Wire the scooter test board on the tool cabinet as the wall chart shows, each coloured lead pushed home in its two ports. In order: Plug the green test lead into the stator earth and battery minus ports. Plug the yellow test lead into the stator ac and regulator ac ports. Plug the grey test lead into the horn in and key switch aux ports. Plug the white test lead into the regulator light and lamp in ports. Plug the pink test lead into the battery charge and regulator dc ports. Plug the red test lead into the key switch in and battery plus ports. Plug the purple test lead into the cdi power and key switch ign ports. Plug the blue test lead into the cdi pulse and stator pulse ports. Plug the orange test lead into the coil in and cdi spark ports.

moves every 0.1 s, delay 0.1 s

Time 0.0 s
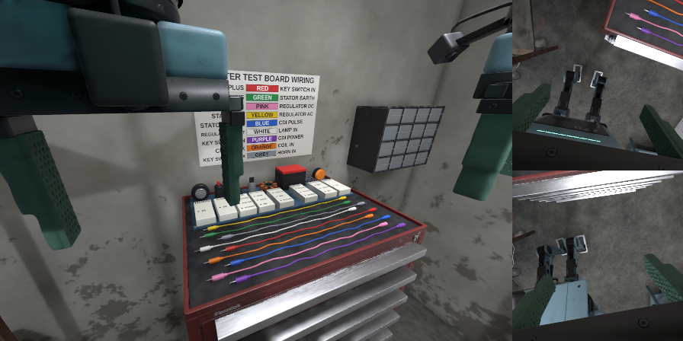C520 R563520296500600499589500545110e620492250 L482522282500600500589500545110e423504247 E473520

hold
B501499500
B502496499
B503492498
B505488498
B508485497
B510481497
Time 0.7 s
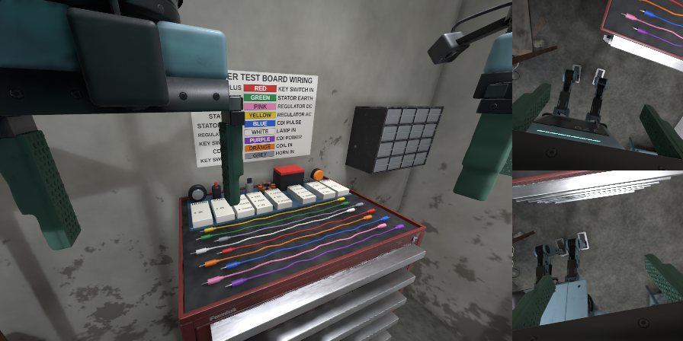C520 R563520296500600499589500545110e621492251 L482522282500600500589500545110e424504248 E473520

B511477496
B512474495
B514472494
B515469494
B516467494
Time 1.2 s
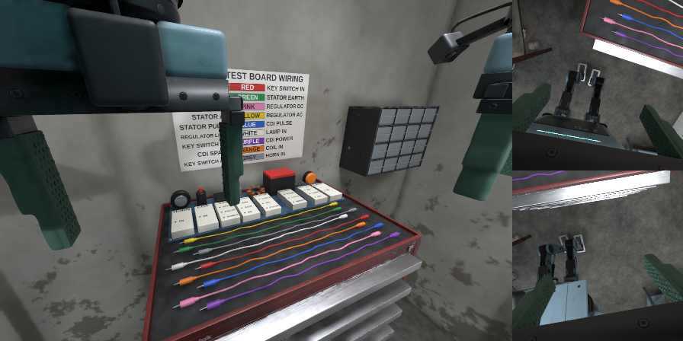C520 R563520296500600499589500545110e621492251 L482522282500600500589500545110e425504249 E473520

B517465494
B517463493
B518462493
B519461493
B519461493
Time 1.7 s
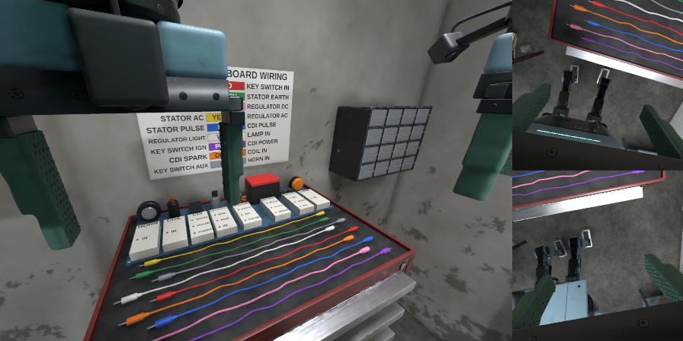C520 R563520296500600499589500545110e622492252 L482522282500600500589500545110e425504249 E473520

B518461493
B518462493
B518463493
B518464493
B517465493
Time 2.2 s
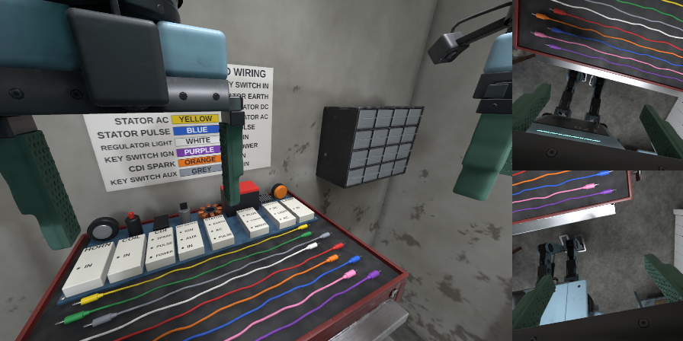C520 R563520296500600499589500545110e621492251 L482522282500600500589500545110e425504249 E473520

B515467494
B514470494
B513473495
B512475495
B510478496
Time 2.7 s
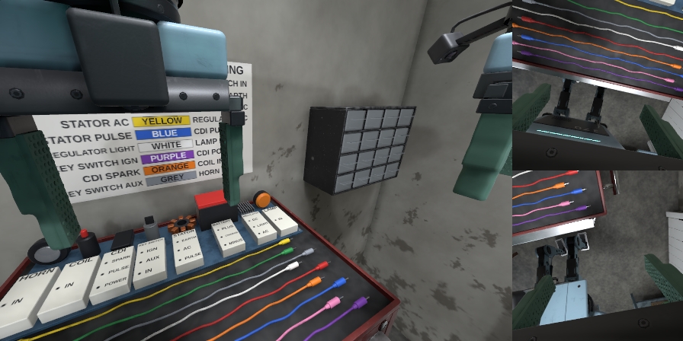C520 R563520296500600499589500545110e621492251 L482522282500600500589500545110e424504248 E473520

B509482496
B507486497
B505490498
B503493499
hold
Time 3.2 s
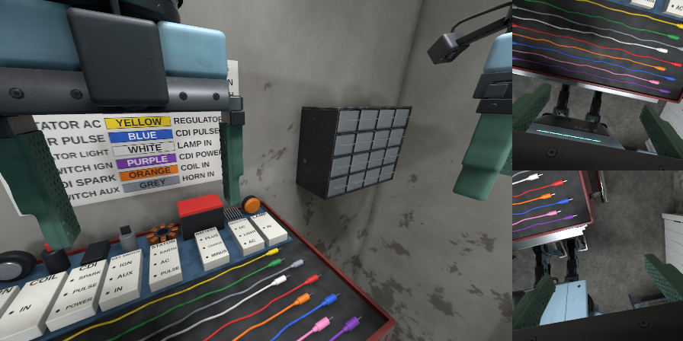C520 R563520296500600499589500545110e620492250 L482522282500600500589500545110e423504247 E473520

hold
hold
hold
hold
hold
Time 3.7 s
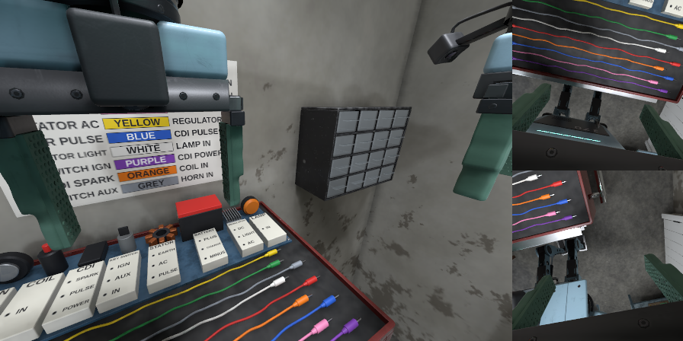C520 R563520296500600499589500545110e620492250 L482522282500600500589500545110e423504247 E473520

R500499500e502501504 L500498500
R500494499e508504515 L500493499e501494499
R500487499e511502522 L501487499e502487498
R501481499501500500500e509495521 L501481499501500500500e502481497
R501475499e506489517 L501475499e504477496
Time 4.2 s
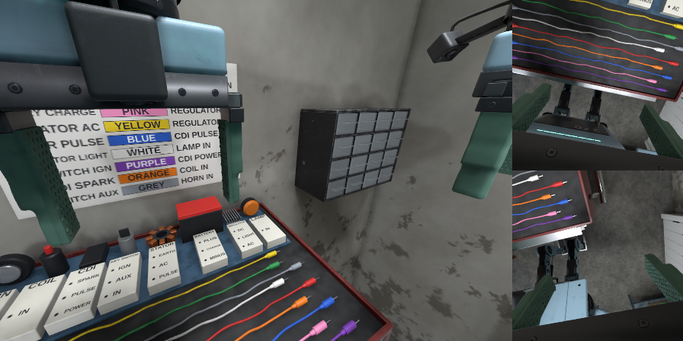C520 R563520296500600500589500545110e623495258 L482521283500600500589500545110e424502247 E473520

R500473498e503485513 L500473498e505476495
R500476499e502483508 L500476499500500501500e504477496
R500479499e503482505 L500479500e503479496
R500479500501500501500e503480503 L501478499501500500500e503478495
R500479499e503479501 L501478499501500500500e502478495
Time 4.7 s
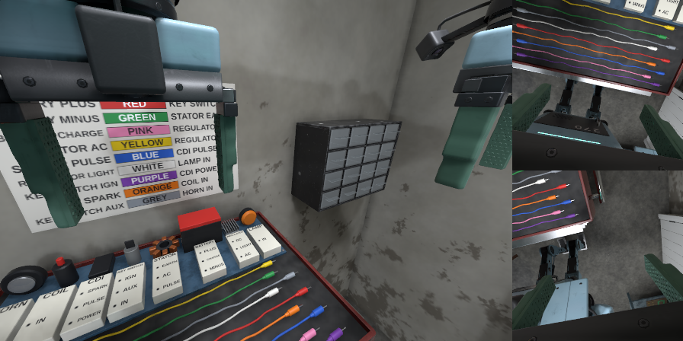C520 R561519300500600500589500545110e622498267 L480521287499600501589500545110e423502249 E473520

R501478498e502478500 L500478499e504477494
R501478499e502477500 L500478499e505478493
R500479500e502476499 L501479499e504479493
R500479500e501475497 L501479500e505479492
R500481500e501476497 L500482500e506480492
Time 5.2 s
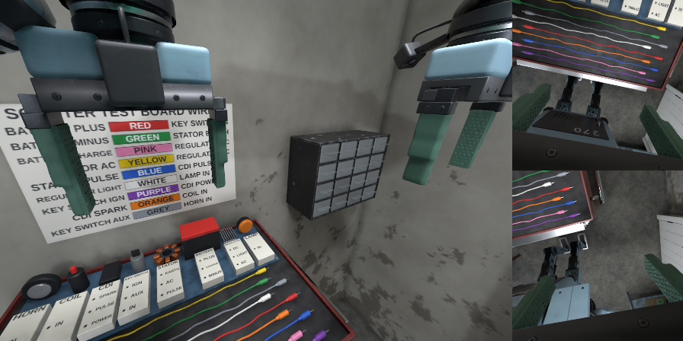C520 R558521307499600501589500545110e619500274 L476523294499600502589500545110e422504252 E473520

R499482501e500476497 L499483501e506482491
R499485502e499476497 L498486502e507483490
R498491504499499499500e499479498 L498493504499500500500e506487490
R497499505498499499500e497489503 L498501505498500499500
Re498498505 L498504504
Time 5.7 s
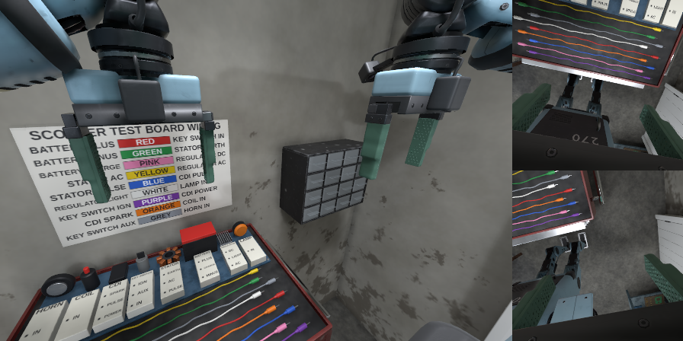C520 R551525319500600500589500546110e613500284 L470527306499600501589500545110e420508259 E473520

R499502502
hold
hold
E501501
E517510
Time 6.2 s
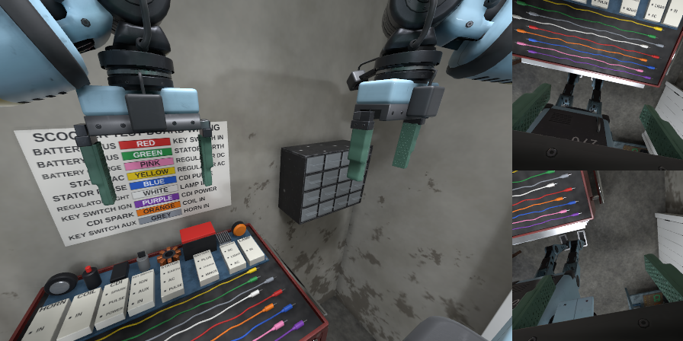C520 R551527320500600499589500546110e612501286 L469528307500600500589500545110e419509260 E473520

E545528
E576547
E593557
E588554
E562538
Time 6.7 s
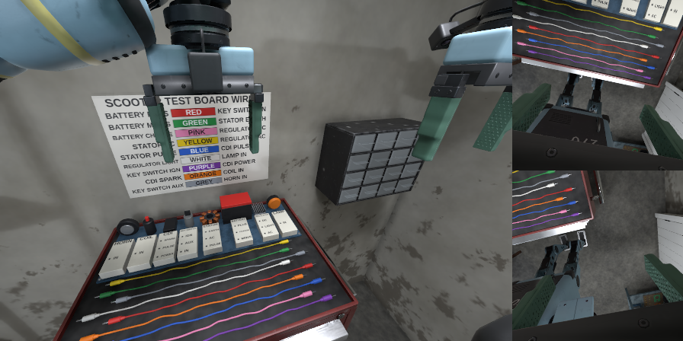C531 R577522302500600499599500517110e625497250 L495524314500600500599500516110e433505284 E491531

hold
hold
hold
hold
hold
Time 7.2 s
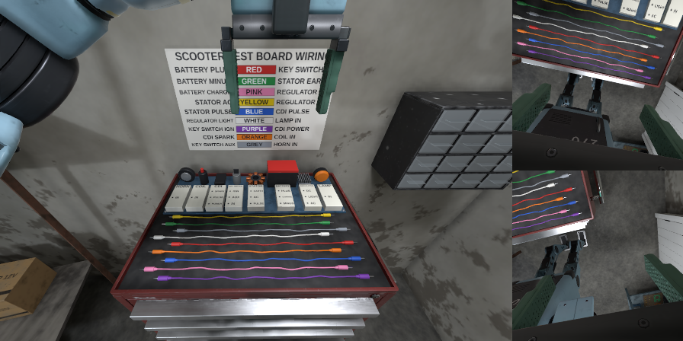C537 R588520289500600499600500500110e627494230 L509522314500600500600500500110e443503295 E500537

hold
R500498497500503501500 L495500499498498500500
R499496494499505502500 L490501498496496499500e489498500
R497494489498508503500 L484502497494495498500e481497499
R496493486497511504500 L480503496492493498500e476497498
R496493481497514505500 L475503494489491496500e469496496
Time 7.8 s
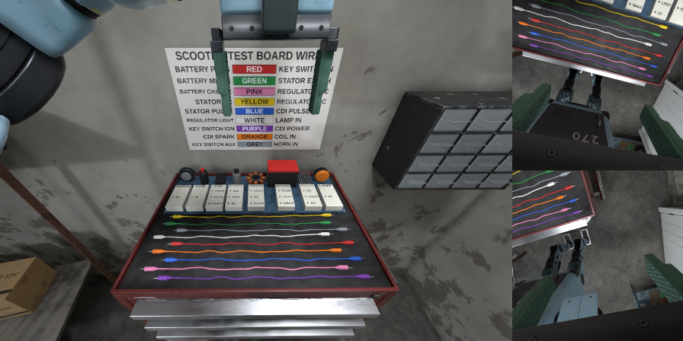C537 R587518286496600497600503491110e627495227 L504522313502600493600499506110e436502294 E500537

R498496478495516505500 L472505492486489495500e462497494
R499499477495517505500 L473503490486489493500e460496491
R500505479494518506500 L477504490486489492500e461503493
R501509480493518507500 L480501490486490491500
R503515482493517507500 L484501491487490490500
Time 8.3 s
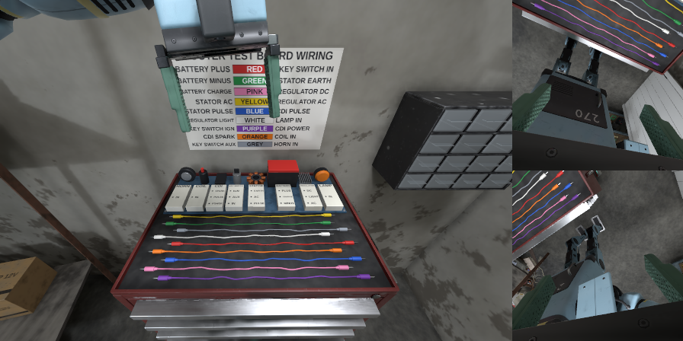C537 R586517275486599492592510463110e630498221 L492524309515595473596492525110e420501291 E500537

R504519485493516508500 L487501492487490490500
R505522486493515509500 L490500492488490490500
R505525488493515510500 L493499493488489489500
R504526490494514511500 L495498495489489489500
R502522494495510509500 L497499498491492492500
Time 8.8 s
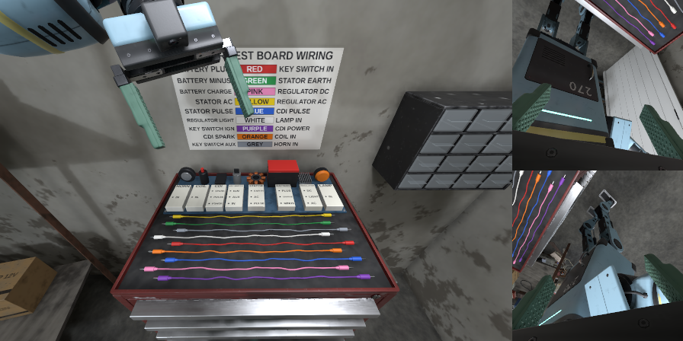C537 R588529267465593486573517434110e642522218 L485524304542580457586481548110e400511290 E500537

R500516498496506506500e511535508 L499499499494494495500
R500513499497505505500e507528506 L499499500495495496500
R499512499497505505500e504520500 L498498500496495496500
R499513499497505506460e500508485 L500498499496495495500
R498520500496507510460e493492461 L501499501493492493500
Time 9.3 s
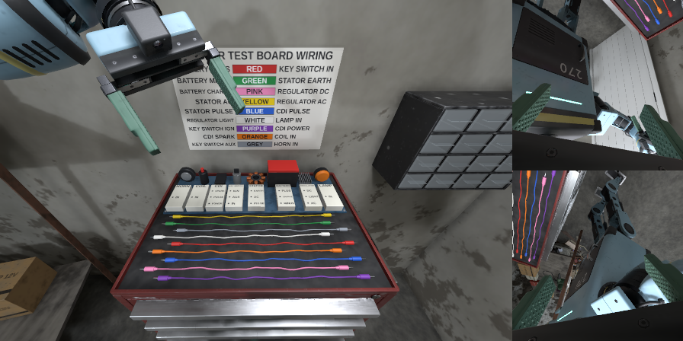C537 R588538266453587485562521424110e646535218 L484523304554570454578479559110e395515288 E500537

R495527502496509514460e489487451 L501498503490489492460
R492529506495510515460e490490463 L501497505489487491460
R490528510495510516460 L503498508489487491460
R489526515494510516465 L504500511489487491460
R487524518494510516500 L504499513490486492460
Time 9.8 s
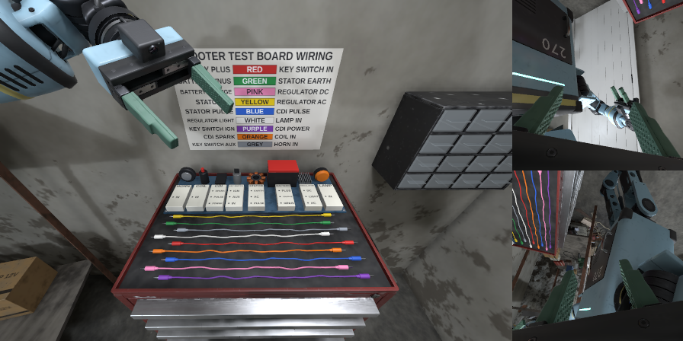C537 R584552269430570487542527413039e642532202 L485523307573552457560481578068e387522286 E500537

R485522522494510515500 L503500515490485492465
R483520525494509515500 L504501516489485492500
R481519529492509515500 L504503519489486493500
R481517532491510514500 L504504521489486494500
R480516535491510513500 L504505522489485494500
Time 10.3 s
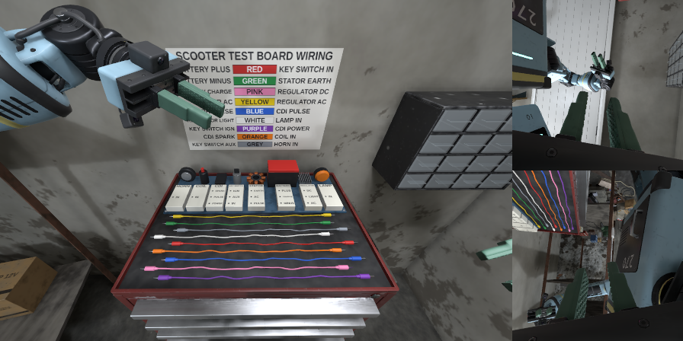C537 R575563282411546493519523404025e645536212 L487523315589533470534492594025e382529284 E500537

R479514537491510513500 L503507522489485494500
R477513540489510513500 L502509524489485494500
R477512542488511511500 L502510526489485495500
R476511544488511510500 L502512527489485495500
R476508544488511510500 L501514526490485495500
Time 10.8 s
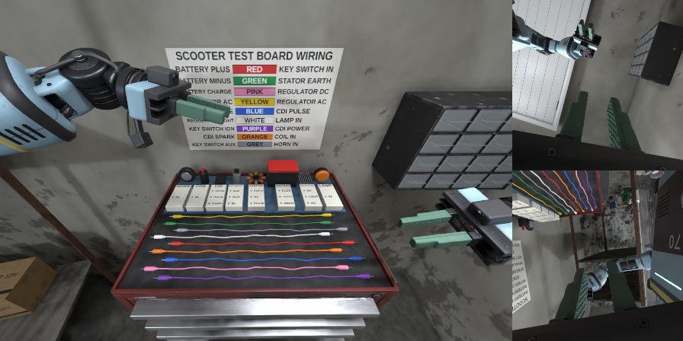C537 R563571302403524504497504400025e647549232 L489527328598520491507510599025e379534283 E500537

R475507545487511510500 L500516527489485495500
R474506545487511509500 L500517527489485495500
R474504545487512508500 L500519527489485495500e499505500
R474502545487512508500 L500520526489485495500
R475501544487512508500e487515533 L499521525489485495500
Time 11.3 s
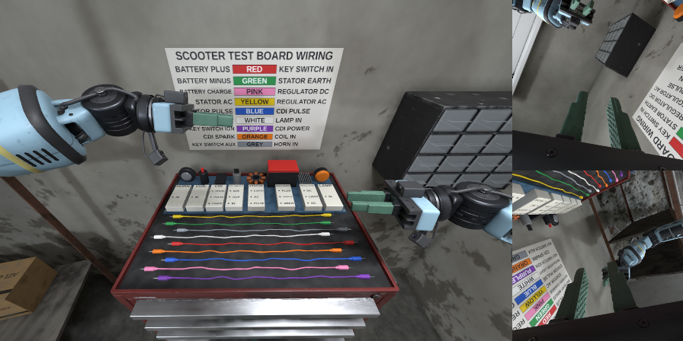C537 R549575326403511520478478405025e642563251 L489537343598511515482531593025e378538283 E500537

R475500543486512507500 L498523525488485495500
R477497541486512507500 L497524524488485495500
R477495540486513507500 L497524522489485495500
R479495538487514506500 L497524521489485495500
R482494533488513505500 L497521518490486495500
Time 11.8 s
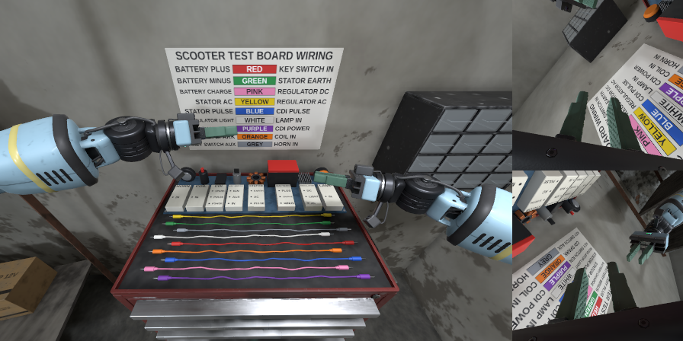C537 R535575348408506539463451421025e634566268 L488549356591508540462552577025e379544284 E500537

R490495521492508503500 L498514511494491497500
hold
L500500500
hold
hold
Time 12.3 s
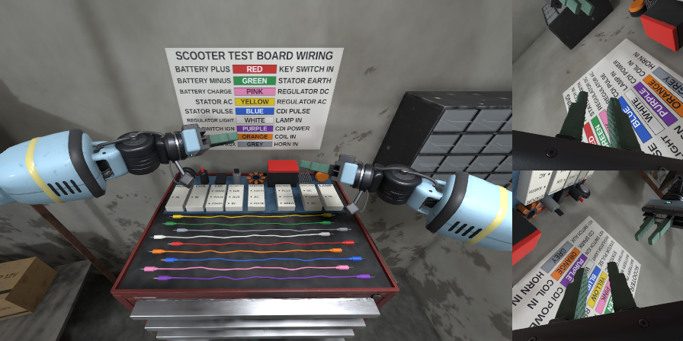C537 R531574355412507547458443430025e632564272 L487554360587508549457559568025e379545285 E500537

hold
hold
R499499500 L499499500
hold
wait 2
R495499510496503502500 L499505504498496500500
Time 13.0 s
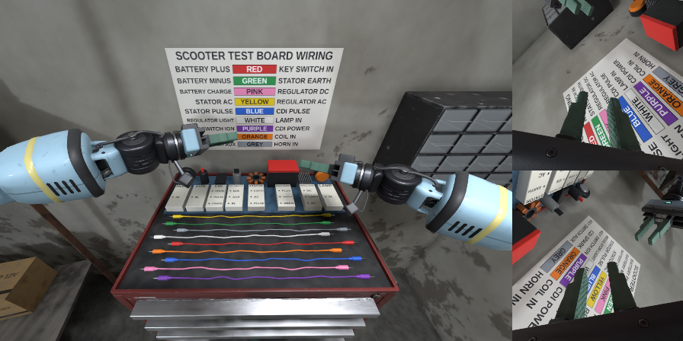C537 R531573355412507547458443430025e632564272 L487554360587508549457559568025e379545285 E500537

R490497520492506503500 L497509508496491501500
R486496526490509504500 L495513511495487501500
R487495526488511504500 L492516513494485502500
R492497521488514503500 L491518512492484502500
R499496514489516501500 L490516511492484502500
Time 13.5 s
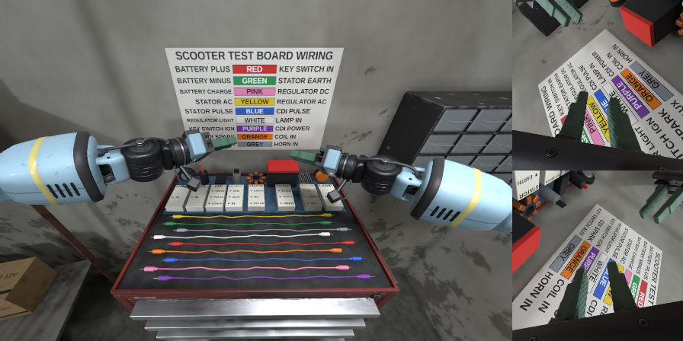C537 R525571367420512559452429449025e626554282 L484561366573516566441564550025e381539286 E500537

R506498507490517500500 L488516509492484502500
R512498504491517500500 L487514508492484503500
R514499502492517500500 L485511507492484503500
R515499500492517499500 L484509505492484503500
R516499499492517498500 L482507504492484504500
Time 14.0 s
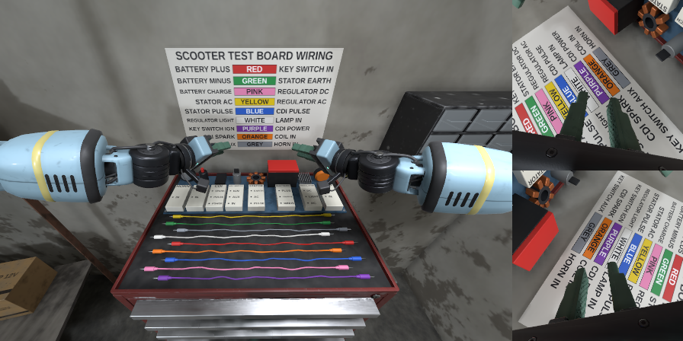C537 R530570369442523578440423479025e624536283 L476568370550529581428566521025e385530287 E500537

R516499499492517497500 L482504503492484504500
R516499498492517496500 L481503502492483504500
R515499498492517495500 L480502500492483504500
R514499497492517495500 L481500498492484504500
R514499496491516495500 L480500496493484504500
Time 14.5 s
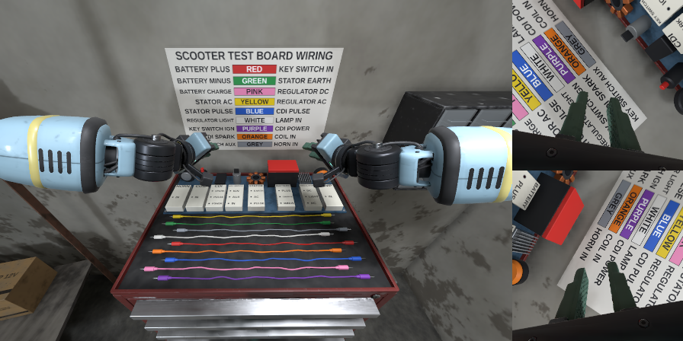C537 R539570368471538588433427510025e619523283 L466569370522544587422561488025e390520287 E500537

R514499495491516495500 L480501494493484504500
R514499495491516494500 L481501493492484503500
R513501494491515494500 L482501492492484503500
R513502493491515495500 L482502491491484504500e512485500
R514503492490516495500 L482504490491484504500e512487501
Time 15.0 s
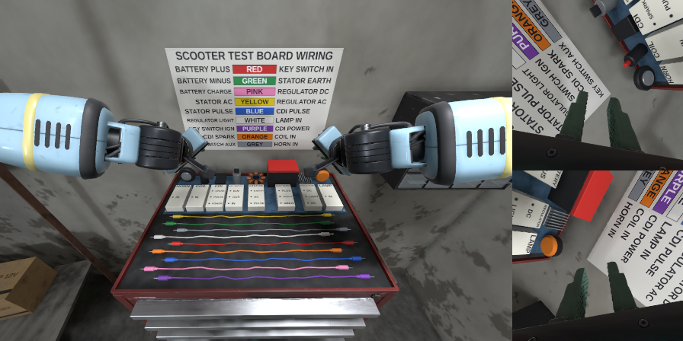C537 R546570365501554584433438541025e611513285 L455570366493557582426552457025e395513287 E500537

R514504492490516495500 L483506489492484503500e512490502
R514509491490515495500 L483510488491484503500
R514511491490515496500 L484510489491485503500
R515515491489515497500 L486514489491485503500
R516518490489515497500 L486517489491484503500
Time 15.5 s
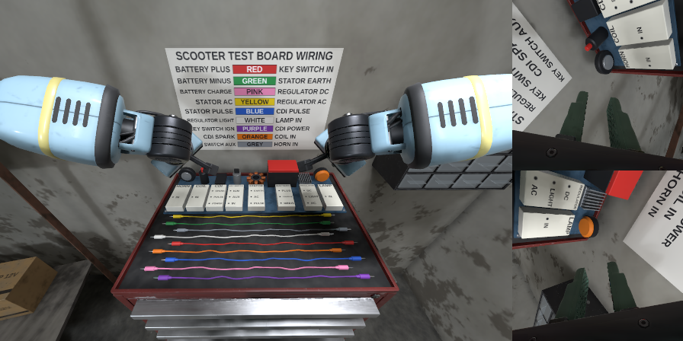C537 R553574361525567570443452566025e605509287 L447574361470567568438541433025e400510289 E500537

R517522490489515497500 L487519488491484503500
R518525490489515497500 L487521488491485503500
R518528489488515497500 L487525488491485504500
R516530488489515497500e496522514 L487526489491484504500
R513531488489515496500e494525515 L489528488491484503500e509521514
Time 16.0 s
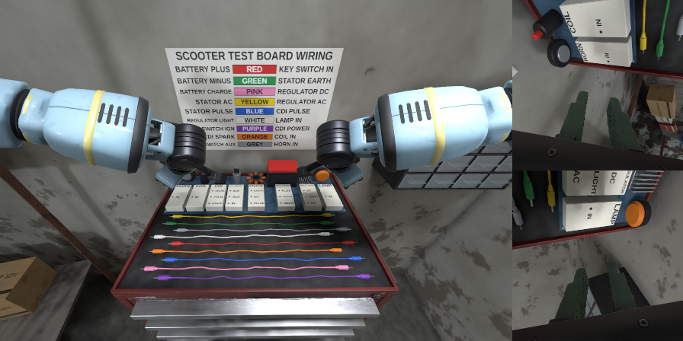C537 R564589355547577542465473590025e599516294 L439587353447574541462523410025e407515295 E500537

R511532487489515495500 L489530487491485503500e506526514
R505529487490514495500 L489530487492485503500
R500529486490514495500 L490531486492485504500
R493524487492513495500 L492527486493486503500
R488519489493511495500 L495523488493488502500
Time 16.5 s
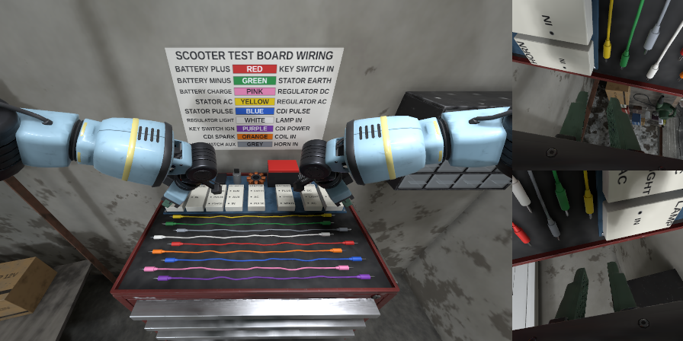C537 R565605347562577513489493599025e590527302 L434603346435575513488507401025e411527302 E500537

R485514491495509496500 L496517490495491502500
R484510492496506497500 L497513492496493502500
R488506494497504498500 L498508495498495501500
R492503496 L499505497499497500500
R496501499500501499500
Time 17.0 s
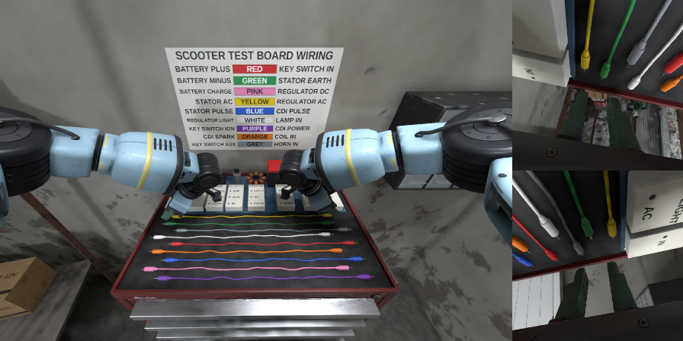C537 R559609343567575501499500600025e581532306 L433609342433574501500501400025e413532304 E500537

L500501499
L500501500
hold
hold
hold
R494505500500500500494 L498503499500500500494
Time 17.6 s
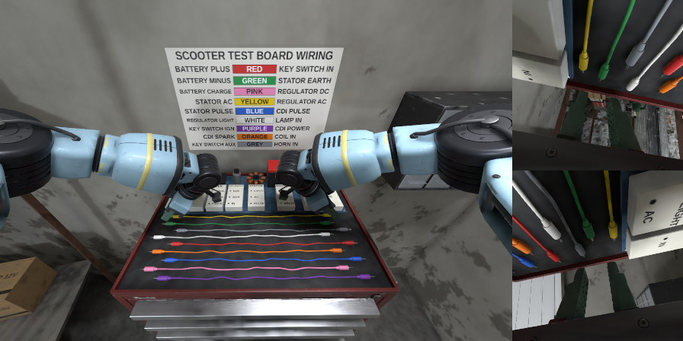C537 R558610343567574501499500600025e580532306 L433610342433574500500500400025e413532304 E500537

R489510500500499500500 L496507498
R492515500e490507503 L496512498
R497517501 L498514500
R500520500 L500515501
R501521500 L501516500
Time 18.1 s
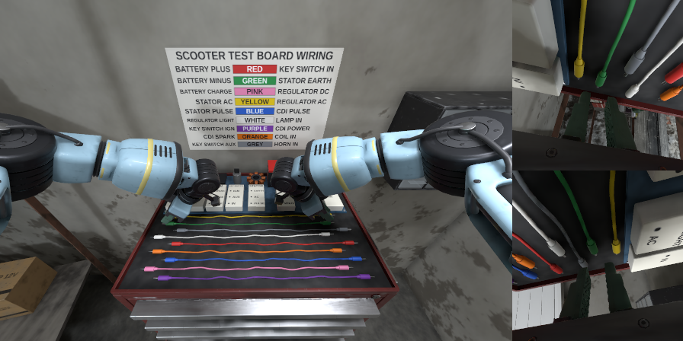C537 R555617343567574501499500600019e576537308 L431615342433574500500500400019e413536304 E500537

R500516500 L501513500
R500509500 L500509500
R500505500 L499505500e503500501
R500504500 L500503500
L500501500
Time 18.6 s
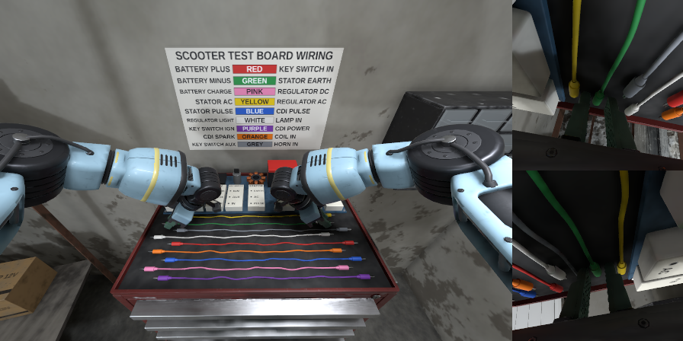C537 R555623343567574501499500600019e576541308 L431620342433574500500500400019e415538305 E500537

hold
hold
R500501500500500500481 L500500500499500500481
hold
hold
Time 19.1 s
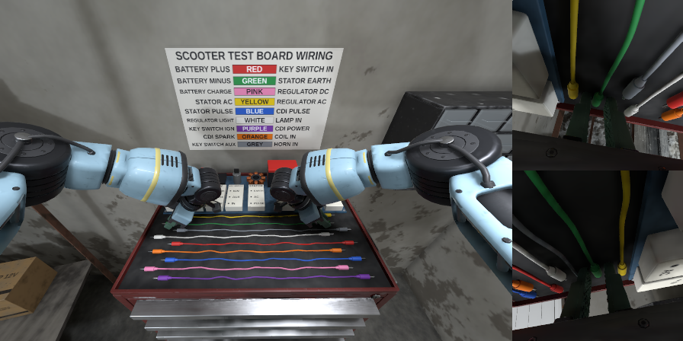C537 R555623343568574501499500600010e575541308 L431620342433574500500500400010e415538305 E500537

hold
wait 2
R501495500 L500494501
R500488500500500501500 L500488501501499499500
R500480500500500505500 L501482500501499496500
R499478499500501509500 L502479499500499492500
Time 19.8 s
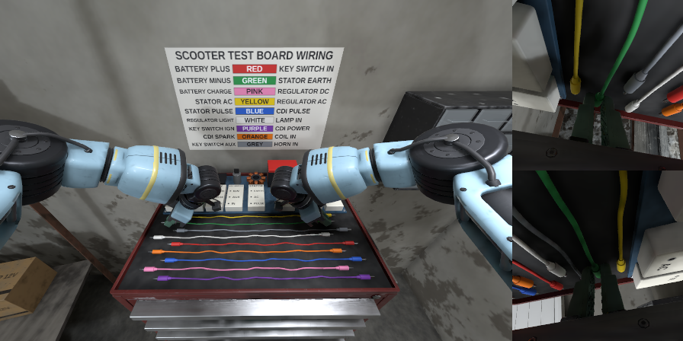C537 R555619343566575501498500600010e578537307 L431617342434575500501500400010e412536304 E500537

R497474500501501513500e523478491 L506475501501499487500
R494472501501501516500 L511473503501499483500
R490470502501501518500 L516473505501499482500
R489473503501501518500 L520475507501499482500
R487475505501501518500 L524477510501498482500e493492494
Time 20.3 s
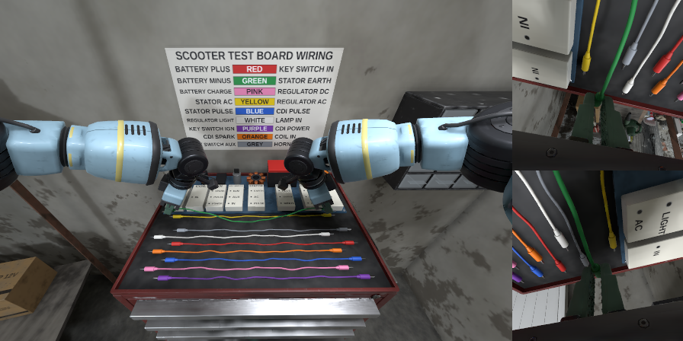C537 R552604344544590502500498600010e591528302 L437603343457590500503502400010e402529298 E500537

R485477506501502518500 L527478512501498482500
R483479506501502518500 L531481515502499482500
R482484507501501517500 L533485515502499482500
R481487508501501517500 L535487516502499482500
R480489509501501518500 L536490517501499482500
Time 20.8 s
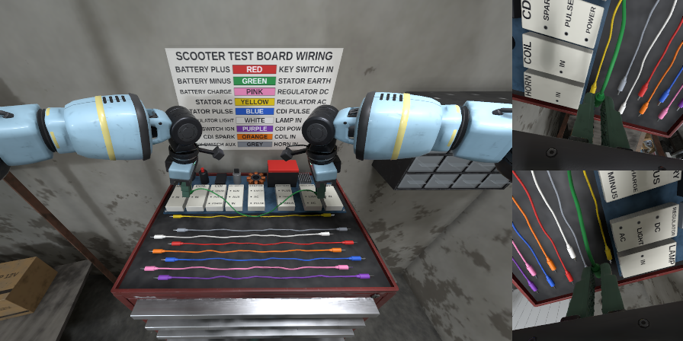C537 R543593348513599503504497600010e598528299 L453593351489599502506503400010e403529299 E500537

R480493509501501518500e509506498 L537494518501498482500e510507507
R480496509501501518500e508507498 L538496519502498482500
R480498509502501518500 L537499519502499482500
R480500509502501518500 L536501518502499482500
R481502509501501518500 L534502517502498482500
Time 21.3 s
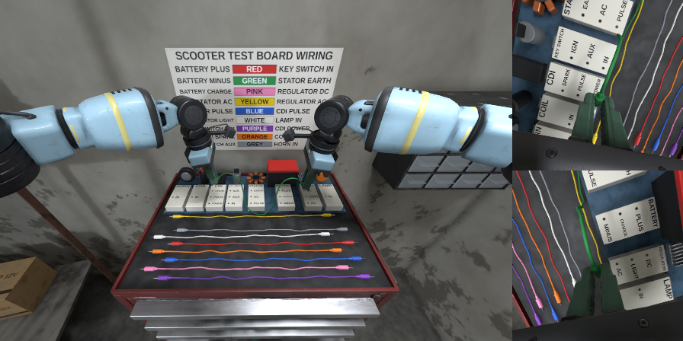C537 R533590352480598505507497600010e603533298 L473590360522598504509503400010e408535303 E500537

R482501509501501518500 L533501517502499482500
R484500508501502518500 L530501516502499482500
R485502507501502518500 L527502515501499482500
R487503507502501518500 L523503514501498482500e503519502
R489505506502501518500 L519505512502498482500
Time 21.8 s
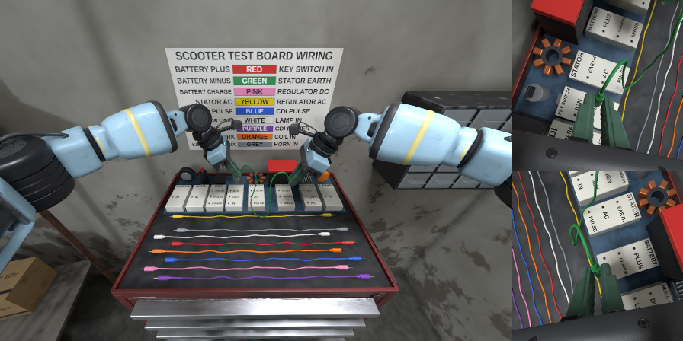C537 R524591357449586507511499599010e607543297 L490591369552585507512501401010e412546305 E500537

R492509505501501517500 L513508510502499482500
R494513504501501517500e510524494 L508512508502499483500
R496518503501501513500 L504516506501499487500
R499523502501501508500 L502519503501499492500
R500523501 L500519502501499496500
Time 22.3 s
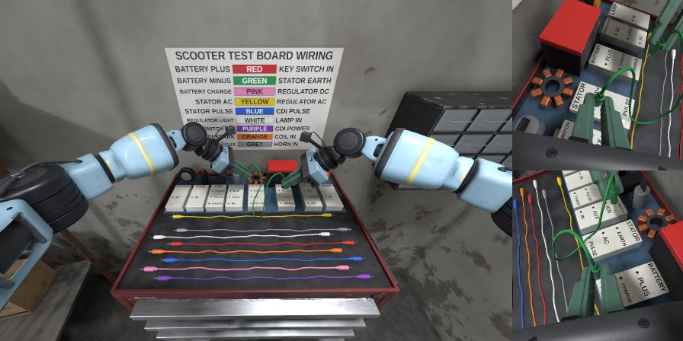C537 R520598358428568510513500599010e611556294 L495597373574567511514500401010e410559304 E500537

R501521500500500501500 L499518500
R500515500 L499513500
R499510500 L500508500
L501505499
R500502500 L500502499
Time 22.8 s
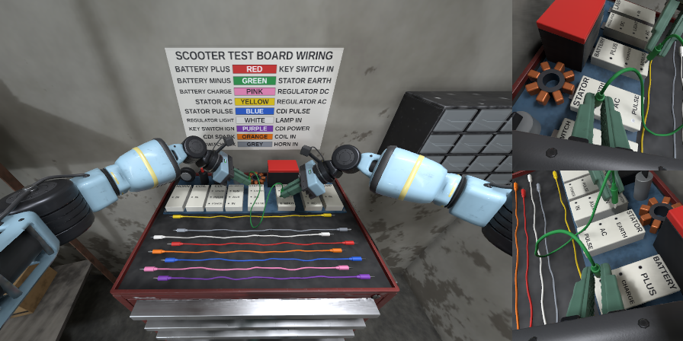C537 R520606359426567510513500599010e611560294 L495604374575565512515500401010e410563303 E500537

hold
hold
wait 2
R500503499499500501500 L503503500
R500506498499500502500 L505507500
R500508499 L504509500
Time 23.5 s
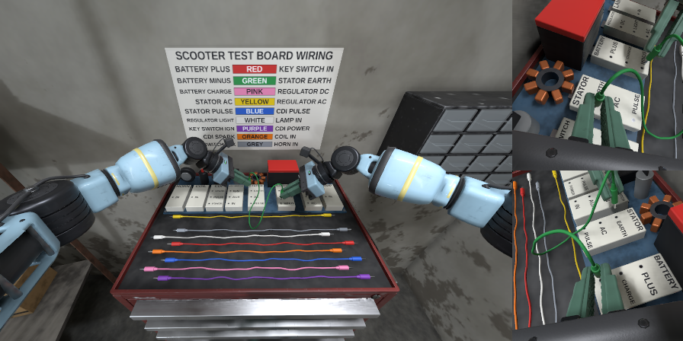C537 R520607359426566509513501599010e611561294 L496605373575565512515500401010e411564303 E500537

R500507500 L502508500e504500501
R500506500 L501506500e503500501
R500505500 L500505500e502502500
R500507500 L499508500e501504500
R500505500 L500505500
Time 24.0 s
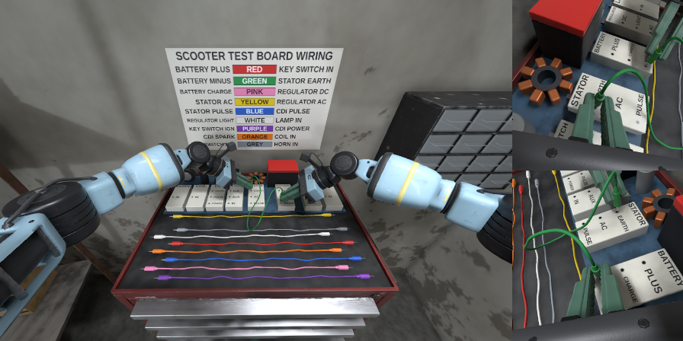C537 R520611359425566509514501599010e610563294 L497609374575565512515500401010e412565304 E500537

L500504500
hold
hold
R500505500 L500505500
R500508500 L500507500
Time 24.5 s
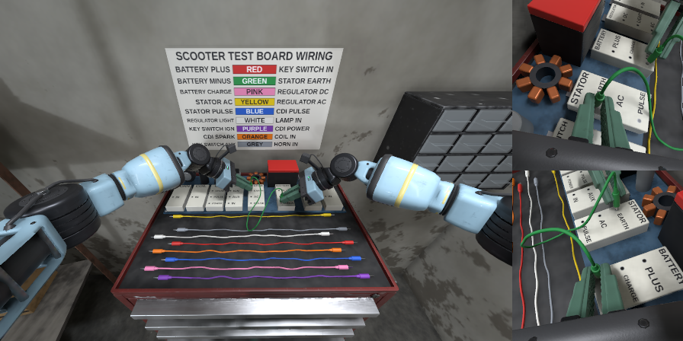C537 R521612359425565510514501599010e610564294 L496610374575565512515501401010e412566304 E500537

R499510500 L500509500
R499509500 L500509500
R499512500 L500511500
R499514501 L500513500
R499515501 L500515500
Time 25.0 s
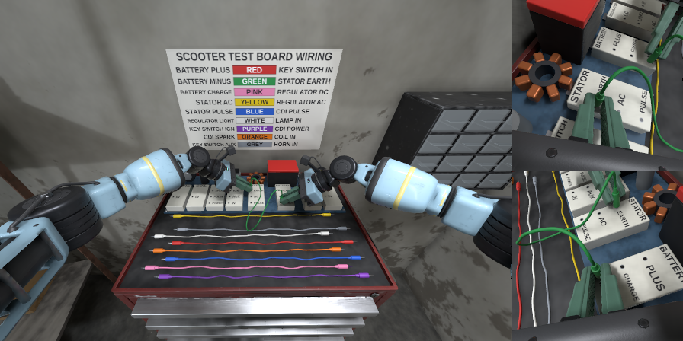C537 R520614360424565510514501599010e610566294 L496612375576564513516501401010e413568304 E500537

R500514500 L500513500
L500514500
hold
R500513500 L500512500498501503500
R500511500e499496503 L500509500
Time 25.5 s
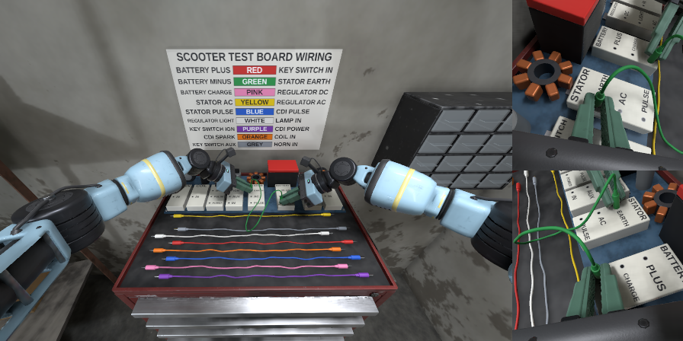C537 R520614360424564511514500599010e610567295 L497613375577563512515501401010e413569304 E500537

R500508500 L500506500
R500505500 L500504500
L500503500
hold
hold
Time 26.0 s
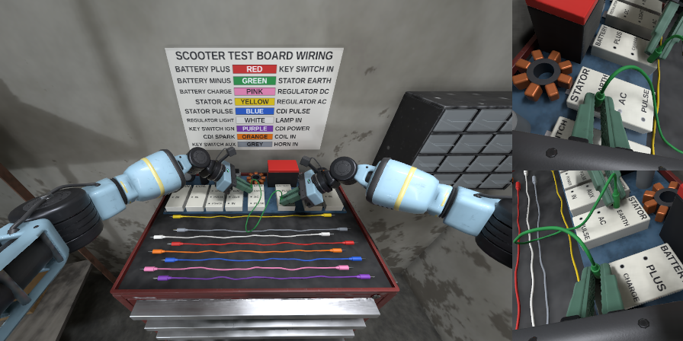C537 R520614359424565510514501599010e610565294 L497612374576564512515500401010e413568303 E500537

R500500501500500500500 L500501501500500500500
hold
hold
hold
R500500500 L500500500
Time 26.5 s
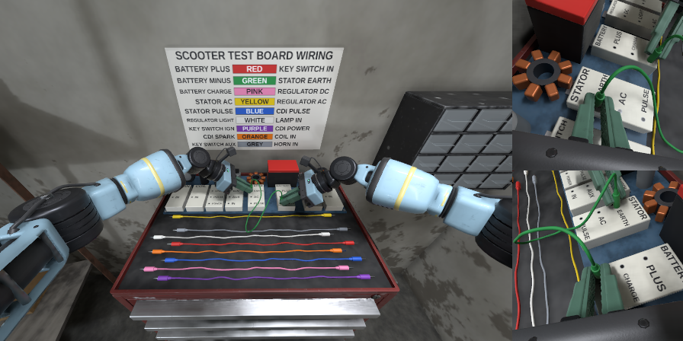C537 R520614358425565510513501599010e610564294 L497612373576564511515500401010e413568303 E500537

hold
hold
hold
R500500500500500500510 L500500500500500499510
R500500500500500501508 L500500500500500499507
hold
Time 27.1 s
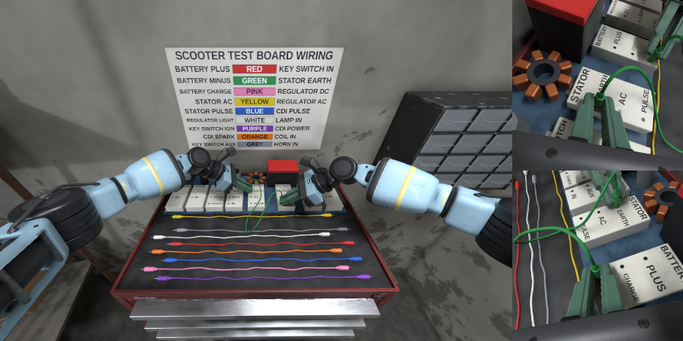C537 R520613359425565510513500599016e610564294 L497611374576564512515501401020e413567303 E500537

R501505499499500500500
R501502500 L500502500
R501497499499500498500 L498497500500500501500
R502491499 L496491499500500502500
R504481498 L494482498
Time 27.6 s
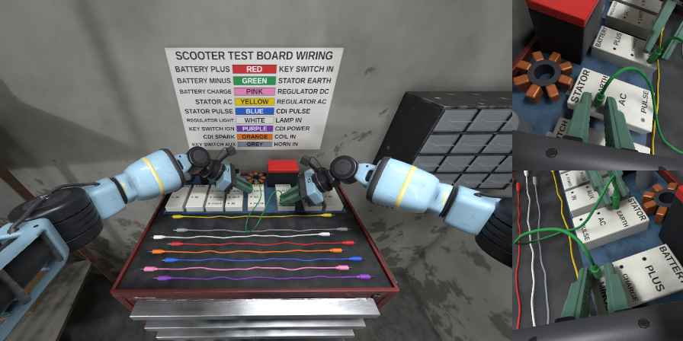C537 R521612358425566510514501599018e611563294 L496611374576564512515501401017e412566303 E500537

R507474497500500498500 L493477498499500502500
R510474498501499492500 L489476497500501508500
R512480498501499486500 L485481495501501514500
R512486498501499483500e497469505 L481487493501501517500
R513490497501499482500 L478492492501501518500e494470500
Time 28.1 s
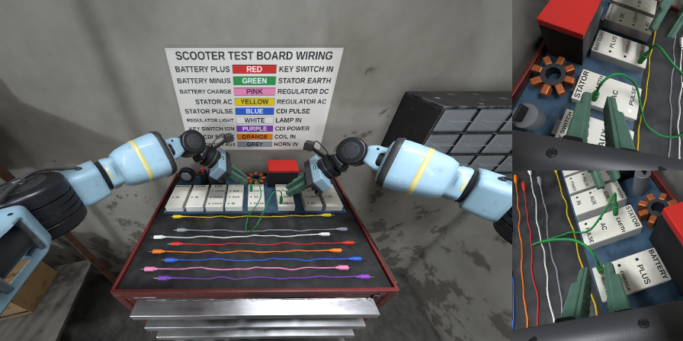C537 R525600358435575510513498599018e612551294 L490600372565575512514504401017e408554303 E500537

R515494497501499482500 L475495491501501518500e493471498
R517496497502499482527 L473495490501501518527
R519499496501499481500 L471499488501501519500
R519499496501499481500 L468498487501501519500
R520498496502499482500 L466498486501501518500
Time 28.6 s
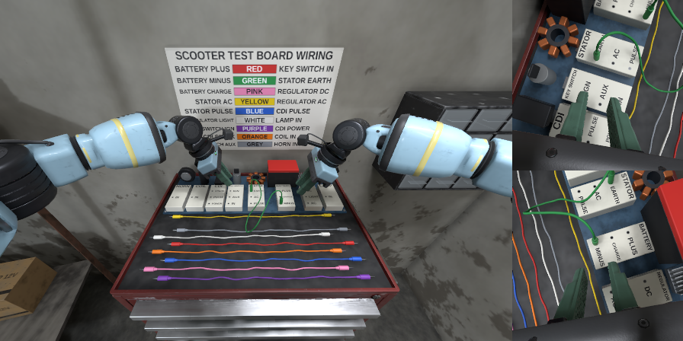C537 R534597356464592511509491599041e609539295 L476597366536592513510510401039e403541301 E500537

R521499495502499482500 L466499486501501518500
R521499495501499481500e493482501 L466499486501501518500e492481493
R520499496501499481500 L466499486501501518500
R520498496502499482500 L465499486501501519500
R520499496502500482500 L467500486501501519500
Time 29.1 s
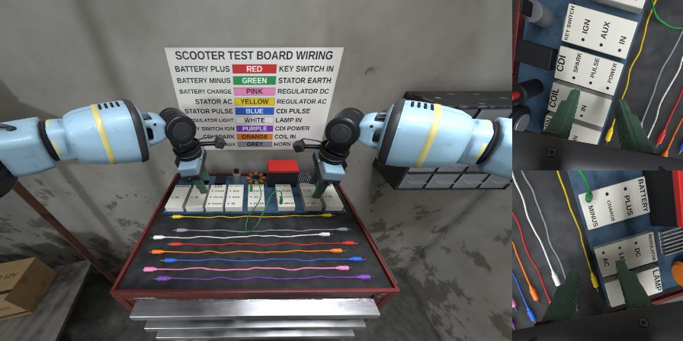C537 R545596353496599515502486599045e606531295 L457596358504599515504515401044e398532297 E500537

R519501496501500482500 L470500487501501518500
R517503496501499482500 L471502487501501518500
R515505497501499481500 L473504488501501519500e503489498
R514506497501499481500 L476505490501501519500e507490501
R512508498502499482500 L481507492501501518500e510494504
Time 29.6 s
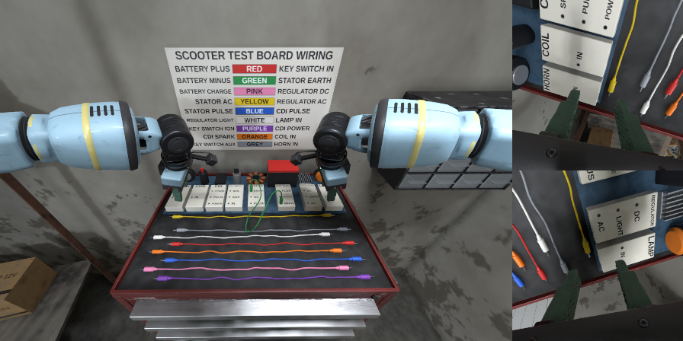C537 R555598352529594518495483598045e600527298 L441597352471594518496518402044e398527296 E500537

R510511498502499482500e480497509 L484510493501501518500
R507510499502499482500e475498510 L489509495501501518500
R504510499501499482500 L493510496501501518500
R502511500501499484500 L497510498501501516500
R501512500501500487500 L500510500501500513500
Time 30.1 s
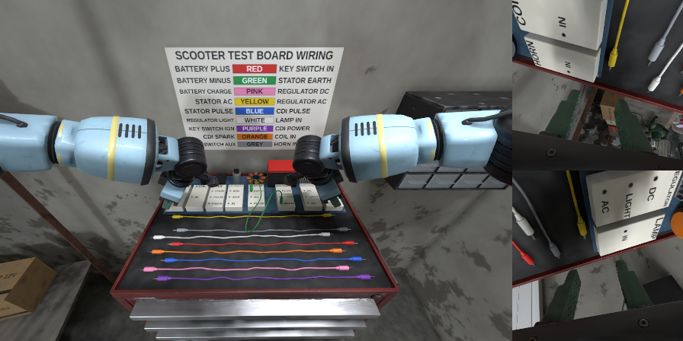C537 R558603351557579522487482598045e588528303 L434602349442579521488518402044e407528300 E500537

R500514500501500493500 L501512500501500507500
R499516500 L501515499
R500514500500500499500 L500512500500500501500
R500509500 L500508500
R500505500 L500504500500500500500
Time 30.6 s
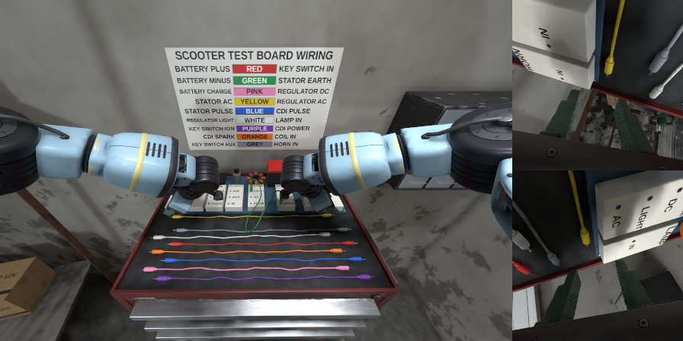C537 R559610351565573523486483597045e583532305 L435608349435573522487517402044e412531303 E500537

hold
hold
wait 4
R501500500
hold
hold
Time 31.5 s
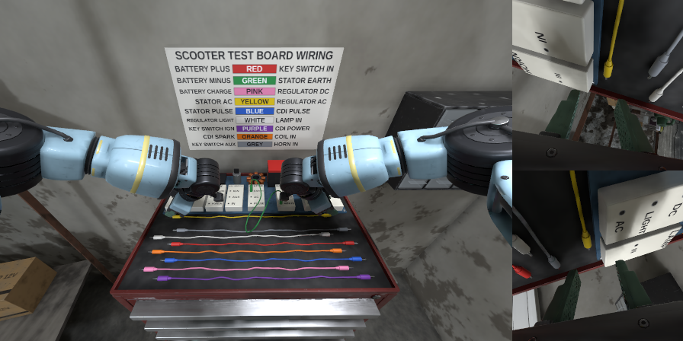C537 R559611351565573523486483597045e583533305 L435609349435573522487517402044e412531303 E500537

R500500500500500500470 L500500500500500500470
R499502500500499500500 L499502500
R499504500 L499504500
R499509500 L500509500
R500512500 L500513500
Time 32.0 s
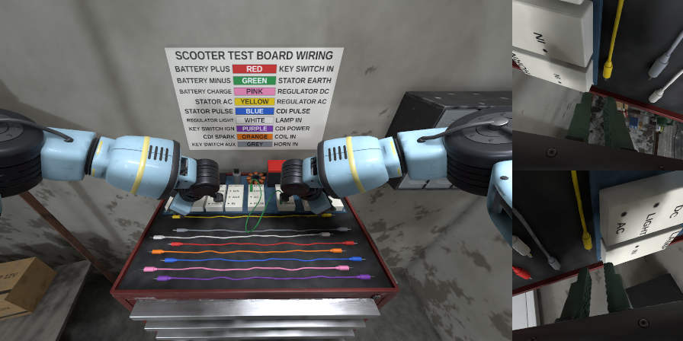C537 R558612351564573523485483597015e583534306 L434610349435573522487517402014e412533303 E500537

R500510500 L500511500
R500507500 L500506500
R500509500 L501508500
R500514500e496506502 L500514499
R500512500 L500513500
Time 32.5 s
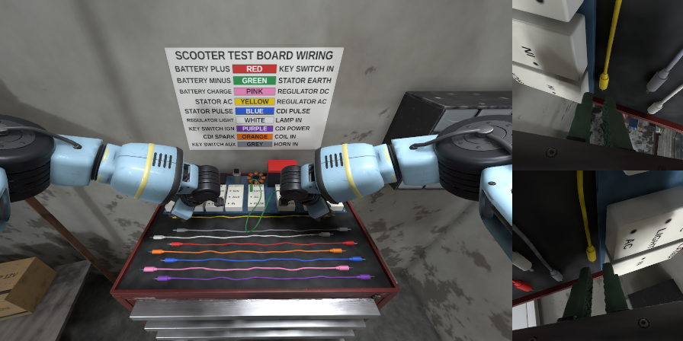C537 R558618351564573523485483597015e582537307 L434616349435573522487517402014e413536304 E500537

R500508500 L500508501
R500505500 L500504500
R500504500 L500504499
R500502499 L500502499e502498500
R500500497 L500501498
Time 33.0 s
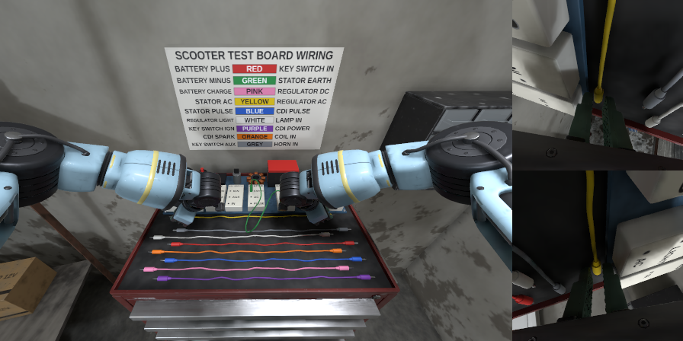C537 R558622350564573523485483597015e581539307 L434619348435573522487517402014e413538304 E500537

R500500496 L500500498
R500500497499501500500 L500501498499499500500
R500500498494504500500 L499500499494495500500
R500501500489508499500 L500501500489492501500
R500502501488509499500 L500503500488491501500
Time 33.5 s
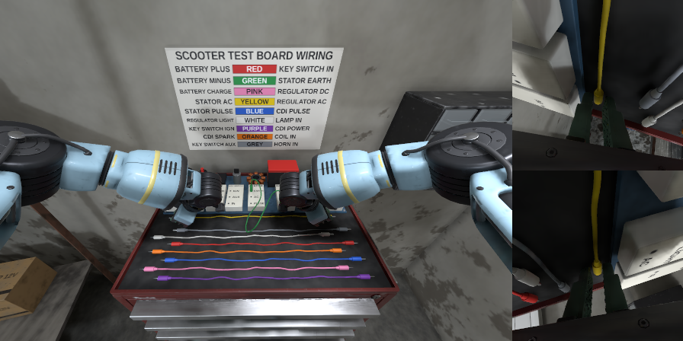C537 R558622349565574516489488599015e580540308 L434619348434574514492512401014e415539305 E500537

R499503500490508500500 L501503500490492500500
R499502500495505500500 L500502500
R500503500 L500502500
L500502500500500500500
hold
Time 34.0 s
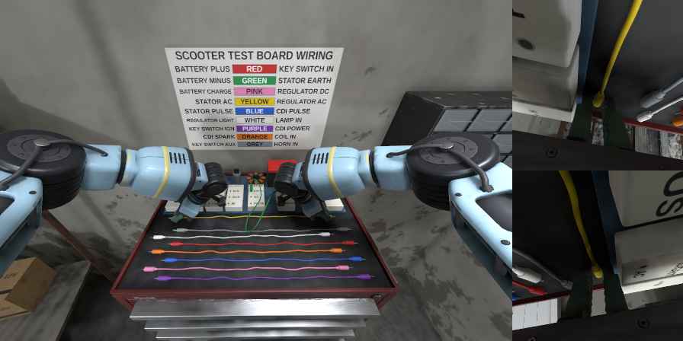C537 R558623349567574501498500600015e576543308 L434620348433575500500500400014e418542307 E500537

hold
R501502500500500500486 L500502500500500500486
hold
hold
hold
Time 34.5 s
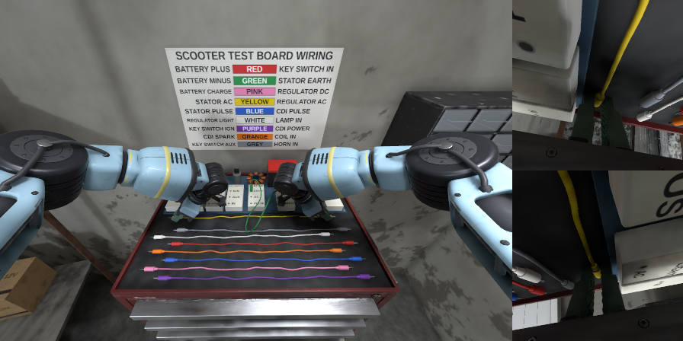C537 R558623349567574501499500600010e576543308 L435620348433574500501500400010e419542307 E500537

R501502500
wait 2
R501495500 L500496500
R501488500500500501500 L500489500500500499500
R500480500501500505500 L500481500501500496500
R499477499501500509500 L502477500501499491500
R499474499501501513500e523478491 L506475500501499487500e481481491
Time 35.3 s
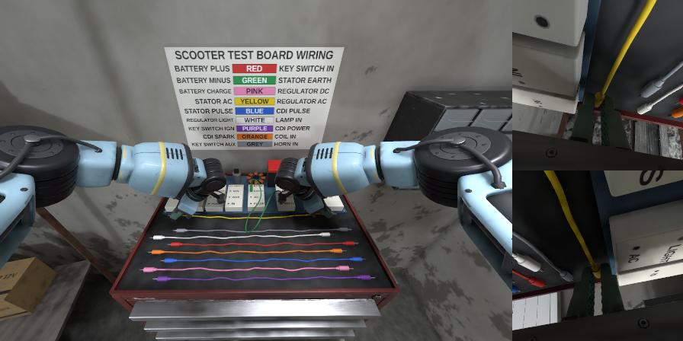C537 R558617349563577502498499600010e582538307 L435615348436577500500501400010e414537304 E500537

R498472500500501516500 L510473502501499484500
R496471501501501518500 L516473504501499482500
R495474501501502518500 L520475504501498482500
R495475502501501518500 L524477505501498482500
R494477504501501518500 L527478507501499482500
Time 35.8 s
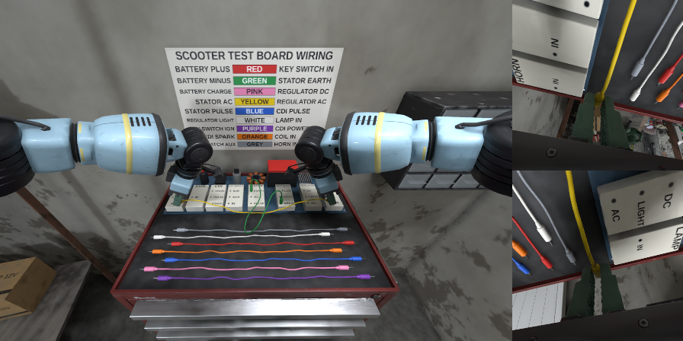C537 R557603350540591502501498600010e593531302 L441602349460591501503502400010e406531301 E500537

R493480504501501518500 L530481508501499482500
R493483504501501517500 L532484509501499482500e500498500
R492486505501501518500 L534488510501498482500e502500501
R492490505501502518500 L536490510502498482500
R492494505501502518500e515505492 L536493510502499482500
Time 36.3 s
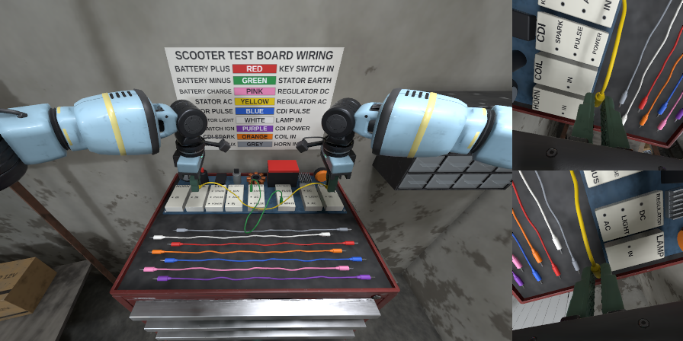C537 R553592352505600503505497600010e606531295 L460592354495600502507503400010e406531300 E500537

R491497505501501518500 L536497510502499482500
R491499506501501518500 L536500510501499482500
R492500506501501518500 L536501510501499482500
R493501505501501518500 L533501511502499482500
R493501505502501518500 L531501510502498481500e501515502
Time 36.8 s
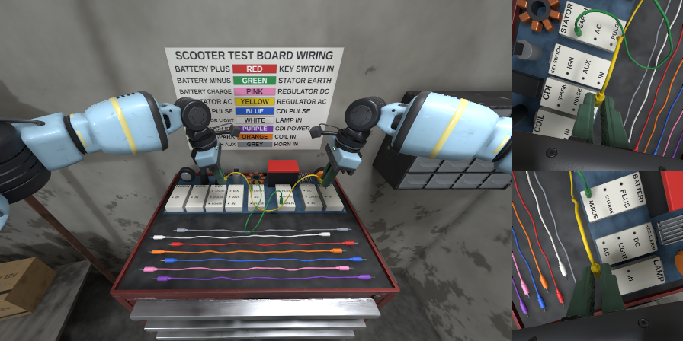C537 R548590355473596505508497600010e614537292 L479590359528596505510503400010e408538303 E500537

R492502505502501518500 L528502509501498481500e500516501
R493501504501501518500 L526502508502499482500
R494504504501501518500 L522505507502499482500
R495506504501502518500 L518505507502499482500
R496510503501502518500 L512508506501498482500
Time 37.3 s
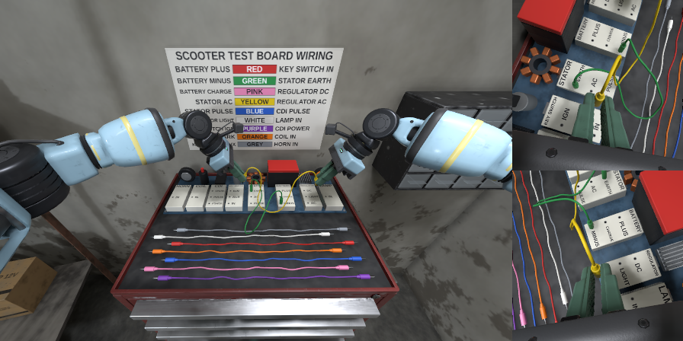C537 R545592358443582508511498599010e620547288 L493592364558581509513502401010e407549303 E500537

R497514502501501517500 L508513505501498483500
R499520502501501512500 L503518503501499487500
R500525501501501507500e502516497 L501522502501500493500
R500525501e500511499 L500522501500500497500
R500522500500500501500e499509501 L500519499500500499500
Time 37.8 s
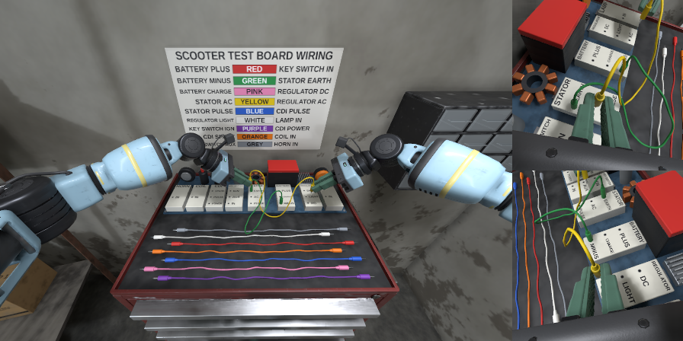C537 R544602358426567510514500599010e622557285 L496600366575566511514500401010e405562301 E500537

R500516500 L500514499
R500510500 L500509500
R500504500
hold
hold
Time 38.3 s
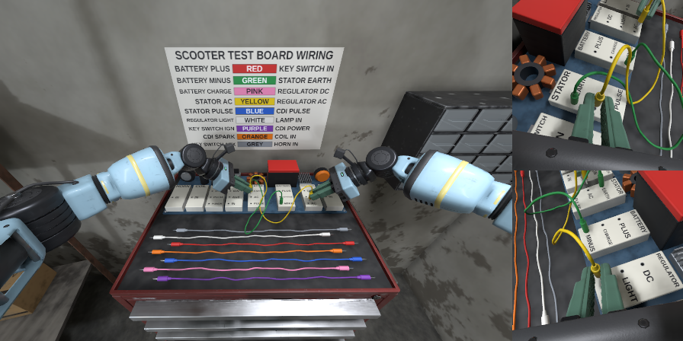C537 R544608358426567510514500599010e622559285 L496605366575565511515500401010e405564301 E500537

hold
hold
hold
L500501499
Le500496500
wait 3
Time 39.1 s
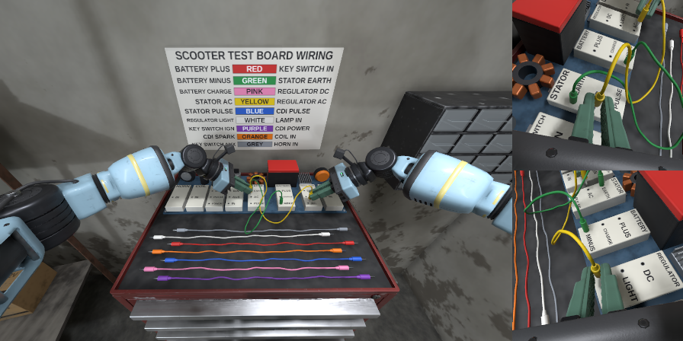C537 R544607359426567510514500599010e622559285 L496605366575565511515500401010e405564301 E500537

hold
hold
R499501501 L501501500
R499503502 L501504500
R499504501 L501505500
R500504500 L500505500
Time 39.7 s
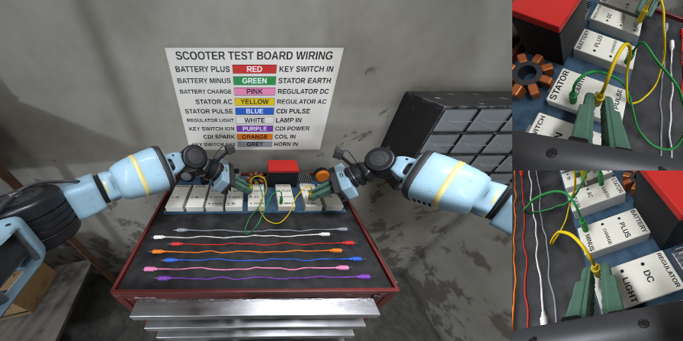C537 R544609359426567510514500599010e621560286 L497607366575565511515500401010e405564301 E500537

R500504500 L500504500
R500505500 L500505500
R499505500 L500505500
R500505501 L499506500
hold
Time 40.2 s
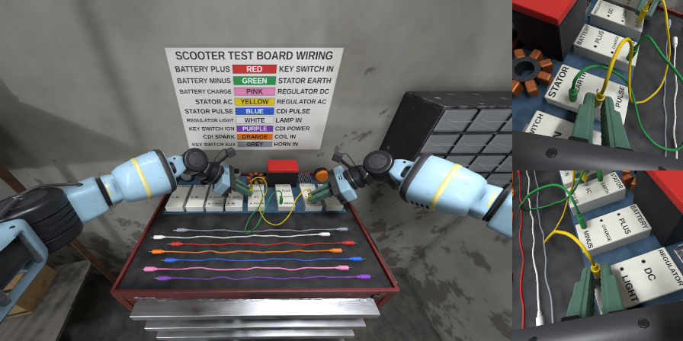C537 R544611359426567510514500599010e621561286 L497609366575565511515500401010e405566301 E500537

R500503500 L500503500
hold
hold
R500505501 L500504500
R500507501 L500507500
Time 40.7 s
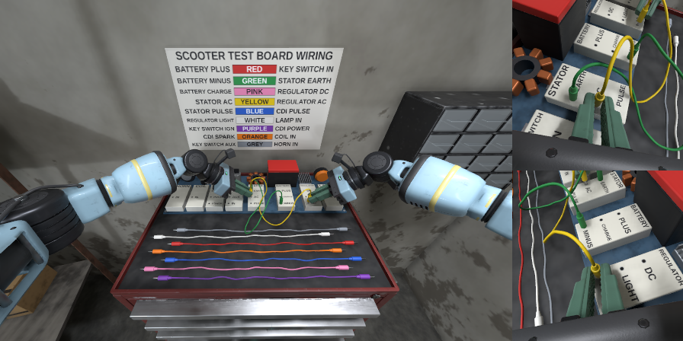C537 R544611359426566510514500599010e621561286 L497610366575565511515500401010e405566301 E500537

R500509501 L500509500
R500509501 L500510500
R500511501 L500511500
R500513501 L500513500
R500515501 L500515500
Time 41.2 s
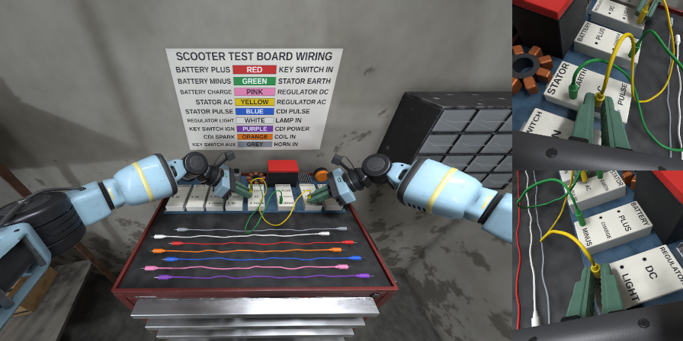C537 R544614360425566511514500599010e620563287 L497612367576564512515501401010e406568301 E500537

R500513501 L500515500
hold
hold
R500511501 L500511500
R500509501 L500509500
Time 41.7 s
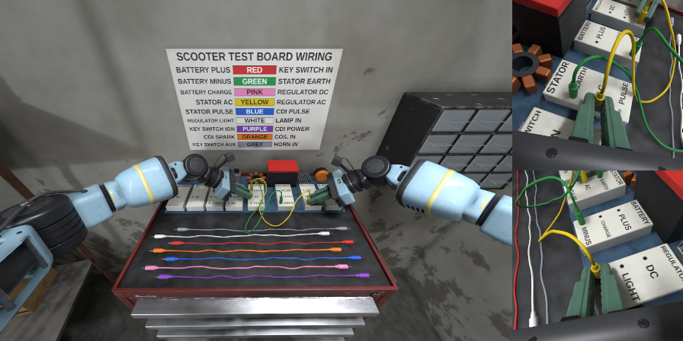C537 R544614360425565511514499599010e620564287 L497612367577563512515501401010e406569301 E500537

R500506501 L500506500
R500504501 L500504500
hold
L499503500
hold
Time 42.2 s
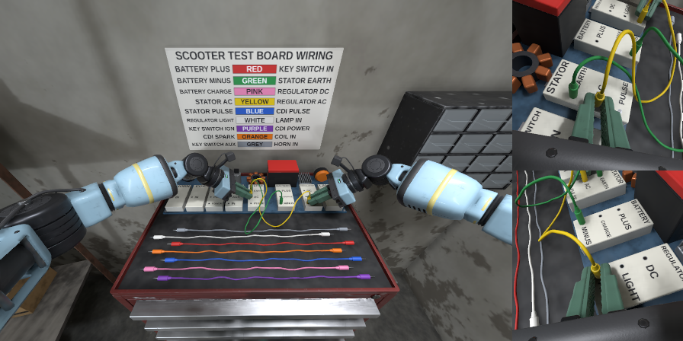C537 R544614359426566510514500599010e620563286 L497612366576564511515500401010e406568300 E500537

hold
R500500501500500500500 L500501501500500500500
hold
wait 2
R500500500 L500500500
hold
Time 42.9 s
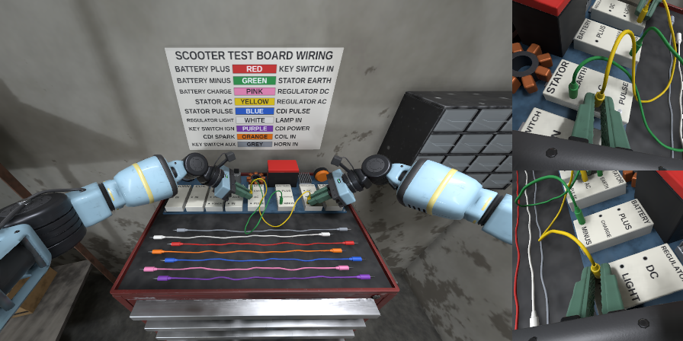C537 R544614359426566510513500599010e620563286 L497612366576564511515500401010e406568300 E500537

hold
hold
R500500500500500500510 L500500500500500499510
R500500500500500500508 L500500500500500499507
hold
hold
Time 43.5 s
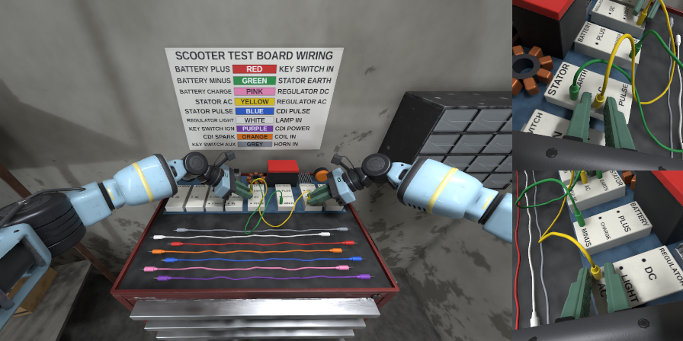C537 R544613359426566510513500599018e621563286 L497611366576564512515500401017e406568300 E500537

R501502500 L500502500
R502496500 L499497499500500501500
R503489499 L497491499500500502500
R504480498 L494482498
R506473497499500498500 L491476498499500502500
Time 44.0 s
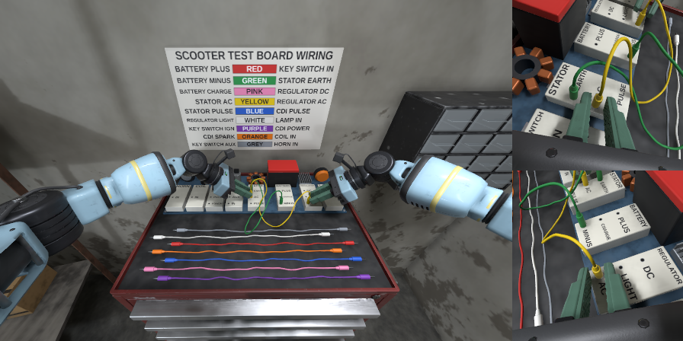C537 R545608359426566510514500599018e622561285 L495607365575565511515501401017e404566300 E500537

R508475496499499491500 L489477496499501508500
R509480495499499485500 L486481494498501515500
R508487493498499482500e498473505 L483487491498501518500
R509491492498499482500e496475505 L480491490498501518500e499469502
R509495491499499482500e496479504 L478495488498502518500
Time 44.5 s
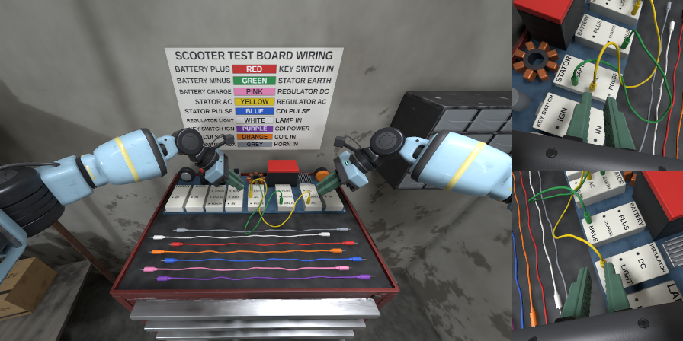C537 R549598355445583508512499599018e622549286 L487598361556582508513501401017e402551301 E500537

R510496490499499482508 L476495487499502518508
R511500489498498481500 L474500484498501519500
R511498489498498481500 L473499484498501519500
R511498488498499481500 L471498484498501519500
R512499487498499482500 L470498483498502518500
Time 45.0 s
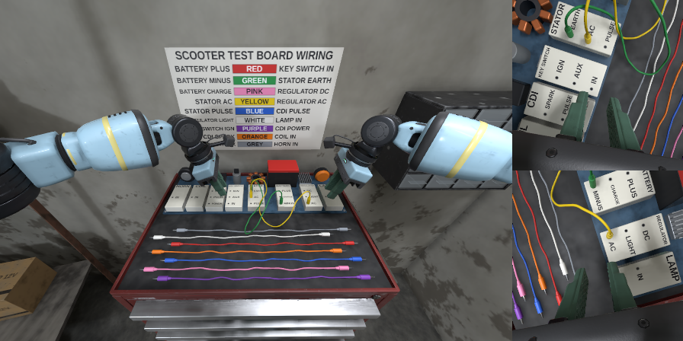C537 R554597350472596505509497600026e620541287 L474597354529596506510503401025e401542300 E500537

R511499487499499482500 L470498482499502518500e497481496
R512499487499499481500 L469499482499501519500
R512499487498499481500e490485505 L470499483498501519500
R511500488498499482500e488486506 L471500483498501519500
R510502489498499482500e487489507 L474503484498502519500
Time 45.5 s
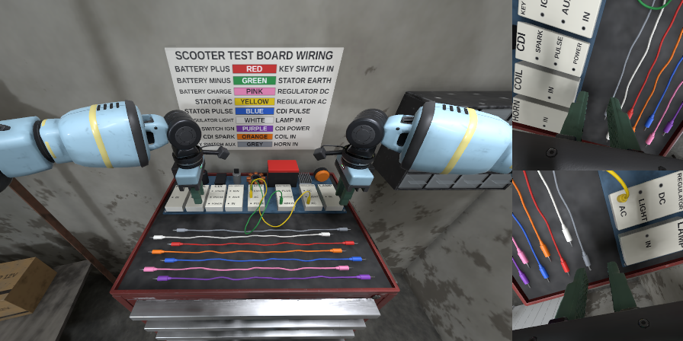C537 R561596343509600502505497600026e615533290 L456596344492600503507503400025e399532297 E500537

R509505489498498482500 L476505485498502519500
R508508490499498481500 L478508487498501518500
R508510491499499481500 L480508489498501518500
R506512493499499482500 L484511490498501518500
R505515495498499482500 L488513492498501519500
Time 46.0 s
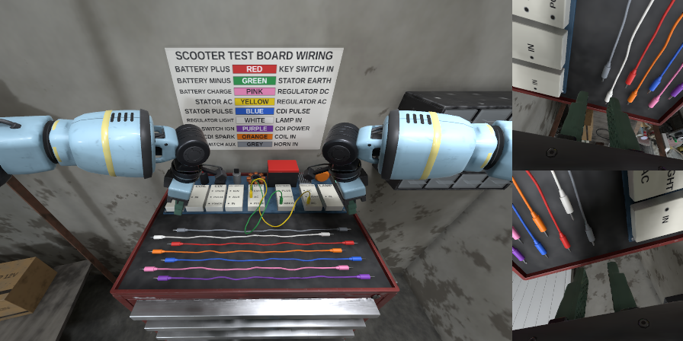C537 R566601338542591501502498600026e606531296 L445600337459591500503502400025e404530299 E500537

R503517497498499482500 L492515494499502519500
R502518498499499482500e471506516 L495516497499502518500e528505512
R500518499499499485500e473507514 L498517499499501515500
R500519500499499489500 L500518499499500511500
R500520501 L500519499499500506500
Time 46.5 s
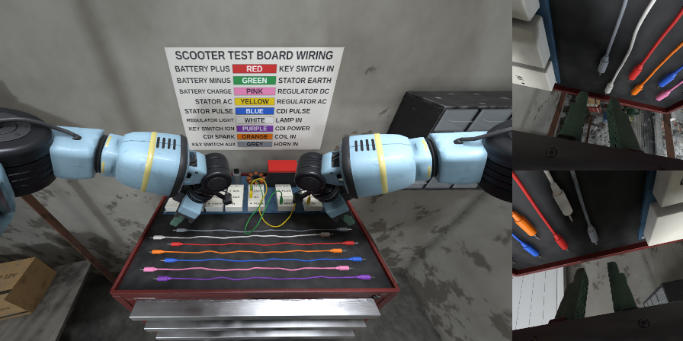C537 R566611337566575500499500600026e593535303 L442609335434575500501500400025e417534305 E500537

R500520500500500498500 L500517500
R500515500 L500514500
R500510500 L501509500
hold
L500501500
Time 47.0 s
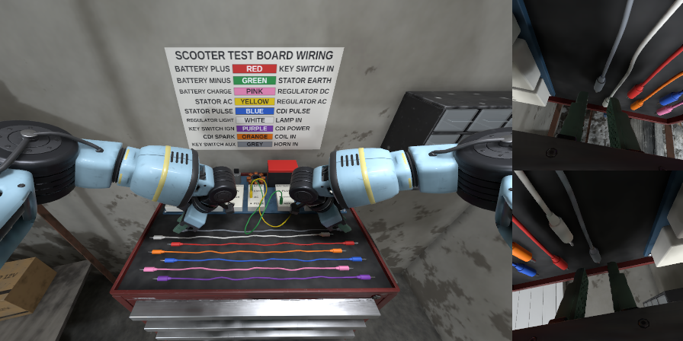C537 R566617337567574500499500600026e591540304 L443615335433574499501500400025e418538306 E500537

hold
hold
R500504500500499500494 L500504500500500500493
R501507501 L500507501500501500500
R501509501 L500508501
R500508501 L500507500
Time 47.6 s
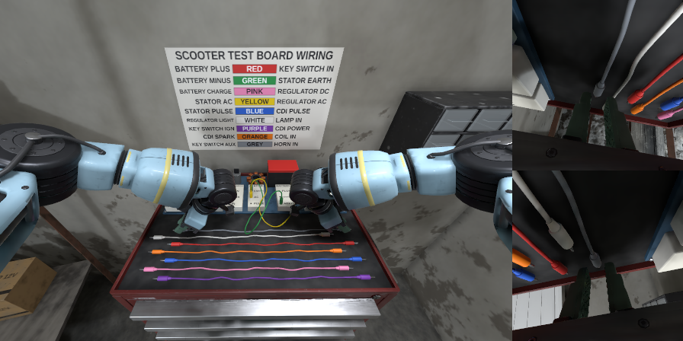C537 R567620337567574501498500600020e590541305 L442617336433574500500500400018e419539306 E500537

R500507500 L500507500
R500506500 L500507500
R500505500 L500505500
R500504500 L500503500
L500502500
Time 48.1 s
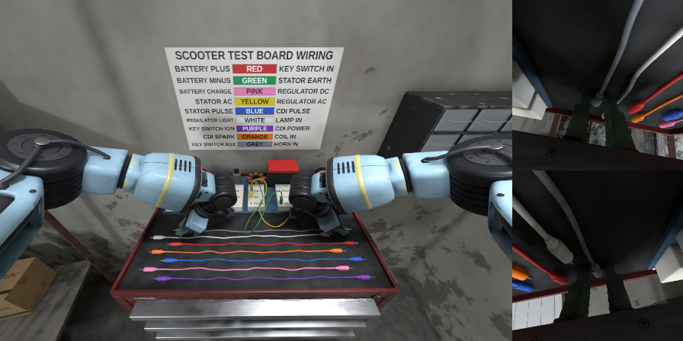C537 R567622337567574501499500600020e590543305 L442620336433574500500500400018e419541307 E500537

hold
hold
R500503500500500501481 L500502500500500499482
hold
hold
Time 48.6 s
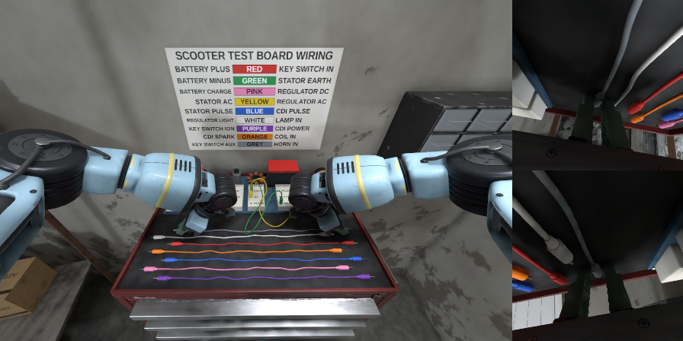C537 R566622337567574501499500600010e590543305 L443620336433574500500500400010e419541307 E500537

R501502500
hold
hold
L499502501500500500500
hold
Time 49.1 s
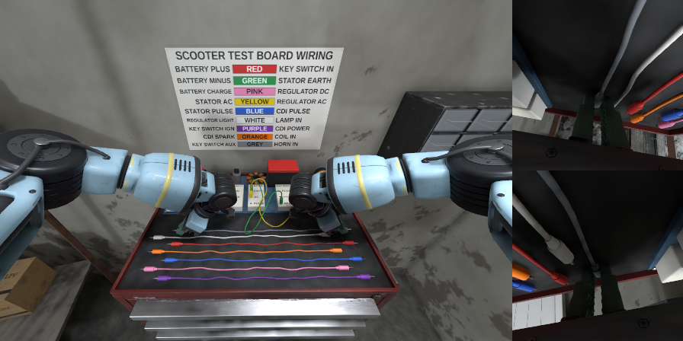C537 R566622337567574501499500600010e590543305 L442620336433574500500500400010e419541307 E500537

hold
R501496500 L499495500
R501489499 L499489499500500499500
R500481494500500505500 L500482495501499495500e488484495
R500479487500501510500e523481488 L500480488501499490500
R500476477501501514500 L500477478501499486500
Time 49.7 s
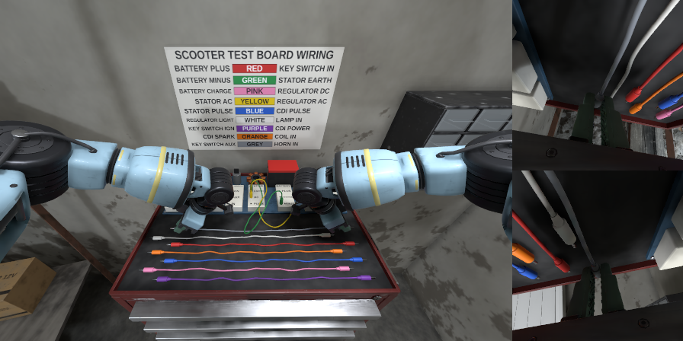C537 R566617335563578501499500600010e593540303 L442615334437578500501501400010e416538305 E500537

R499474469501501517500 L500474470501499483500
R499474464501502518500 L500475465501498482500
R498475462500502519500 L500475463500498481500
R492476467500502519500 L499477468500498481500
R483478475501501519500 L498479476501498481500
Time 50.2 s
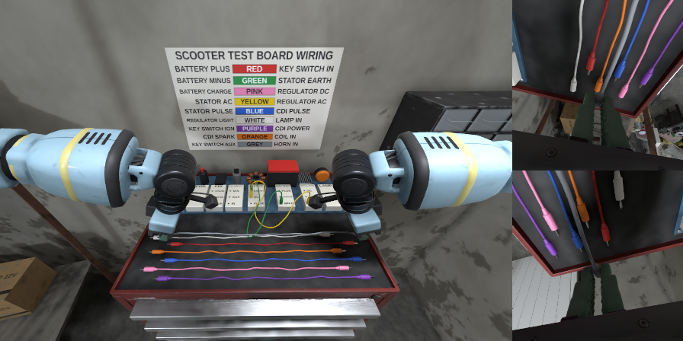C537 R566603318536593502502497600010e614532290 L442602317465594502503503400010e394529294 E500537

R471481486501501519500 L495482486501499481500e461500466
R461483495500501519500e501495497 L493484495501499481500
R453486502500502518500e491496507 L491486502501499481500
R447488506501502518500e486498512 L490488506501498482500
R445492511501501517500e482502517 L490493511500499484500
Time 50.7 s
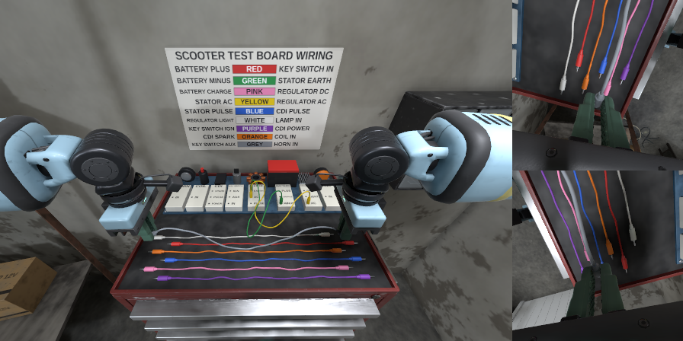C537 R544593314499600503506497600010e618530287 L439592313502600504507503400010e371532272 E500537

R446493518502501516500e478503519 L491495516501499485500
R448497523501501515500e476507520 L491497522501499485500
R450499527501501514500e475509519 L490498526501499486500
R450500530502501514500e473511519 L490500528501499487500
R452501532502501513500e473513518 L491502529502499487500
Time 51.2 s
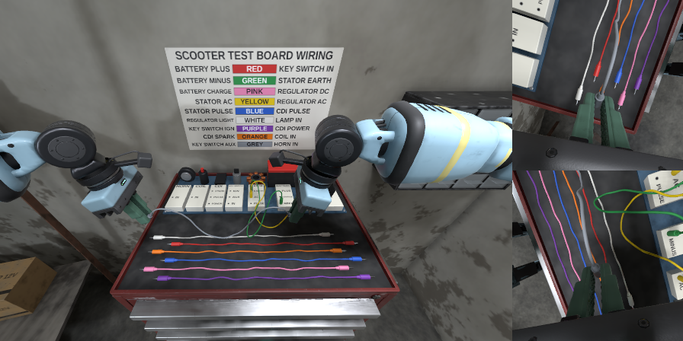C537 R516590326473596505508498600010e604533297 L434590325529596505509502400010e365538265 E500537

R454501534501501513500e472514517 L492501532502499487500
R455501535501501513500e472515516 L492500534501498487500
R456502537502501514500e472518514 L492501535501498487500
R457502538502501514500e471521513 L493502536501499487500
R459502540502501515500e471523511 L493503538502499486500
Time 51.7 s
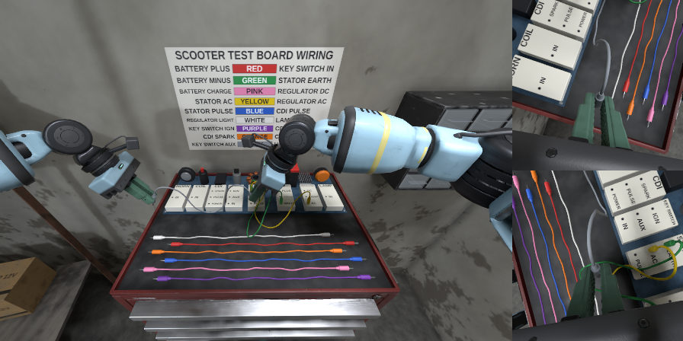C537 R492590344450587507511499599010e589541305 L430590343551585508512502401010e367542269 E500537

R462507541502501516500e472528509 L494507539502499484500
R469511541502502518500e477533506 L495510538502498482500
R477515537502502518500e481535502 L497512534502498483500
R487523530502501513500e485533500 L498519527501499488500
R495526521502501507500 L500521520501499493500
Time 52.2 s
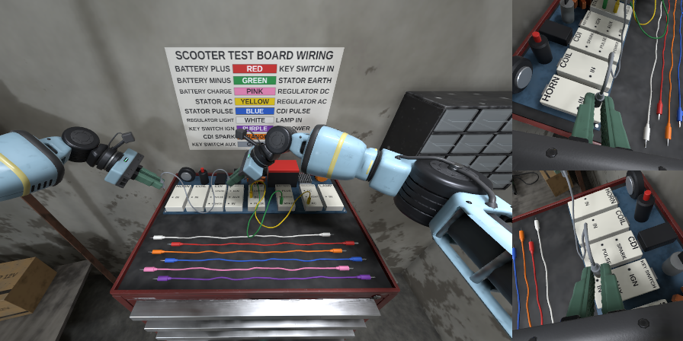C537 R477597363428569509513500599010e576557308 L427596362574567511514500401010e375551280 E500537

R499526511501500503500 L500523510
R501522504 L500519503
R500517500500500500500 L500513500
R500512500 L500509499
L500505499
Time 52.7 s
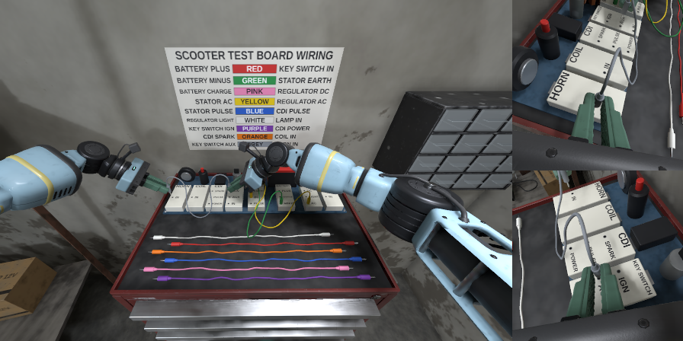C537 R477607366426567510513500599010e574564307 L428604365575565512515500401010e377556283 E500537

hold
L500500500
hold
hold
hold
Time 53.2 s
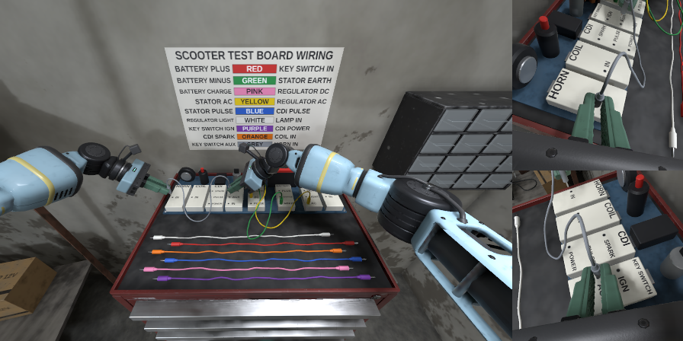C537 R477608366426567510513500599010e574565307 L428605365575565512515500401010e377557282 E500537

hold
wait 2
R499503498500500501500 L500503501
R497505496 L500505502500500499500
R498505497 L501505502
R499504499 L500504501
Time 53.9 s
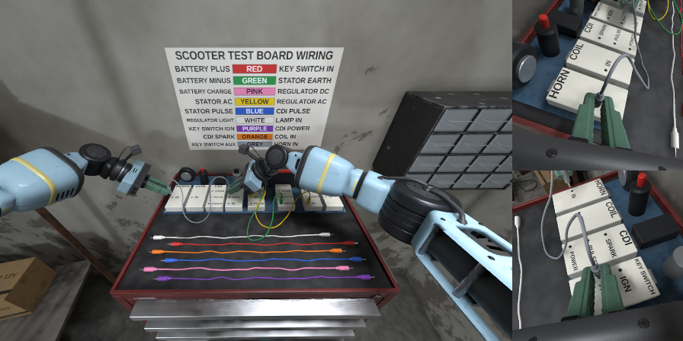C537 R476609365426566510513500599010e574566307 L427607365575565511515500401010e378558283 E500537

R500504500 L501504500
R500505500 L500505500
R500506501500500501500 L500506500
R500506501 L500506500
hold
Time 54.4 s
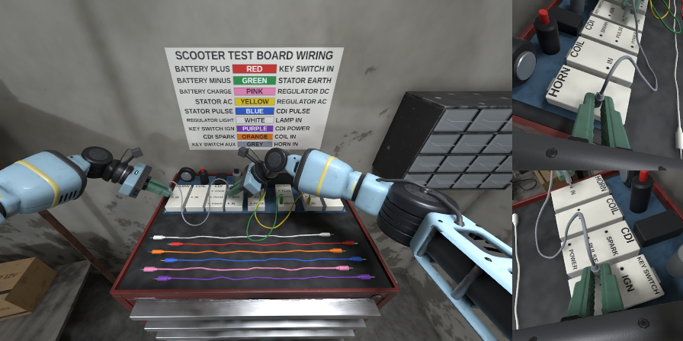C537 R476611365426566510514500599010e573567307 L428609366576564512515500401010e378559284 E500537

hold
hold
hold
R500506500 L499505500
R500508500 L499508500
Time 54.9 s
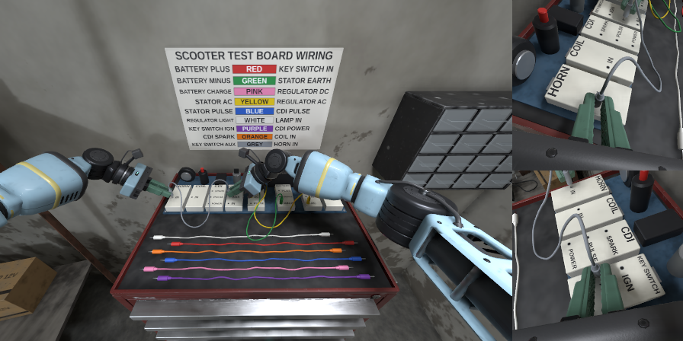C537 R476611365425566510514500599010e573568307 L428609366576564512515501401010e379559284 E500537

R500509501 L499510500
R500510501 L499510500
R500513501 L499512500
R500515501 L499514500
R499517501 L499516500
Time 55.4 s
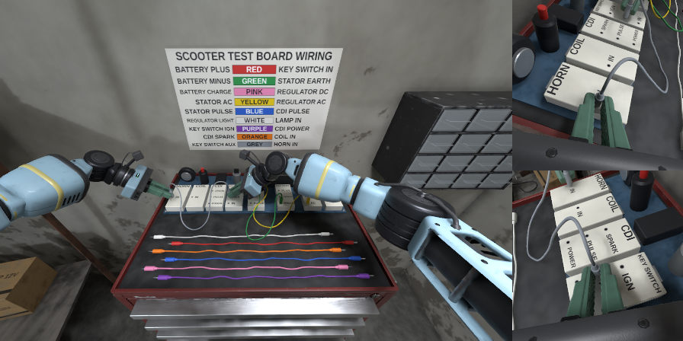C537 R476613366425565511514500599010e573570307 L428612366577563512515501401010e379561285 E500537

R500515501 L499514500
L499515500
hold
R500514500 L499512500
R500512500 L499509500
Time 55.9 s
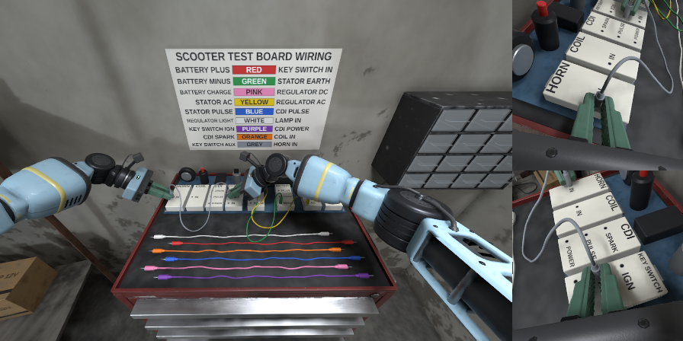C537 R476614366424564511514500599010e573571307 L427612367577562513515501401010e379562285 E500537

R500509500 L499506500
R500506500e497495502 L499504500e499494501
L499503500
hold
hold
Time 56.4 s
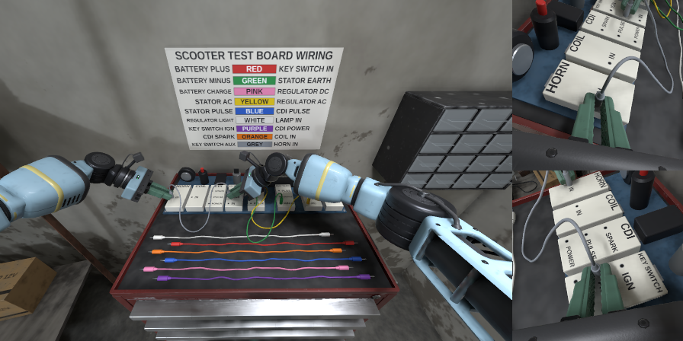C537 R476613365425565510514500599010e573569307 L428612365576563512515500401010e379560284 E500537

R500501501500500500500 L500501501500500500500
hold
hold
hold
R500500500 L500500500
hold
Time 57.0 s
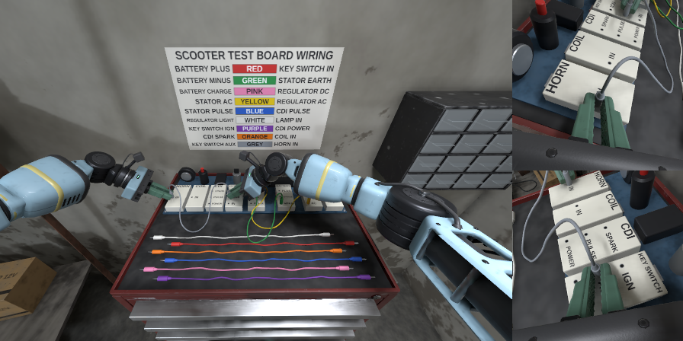C537 R476614365425565510514500599010e574569306 L428612365576564512515500401010e379560284 E500537

hold
hold
R500500500500500501510 L500500501500500499510
R500500500500500501508 L500500500500500499507
L500501500
hold
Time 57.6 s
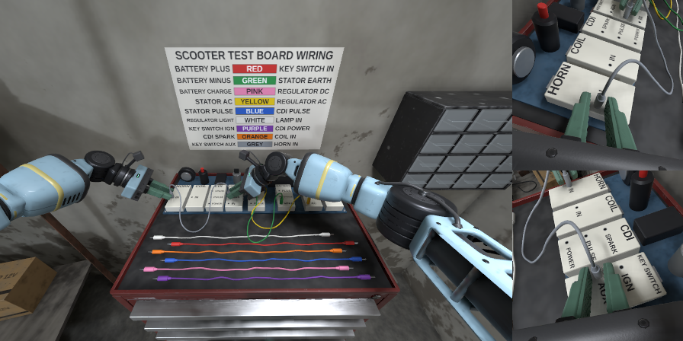C537 R476613365425565511514500599018e574568307 L428611366577563512515501401017e379560284 E500537

R500503500499500499500 L500503500
R501498500 L498497499500500501500
R503492499499499499500 L496491499499500502500
R506481498 L495482498
R508473498500500498500 L495476498500500502500
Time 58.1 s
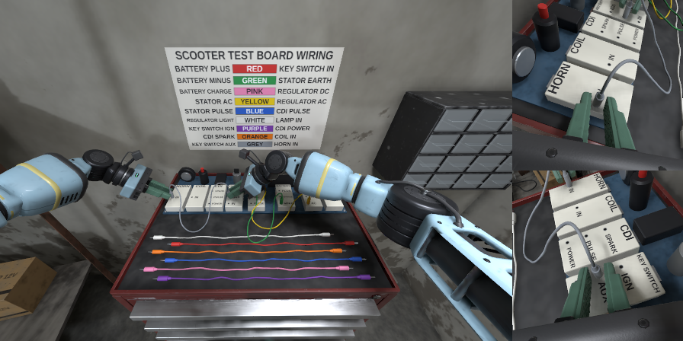C537 R477610365426566509513501599018e575566307 L427609365576565511515500401017e378558283 E500537

R512475496500500492500 L495478496500501508500
R517481493499499487500 L496482493499501514500
R521485491498499483500 L497487491498501517500
R525490490498499482500e504469502 L499491489498501518500e498476499
R528494489499499482500e506471500 L500494488498501518500
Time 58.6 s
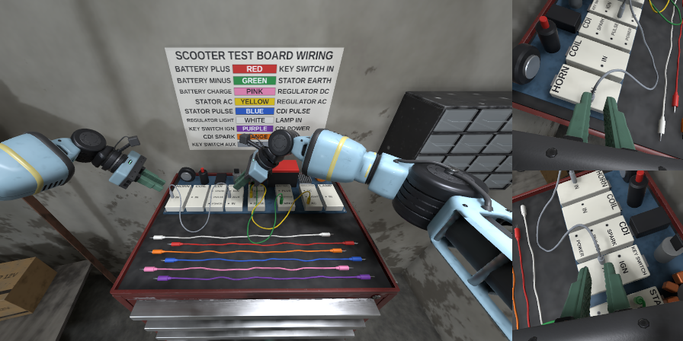C537 R485599362440580508512499599018e578551308 L425599362561579510513502401017e375547281 E500537

R531496487499499482508e508476499 L500496486498501518508
R533497485498499482500e509478497 L501497484498501518500
R535500484498499482500e510481497 L501499483498501518500
R538498483498498482500e512481495 L502498483498502518500
R539499482498498482500e512482494 L502499481498502518500
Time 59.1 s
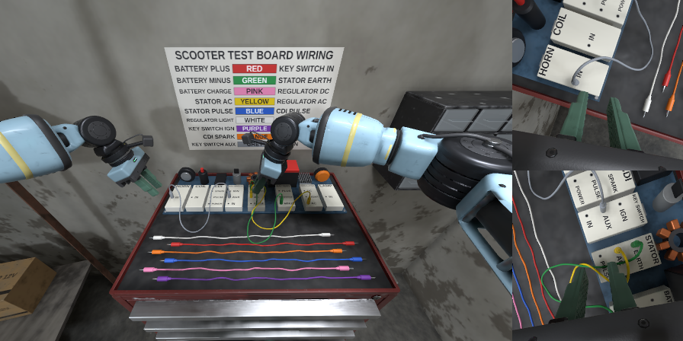C537 R503597354469595506509497600026e584539306 L425597353531595506511503401025e376537280 E500537

R540498482499499483500e512483494 L502498481498501518500
R539499482498499483500e511485494 L502499481498501518500
R540499482498499482500 L502499480498501518500
R539499483498499482500 L502499481498501518500
R538500483498499482500 L502500481498502518500
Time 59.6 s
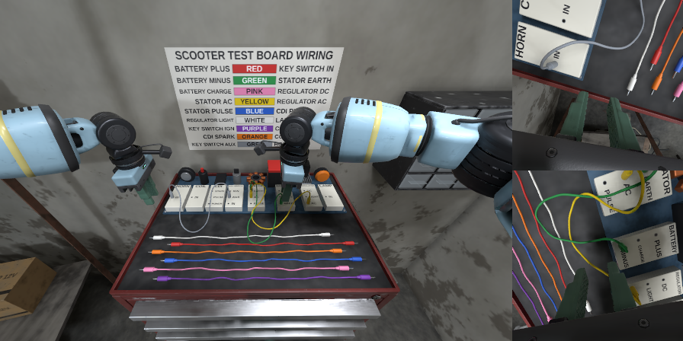C537 R524596345501600503506497600026e591531303 L426596343498600503508503400025e379530282 E500537

R536502483498498482500 L502501483498501518500
R534504484499498482500e502490497 L502504483498501518500
R531506486499499482500e498491498 L503506485498501518500
R528508487498499482500e494495501 L502507486499501519500
R524510489498499482500 L502508488499501518500
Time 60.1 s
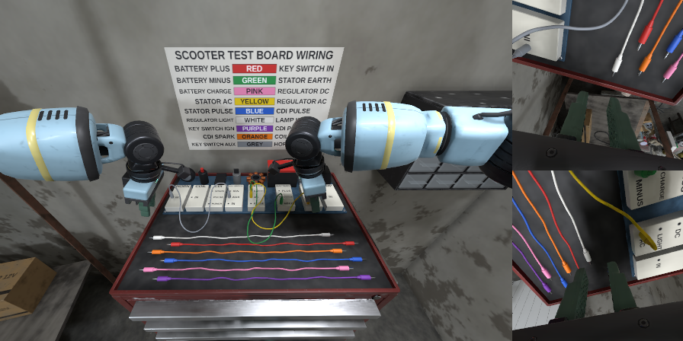C537 R543598337534594502502497600026e592527301 L427598334465594501505503400025e389526289 E500537

R520514491499499482500 L502512490498501518500e527498518
R515513493499499482500 L501513492498501518500e531499519
R510515496499499482500 L501514495498501518500
R505518498498499483500 L501517497498501517500
R501517500499499486500 L502516499499501514500
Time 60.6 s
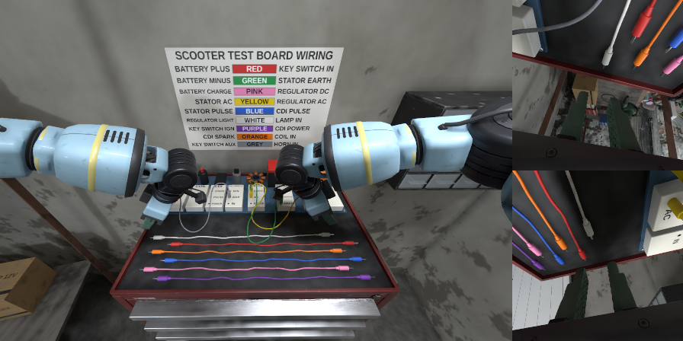C537 R551606333563578501500499600026e581531305 L427604330435576499503501400025e404527299 E500537

R500518500499499490500 L501517499499501511500
R500519500500499495500 L500518499
R500519500500500498500 L500517500
R500516500 L500514500
R500510500 L500509500500500500500
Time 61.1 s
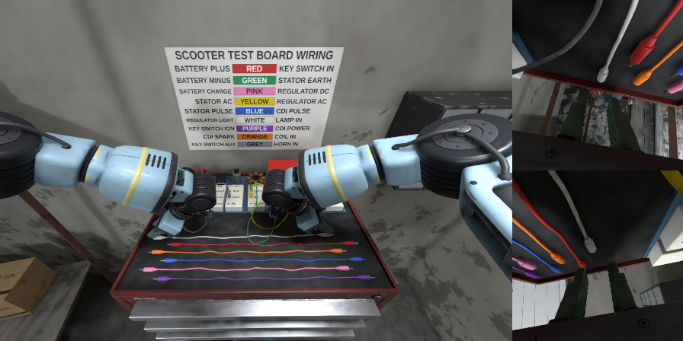C537 R552616333572569501499500600026e575538308 L428613329426567499502500400025e410534303 E500537

hold
R500501500
hold
hold
R499504498500499500494 L500504500500500500494
R500507497500498500500 L500507499
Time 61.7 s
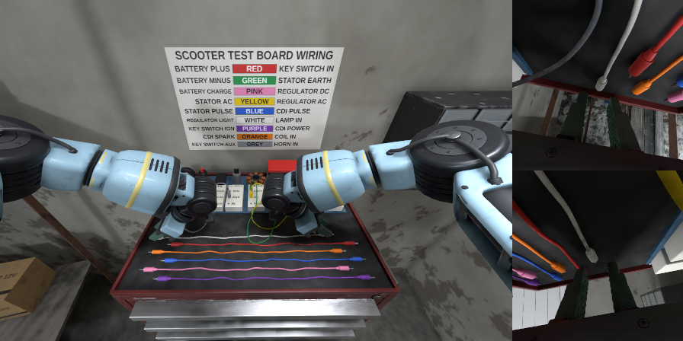C537 R551617333572569501498500600026e575539308 L428615329426567499502500400025e411535303 E500537

R500508498 L500508499
R500507500 L500507499
R500507501 L500508500
R500507500e496502501 L500507500
R500505500 L500505500
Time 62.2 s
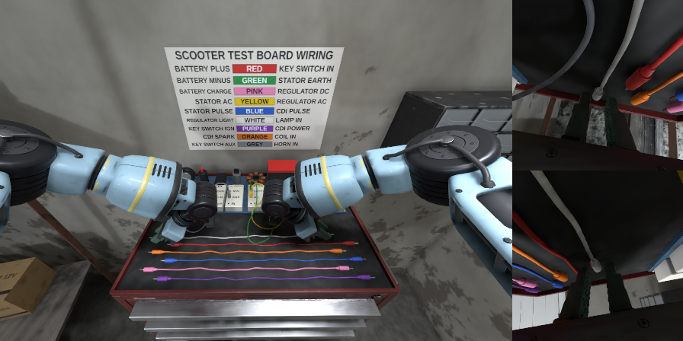C537 R551621332572569502497500600020e574541308 L428619329426567499502500400019e411537304 E500537

R500503500 L500503500
hold
hold
hold
R500502500500500500481 L500501500500500500481
hold
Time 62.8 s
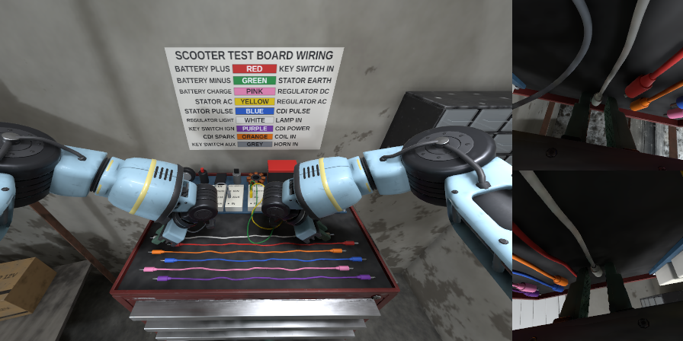C537 R551622332572569502497500600019e573541308 L428620329426567499502500400019e412538304 E500537

hold
hold
hold
hold
R500495500 L500495501
R500488499500500501500 L500489500500500499500e498489497
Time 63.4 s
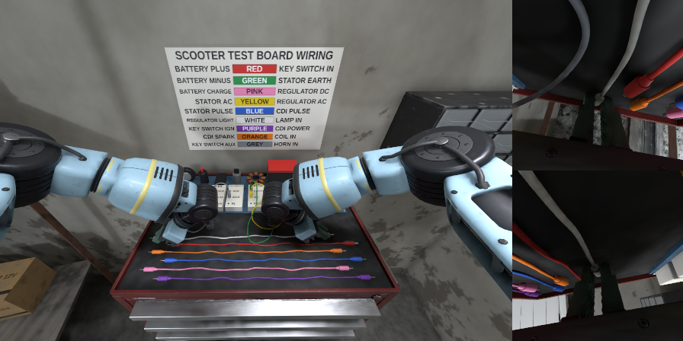C537 R551622331572569502497500600010e574541308 L428619329426567499502500400010e411537304 E500537

R500481496500500505500 L500482497501499495500
R500480490500501509500 L500480491502498491500
R500478482501502513500 L500478484503497486500
R500475476501502516500 L500476479503496484500
R500474472501501518500 L500474475504496482500
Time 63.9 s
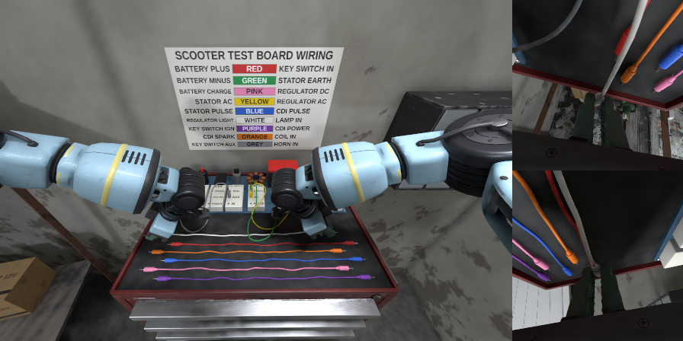C537 R551612327561579502498498600010e583534306 L428610324438578500505504400010e403530299 E500537

R500476471501501518500 L501476474504496482500
R500477474500502518500 L508478477503496482500
R501478479500502518500e540490476 L517479482503496483500
R503481488500501518500e538494474 L531481490503496483500e491492489
R504483495500501518500 L543484496503496483500e502492499
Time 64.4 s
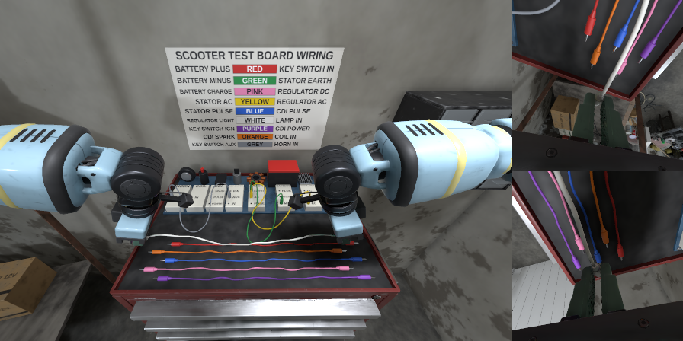C537 R552597313528596503502497600010e610525292 L435597312469595503515508401010e383524283 E500537

R505486499501502517500 L552486500504497484500e512494508
R505491500501502515500 L555491501503497485500e518496514
R504491504501501513500 L556492505503497486500e522496516
R504493508500500512500 L554493509503498487500e524498517
R505495513500501512500 L554496513503498487500e526500518
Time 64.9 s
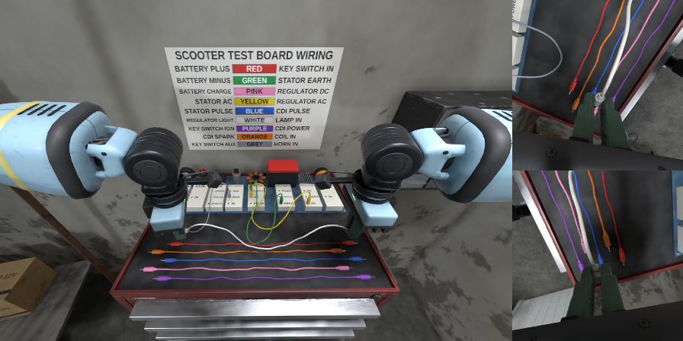C537 R554592314504600503505496600010e622528282 L461591313493599508522509403010e390521288 E500537

R505498515501501512500 L554498517502498488500e528503519
R504498518501501511500 L553498520502498489500e530505518
R504498520501501511500 L552499521503498489500e530506517
R505500522501501510500 L550501523503498489500e530508516
R505501523501501510500 L550502525503498489500e530511515
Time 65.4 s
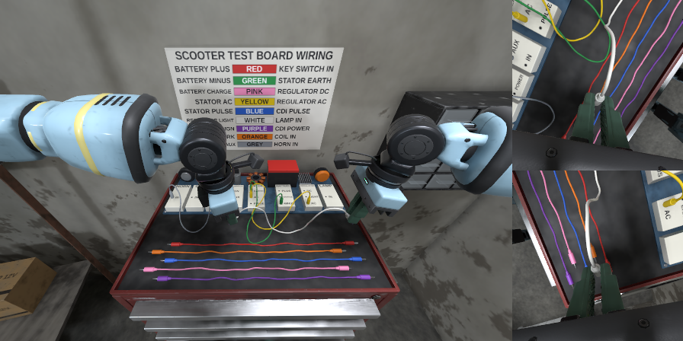C537 R557590325481598504508497600010e630534275 L492590324515598512528508404010e409523299 E500537

R504499525501501511500 L550500527503498489500e531511513
R504501525501501511500 L548502528503498490500e531513512
R504501527501501510500 L547502530503498489500e531514511
R504500528501501510500 L546501530503498489500
R503500530501501511500 L546501532503497489500
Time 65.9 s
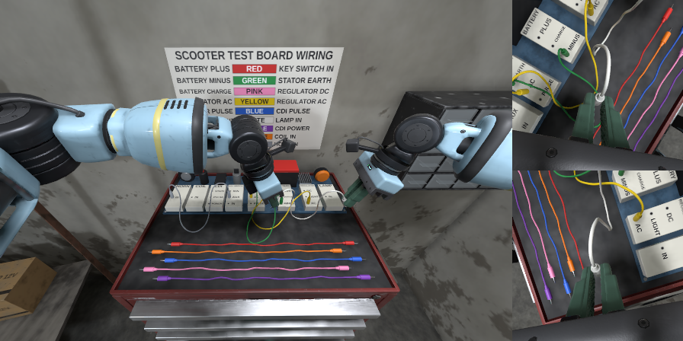C537 R559590339463593506510498599010e630538276 L518590339533593517533506406010e426530306 E500537

R504501531501501512500 L545502533503497488500
R504502533501501513500 L544504535504497487500
R503505534501501514500 L541507537504497486500e528523504
R502510535502501516500 L535511537505497484500e522527503
R502514533502501517500 L526515535505496483500e515531501
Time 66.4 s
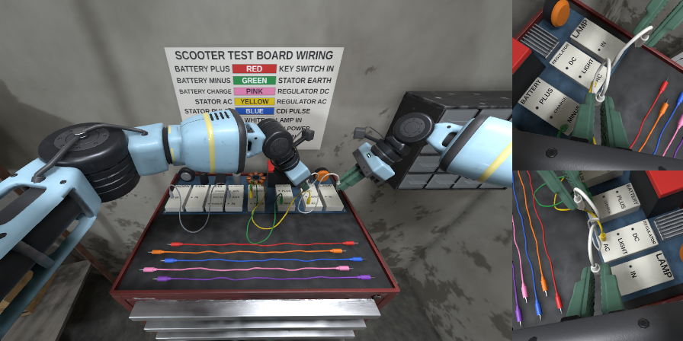C537 R561593356441580508512499599010e626546281 L541593356554581524539502408010e442542308 E500537

R500519527501501512500 L514518528504497487500e509528500
R499524520501501506500 L505522521503498493500
R499526510500501502500 L500524511
R500520503 L499520504
R501515500 L499514500
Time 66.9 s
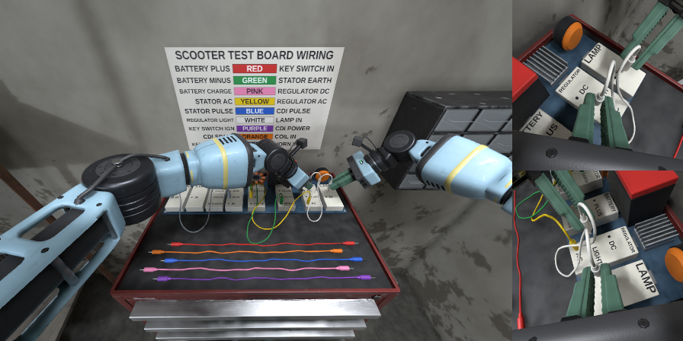C537 R561604365431572509514500599010e621554286 L545602366563572529542500409010e445553308 E500537

R500511499 L499510500
R500505500 L500505500
hold
R500500500
hold
R500500500
R500503502 L499503499
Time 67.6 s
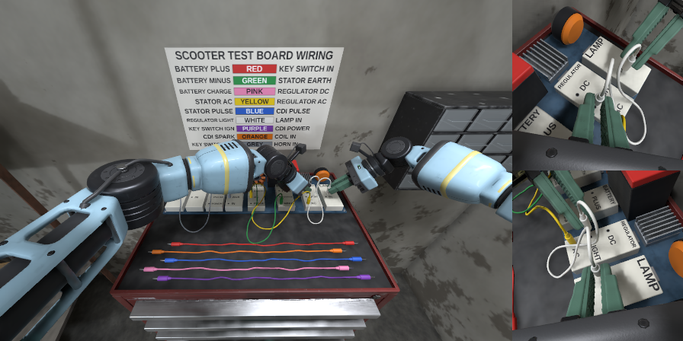C537 R561608365432572509514500599010e621556287 L545605366563572529542500409010e446556308 E500537

R501505503e497499503 L499505498
R501505503 L499506499
R501504502 L500505500
R500505500 L500506500
R500505499 L500506499
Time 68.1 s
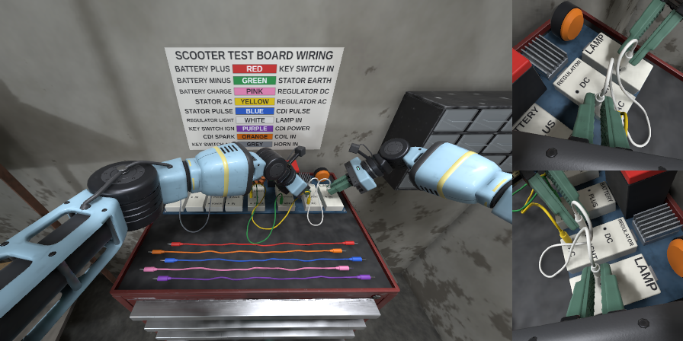C537 R562610367432572509514500599010e620557288 L545608365563572529542500409010e445557308 E500537

R500505500 L500505500
R500505500 L500505500
R500505500500500500500
hold
hold
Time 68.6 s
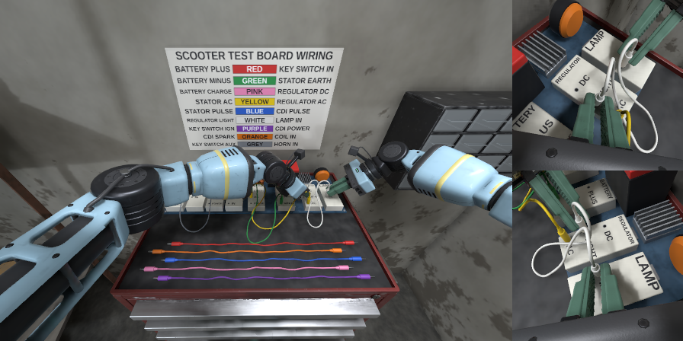C537 R561612367431572510514500599010e620558288 L545610366563572529542500409010e446558308 E500537

hold
hold
R500505500 L500505500
R500508500 L500508500
R500509500 L500509500
R500510500 L500510500
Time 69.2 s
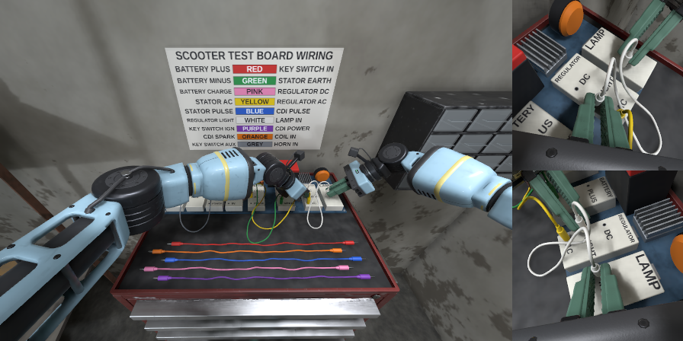C537 R562613367431572510514500599010e619559288 L545611366564571530542501409010e446559308 E500537

R500512500 L500512500
R500514500 L500515500
R500515500 L500517500
R500514500 L499518499
L499514499
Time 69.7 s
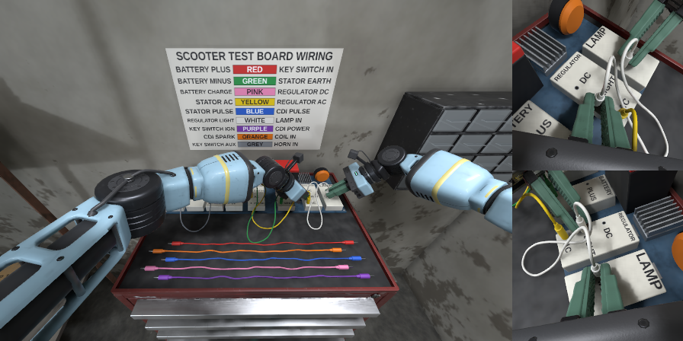C537 R562614368430570510514499599010e619560289 L545612367565570531542501409010e446561309 E500537

hold
R501512500 L499512499
R501509500 L499509499
R501507500 L499506499
R501504500 L499504499498501503500
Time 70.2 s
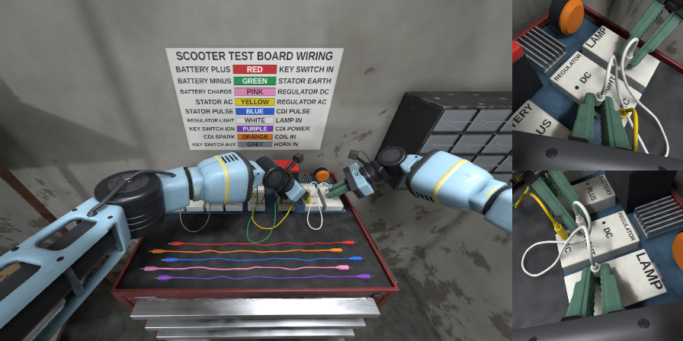C537 R561614367430571510514500599010e619560288 L545612366565570530542501409010e446561308 E500537

L499503499
hold
hold
R500500501500500500500 L500500501500500500500
hold
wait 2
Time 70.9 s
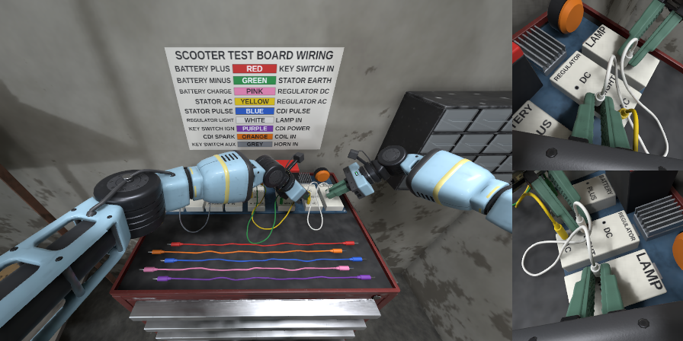C537 R561614366430571509513500599010e619560287 L545612365564571529541500409010e446561308 E500537

R500500500 L500500500
hold
hold
hold
R500500500500500500510 L500500500500500499510
R500500500500500501508 L500500500500500499507
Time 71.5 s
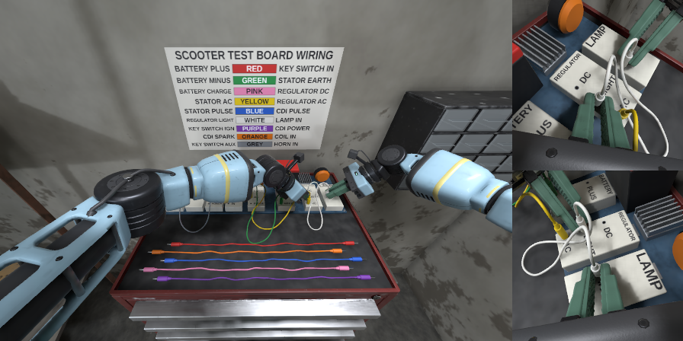C537 R561614367431571510514499599018e619559287 L545612366564571529541500409015e446560308 E500537

hold
hold
R500501500500500499500 L499502500
R502497499499500498500 L498497499499500501500
R503490499 L497491497499500502500
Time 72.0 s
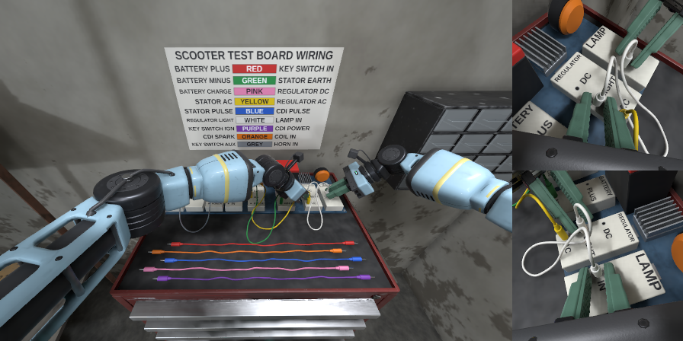C537 R561613367431572509513500599018e619559287 L544612366564571529541500409017e445560308 E500537

R504480498 L496481497
R505473496500500498500 L492476496500500502500
R504474493500500493500 L485476493498501507500
R502480489499499487500 L477481488496503513500
R501486485498499483500 L471486484496504516500e489472501
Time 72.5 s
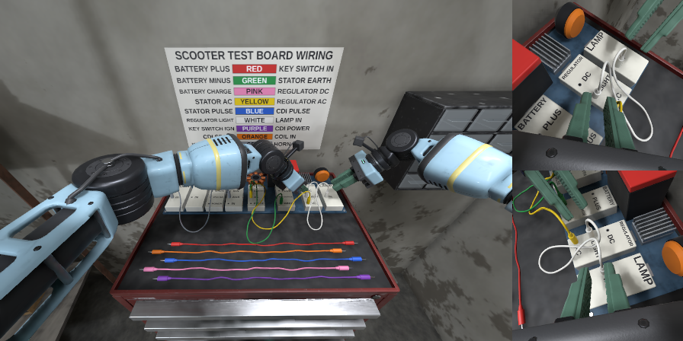C537 R563601364439579509513499599018e622551286 L538600362556579526540502408017e440550309 E500537

R500489482498499482500e502475498 L465490482496504517500
R498493479498499482500e502477497 L459494479496504518500
R497496477498499483508e501481497 L455496477496503517508
R497500475498499483500e500484498 L452499475495503517500
R497498475499499484500 L452499474496503516500
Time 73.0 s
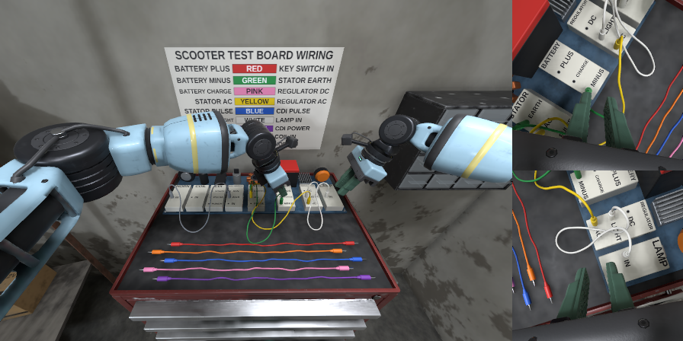C537 R563597352467594506511498599026e623540284 L516597351531594518533507406025e430537308 E500537

R497500474498499485500 L451500474496503516500
R497500474498499485500 L451500474496503515500
R496499474499498485500 L450500474496503515500e475484492
R496499474499499486500 L450500474496503515500e477483490
R496499474498499486500 L451500474496503515500e477486490
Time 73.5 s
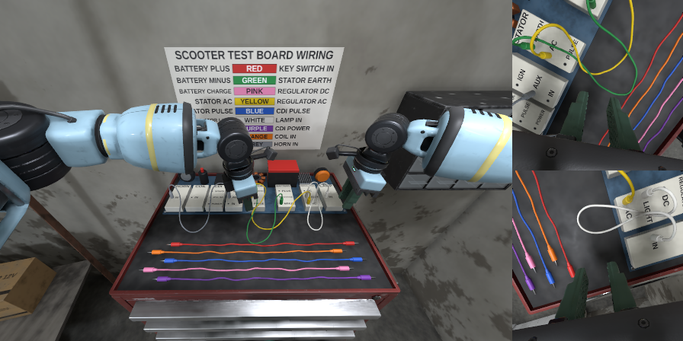C537 R561596338494600504508497600026e622534284 L490596337505599511525509404025e416529303 E500537

R496498475498499486500 L451499474496503514500e477488489
R496501475498499486500 L451501474496503514500e477491489
R496499475499499486500 L451499474496503515500e478490488
R496501474499499485500 L451501474496503515500e481491488
R496502474498499484500 L451503474496503516500
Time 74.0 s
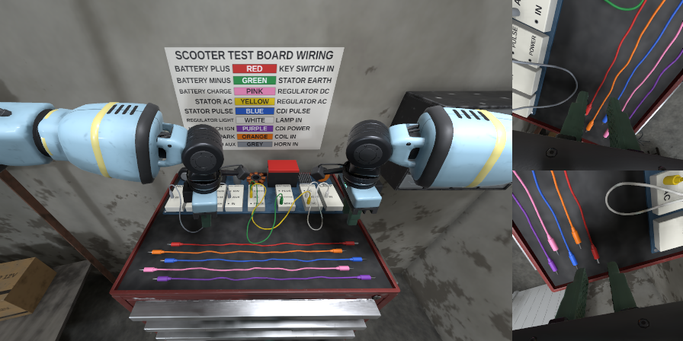C537 R559596324520598502505497600026e616528288 L463596323479598505517509402025e403523297 E500537

R496503475498499484500 L451504474496503517500
R496506475498499483500e473491516 L452507474495503517500
R496509478499499482500e469492518 L457508477496503517500
R496510481499499482500 L462510480496504518500
R497512484498499483500 L469512483495504518500
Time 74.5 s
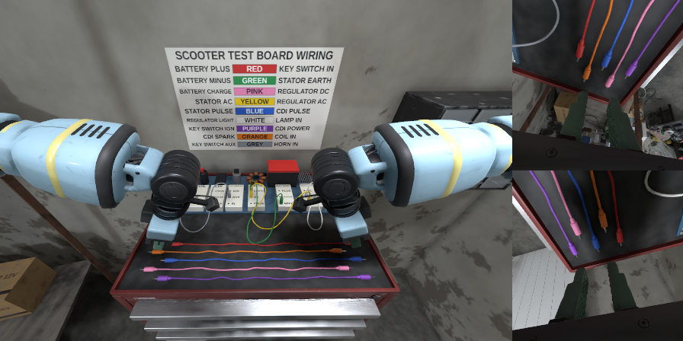C537 R557599313547588501502497600026e605524294 L442598311454589502510507401025e397522293 E500537

R498513487498499483500 L476513487495503518500e514503509
R498515492499499482500 L484515491496503518500
R498517496499499483500e457505516 L491516495497503517500
R499518499499500486500e460502512 L497516498497503514500
R500518500499500490500e470507508 L499517500498502510500
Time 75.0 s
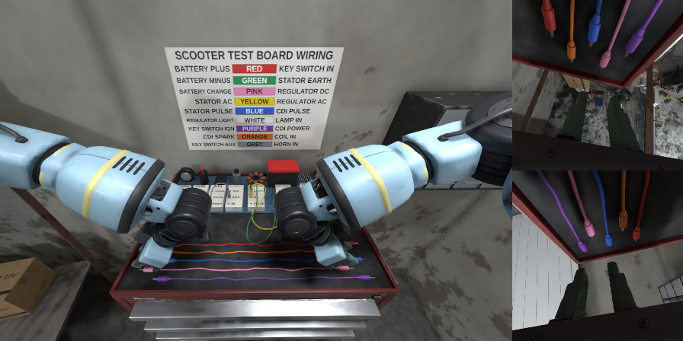C537 R555607307572569501500499600026e584527303 L432606306428569499503502400025e405525298 E500537

R500518500499500495500 L501517500499501505500
R500519500 L501517500
R500515500 L500514499
R500509500 L500509500500500500500
R500504500 L500504500
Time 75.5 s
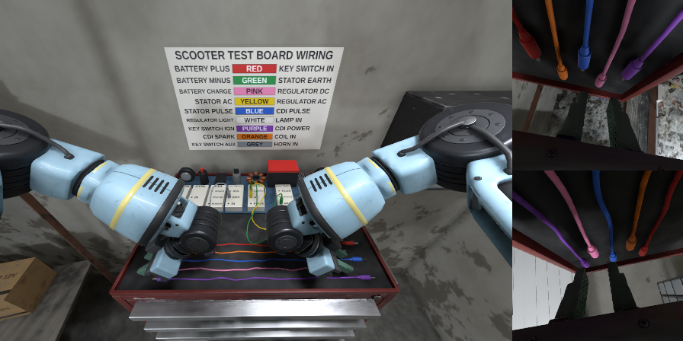C537 R555616307577564500500500600026e575533307 L432614306423564499501500400025e412533303 E500537

hold
hold
R500501500500500500491 L500501500500500500494
R500504500500499500500 L500504500500501500500
R500506500 L500507500
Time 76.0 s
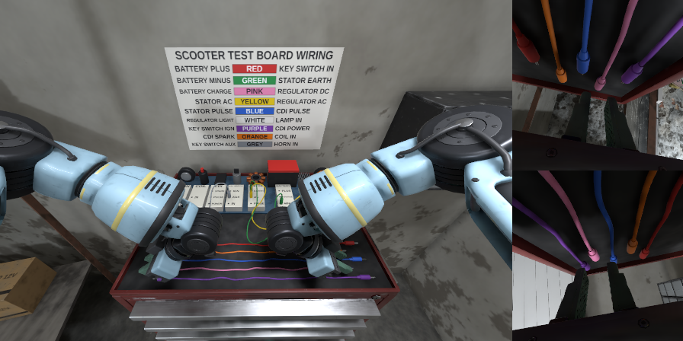C537 R555618307577564500499500600017e575533307 L432615306423564500501500400019e413534303 E500537

R500507500500499500500 L500508500
R500508500 L500507500
R500508500 L500507500
R500507500 L500506500
R500505500 L500505500
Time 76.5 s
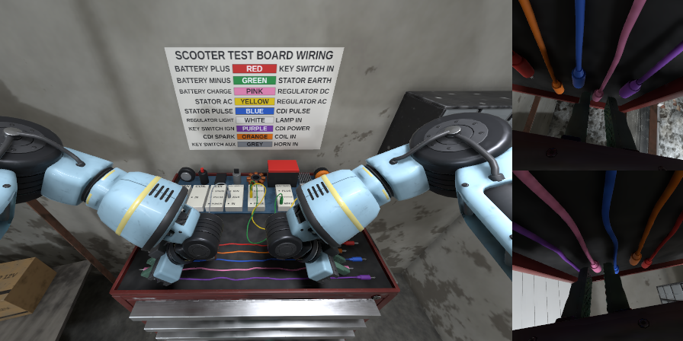C537 R555622307577564501499500600017e574536308 L432619306423564500500500400019e413536304 E500537

R500503500 L500503500
hold
L500501500
R500502500500500500484 L499501500500500500481
hold
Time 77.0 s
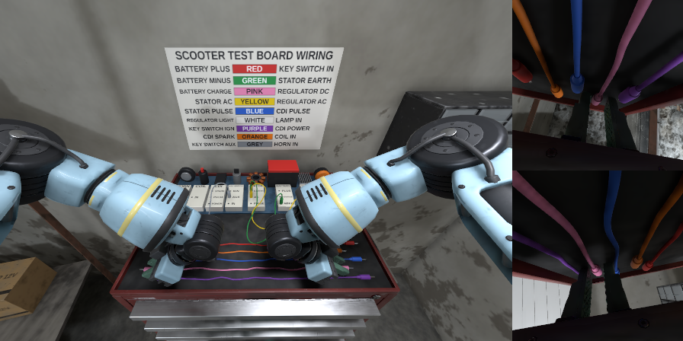C537 R555622307577564501499500600013e574537308 L432620306423564500500500400019e414537305 E500537

hold
hold
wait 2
R501495501 L500495501
R500488500500500501500 L500488501500500499500
R500480500501500505500 L501480501500500495500
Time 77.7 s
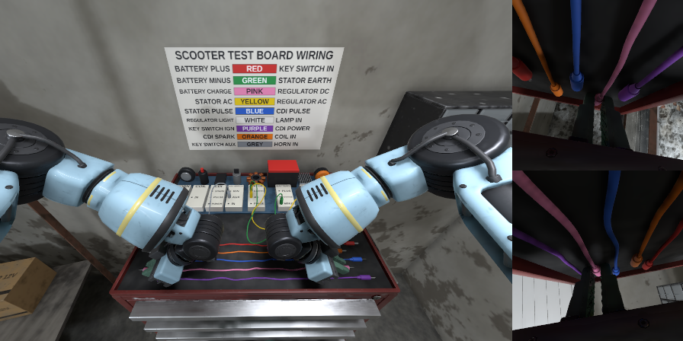C537 R555620307577564501499500600010e575535307 L432617306424564500500500400010e413535303 E500537

R500477499501501509500 L503477500501499491500
R499473502501501514500 L510474502501499486500e479476486
R498471506500501517500e536474483 L518472506501499483500
R497470511500501518500 L525472511501498482500
R496472516501501518500 L531473516501498481500
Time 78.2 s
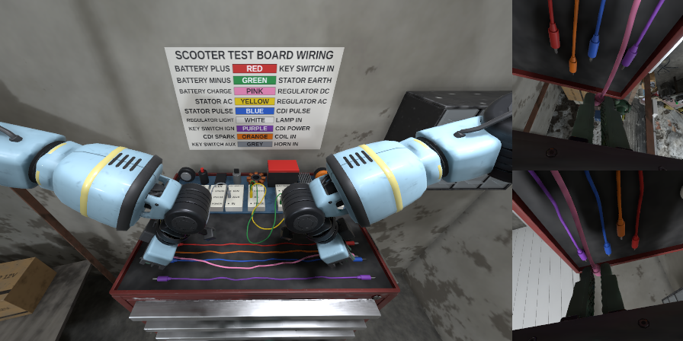C537 R555605310558582501500498600010e591523300 L439603309443582500502502400010e402524297 E500537

R496476522501502518500 L537477520501499481500
R496477527501502518500 L542478524502499481500
R496481529502501518500 L545481527501499482500
R495484530502501517500 L547485528501499483500
R494488532501501517500 L548488529502499483500e517502509
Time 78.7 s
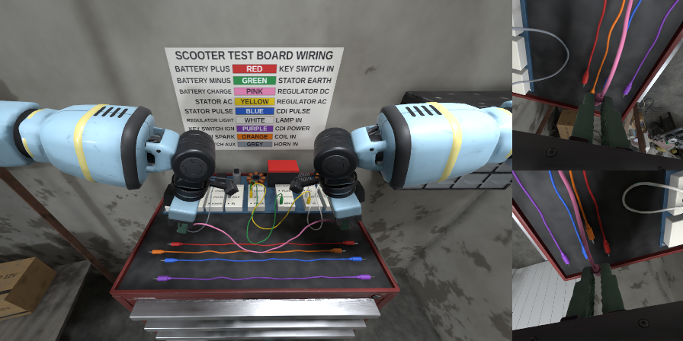C537 R552593325528596502504497600010e606521292 L462592322473596501505502400010e405523297 E500537

R494491534501501516500e511506496 L547492530502498483500e518504509
R494494535501501516500e508507498 L548495531501498483500e520508511
R494495535502501516500e506510499 L548497531502499483500
R495499534502501516500e505514501 L547500531502499484500
R495499536502501516500e503514503 L547500532502499483500
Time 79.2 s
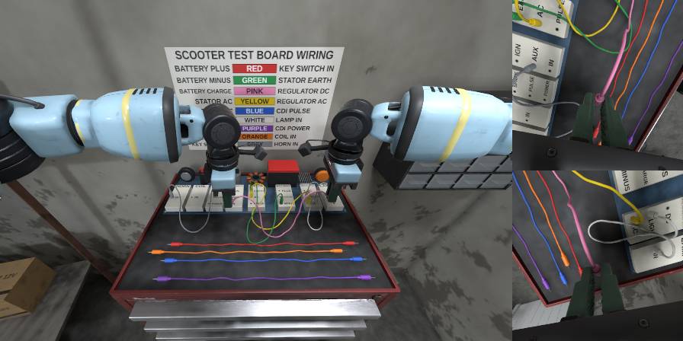C537 R549590343498600503507497600010e610526292 L487589338504600503509503400010e416527303 E500537

R495502537501501517500e501517505 L547504533502499482500
R494502537501502518500e499518506 L546504533502498482500
R494499536502502518500 L544501533502498482500
R495502533502501518500 L539503530502499482500
R495503530502501519500 L533505527502498481500
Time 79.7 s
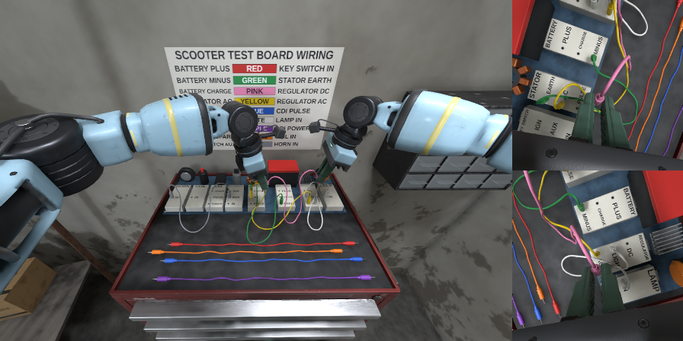C537 R546590362466594505510498599010e609536295 L511590355536593506511502401010e428538308 E500537

R495505527502501519500 L527506524502498481500
R495510522502501518500 L520511520502498481500
R497514518501502517500 L513515516502499482500
R499521512501502513500 L505520510501499487500
R500526507501501508500e499518500 L501524505501499492500e494521498
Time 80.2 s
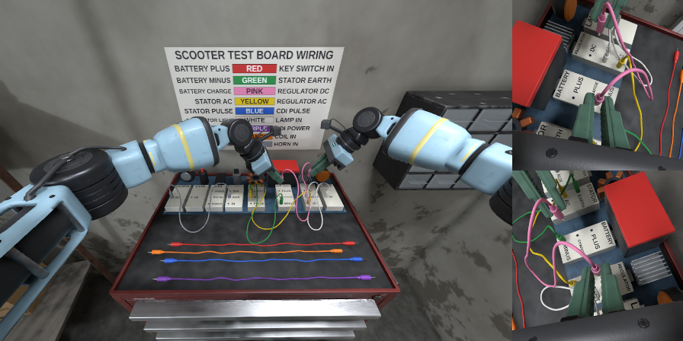C537 R544595373441580508513500599010e608547297 L521594364562578509514500401010e429550308 E500537

R500525503 L500523502e497514498
R500521501 L500520500500500499500e500511499
R500517500 L500515499e501508499
R500511500 L500509500
hold
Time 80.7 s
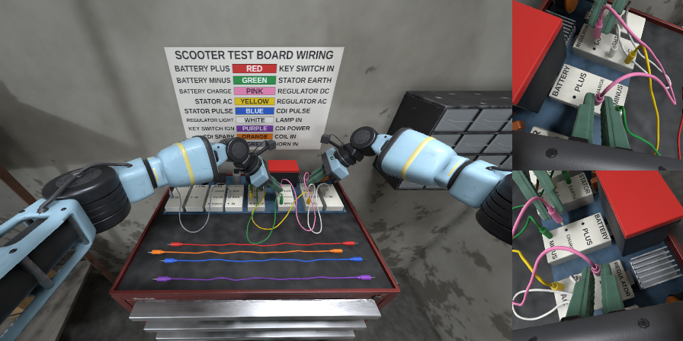C537 R544607374437577509514500599010e607554297 L521605365566575510515500401010e428559308 E500537

L500503499500500500500
hold
R500500500
R500501500
R499503500 L501502500
R497504499 L501504500
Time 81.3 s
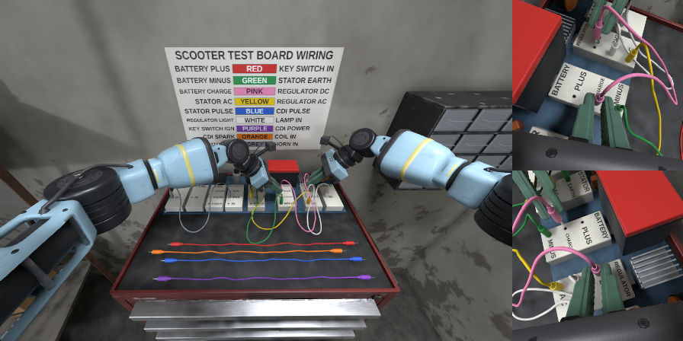C537 R544608374437577509514500599010e607555297 L521605365566575510515500401010e428559308 E500537

R498504499 L501505500
R499504500 L500504500
R500504500 L500504500
R500505500 L500505500
R500506500 L500506500
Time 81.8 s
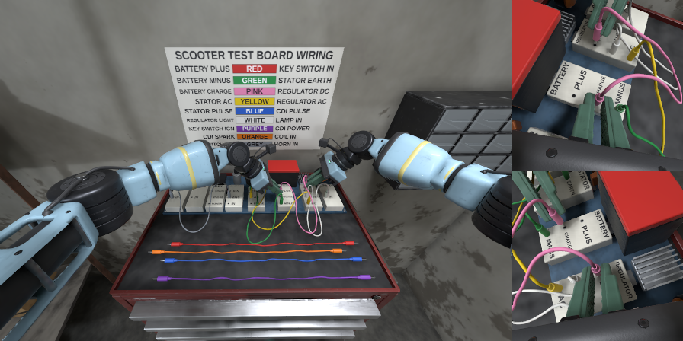C537 R544610374437577509514500599010e606556297 L521608365566575510515500401010e429561308 E500537

R500506500 L500506500
R500505500
hold
L500503500
hold
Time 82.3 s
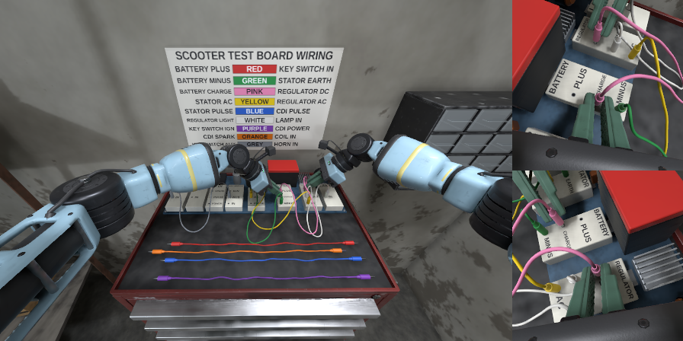C537 R544611374437577509514500599010e606557298 L522609366566574510515500401010e429562308 E500537

hold
R500505500 L500505500
R500508500 L500508500
R500510500 L500510500
R500510500 L500510500
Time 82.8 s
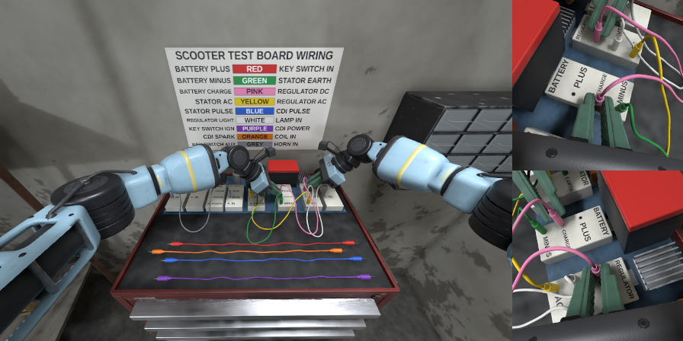C537 R544612374436577509514500599010e606558298 L522610366566574510515500401010e429563308 E500537

R500512501 L500512500
R500514501 L500514500
R501516501 L500517500
R501514500 L500516500
hold
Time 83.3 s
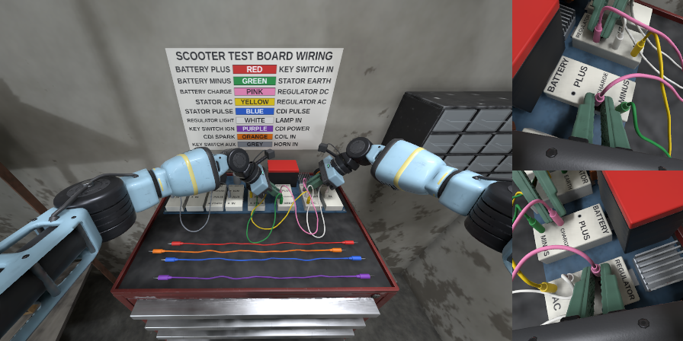C537 R544614375435576510514499599010e606559299 L522612367568573511515501401010e429564308 E500537

hold
R501512500 L499512500
R501510500 L499510500
R501507500 L499507500
R501504500 L499505500
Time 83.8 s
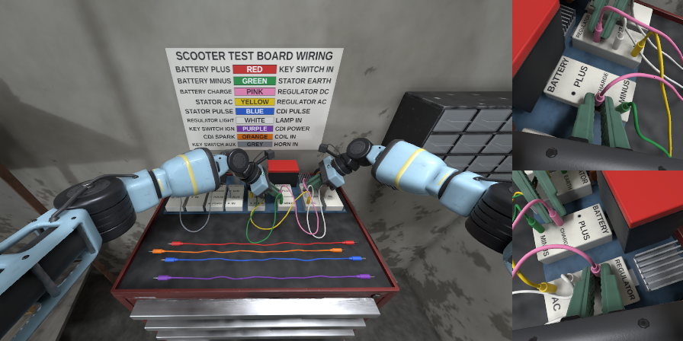C537 R544614374435576509514500599010e606559298 L522612366567573511515500401010e429564308 E500537

L499504500
hold
hold
R500501501500500500500 L500500501500500500500
hold
hold
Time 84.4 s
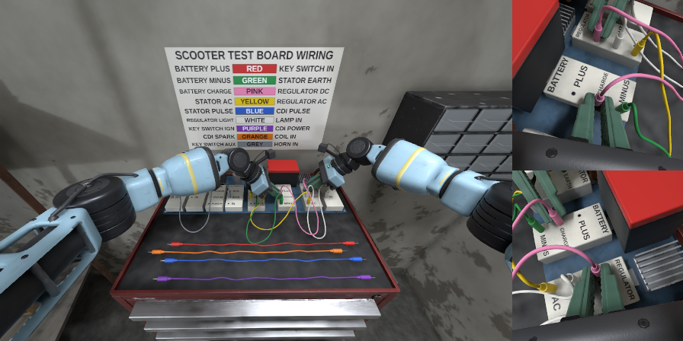C537 R543614374436576509514500599010e606559297 L522612365567574510515500401010e429564307 E500537

hold
R500500500 L500500500
hold
hold
hold
R500500500500500501510 L500500500500500500510
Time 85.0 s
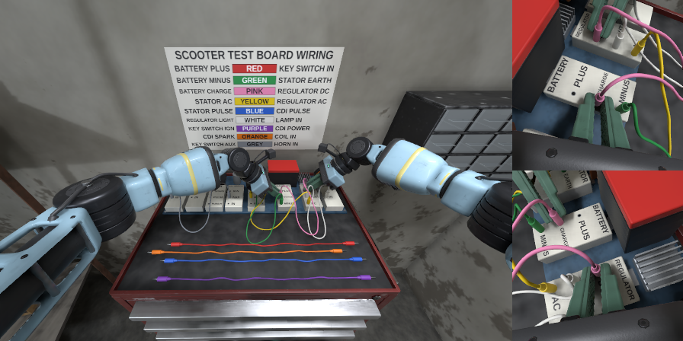C537 R543614374436577509514500599010e606559297 L522612365566574510515500401010e429564307 E500537

R500500500500500501507 L500500500500500499507
R500500500500500500500
R500505499
R500503500 L499503500
R502497499499500499500 L498498500500500501500
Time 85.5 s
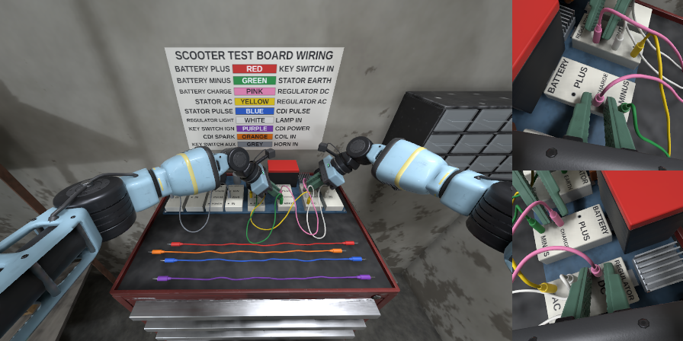C537 R543614374436576509514500599017e606559297 L522611366567573510515500401017e429564307 E500537

R503489499 L496492499500500502500
R504479498500500499500 L495482498
R505473497500500498500 L492476497499500502500
R507474493499499492500 L487476495499501508500
R508479489499499486500 L482481491498501514500
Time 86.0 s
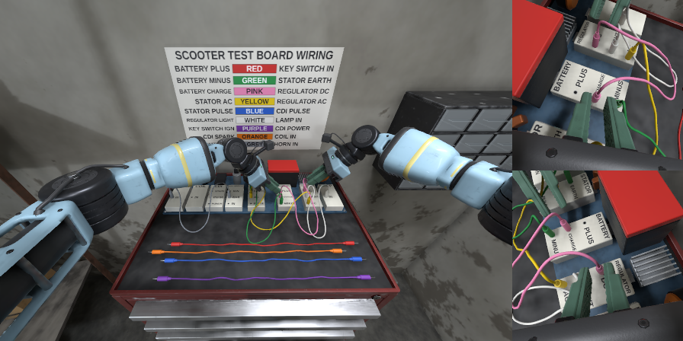C537 R546603372441580508513500599017e608552296 L518602364562578510514501401017e426557308 E500537

R509485486499499483500e503472499 L476486488498501517500
R509491483498499482500 L472491486498501518500e494471500
R509495480498499482500 L468495484498502519500e492472498
R510496478498499481508 L465496481499502519508
R512499475498499481500 L461498479498501519500
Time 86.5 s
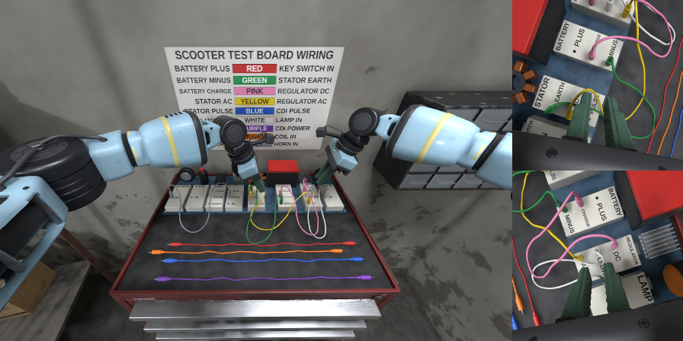C537 R550597364466594506511498599017e610541295 L504597357536593507512502401017e423544307 E500537

R511499474498499482500 L458498478498501519500
R512499473498499482500 L456499477498502519500
R512499471498498482500 L455499476498502519500e484481493
R512499471498499482500e499483496 L455499475498501519500e485481492
R512499470498499482500 L455499475498501519500e486484491
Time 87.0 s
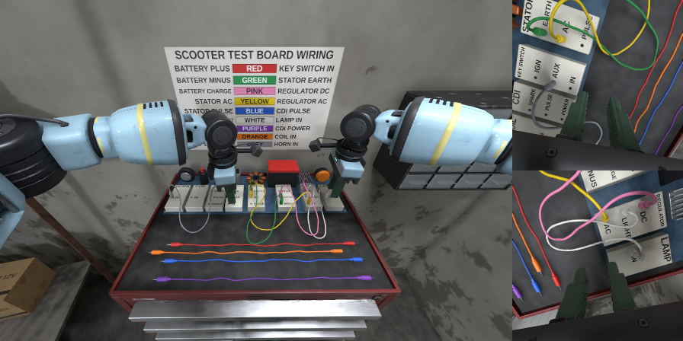C537 R558596348503600503508497600025e611531292 L478596343499600503509504400025e412532303 E500537

R511498471498499482500 L456499476498502518500e487486492
R511501472498499481500 L456501476498502519500e489488493
R511504474498499481500 L458503477498502519500e492491495
R510504476498498482500 L462503479498501519500
R509509478498498482500 L466508481498501519500
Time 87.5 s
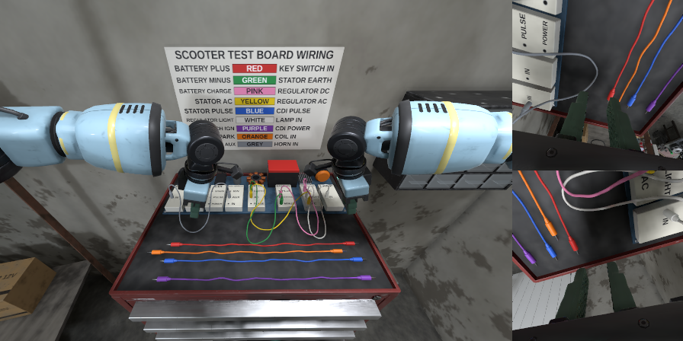C537 R563596335533594501505497600025e609525292 L458596332469595502505504400025e407527299 E500537

R508510481498499482500 L470510483498501519500
R506511484498499482500 L475511486498502519500
R504514487499499481500 L480513489498502519500
R502517492499499481500 L488515493498501519500
R501518495498499483500e467510517 L493517496498501518500e529509511
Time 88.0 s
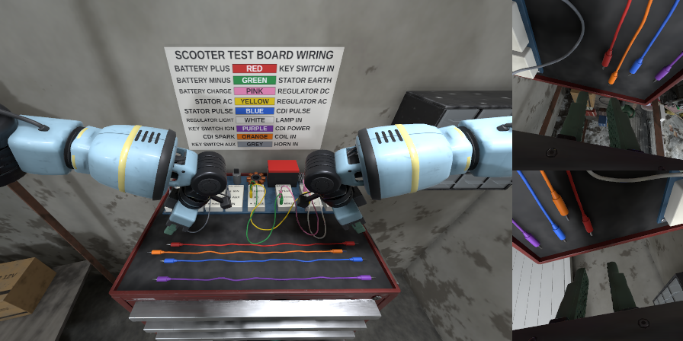C537 R566604325565576501501498600025e596527300 L443603324435576500502501400025e413528302 E500537

R501519498498499486500 L498518498499501515500
R500519500499499489500 L500517499500501511500
R500521500500500494500 L501519499
R500519500 L500517500
R500515500 L500513500500500500500
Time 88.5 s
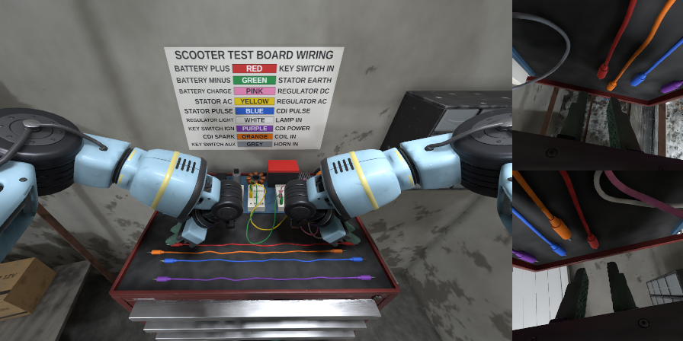C537 R566614324577564500500500600025e586534305 L443612324423564500500501400025e422535306 E500537

R500510500 L500509500
L500505500
R500501500
hold
hold
R500504501500499500494 L500503500499500500493
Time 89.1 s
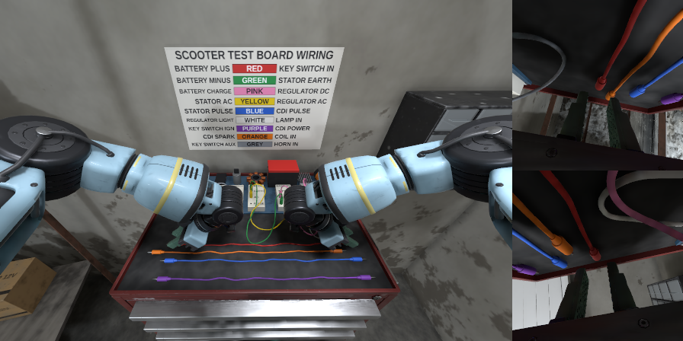C537 R566617325577564500500500600025e585536305 L443615324423564500500500400025e423537306 E500537

R500507501 L500507500
R500508501500499500500 L500509500500500500500
R500507501 L500508500
R500507500 L500507500
R500507500 L500506500
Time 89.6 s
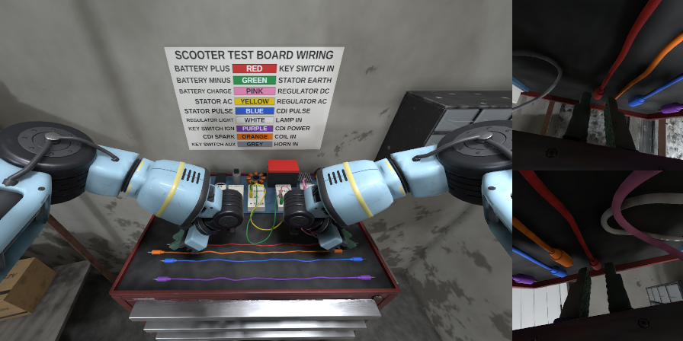C537 R566621325577564502498500600019e585538306 L443619324423564500500500400018e423539307 E500537

R500506500 L500505500
R500504500 L500503500
hold
L500501500
R500502500499500500481 L500501500500500500482
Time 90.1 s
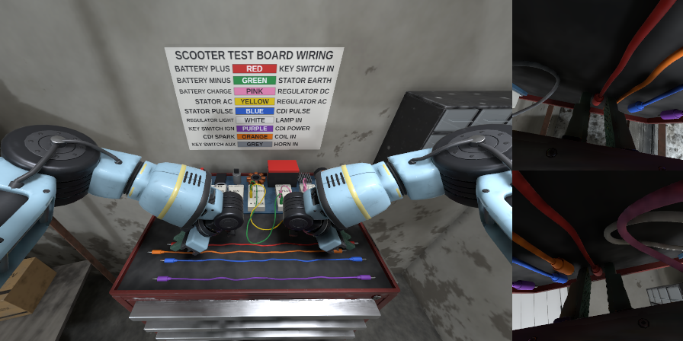C537 R566622325577564502498500600019e584539306 L443620324423564500500500400018e424540307 E500537

hold
hold
hold
hold
hold
R500495498 L500495500
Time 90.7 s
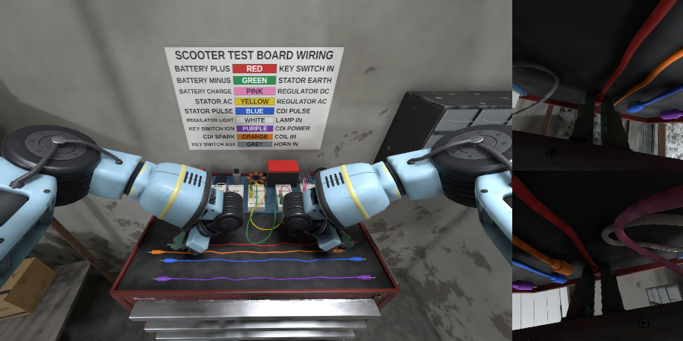C537 R566622325577564501498500600010e584540306 L443620324423564500500500400010e424540307 E500537

R500488498500500502500e504488497 L500488500500500499500
R500481497501500505500 L500481498501500495500
R500479493501501510500 L500480494501499490500
R500477487501501514500 L499478487500499486500e469478488
R500474482501502517500 L500475484501499483500e462476483
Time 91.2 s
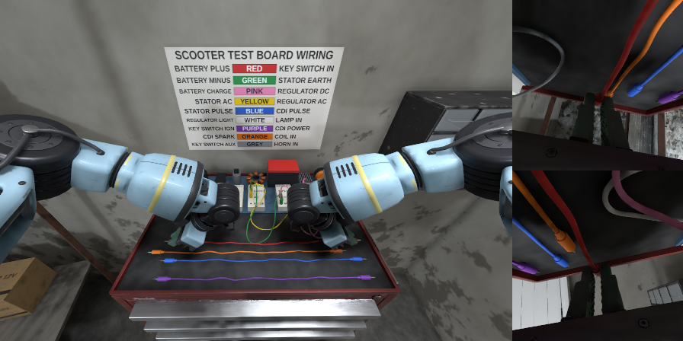C537 R566614323570572502499499600010e593531302 L443612322430572500501501400010e415532304 E500537

R500474479501502518500 L501474481501498482500e459479480
R499475479500501518500 L501475480501498481500
R496477482500501518500 L502477482501498481500
R491478487501502518500 L505479487501498482500
R486481493501502518500 L510482493501498482500
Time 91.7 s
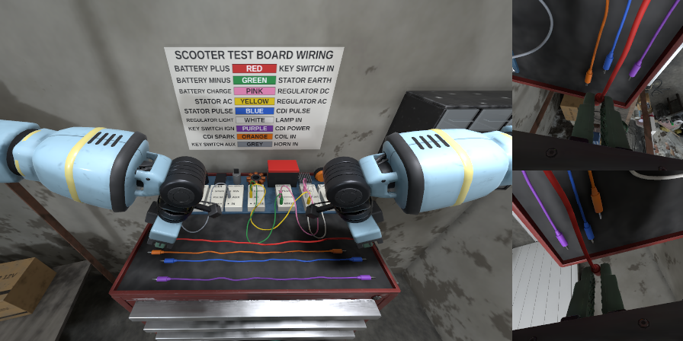C537 R566601314545589502502497600010e611525290 L443600313456590501503503400010e397525294 E500537

R482483498501501518500 L514484498501499482500
R477486502501501518500e511498489 L518486502501499481500
R473488506501501518500 L521488505501499481500
R469490516501501518500 L523491512501498481500
R467494526501502518500 L524494520501498481500
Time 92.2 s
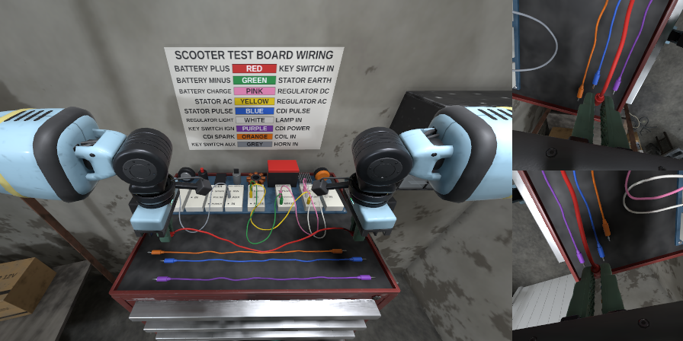C537 R555592313514599503505497600010e619524283 L451591312488599502507503400010e385526286 E500537

R467497536501502518500 L525498528501499482500e498510502
R468499543501501518500 L525500533502499482500e501510504
R469500547502501517500 L524501534502499483500
R471500548502501516500 L521501535502499483500
R473501549502501516500e483515517 L520502536502498483500
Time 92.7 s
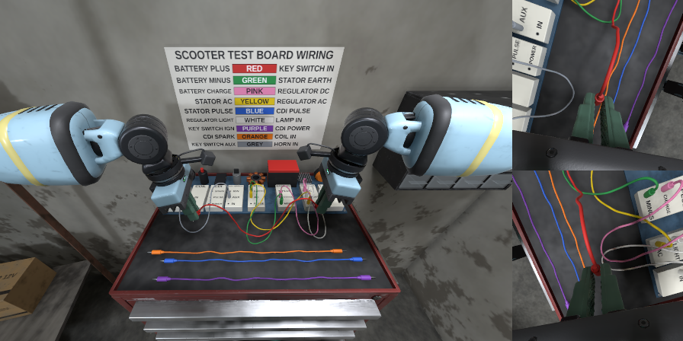C537 R536590335479598504509498600010e612531291 L466590328524597505510502401010e385533288 E500537

R475502550502501516500e482516516 L518502537501498484500
R477503551502501517500e481520516 L517503537501499484500
R480506550502502517500 L516505537502499482500
R484511546502502518500 L512511534502498482500
R488515541502501517500 L508515530502498483500
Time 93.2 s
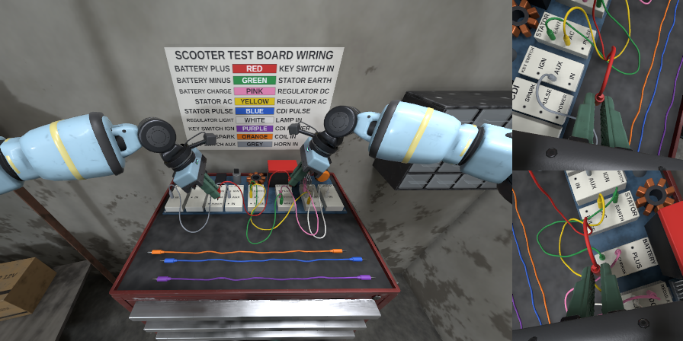C537 R523592361450586507512499599010e602543300 L475592348553584508513501401010e388545292 E500537

R493521532501501512500 L505519523501499487500
R497526523501501506500 L502523516501499493500e505518503
R500526512501500502500 L500522508e503511502
R500522503 L500519502e502508501
R500517500 L500515499
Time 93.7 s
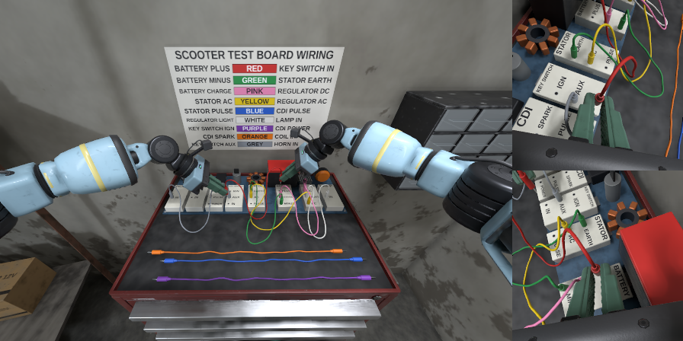C537 R521604373438578508513500599010e596555303 L477602357566575510515500401010e390554293 E500537

R500510500 L500508499
R500505500
L500502500
hold
hold
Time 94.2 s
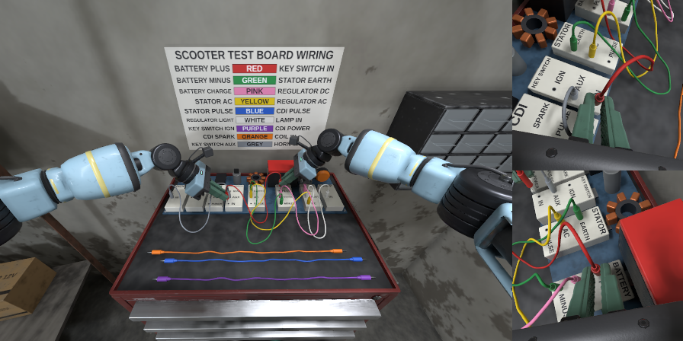C537 R521608373438578509513500599010e595556303 L477605357566575510515500401010e390555293 E500537

R499503499 L501502500
R499504498500500501500 L501504500
R499505499 L501506500
R500504500 L500505501
R500504500 L500505501
R500504500 L500505500
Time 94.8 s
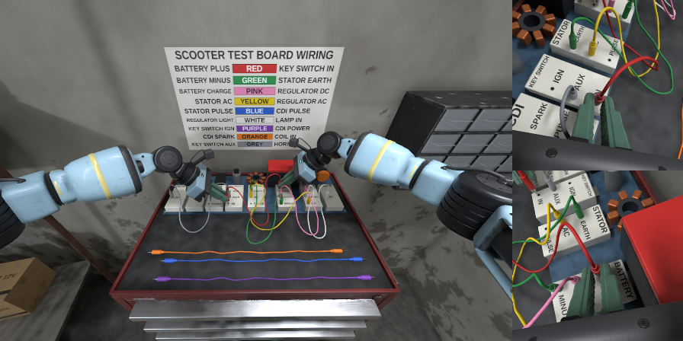C537 R520610373437577509513500599010e596558302 L477607357566575510515500401010e391557294 E500537

R500505500e499499501 L500505499
R500506500 L500505500
L500504500
hold
L500503500
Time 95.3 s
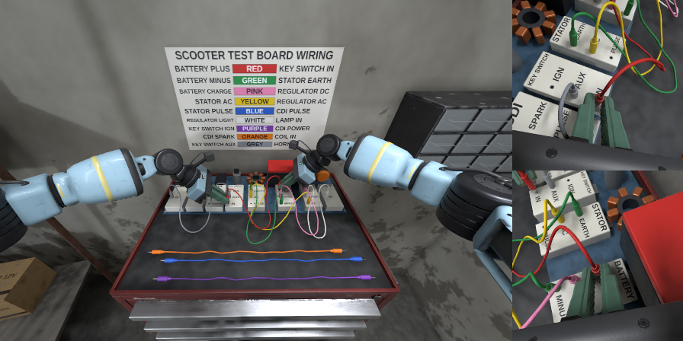C537 R521611373437577509513500599010e595558303 L477609357566574511515500401010e391558294 E500537

hold
hold
R500506500 L500505500
R500508500 L500508500
R500510500 L500510500
R500510500 L500509500
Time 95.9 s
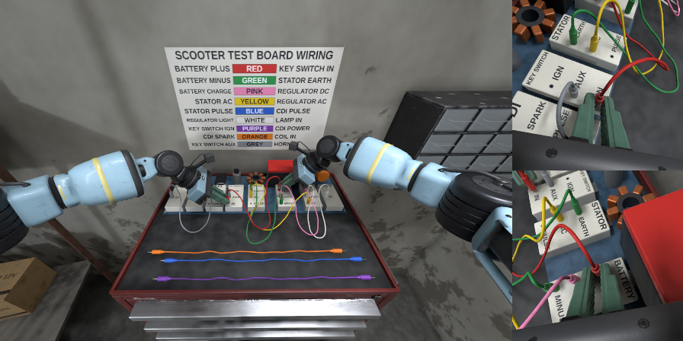C537 R521612373437577509514500599010e595558303 L477610358566574511515501401010e391559294 E500537

R500512500 L500512500
R500514500 L500514500499501501500
R500516500 L500515500
R500514500 L499513500
L499514500
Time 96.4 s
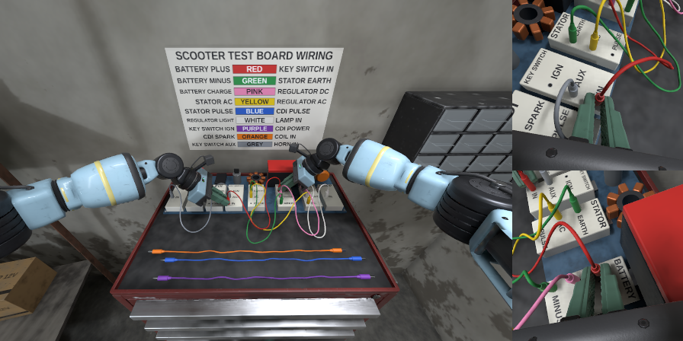C537 R521614374436576510514499599010e595560303 L477612358568573511515501401010e391561294 E500537

hold
R501512500 L499512499
R501509500 L499509499
R501506500 L499506499
R501503500 L499504500
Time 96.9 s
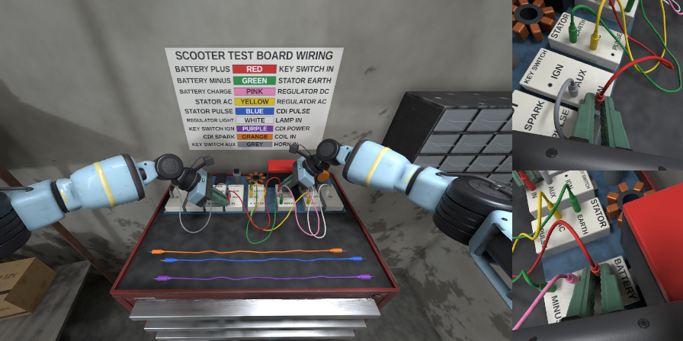C537 R520614373436576509514500599010e595560303 L477612358567573511515501401010e391561294 E500537

L499503500
hold
hold
R500500501500500500500 L500500501500500500500
hold
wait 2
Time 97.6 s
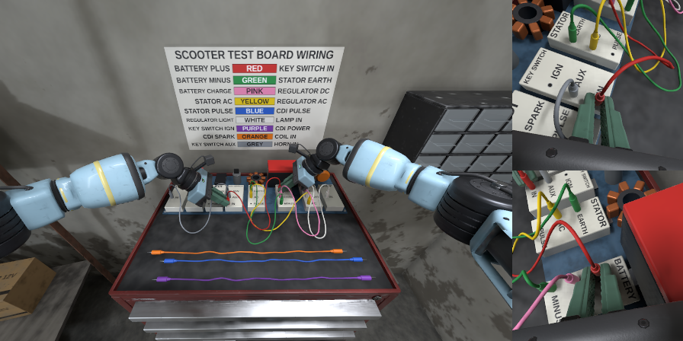C537 R520614373437577508513500599010e595560302 L478612357567574510514500401010e391560293 E500537

R500500500 L500500500
hold
hold
hold
R500500500500500500510 L500500500500500500510
R500500500500500500508 L500500500500500499508
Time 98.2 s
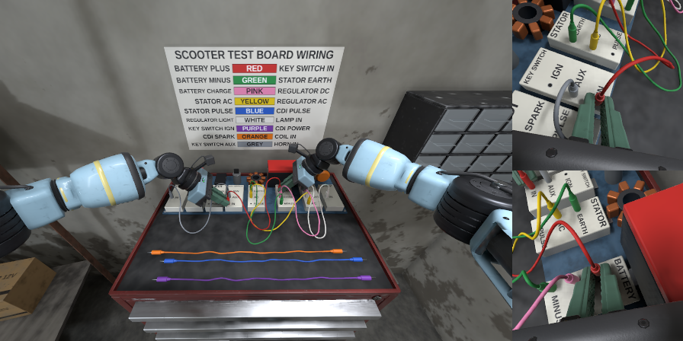C537 R520614373437577509513500599013e595559302 L478611357567574510515501401018e391560293 E500537

hold
L499505499499500500500
R500502500 L500501500
R502496500 L499496499500500501500
R503488499499500499500 L497491498500500502500
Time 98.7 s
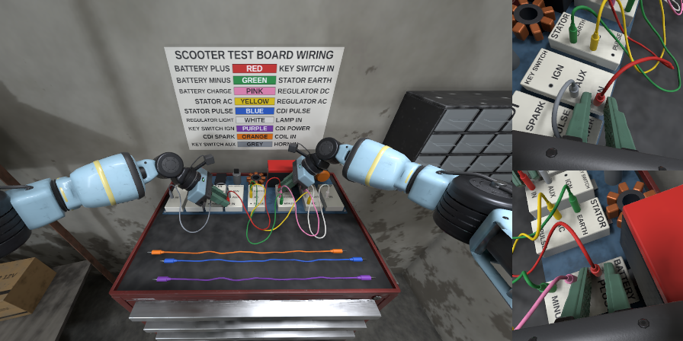C537 R521613373437577509513500599018e595559302 L477611357567574510514500401018e391560293 E500537

R505478498 L495482498
R506472496500500498500 L494476497499500502500
R510474491500500492500 L492476494498500508500
R513479485499499486500 L491480489498501514500
R515485480498499483500e506470497 L489486484499502517500e501470502
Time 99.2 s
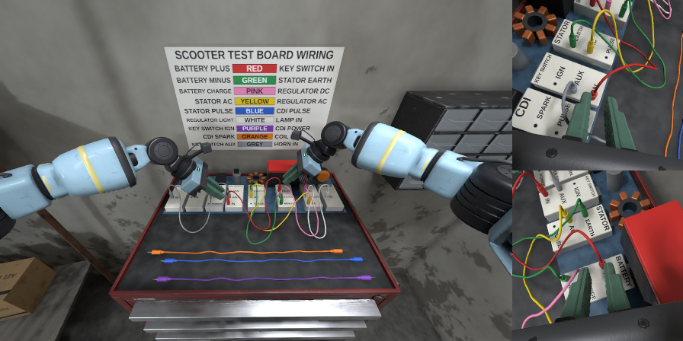C537 R525600369446584508513499599018e599549301 L474600354557582509514501401018e389551293 E500537

R517490475498499482500e507471496 L487491480499502518500
R518494471498499482500e509474493 L486494477498501519500
R521497467498499482508 L485496475498501519508
R523499464498499482500 L484498472498501519500
R524499461498499481500 L482498470498501519500
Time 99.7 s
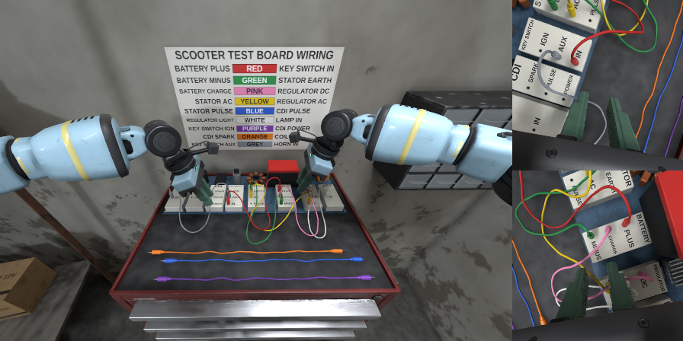C537 R535597354476597505510497599026e605536297 L466597341526596506511503401026e389538292 E500537

R524499459498498481500 L481498468498502519500
R525499458498498482500e510481489 L481498467498502518500
R526499457498499482500e509481489 L482499466498501518500
R526499457498499482500e506484491 L482499466498501519500
R525500457497499481500 L482500467498502519500
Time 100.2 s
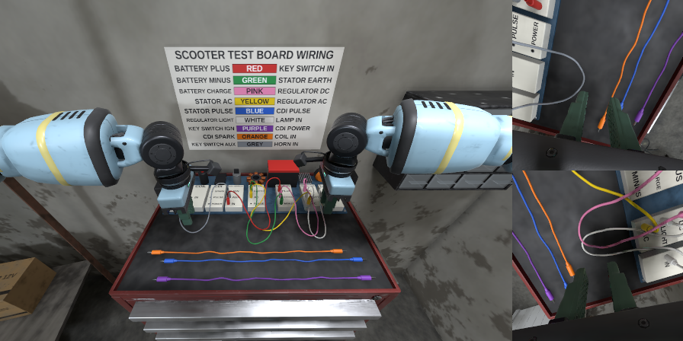C537 R549596331510599503507496600026e611527291 L455596323492600503508503400026e390530291 E500537

R524500459498499481500 L483500468498502519500e510485502
R523502462498499482500 L484502469498501519500e513486504
R521505464498499482500 L485504471498501519500e516490507
R519509467497499481500 L486508474497501518500e519494510
R517510471497499481500 L488509477497501518500e522498513
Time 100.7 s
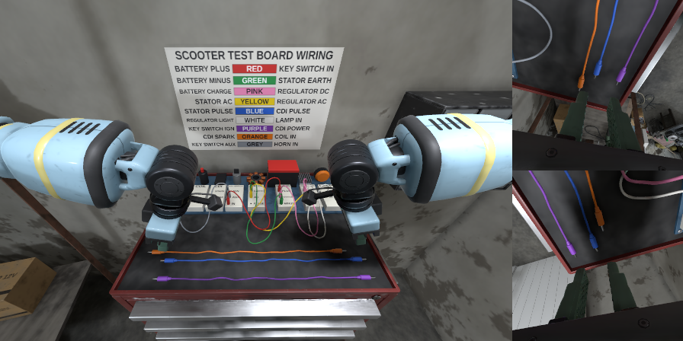C537 R561598311542591501504497600026e609522291 L446597308459591501505503400026e397524294 E500537

R514512476498499482500 L490511481498501519500
R511514481498499482500 L492513485499502519500
R507516487498499482500 L495515490499502519500
R503518493498498482500 L498517493498501518500
R501519498499499485500 L500517497498501515500e534513514
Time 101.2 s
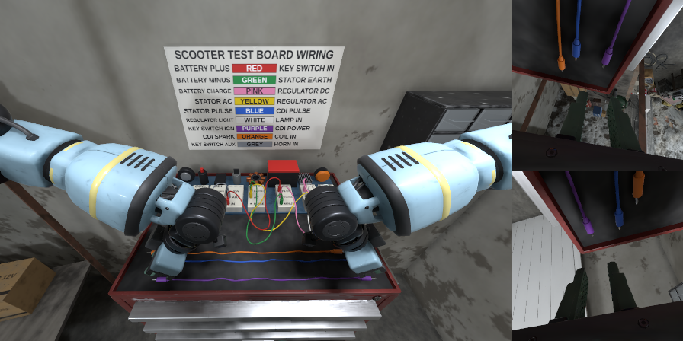C537 R566604302567574500501499600026e599524297 L443603301432574500502501400026e410526300 E500537

R500519500499500489500 L500517499499501510500e530507509
R500519500 L500518500500500505500e523502505
R500519499 L500518499e514505504
R500515500500499500500 L501514500e506506502
R500510500 L500509500
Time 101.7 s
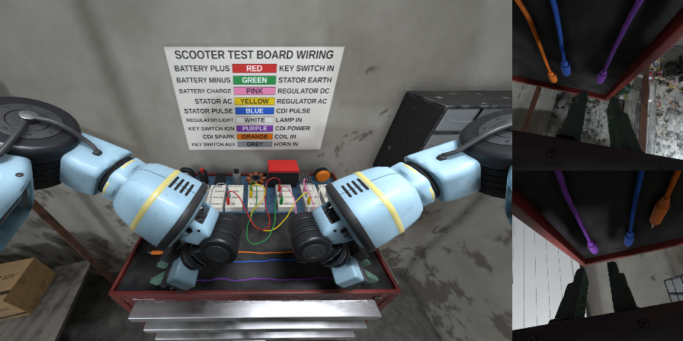C537 R566616301577564500500500600026e587534304 L443613300423564499501500400026e424531306 E500537

R500504501
L500502499
R500500500
hold
R500501500500500500494 L500501500500500500494
R500504500500499500500 L500504500
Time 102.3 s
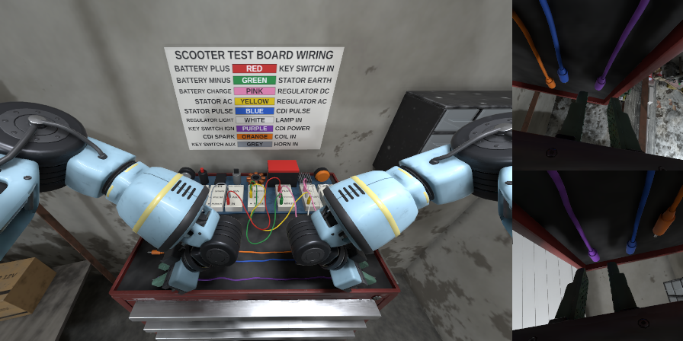C537 R566617302577564500500500600026e587534305 L443615300423564499501500400026e424532306 E500537

R501507499500498500500 L500507500
R501507500 L500508500
R500507500 L500507500
R500507500 L500507500500501500500
R500507500 L500506500
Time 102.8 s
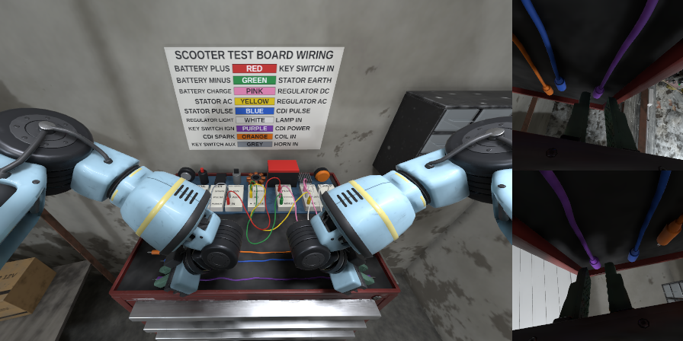C537 R567620302577564502498500600020e586537305 L443618300423564499501500400020e425535307 E500537

R500505500 L500505500
R500503500 L500503500
R500502500
L500501500
R500502500500500500481 L500501500500500500481
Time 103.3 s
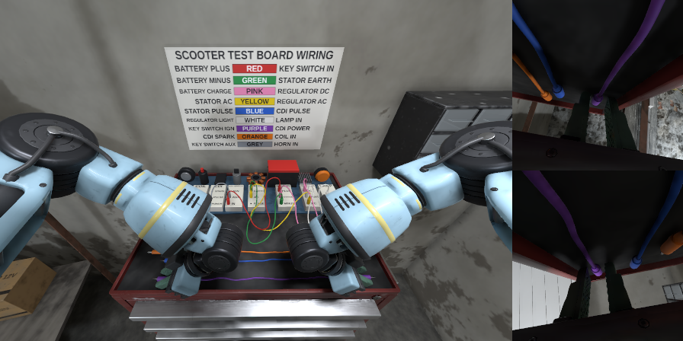C537 R567622302577564502498500600020e586538306 L443620301423564500500500400019e426536307 E500537

hold
hold
hold
hold
hold
R500496500 L499495501
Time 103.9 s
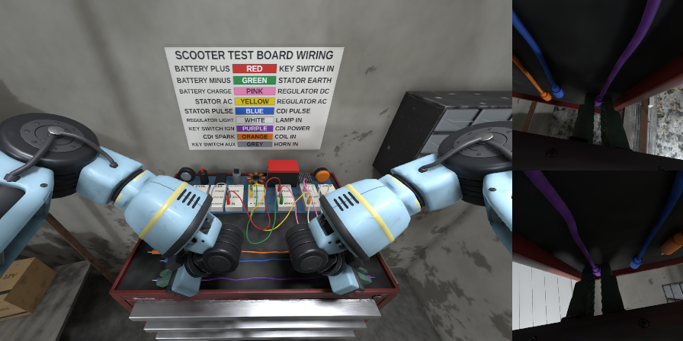C537 R567622302577564502498500600010e586538306 L443620300423564500500500400010e426536307 E500537

R500489500500500502500 L500488501500500499500
R499481500501501505500e511481494 L500481501500499496500
R497477500502502508500 L500478500501499492500
R491474502503503512500 L501475502501499487500
R484471505503504516500 L503472505501499484500
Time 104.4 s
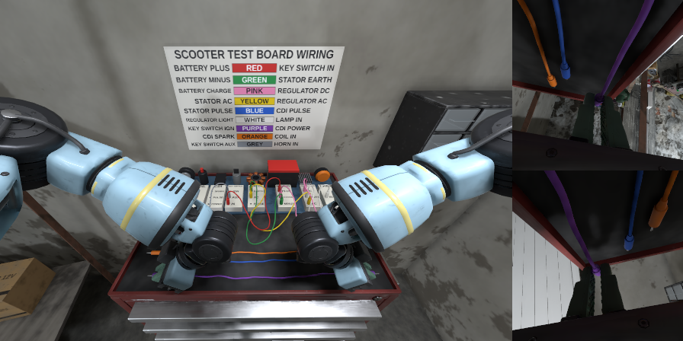C537 R565611302569572502500497600010e593529301 L443610300431573500501501400010e416527303 E500537

R477471511503504518500 L504473509501499482500
R471473516503504517500 L505475513501499482500e464483479
R465476522503504516500 L506477518501498483500
R461478526504503516500 L507479521501498483500
R459482528504503516500 L508482523501499483500
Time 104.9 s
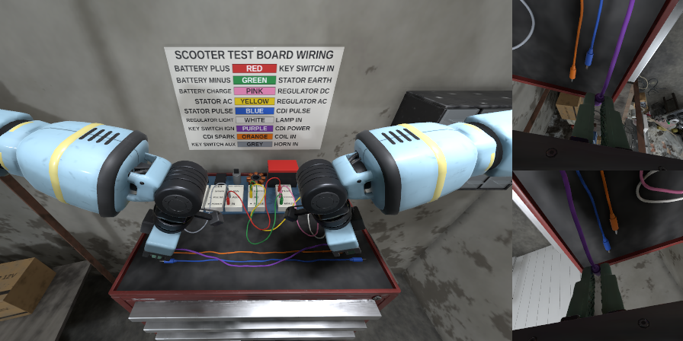C537 R548597311543590502509493599010e597522297 L446596308459591500504502400010e398520293 E500537

R459484529503503516500e489496503 L508485524502499484500
R458487531503503515500 L508488524502499485500
R457489533504503515500 L508490525501499485500
R458494533504503514500 L507494525501499485500
R458495533504503514500 L508495526501499486500
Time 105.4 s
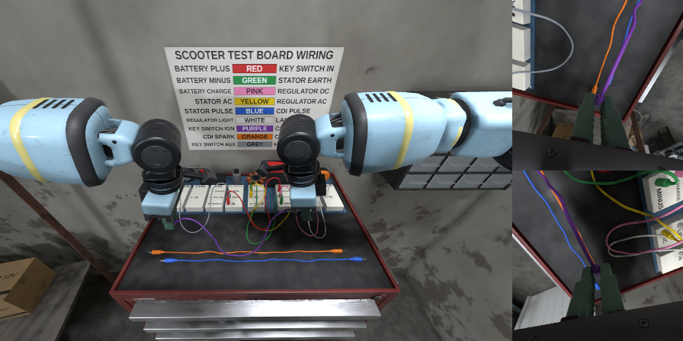C537 R525590328517598506518491598010e589523301 L451590321486599502507503400010e389523288 E500537

R457497534503503514500e479508509 L508497527501499486500
R457499535503503515500e478509509 L508499527502499485500
R457501535504503515500 L508501527502499485500e494510499
R457502535504503515500 L508501527501498485500
R459501536504503515500 L508501527501498485500
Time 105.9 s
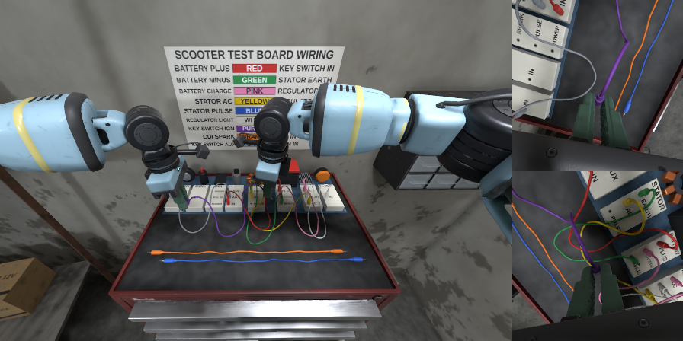C537 R502589346491599510526492596010e577528305 L455589336513599503510502401010e386529287 E500537

R459502536504503516500 L508501528502499484500
R461502535505503517500 L508501528502499483500
R464502534505504517500e481517504 L507501526502498482500
R469504532504504517500e485518503 L506503524502498482500
R474507528504504518500e492521503 L505506521502499482500
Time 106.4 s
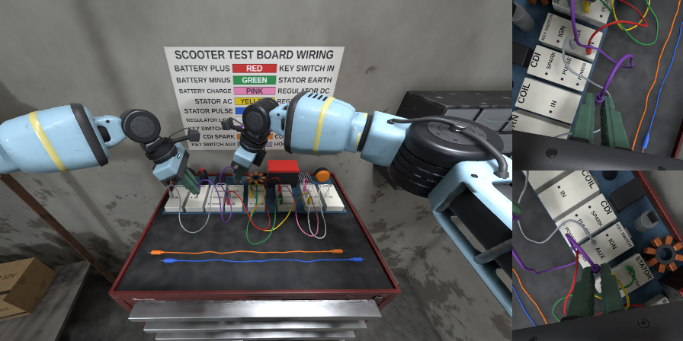C537 R484590362466592517533495594010e567537308 L459590349541591507513502401010e384536288 E500537

R481513523504504518500 L504511518502499482500
R489515518504504517500 L503513514502498483500
R496523512503503512500 L501518509501499488500
R499528506502501507500 L500523505501499493500e499516499
R500526502 L501522502e500510500
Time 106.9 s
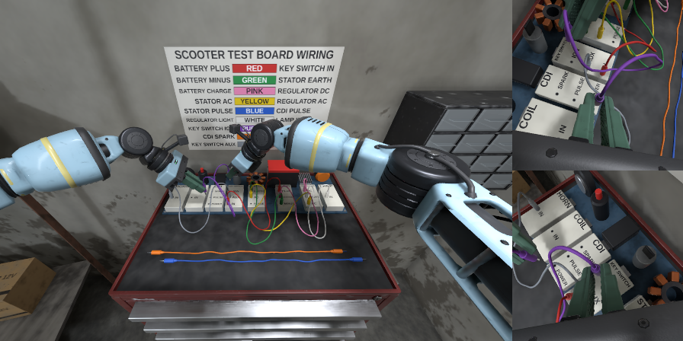C537 R476600372443578525540500592010e568551309 L461598357565576510515500401010e382550287 E500537

R501522501 L500519500500500499500e501508500
R501517500 L500514499
R500509500 L500507500
R500506499 L500504500
hold
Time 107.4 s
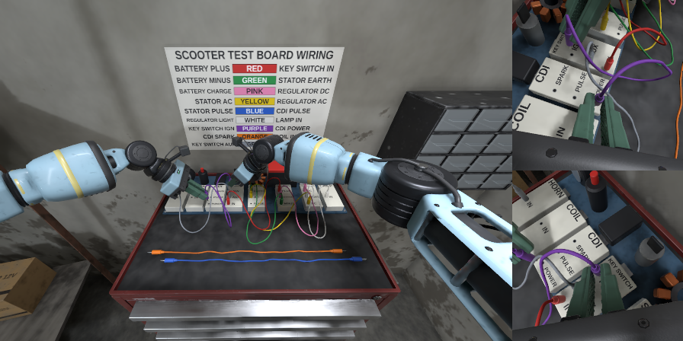C537 R477608373442578525540500592010e567556309 L461605357565575510515500401010e382553288 E500537

hold
hold
hold
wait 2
R498502499500500501500 L501502500
R497504498 L501504500
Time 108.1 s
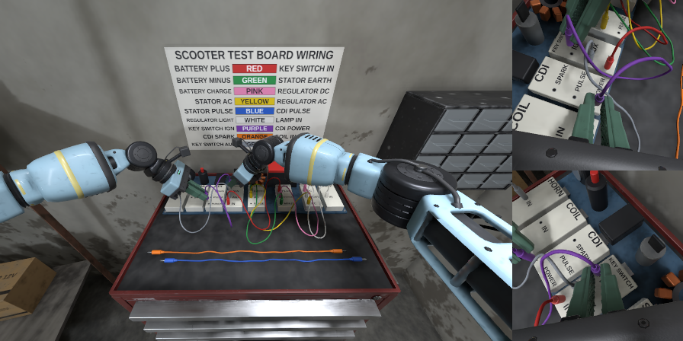C537 R476608373442578525540500592010e567556309 L461605357565575510515500401010e382553288 E500537

R497505499 L501506500
R499503500 L500505500
R500504500 L500504500
R500505500 L500504500
R500506500 L500506500
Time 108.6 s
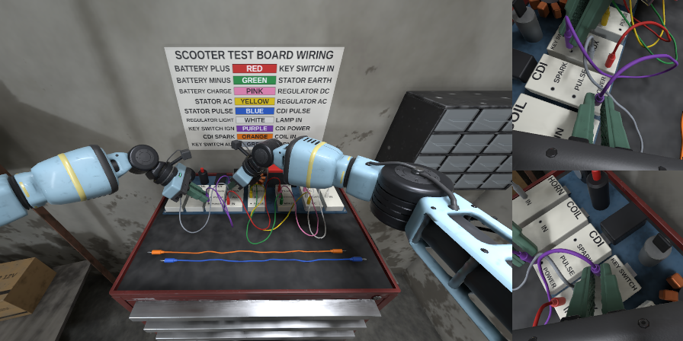C537 R476610372442577525540500592010e567557309 L461608357565575510515500401010e383555288 E500537

R500507500 L499506500
L499505500
hold
hold
hold
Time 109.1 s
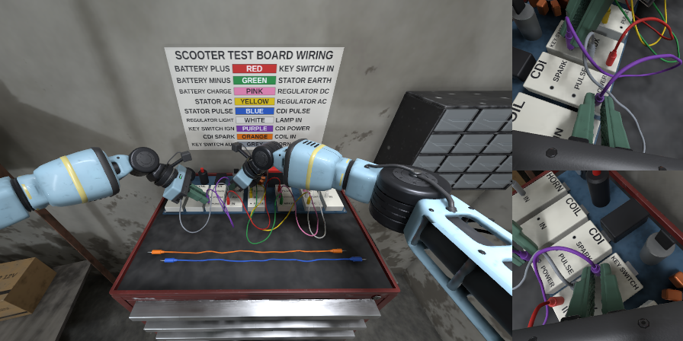C537 R476611372442577525540501592010e567558309 L461609357566575510515500401010e383555288 E500537

hold
R500503501 L500505500
R500506501 L500507500
R500508501 L500510500
R500510501 L499510500
R500512501 L499512500
R500515501 L499513500
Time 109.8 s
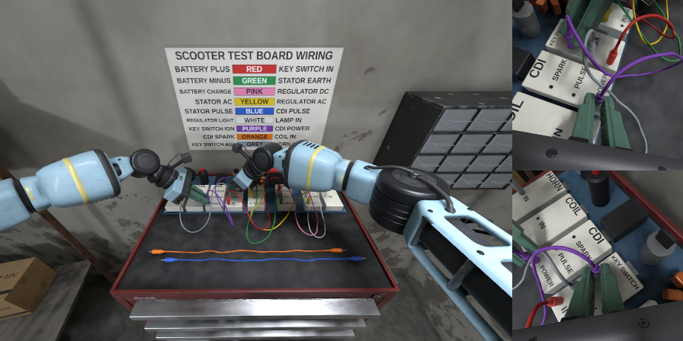C537 R476612373441576526540500592010e567559309 L461610358566574511515501401010e383557288 E500537

R500516501 L499515500
R500514501 L499514500
hold
R500514501498500498500
R500512501 L499511500
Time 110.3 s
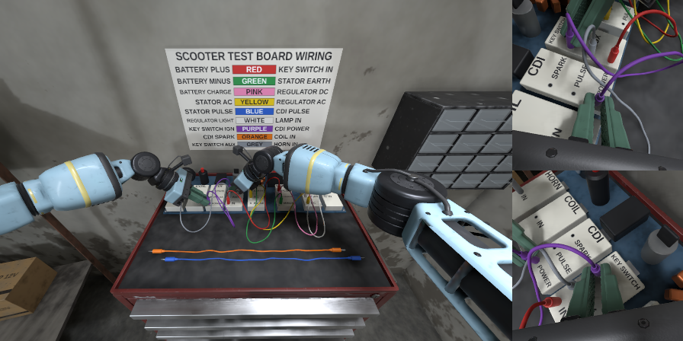C537 R475614373440575527540500591010e567561310 L461612359567573511515501401010e383558289 E500537

R500510501 L499508500
R500507501 L499506500
R500504501 L499503500
Re497495501
hold
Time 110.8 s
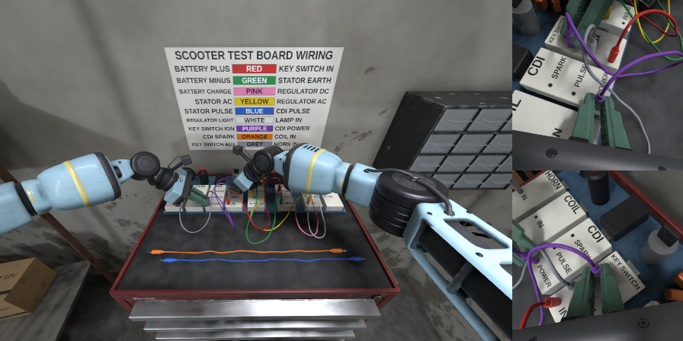C537 R475613372440576525540501592010e567560309 L461612357566574510515501401010e383558288 E500537

hold
hold
R500501501500500500500 L500501501500500500500
hold
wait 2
R500501501500500500510 L500501501500500500510
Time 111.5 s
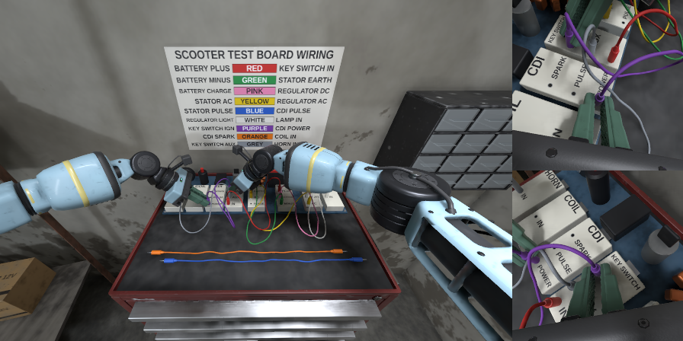C537 R476613372441576525540501592010e567559308 L461611357566574510515501401010e383557287 E500537

R500501501500500500508 L500501501500500500508
hold
hold
R500500499 L499500499
R501495499500500499500 L498495498499500501500
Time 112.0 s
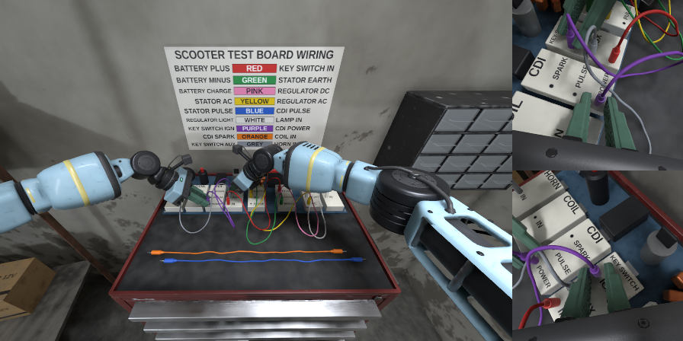C537 R476613372441576525540501592018e567559308 L461611357566574510515501401018e383557287 E500537

R503488498 L497488498
R504479497 L496481499
R508474495499500497500 L495477497499500503500
R514475492498499492500 L494478494499501508500
R521480487497497487500 L493482491499501514500
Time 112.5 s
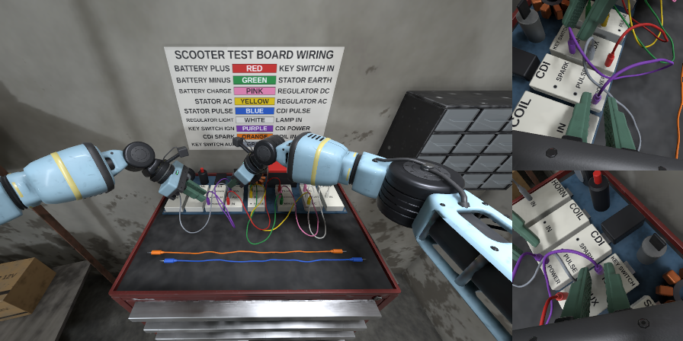C537 R478603370444579525540499592018e571551309 L459602356563577509515500401018e381551286 E500537

R527487483496497484500e507473500 L494488488498501517500e503474503
R531491480495497483500e509474498 L494491486498501517500e505475503
R535494477495496482500e512478497 L493495483498501518500
R538496475496496483508e516480496 L493497481499502518508
R542500472496496483500e520482494 L493499479498502518500
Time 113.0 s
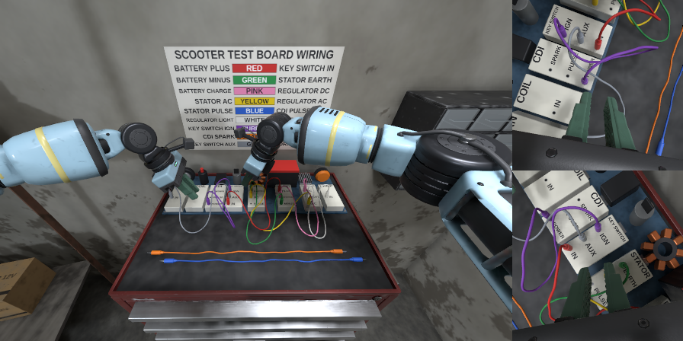C537 R494596360468593516533494594018e577538307 L455596348536593507512502401018e383539287 E500537

R545499470496496483500e522483493 L492498478498501517500
R546499469496497483500e522484492 L492498477498501516500
R546501469495497484500e522486491 L492500477498501516500
R546499470496497484500 L492498477499501516500
R546499469496497484500 L493499477499501516500
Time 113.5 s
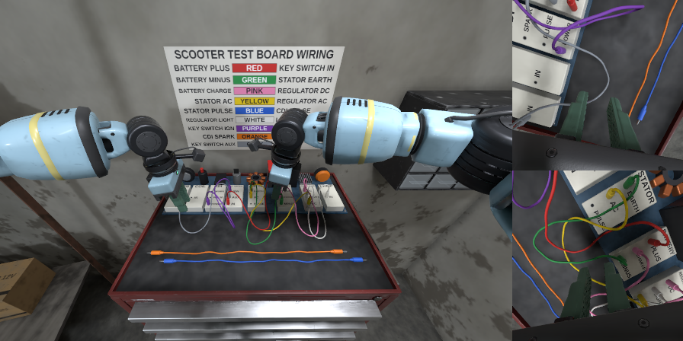C537 R516596346494599510525492596024e587531304 L451596337509600504510503401026e385532288 E500537

R545500469496497484500 L493500477498502516500
R545500470496497484500e518489489 L492499477498502516500
R546501469495496484500e517489489 L492500477498501516500
R544502469495496483500e515491490 L493502477498501517500
R543506470495496483500e512494492 L494505478498501518500
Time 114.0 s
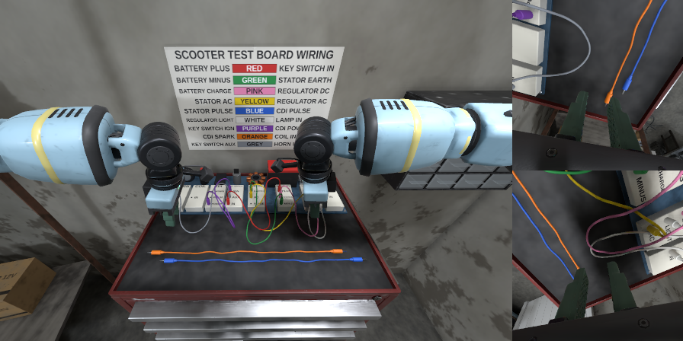C537 R543595329525597504516492598026e600524297 L446595324477597502506503400026e392525291 E500537

R540507474496497483500e508496494 L494505480498501518500
R536509476496497482500 L494508482498501517500
R530511479496496482500 L495510484498501517500e526497513
R525514483496496482500 L496512487498501518500
R519515488496497483500 L497513490499502518500
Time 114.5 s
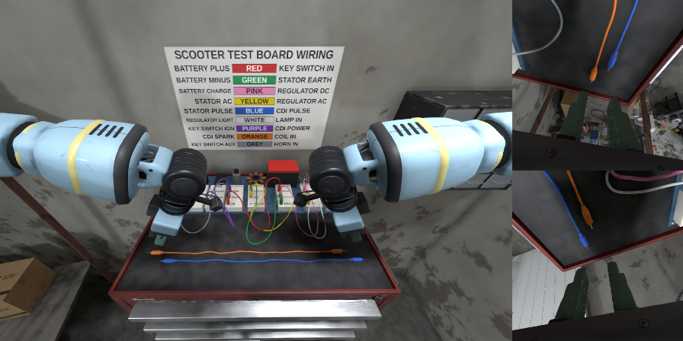C537 R562600316554584501506494600026e601524296 L443599314446584499504502400026e405523298 E500537

R512516492496497483500 L499516493499502517500
R506517496496497484500 L500517496498501516500
R502518499497497487500 L500517499498500513500
R500519500498498491500 L500518500499500509500
R500520500 L500518500500501504500
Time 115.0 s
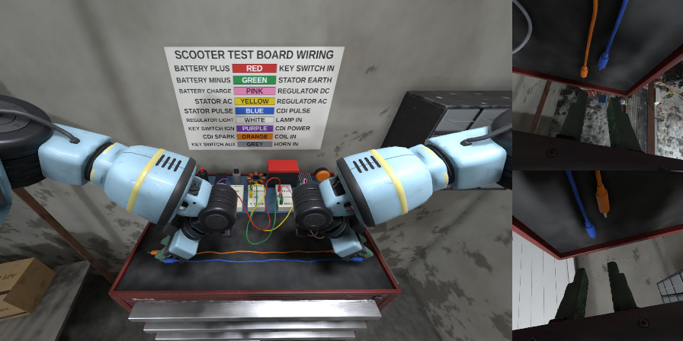C537 R567608313574567500500499600026e591529302 L443607311426567499502500400026e418529304 E500537

R500519500 L500517499
R500513500500500500500 L500512499500500500500
R499508500 L500508500
hold
R500501500
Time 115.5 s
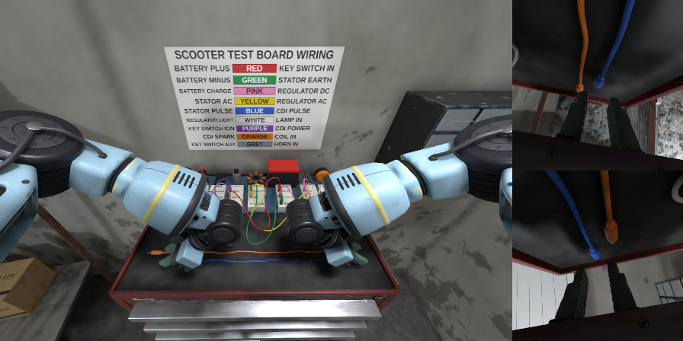C537 R567616313577564500500500600026e588535304 L443614311423564499501500400026e422535306 E500537

hold
hold
R500504500500499500494 L500503500500501500493
R500507501 L500507501
R500508501500499500500 L500509500e505503502
R500508500e496502502 L500508500
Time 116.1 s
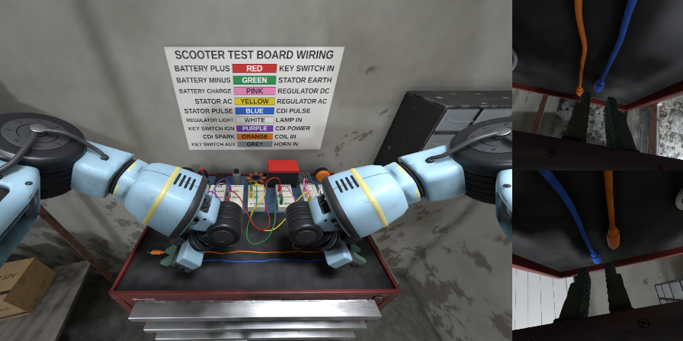C537 R567618313577564501499500600020e587537305 L443616312423564500500500400019e423536306 E500537

R500507500 L500507500
R500505500 L500506500
R500505500 L500505500
R500504500 L500503500
hold
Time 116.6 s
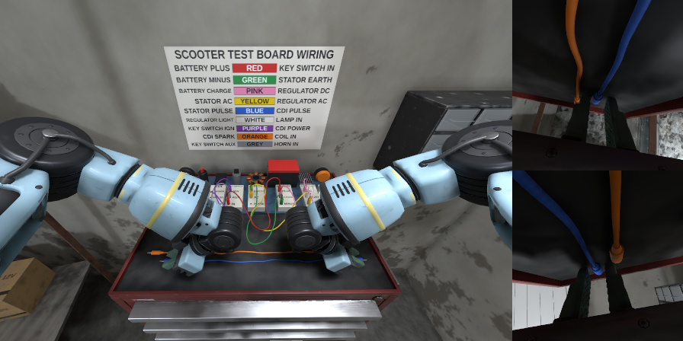C537 R567621313577564501498500600019e586538305 L443619311423564500500500400019e424537306 E500537

R500502500 L500501500
R500502500500500500481 L500501500500500500482
hold
hold
L500501501
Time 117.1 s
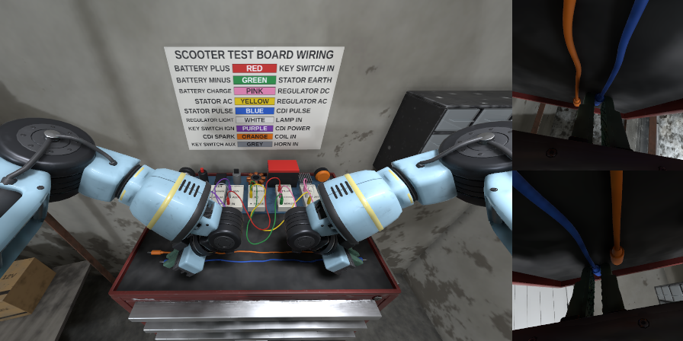C537 R567621313577564501498500600010e586538306 L443619311423564500500500400010e424538307 E500537

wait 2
R500495500 L500495501
R500489500500500502500 L500488501500500499500
R499481500500500505500 L500481501500500495500
R498477499500501508500 L501478500501499491500
R493473501501501513500 L501475501501499487500
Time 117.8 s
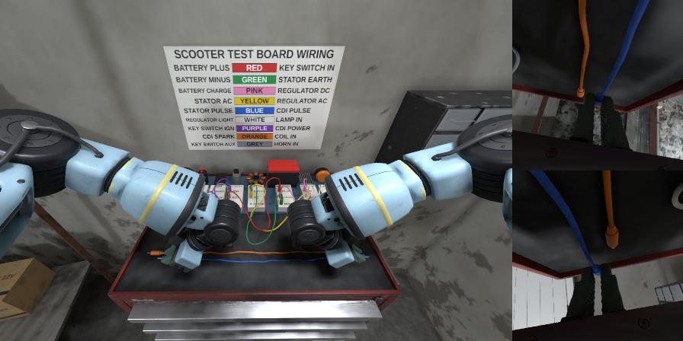C537 R566614313572569501499500600010e591532303 L443612311428569500501501400010e418532304 E500537

R487472503501501516500 L502473504501499484500
R481472507501501517500 L504473509501498482500
R477473510501502517500 L505474513501498482500
R472475514501502517500e508487492 L506476517501499483500
R468477517501501518500e503490495 L507479520501499483500
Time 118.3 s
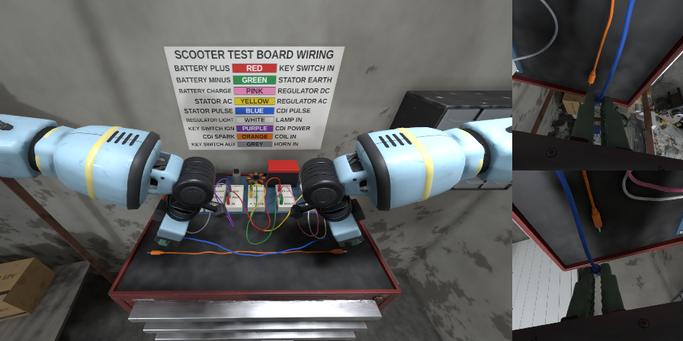C537 R555599317548588501502498600010e600524297 L445598317453588500503502400010e401524296 E500537

R465480519501501518500e499495499 L508482523502498482500
R463483521501501517500e496499502 L509484525502498482500e482499489
R460487523501501517500e492502505 L509487528501499482500e486502492
R459490524502501518500e491505506 L510489529501499482500
R458494525502501518500e490509507 L510495530502499482500
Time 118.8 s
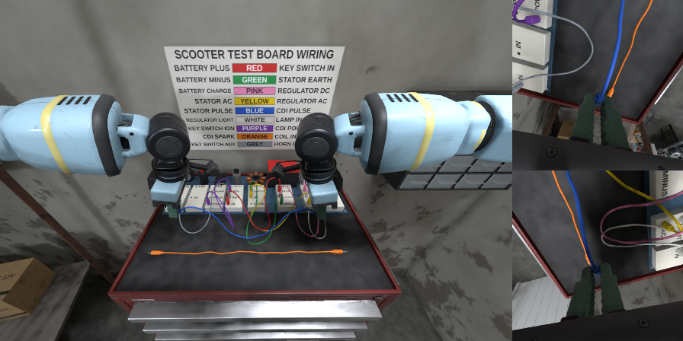C537 R535590328517599502505497600010e597523298 L450590330485599501507502400010e393524291 E500537

R458496526502501518500e488510508 L510496531502499482500
R458499526501502518500 L510499531502499482500
R460502525501502518500 L509502530501498482500
R462501525502501518500 L509501530502498482500
R464501525502501518500 L510501529502498482500
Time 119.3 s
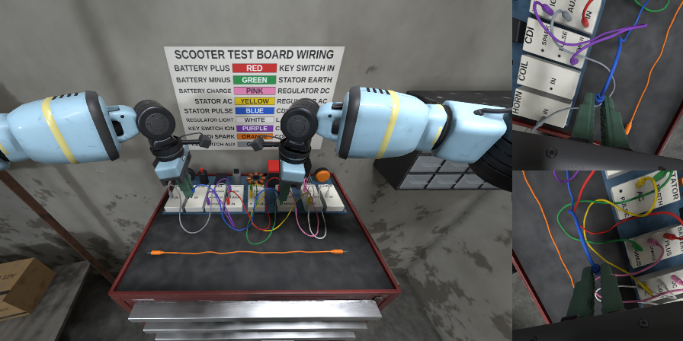C537 R515589340488599503509498600010e591529302 L455589345515599504510502401010e390531291 E500537

R466502523502501518500e491516506 L509502526502499482500
R469502521502501518500 L507502525502499482500
R474504519502501518500 L506503523502498482500
R480508517501501517500 L505506520501498482500
R486511514501502518500 L504510517501499482500
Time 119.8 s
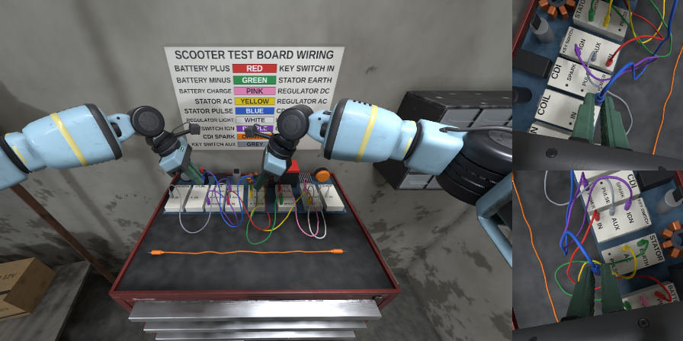C537 R497591353454588506511499599010e587541305 L460591360550586507513501401010e388543292 E500537

R491515511501502517500 L503513513502499483500
R496522507501501512500 L502519508502499488500e495519497
R499526504501500507500 L500523504501499493500
R500526501e503515499 L500522501
R500521501e500509499 L500518500
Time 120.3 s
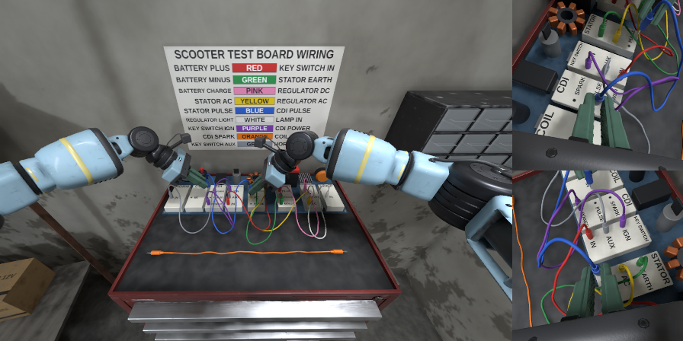C537 R495602356438578508513500599010e591554304 L461600364565575510515500401010e387553291 E500537

R500515500500500500500e499506499 L500513500
R500510500 L500510500
R500505500
R500502500
hold
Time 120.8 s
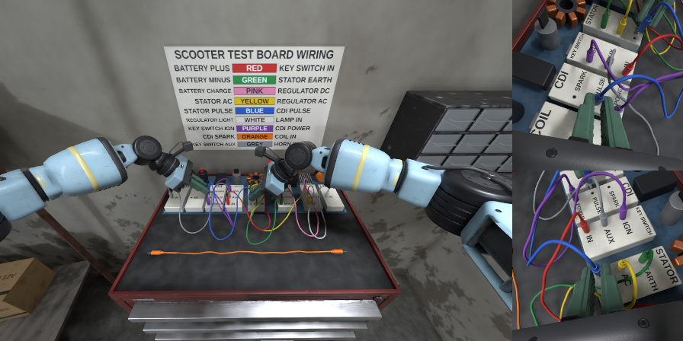C537 R495607356438578508513500599010e590556304 L461605364565575510515500401010e387555291 E500537

hold
R500502500500500501500 L500503500
R501504501499500502500 L500505500
R501504501 L500505500
R500503501 L500504500
R499503500 L500505500
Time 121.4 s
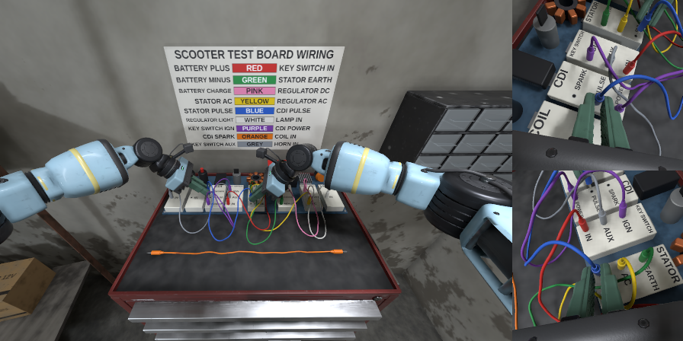C537 R495608357437577508513501599010e591558304 L461607364565575510515500401010e388556291 E500537

R500505500 L500506500
R500506500 L500505500
R500505500 L500505500
R500505500
hold
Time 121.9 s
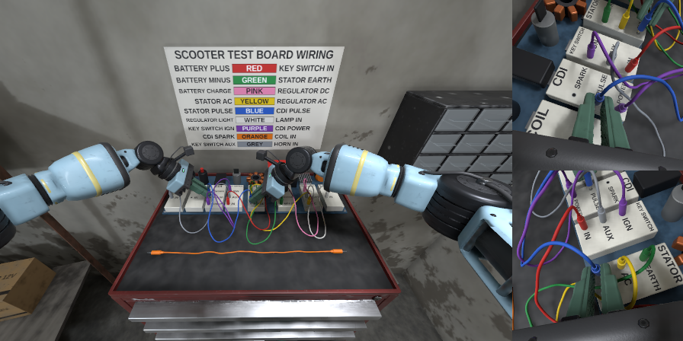C537 R495610357436577508513501599010e590559304 L461609365565575510515501401010e388558292 E500537

hold
hold
R500505500 L500505500
R500508500 L500508500
R500509500 L500510499
R500510500 L500509499
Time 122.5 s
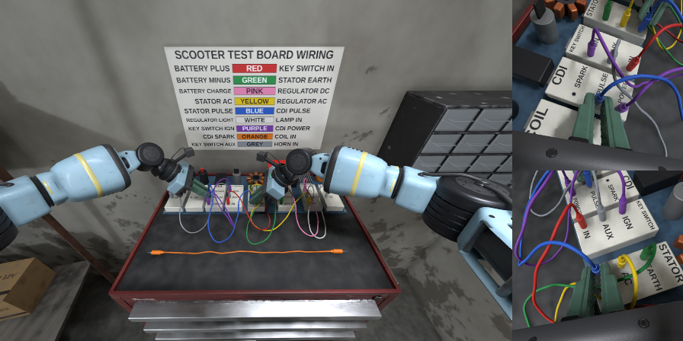C537 R495611357436576508513501599010e590560304 L461610365566575511515501401010e388558292 E500537

R500512500 L500511500
R500514500 L500514500
R500516500 L500516500
R500514500 L499513499
R500515500 L499514499
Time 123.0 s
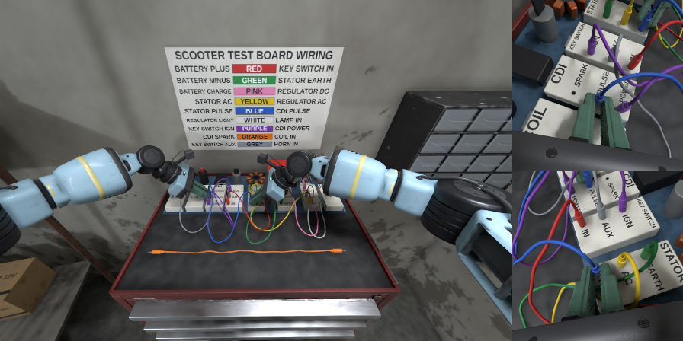C537 R495613358435575509513500599010e590562305 L461612366567574511515501401010e388560292 E500537

hold
R500512500 L499511499
R500509500 L499509499
R500506500 L499506499
R500504500 L499504499
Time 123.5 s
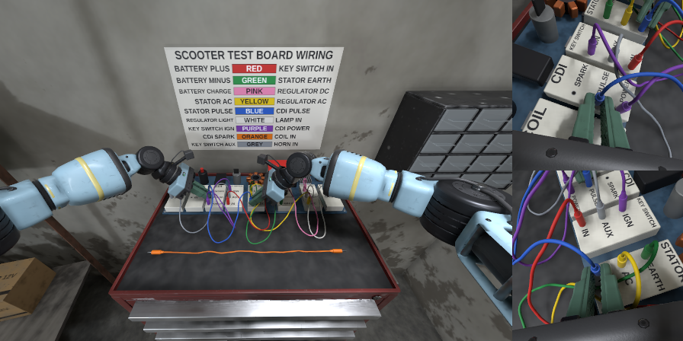C537 R495613357435576508513501599010e590562304 L461611365567574511515501401010e388560292 E500537

R500503500 L499503499
hold
hold
R500500500500500500500 L500500500500500500500
hold
hold
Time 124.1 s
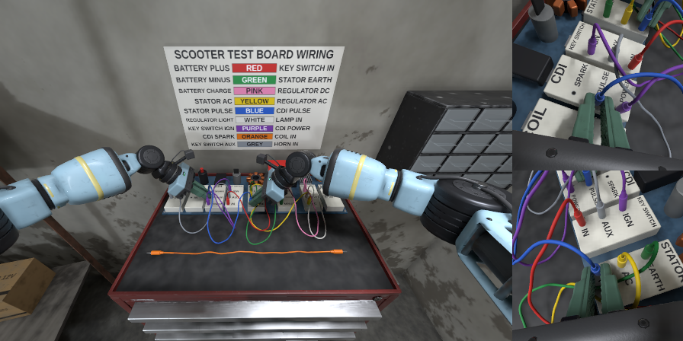C537 R495613356436576508513501599010e590561304 L461611364566574511515501401010e388560291 E500537

hold
hold
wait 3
R500500500500500500510 L500500500500500500510
R500500500500500500508 L500500500500500500508
hold
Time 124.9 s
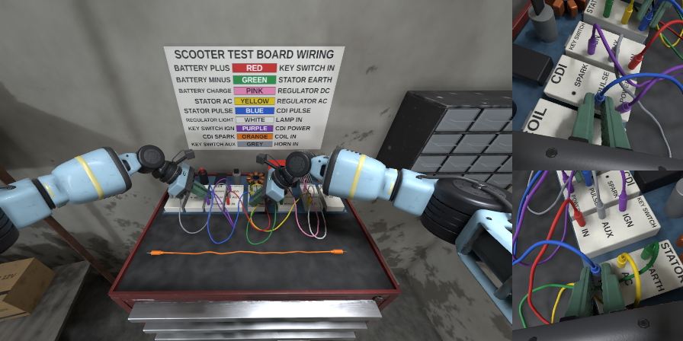C537 R495612357436576508513501599018e590561304 L461611365566575511515501401017e388559291 E500537

hold
R501502499 L500502499
R502496499 L498497499499500500500
R503489499 L497490499
R504479499 L495481499
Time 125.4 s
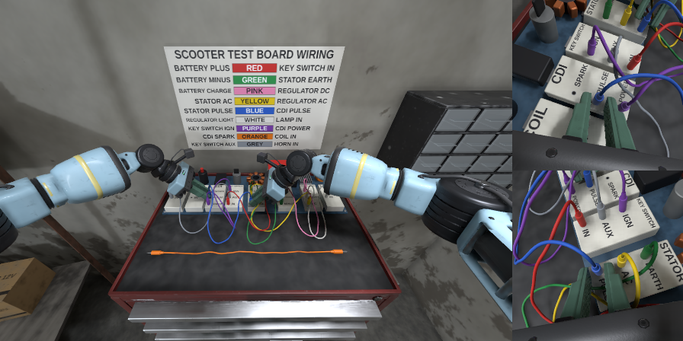C537 R495611356436576508513501599018e591561304 L460610364566575510515500401018e388559291 E500537

R507472498499500498500 L494475497499500502500
R511474495499500491500 L492476494499501508500
R515479492499499485500 L491482490499501515500
R519485489499499482500 L490487487498501518500
R522490486498499482500e499471500 L489490484498502518500e501474501
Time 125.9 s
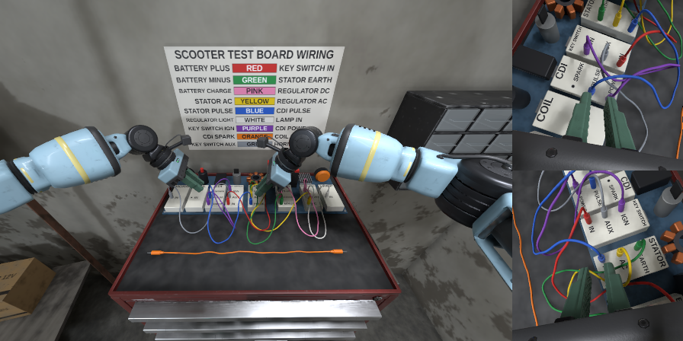C537 R502598353451587506512500599018e592548304 L456598360551586508514501401018e386548290 E500537

R525494485498499482500 L489494481498502518500
R527497483499499482508 L488497479498501519508
R530498480499499481500 L486498477498501519500
R532499479498498481500 L486498475499502519500
R534498479498498482500e505482495 L485498473499502519500
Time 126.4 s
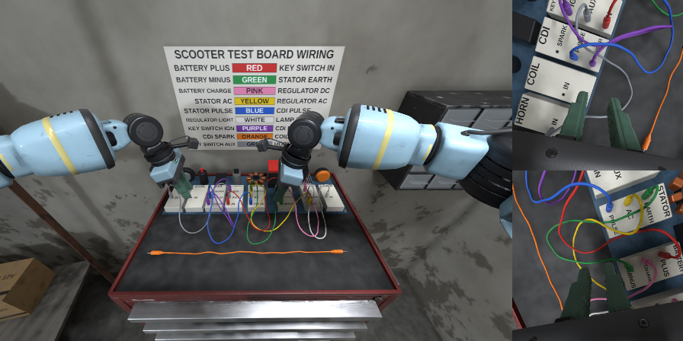C537 R517596344483598504509498600018e594536302 L449596348519598505510503401026e385538289 E500537

R534499478498499482500e506482494 L484499473498501518500
R534499477498499482500e505484494 L484499473498501518500
R534499477498499481500 L484499472498501518500
R534499477498499481500 L485499473498501519500e505485500
R533501478498499482500 L486501473498501519500
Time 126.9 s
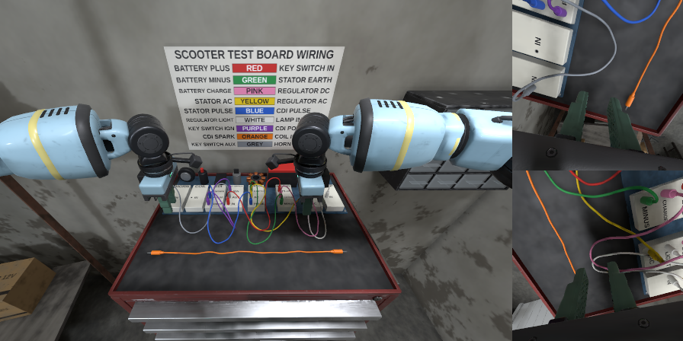C537 R534595333513599502507497600026e597529300 L441595335489599503508504400026e385532288 E500537

R531502480498499482500 L487502475498502519500
R529505481498498481500 L488504476497502518500
R525508482499498481500 L489507479497501518500
R522510484499499482500e488497504 L490509482498501518500
R519512488498499482500e484499507 L492511484498501519500
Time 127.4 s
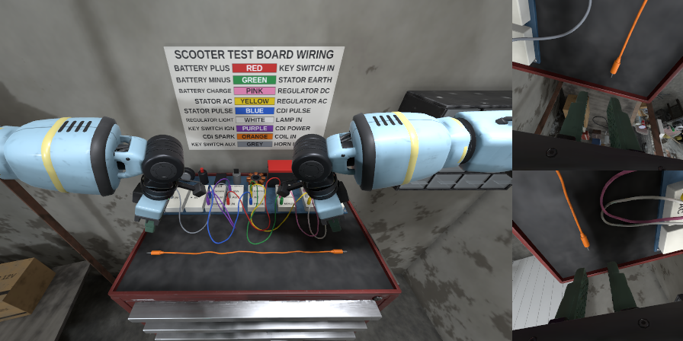C537 R551599322548588501503498600026e595526299 L434598321453588500504502400026e392528291 E500537

R515514491498499482500 L494513487499501519500e525501516
R510517494498499482500 L496516492499502518500e529505518
R505517496499499482500e466505512 L498516495499502518500e531508518
R502519498499499485500e464504511 L499518497498501515500
R499518501500499489500e471507508 L500517499499500511500
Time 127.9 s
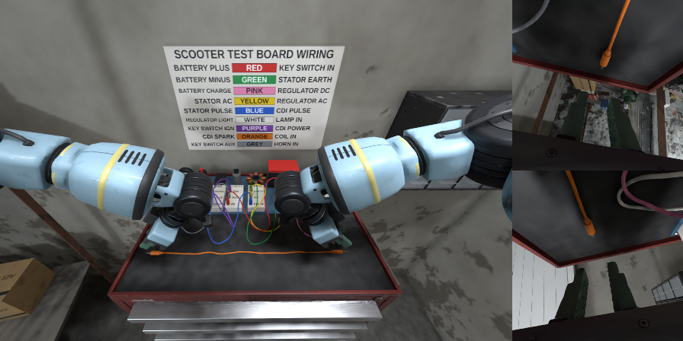C537 R556607318573568500500500600026e580528304 L431606317426568500501501400026e406531300 E500537

R499520500e483513506 L501518500
R500520500500500498500 L501518500500500502500
R501515500 L500514500
R500509500 L500508500
R500504500 L500504500
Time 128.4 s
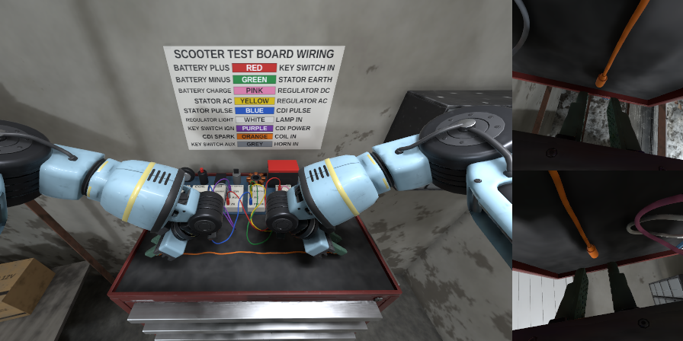C537 R556616318577564500500500600026e575533306 L432613317423564499501500400026e411536303 E500537

hold
hold
R500501500500500500494 L500500500500500499494
R499504499500499500500 L500503500
R499506499500498500500 L500506499500501500500
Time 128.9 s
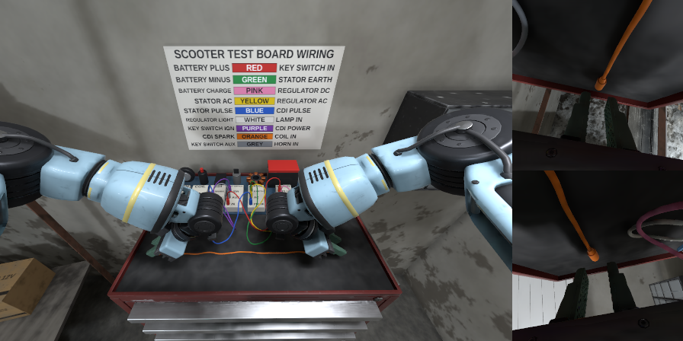C537 R556617318577564501499500600020e575534307 L432614317424564499501500400020e410537303 E500537

R499508499 L500508499
R500508500 L501508500
R500507500 L500507500
R500506500 L500507500
R500505500 L500505500
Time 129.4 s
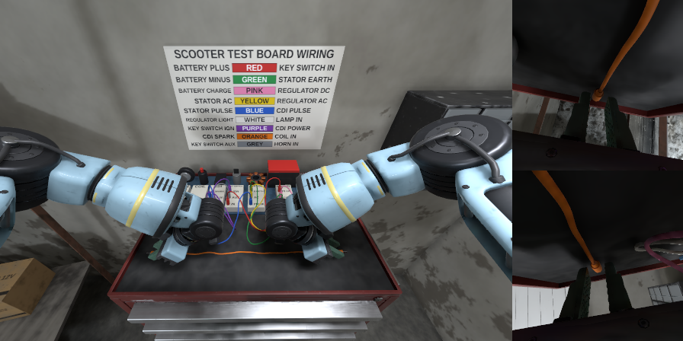C537 R555621318577564502498500600020e574537307 L432618317423564500500500400020e411540304 E500537

R500504500 L500503500
hold
L500501500
hold
R500502501500500501481 L500501500500500500481
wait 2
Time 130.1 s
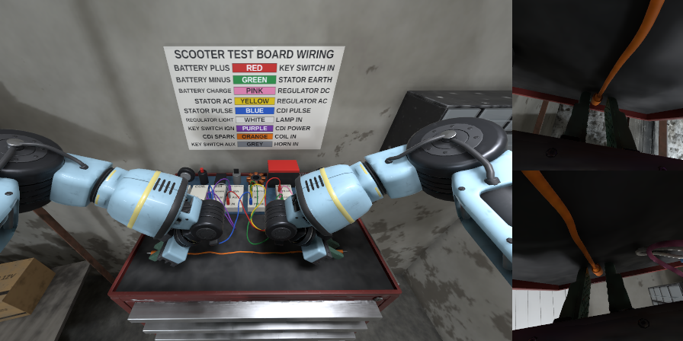C537 R555621318577564501498500600013e574538308 L432619317423564500500500400014e412540304 E500537

R501502501
hold
hold
R501495501 L500495502
R501488501500500501500 L500488502500500499500
R499481500501501504500 L500481501500500496500
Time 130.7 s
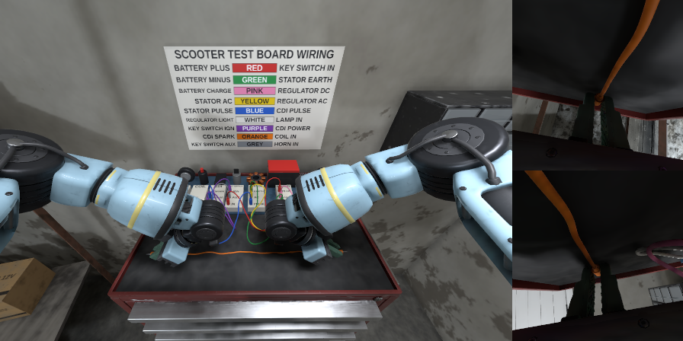C537 R555621318577564501498500600009e574537307 L432619316423564500500500400010e412540304 E500537

R496478498503503508500 L500479500500499492500
R491475500504505512500 L500477501501499487500
R485473503505506514500e517478490 L501474503501499484500e471479482
R477473507506506515500e512479491 L502474507501499483500
R471474511506506516500e507484493 L504475510501498483500
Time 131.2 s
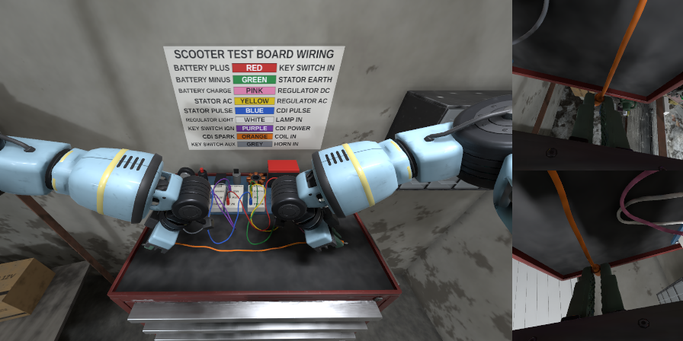C537 R550607319563578501506493600009e583525303 L432605318438579500502501400010e398529295 E500537

R465476515505506516500 L504478513501498483500
R461477519506506516500 L504479516501499483500
R457480521506505516500 L504481519501499484500
R455483523506505516500 L505484520502499484500
R454487524506505515500e482499504 L506487521502499484500
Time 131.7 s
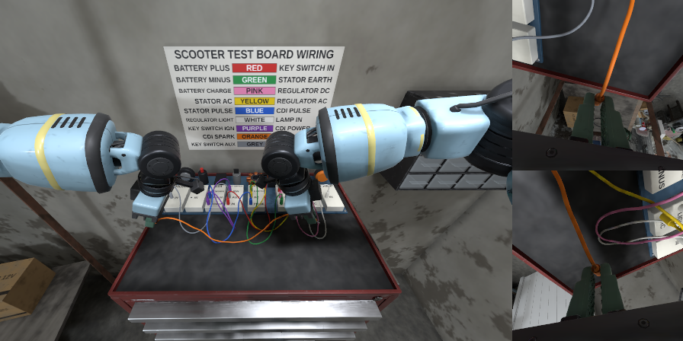C537 R530594328538593505520487597010e580522303 L435594326466594501505502400010e387527288 E500537

R453489525506505515500e479500504 L505489522502499484500
R452491526506505515500e476504505 L505492522501499485500
R452493527506505514500e476506504 L506494523501499485500
R453498527505505514500e475509505 L506499523501499485500
R452500528506505515500e475512505 L506500523502498485500
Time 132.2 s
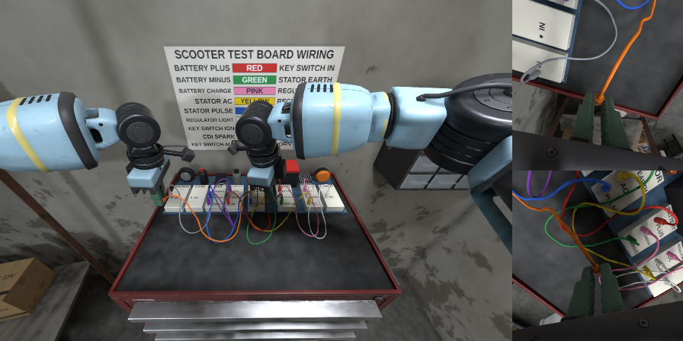C537 R504589342513599511534485593010e567524305 L438589338494600502507503400010e383530285 E500537

R453501528506505515500e475513504 L506501523502498485500
R453500528506505515500e474513502 L506500524502499484500
R454501528507506516500e475514502 L505502524501499483500
R455502528507506516500e476515501 L505501524501499483500
R459502527507505516500e479516500 L506501522501499483500
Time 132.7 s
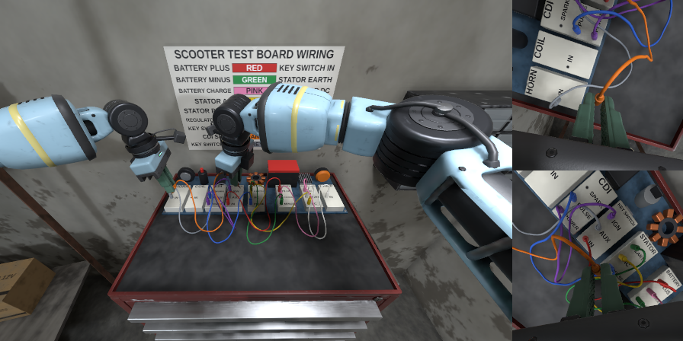C537 R479589356486597521547488587010e553532306 L441589351524597505511502401010e382537286 E500537

R463502526507505517500e484515500 L506501521502498483500
R469503523507506517500 L505503519502498483500
R476508520506506516500 L503507516502499483500
R482511517506506516500 L502509513502499483500
R489515514506506516500 L502512511501498484500
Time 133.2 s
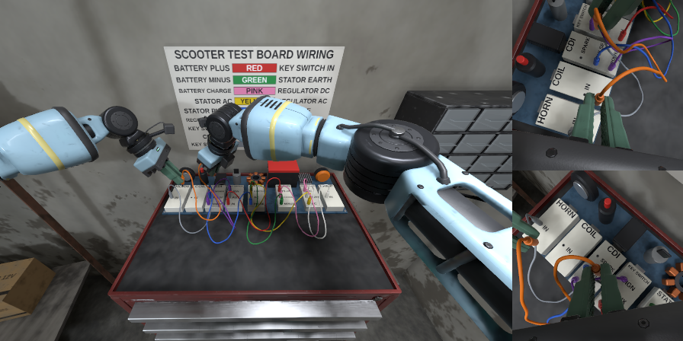C537 R462591368462586533559495580010e548540307 L444591361553585508513501401010e381546286 E500537

R496522509505504512500 L501519507501499488500
R500526505503502507500 L500522504501499493500
R500525502 L500521502e500509500
R499521500 L500519500e501505501
R500516500 L500514499
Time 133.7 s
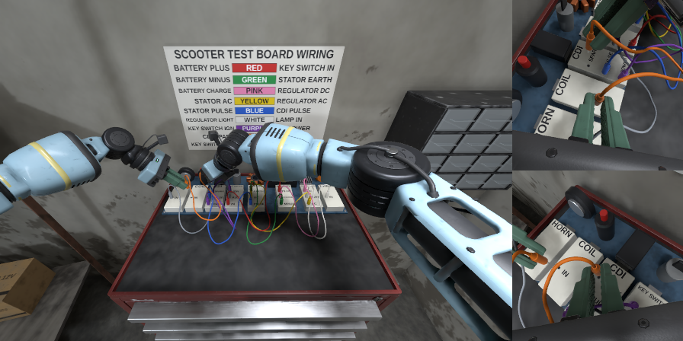C537 R460602371451577540564500577010e552548308 L444600364565575510515500401010e381553286 E500537

R501511500 L500509499
L500504500
R500501500
hold
hold
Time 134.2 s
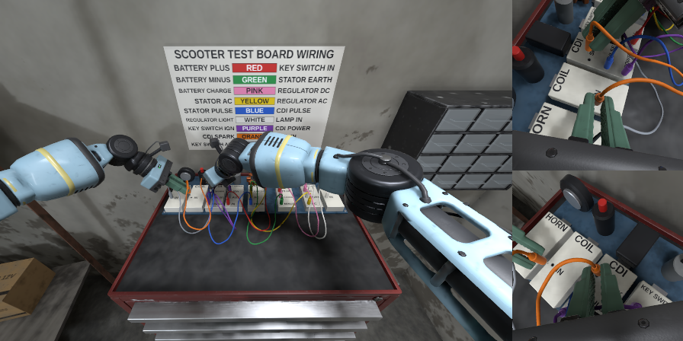C537 R460606372451577540564500577010e551550308 L444604364565576510515500401010e381555286 E500537

hold
R499503498500500501500 L500502501
R497505496499500502500 L501504501
R498505497 L501505501
R499504499 L500505500
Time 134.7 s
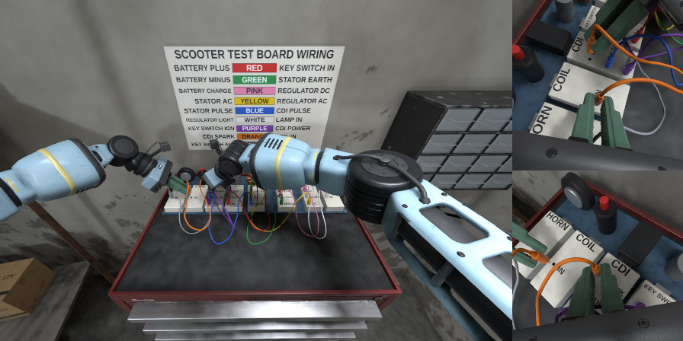C537 R459608371450577540564502577010e551551308 L444605364565576510515500401010e382555286 E500537

R500505500e498499500 L500505500
R499506500 L500505500
R500504501 L500505500
R500506500 L500505500
L500504500
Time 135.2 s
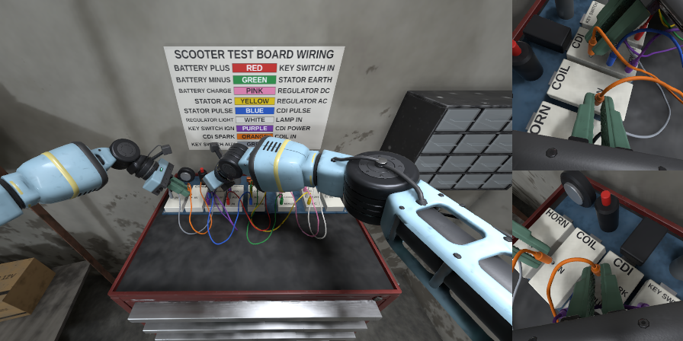C537 R459610371450577540564502577010e551552308 L444608364565575510515500401010e382557287 E500537

hold
hold
R500506500 L500505500
R500508500 L500508500
R500509501 L499510500
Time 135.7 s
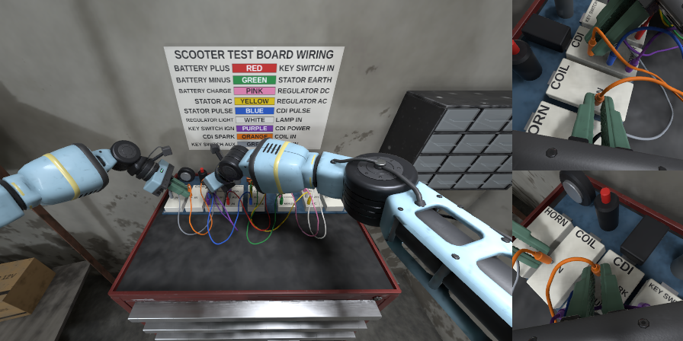C537 R459611371450576540564502577010e551553308 L444609364565575510515500401010e382557287 E500537

R500510500 L499509500
R500512501 L500511500
R500515501 L500513501
R500515501 L500515501
R500514500 L499513500
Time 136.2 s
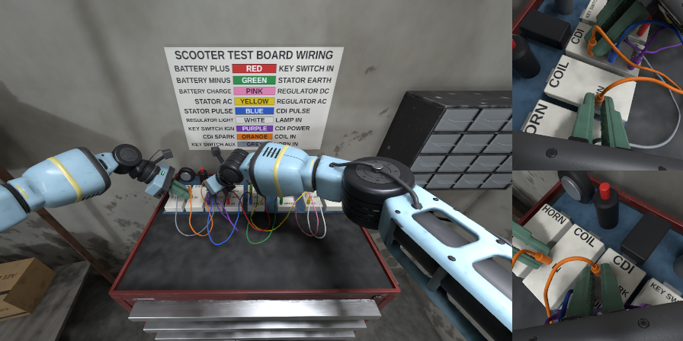C537 R459613372449575541564502577010e551554309 L444611365566575511515501401010e382559288 E500537

R500515500 L499514500
hold
R500511500 L499512500
R500508500 L499509500
R500505500 L499506500
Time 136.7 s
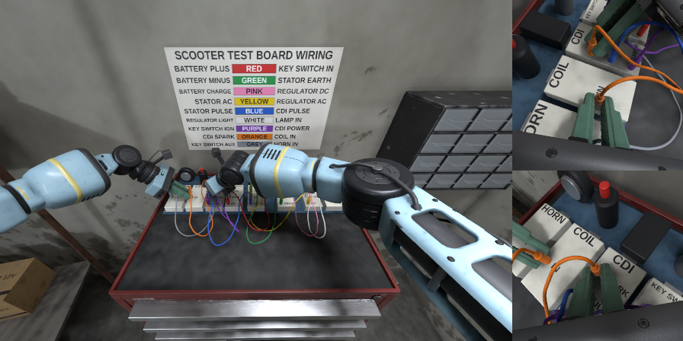C537 R459613371449575541564502577010e551555309 L444611365566574511515501401010e382559287 E500537

R500503500 L499504500
R500502500 L499503500
hold
hold
R500500501500500500500 L500500501500500500500
hold
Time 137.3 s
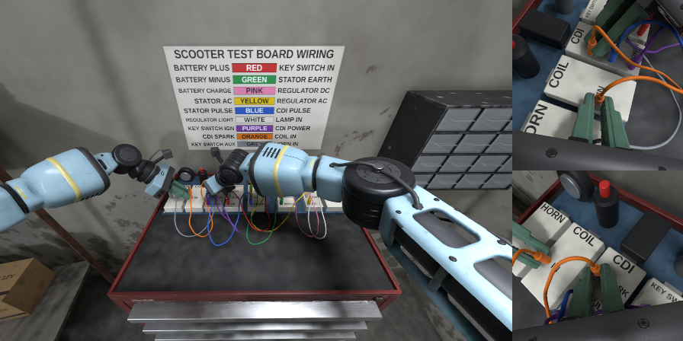C537 R459613370450577540564502577010e551554308 L445611364566575510515500401010e382559286 E500537

hold
hold
R500500500 L500500500
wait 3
R500500500500500500510 L500500500500500500510
R500500500500500500508 L500500500500500500507
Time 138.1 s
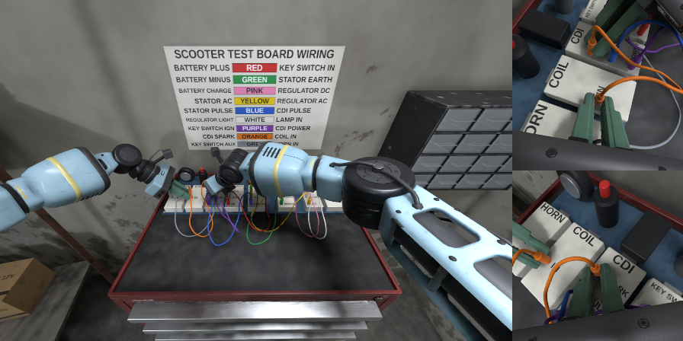C537 R459613370450577540564502577012e551554308 L445611364565575510515500401010e382559286 E500537

hold
hold
R501503499 L499502500
R502499498 L496498500
R504493496 L494492499
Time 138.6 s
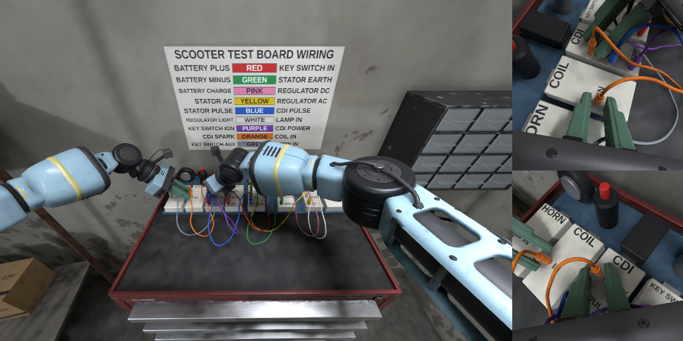C537 R459612370450577540564502577017e551553308 L444610364565575510515500401017e382558286 E500537

R505484496 L494484498
R506476496 L494477498
R508466493 L492466498
R513459490e520472501 L492459497
R524462487e531471500 L494461492
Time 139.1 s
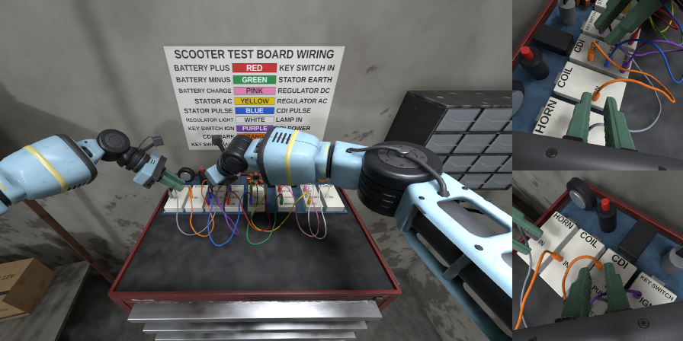C537 R463597367450577540564501577018e559543308 L440595363565575510515501401017e379552284 E500537

R534471484e540476498 L498470487
R540480482 L500479484
R543484481 L501483483
R545490480 L500489483e490492488
R545493479499500500540 L500492483499500500540
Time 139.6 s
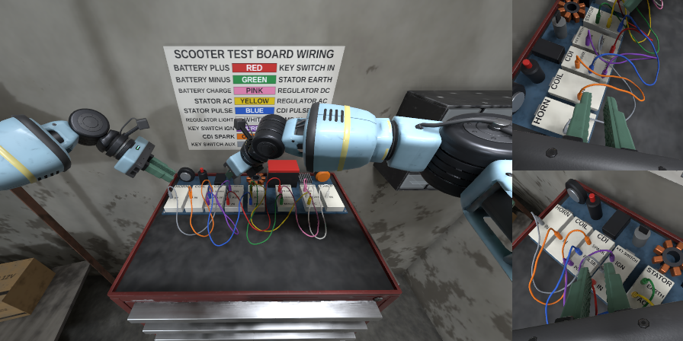C537 R485585358450576540564501577018e584534305 L439583355565575510515501401017e373547278 E500537

R546495479499500500540 L500494482499500500540
R546499479499500500533e546496481 L501497482500501500540
R546500479 L501498482500500500529
R546501479 L500500482500500500500
R546501479 L500500482
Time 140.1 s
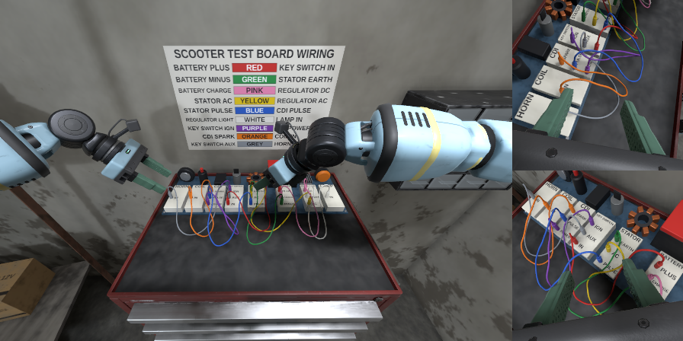C537 R509583347450576541564501577060e608533294 L440581345565575510515500401060e368546271 E500537

R546501479 L500501482
R546501479e539503466 L500500482
R545502480e536503464 L500500482
R539501482 L500500484
R533501485 L500501487
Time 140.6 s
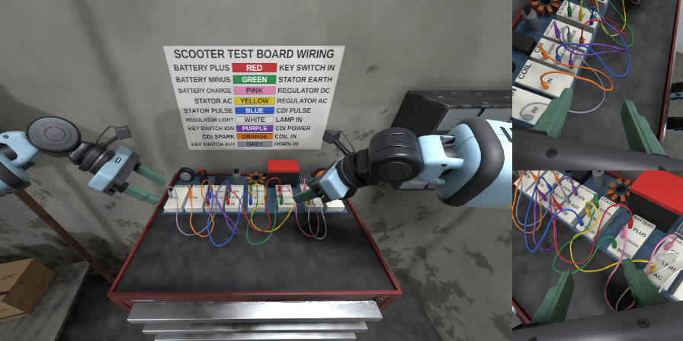C537 R533583336450577541564501577060e629536276 L440582335565575510515500401060e364547264 E500537

R525501489 L500500490
R519501492 L500500493
R513501495499500500500 L500500495
R508501496 L500500497
hold
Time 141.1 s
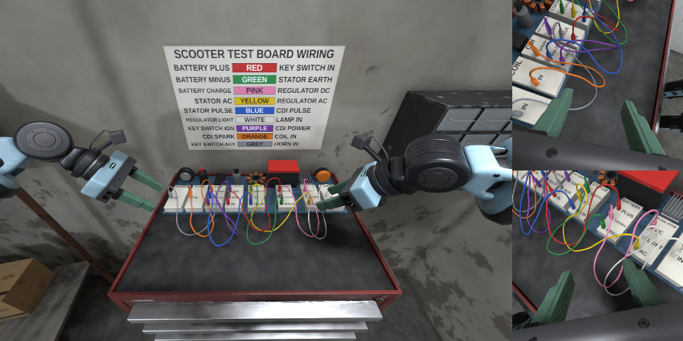C537 R543584332450577540564502577060e635538267 L440582331565575510515500401060e362547261 E500537

R501500500
hold
hold
hold
hold
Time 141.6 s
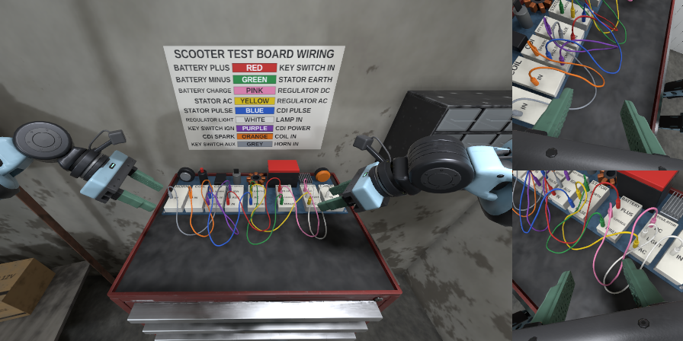C537 R543584332450577540564502577060e636538267 L440582331565575510515500401060e363547261 E500537

hold
hold
hold
hold
hold
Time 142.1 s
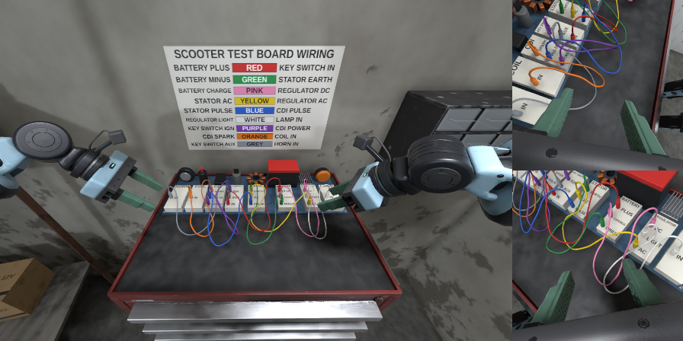C537 R543584332450577540564502577060e635538267 L440582331565575510515500401060e363547261 E500537

done
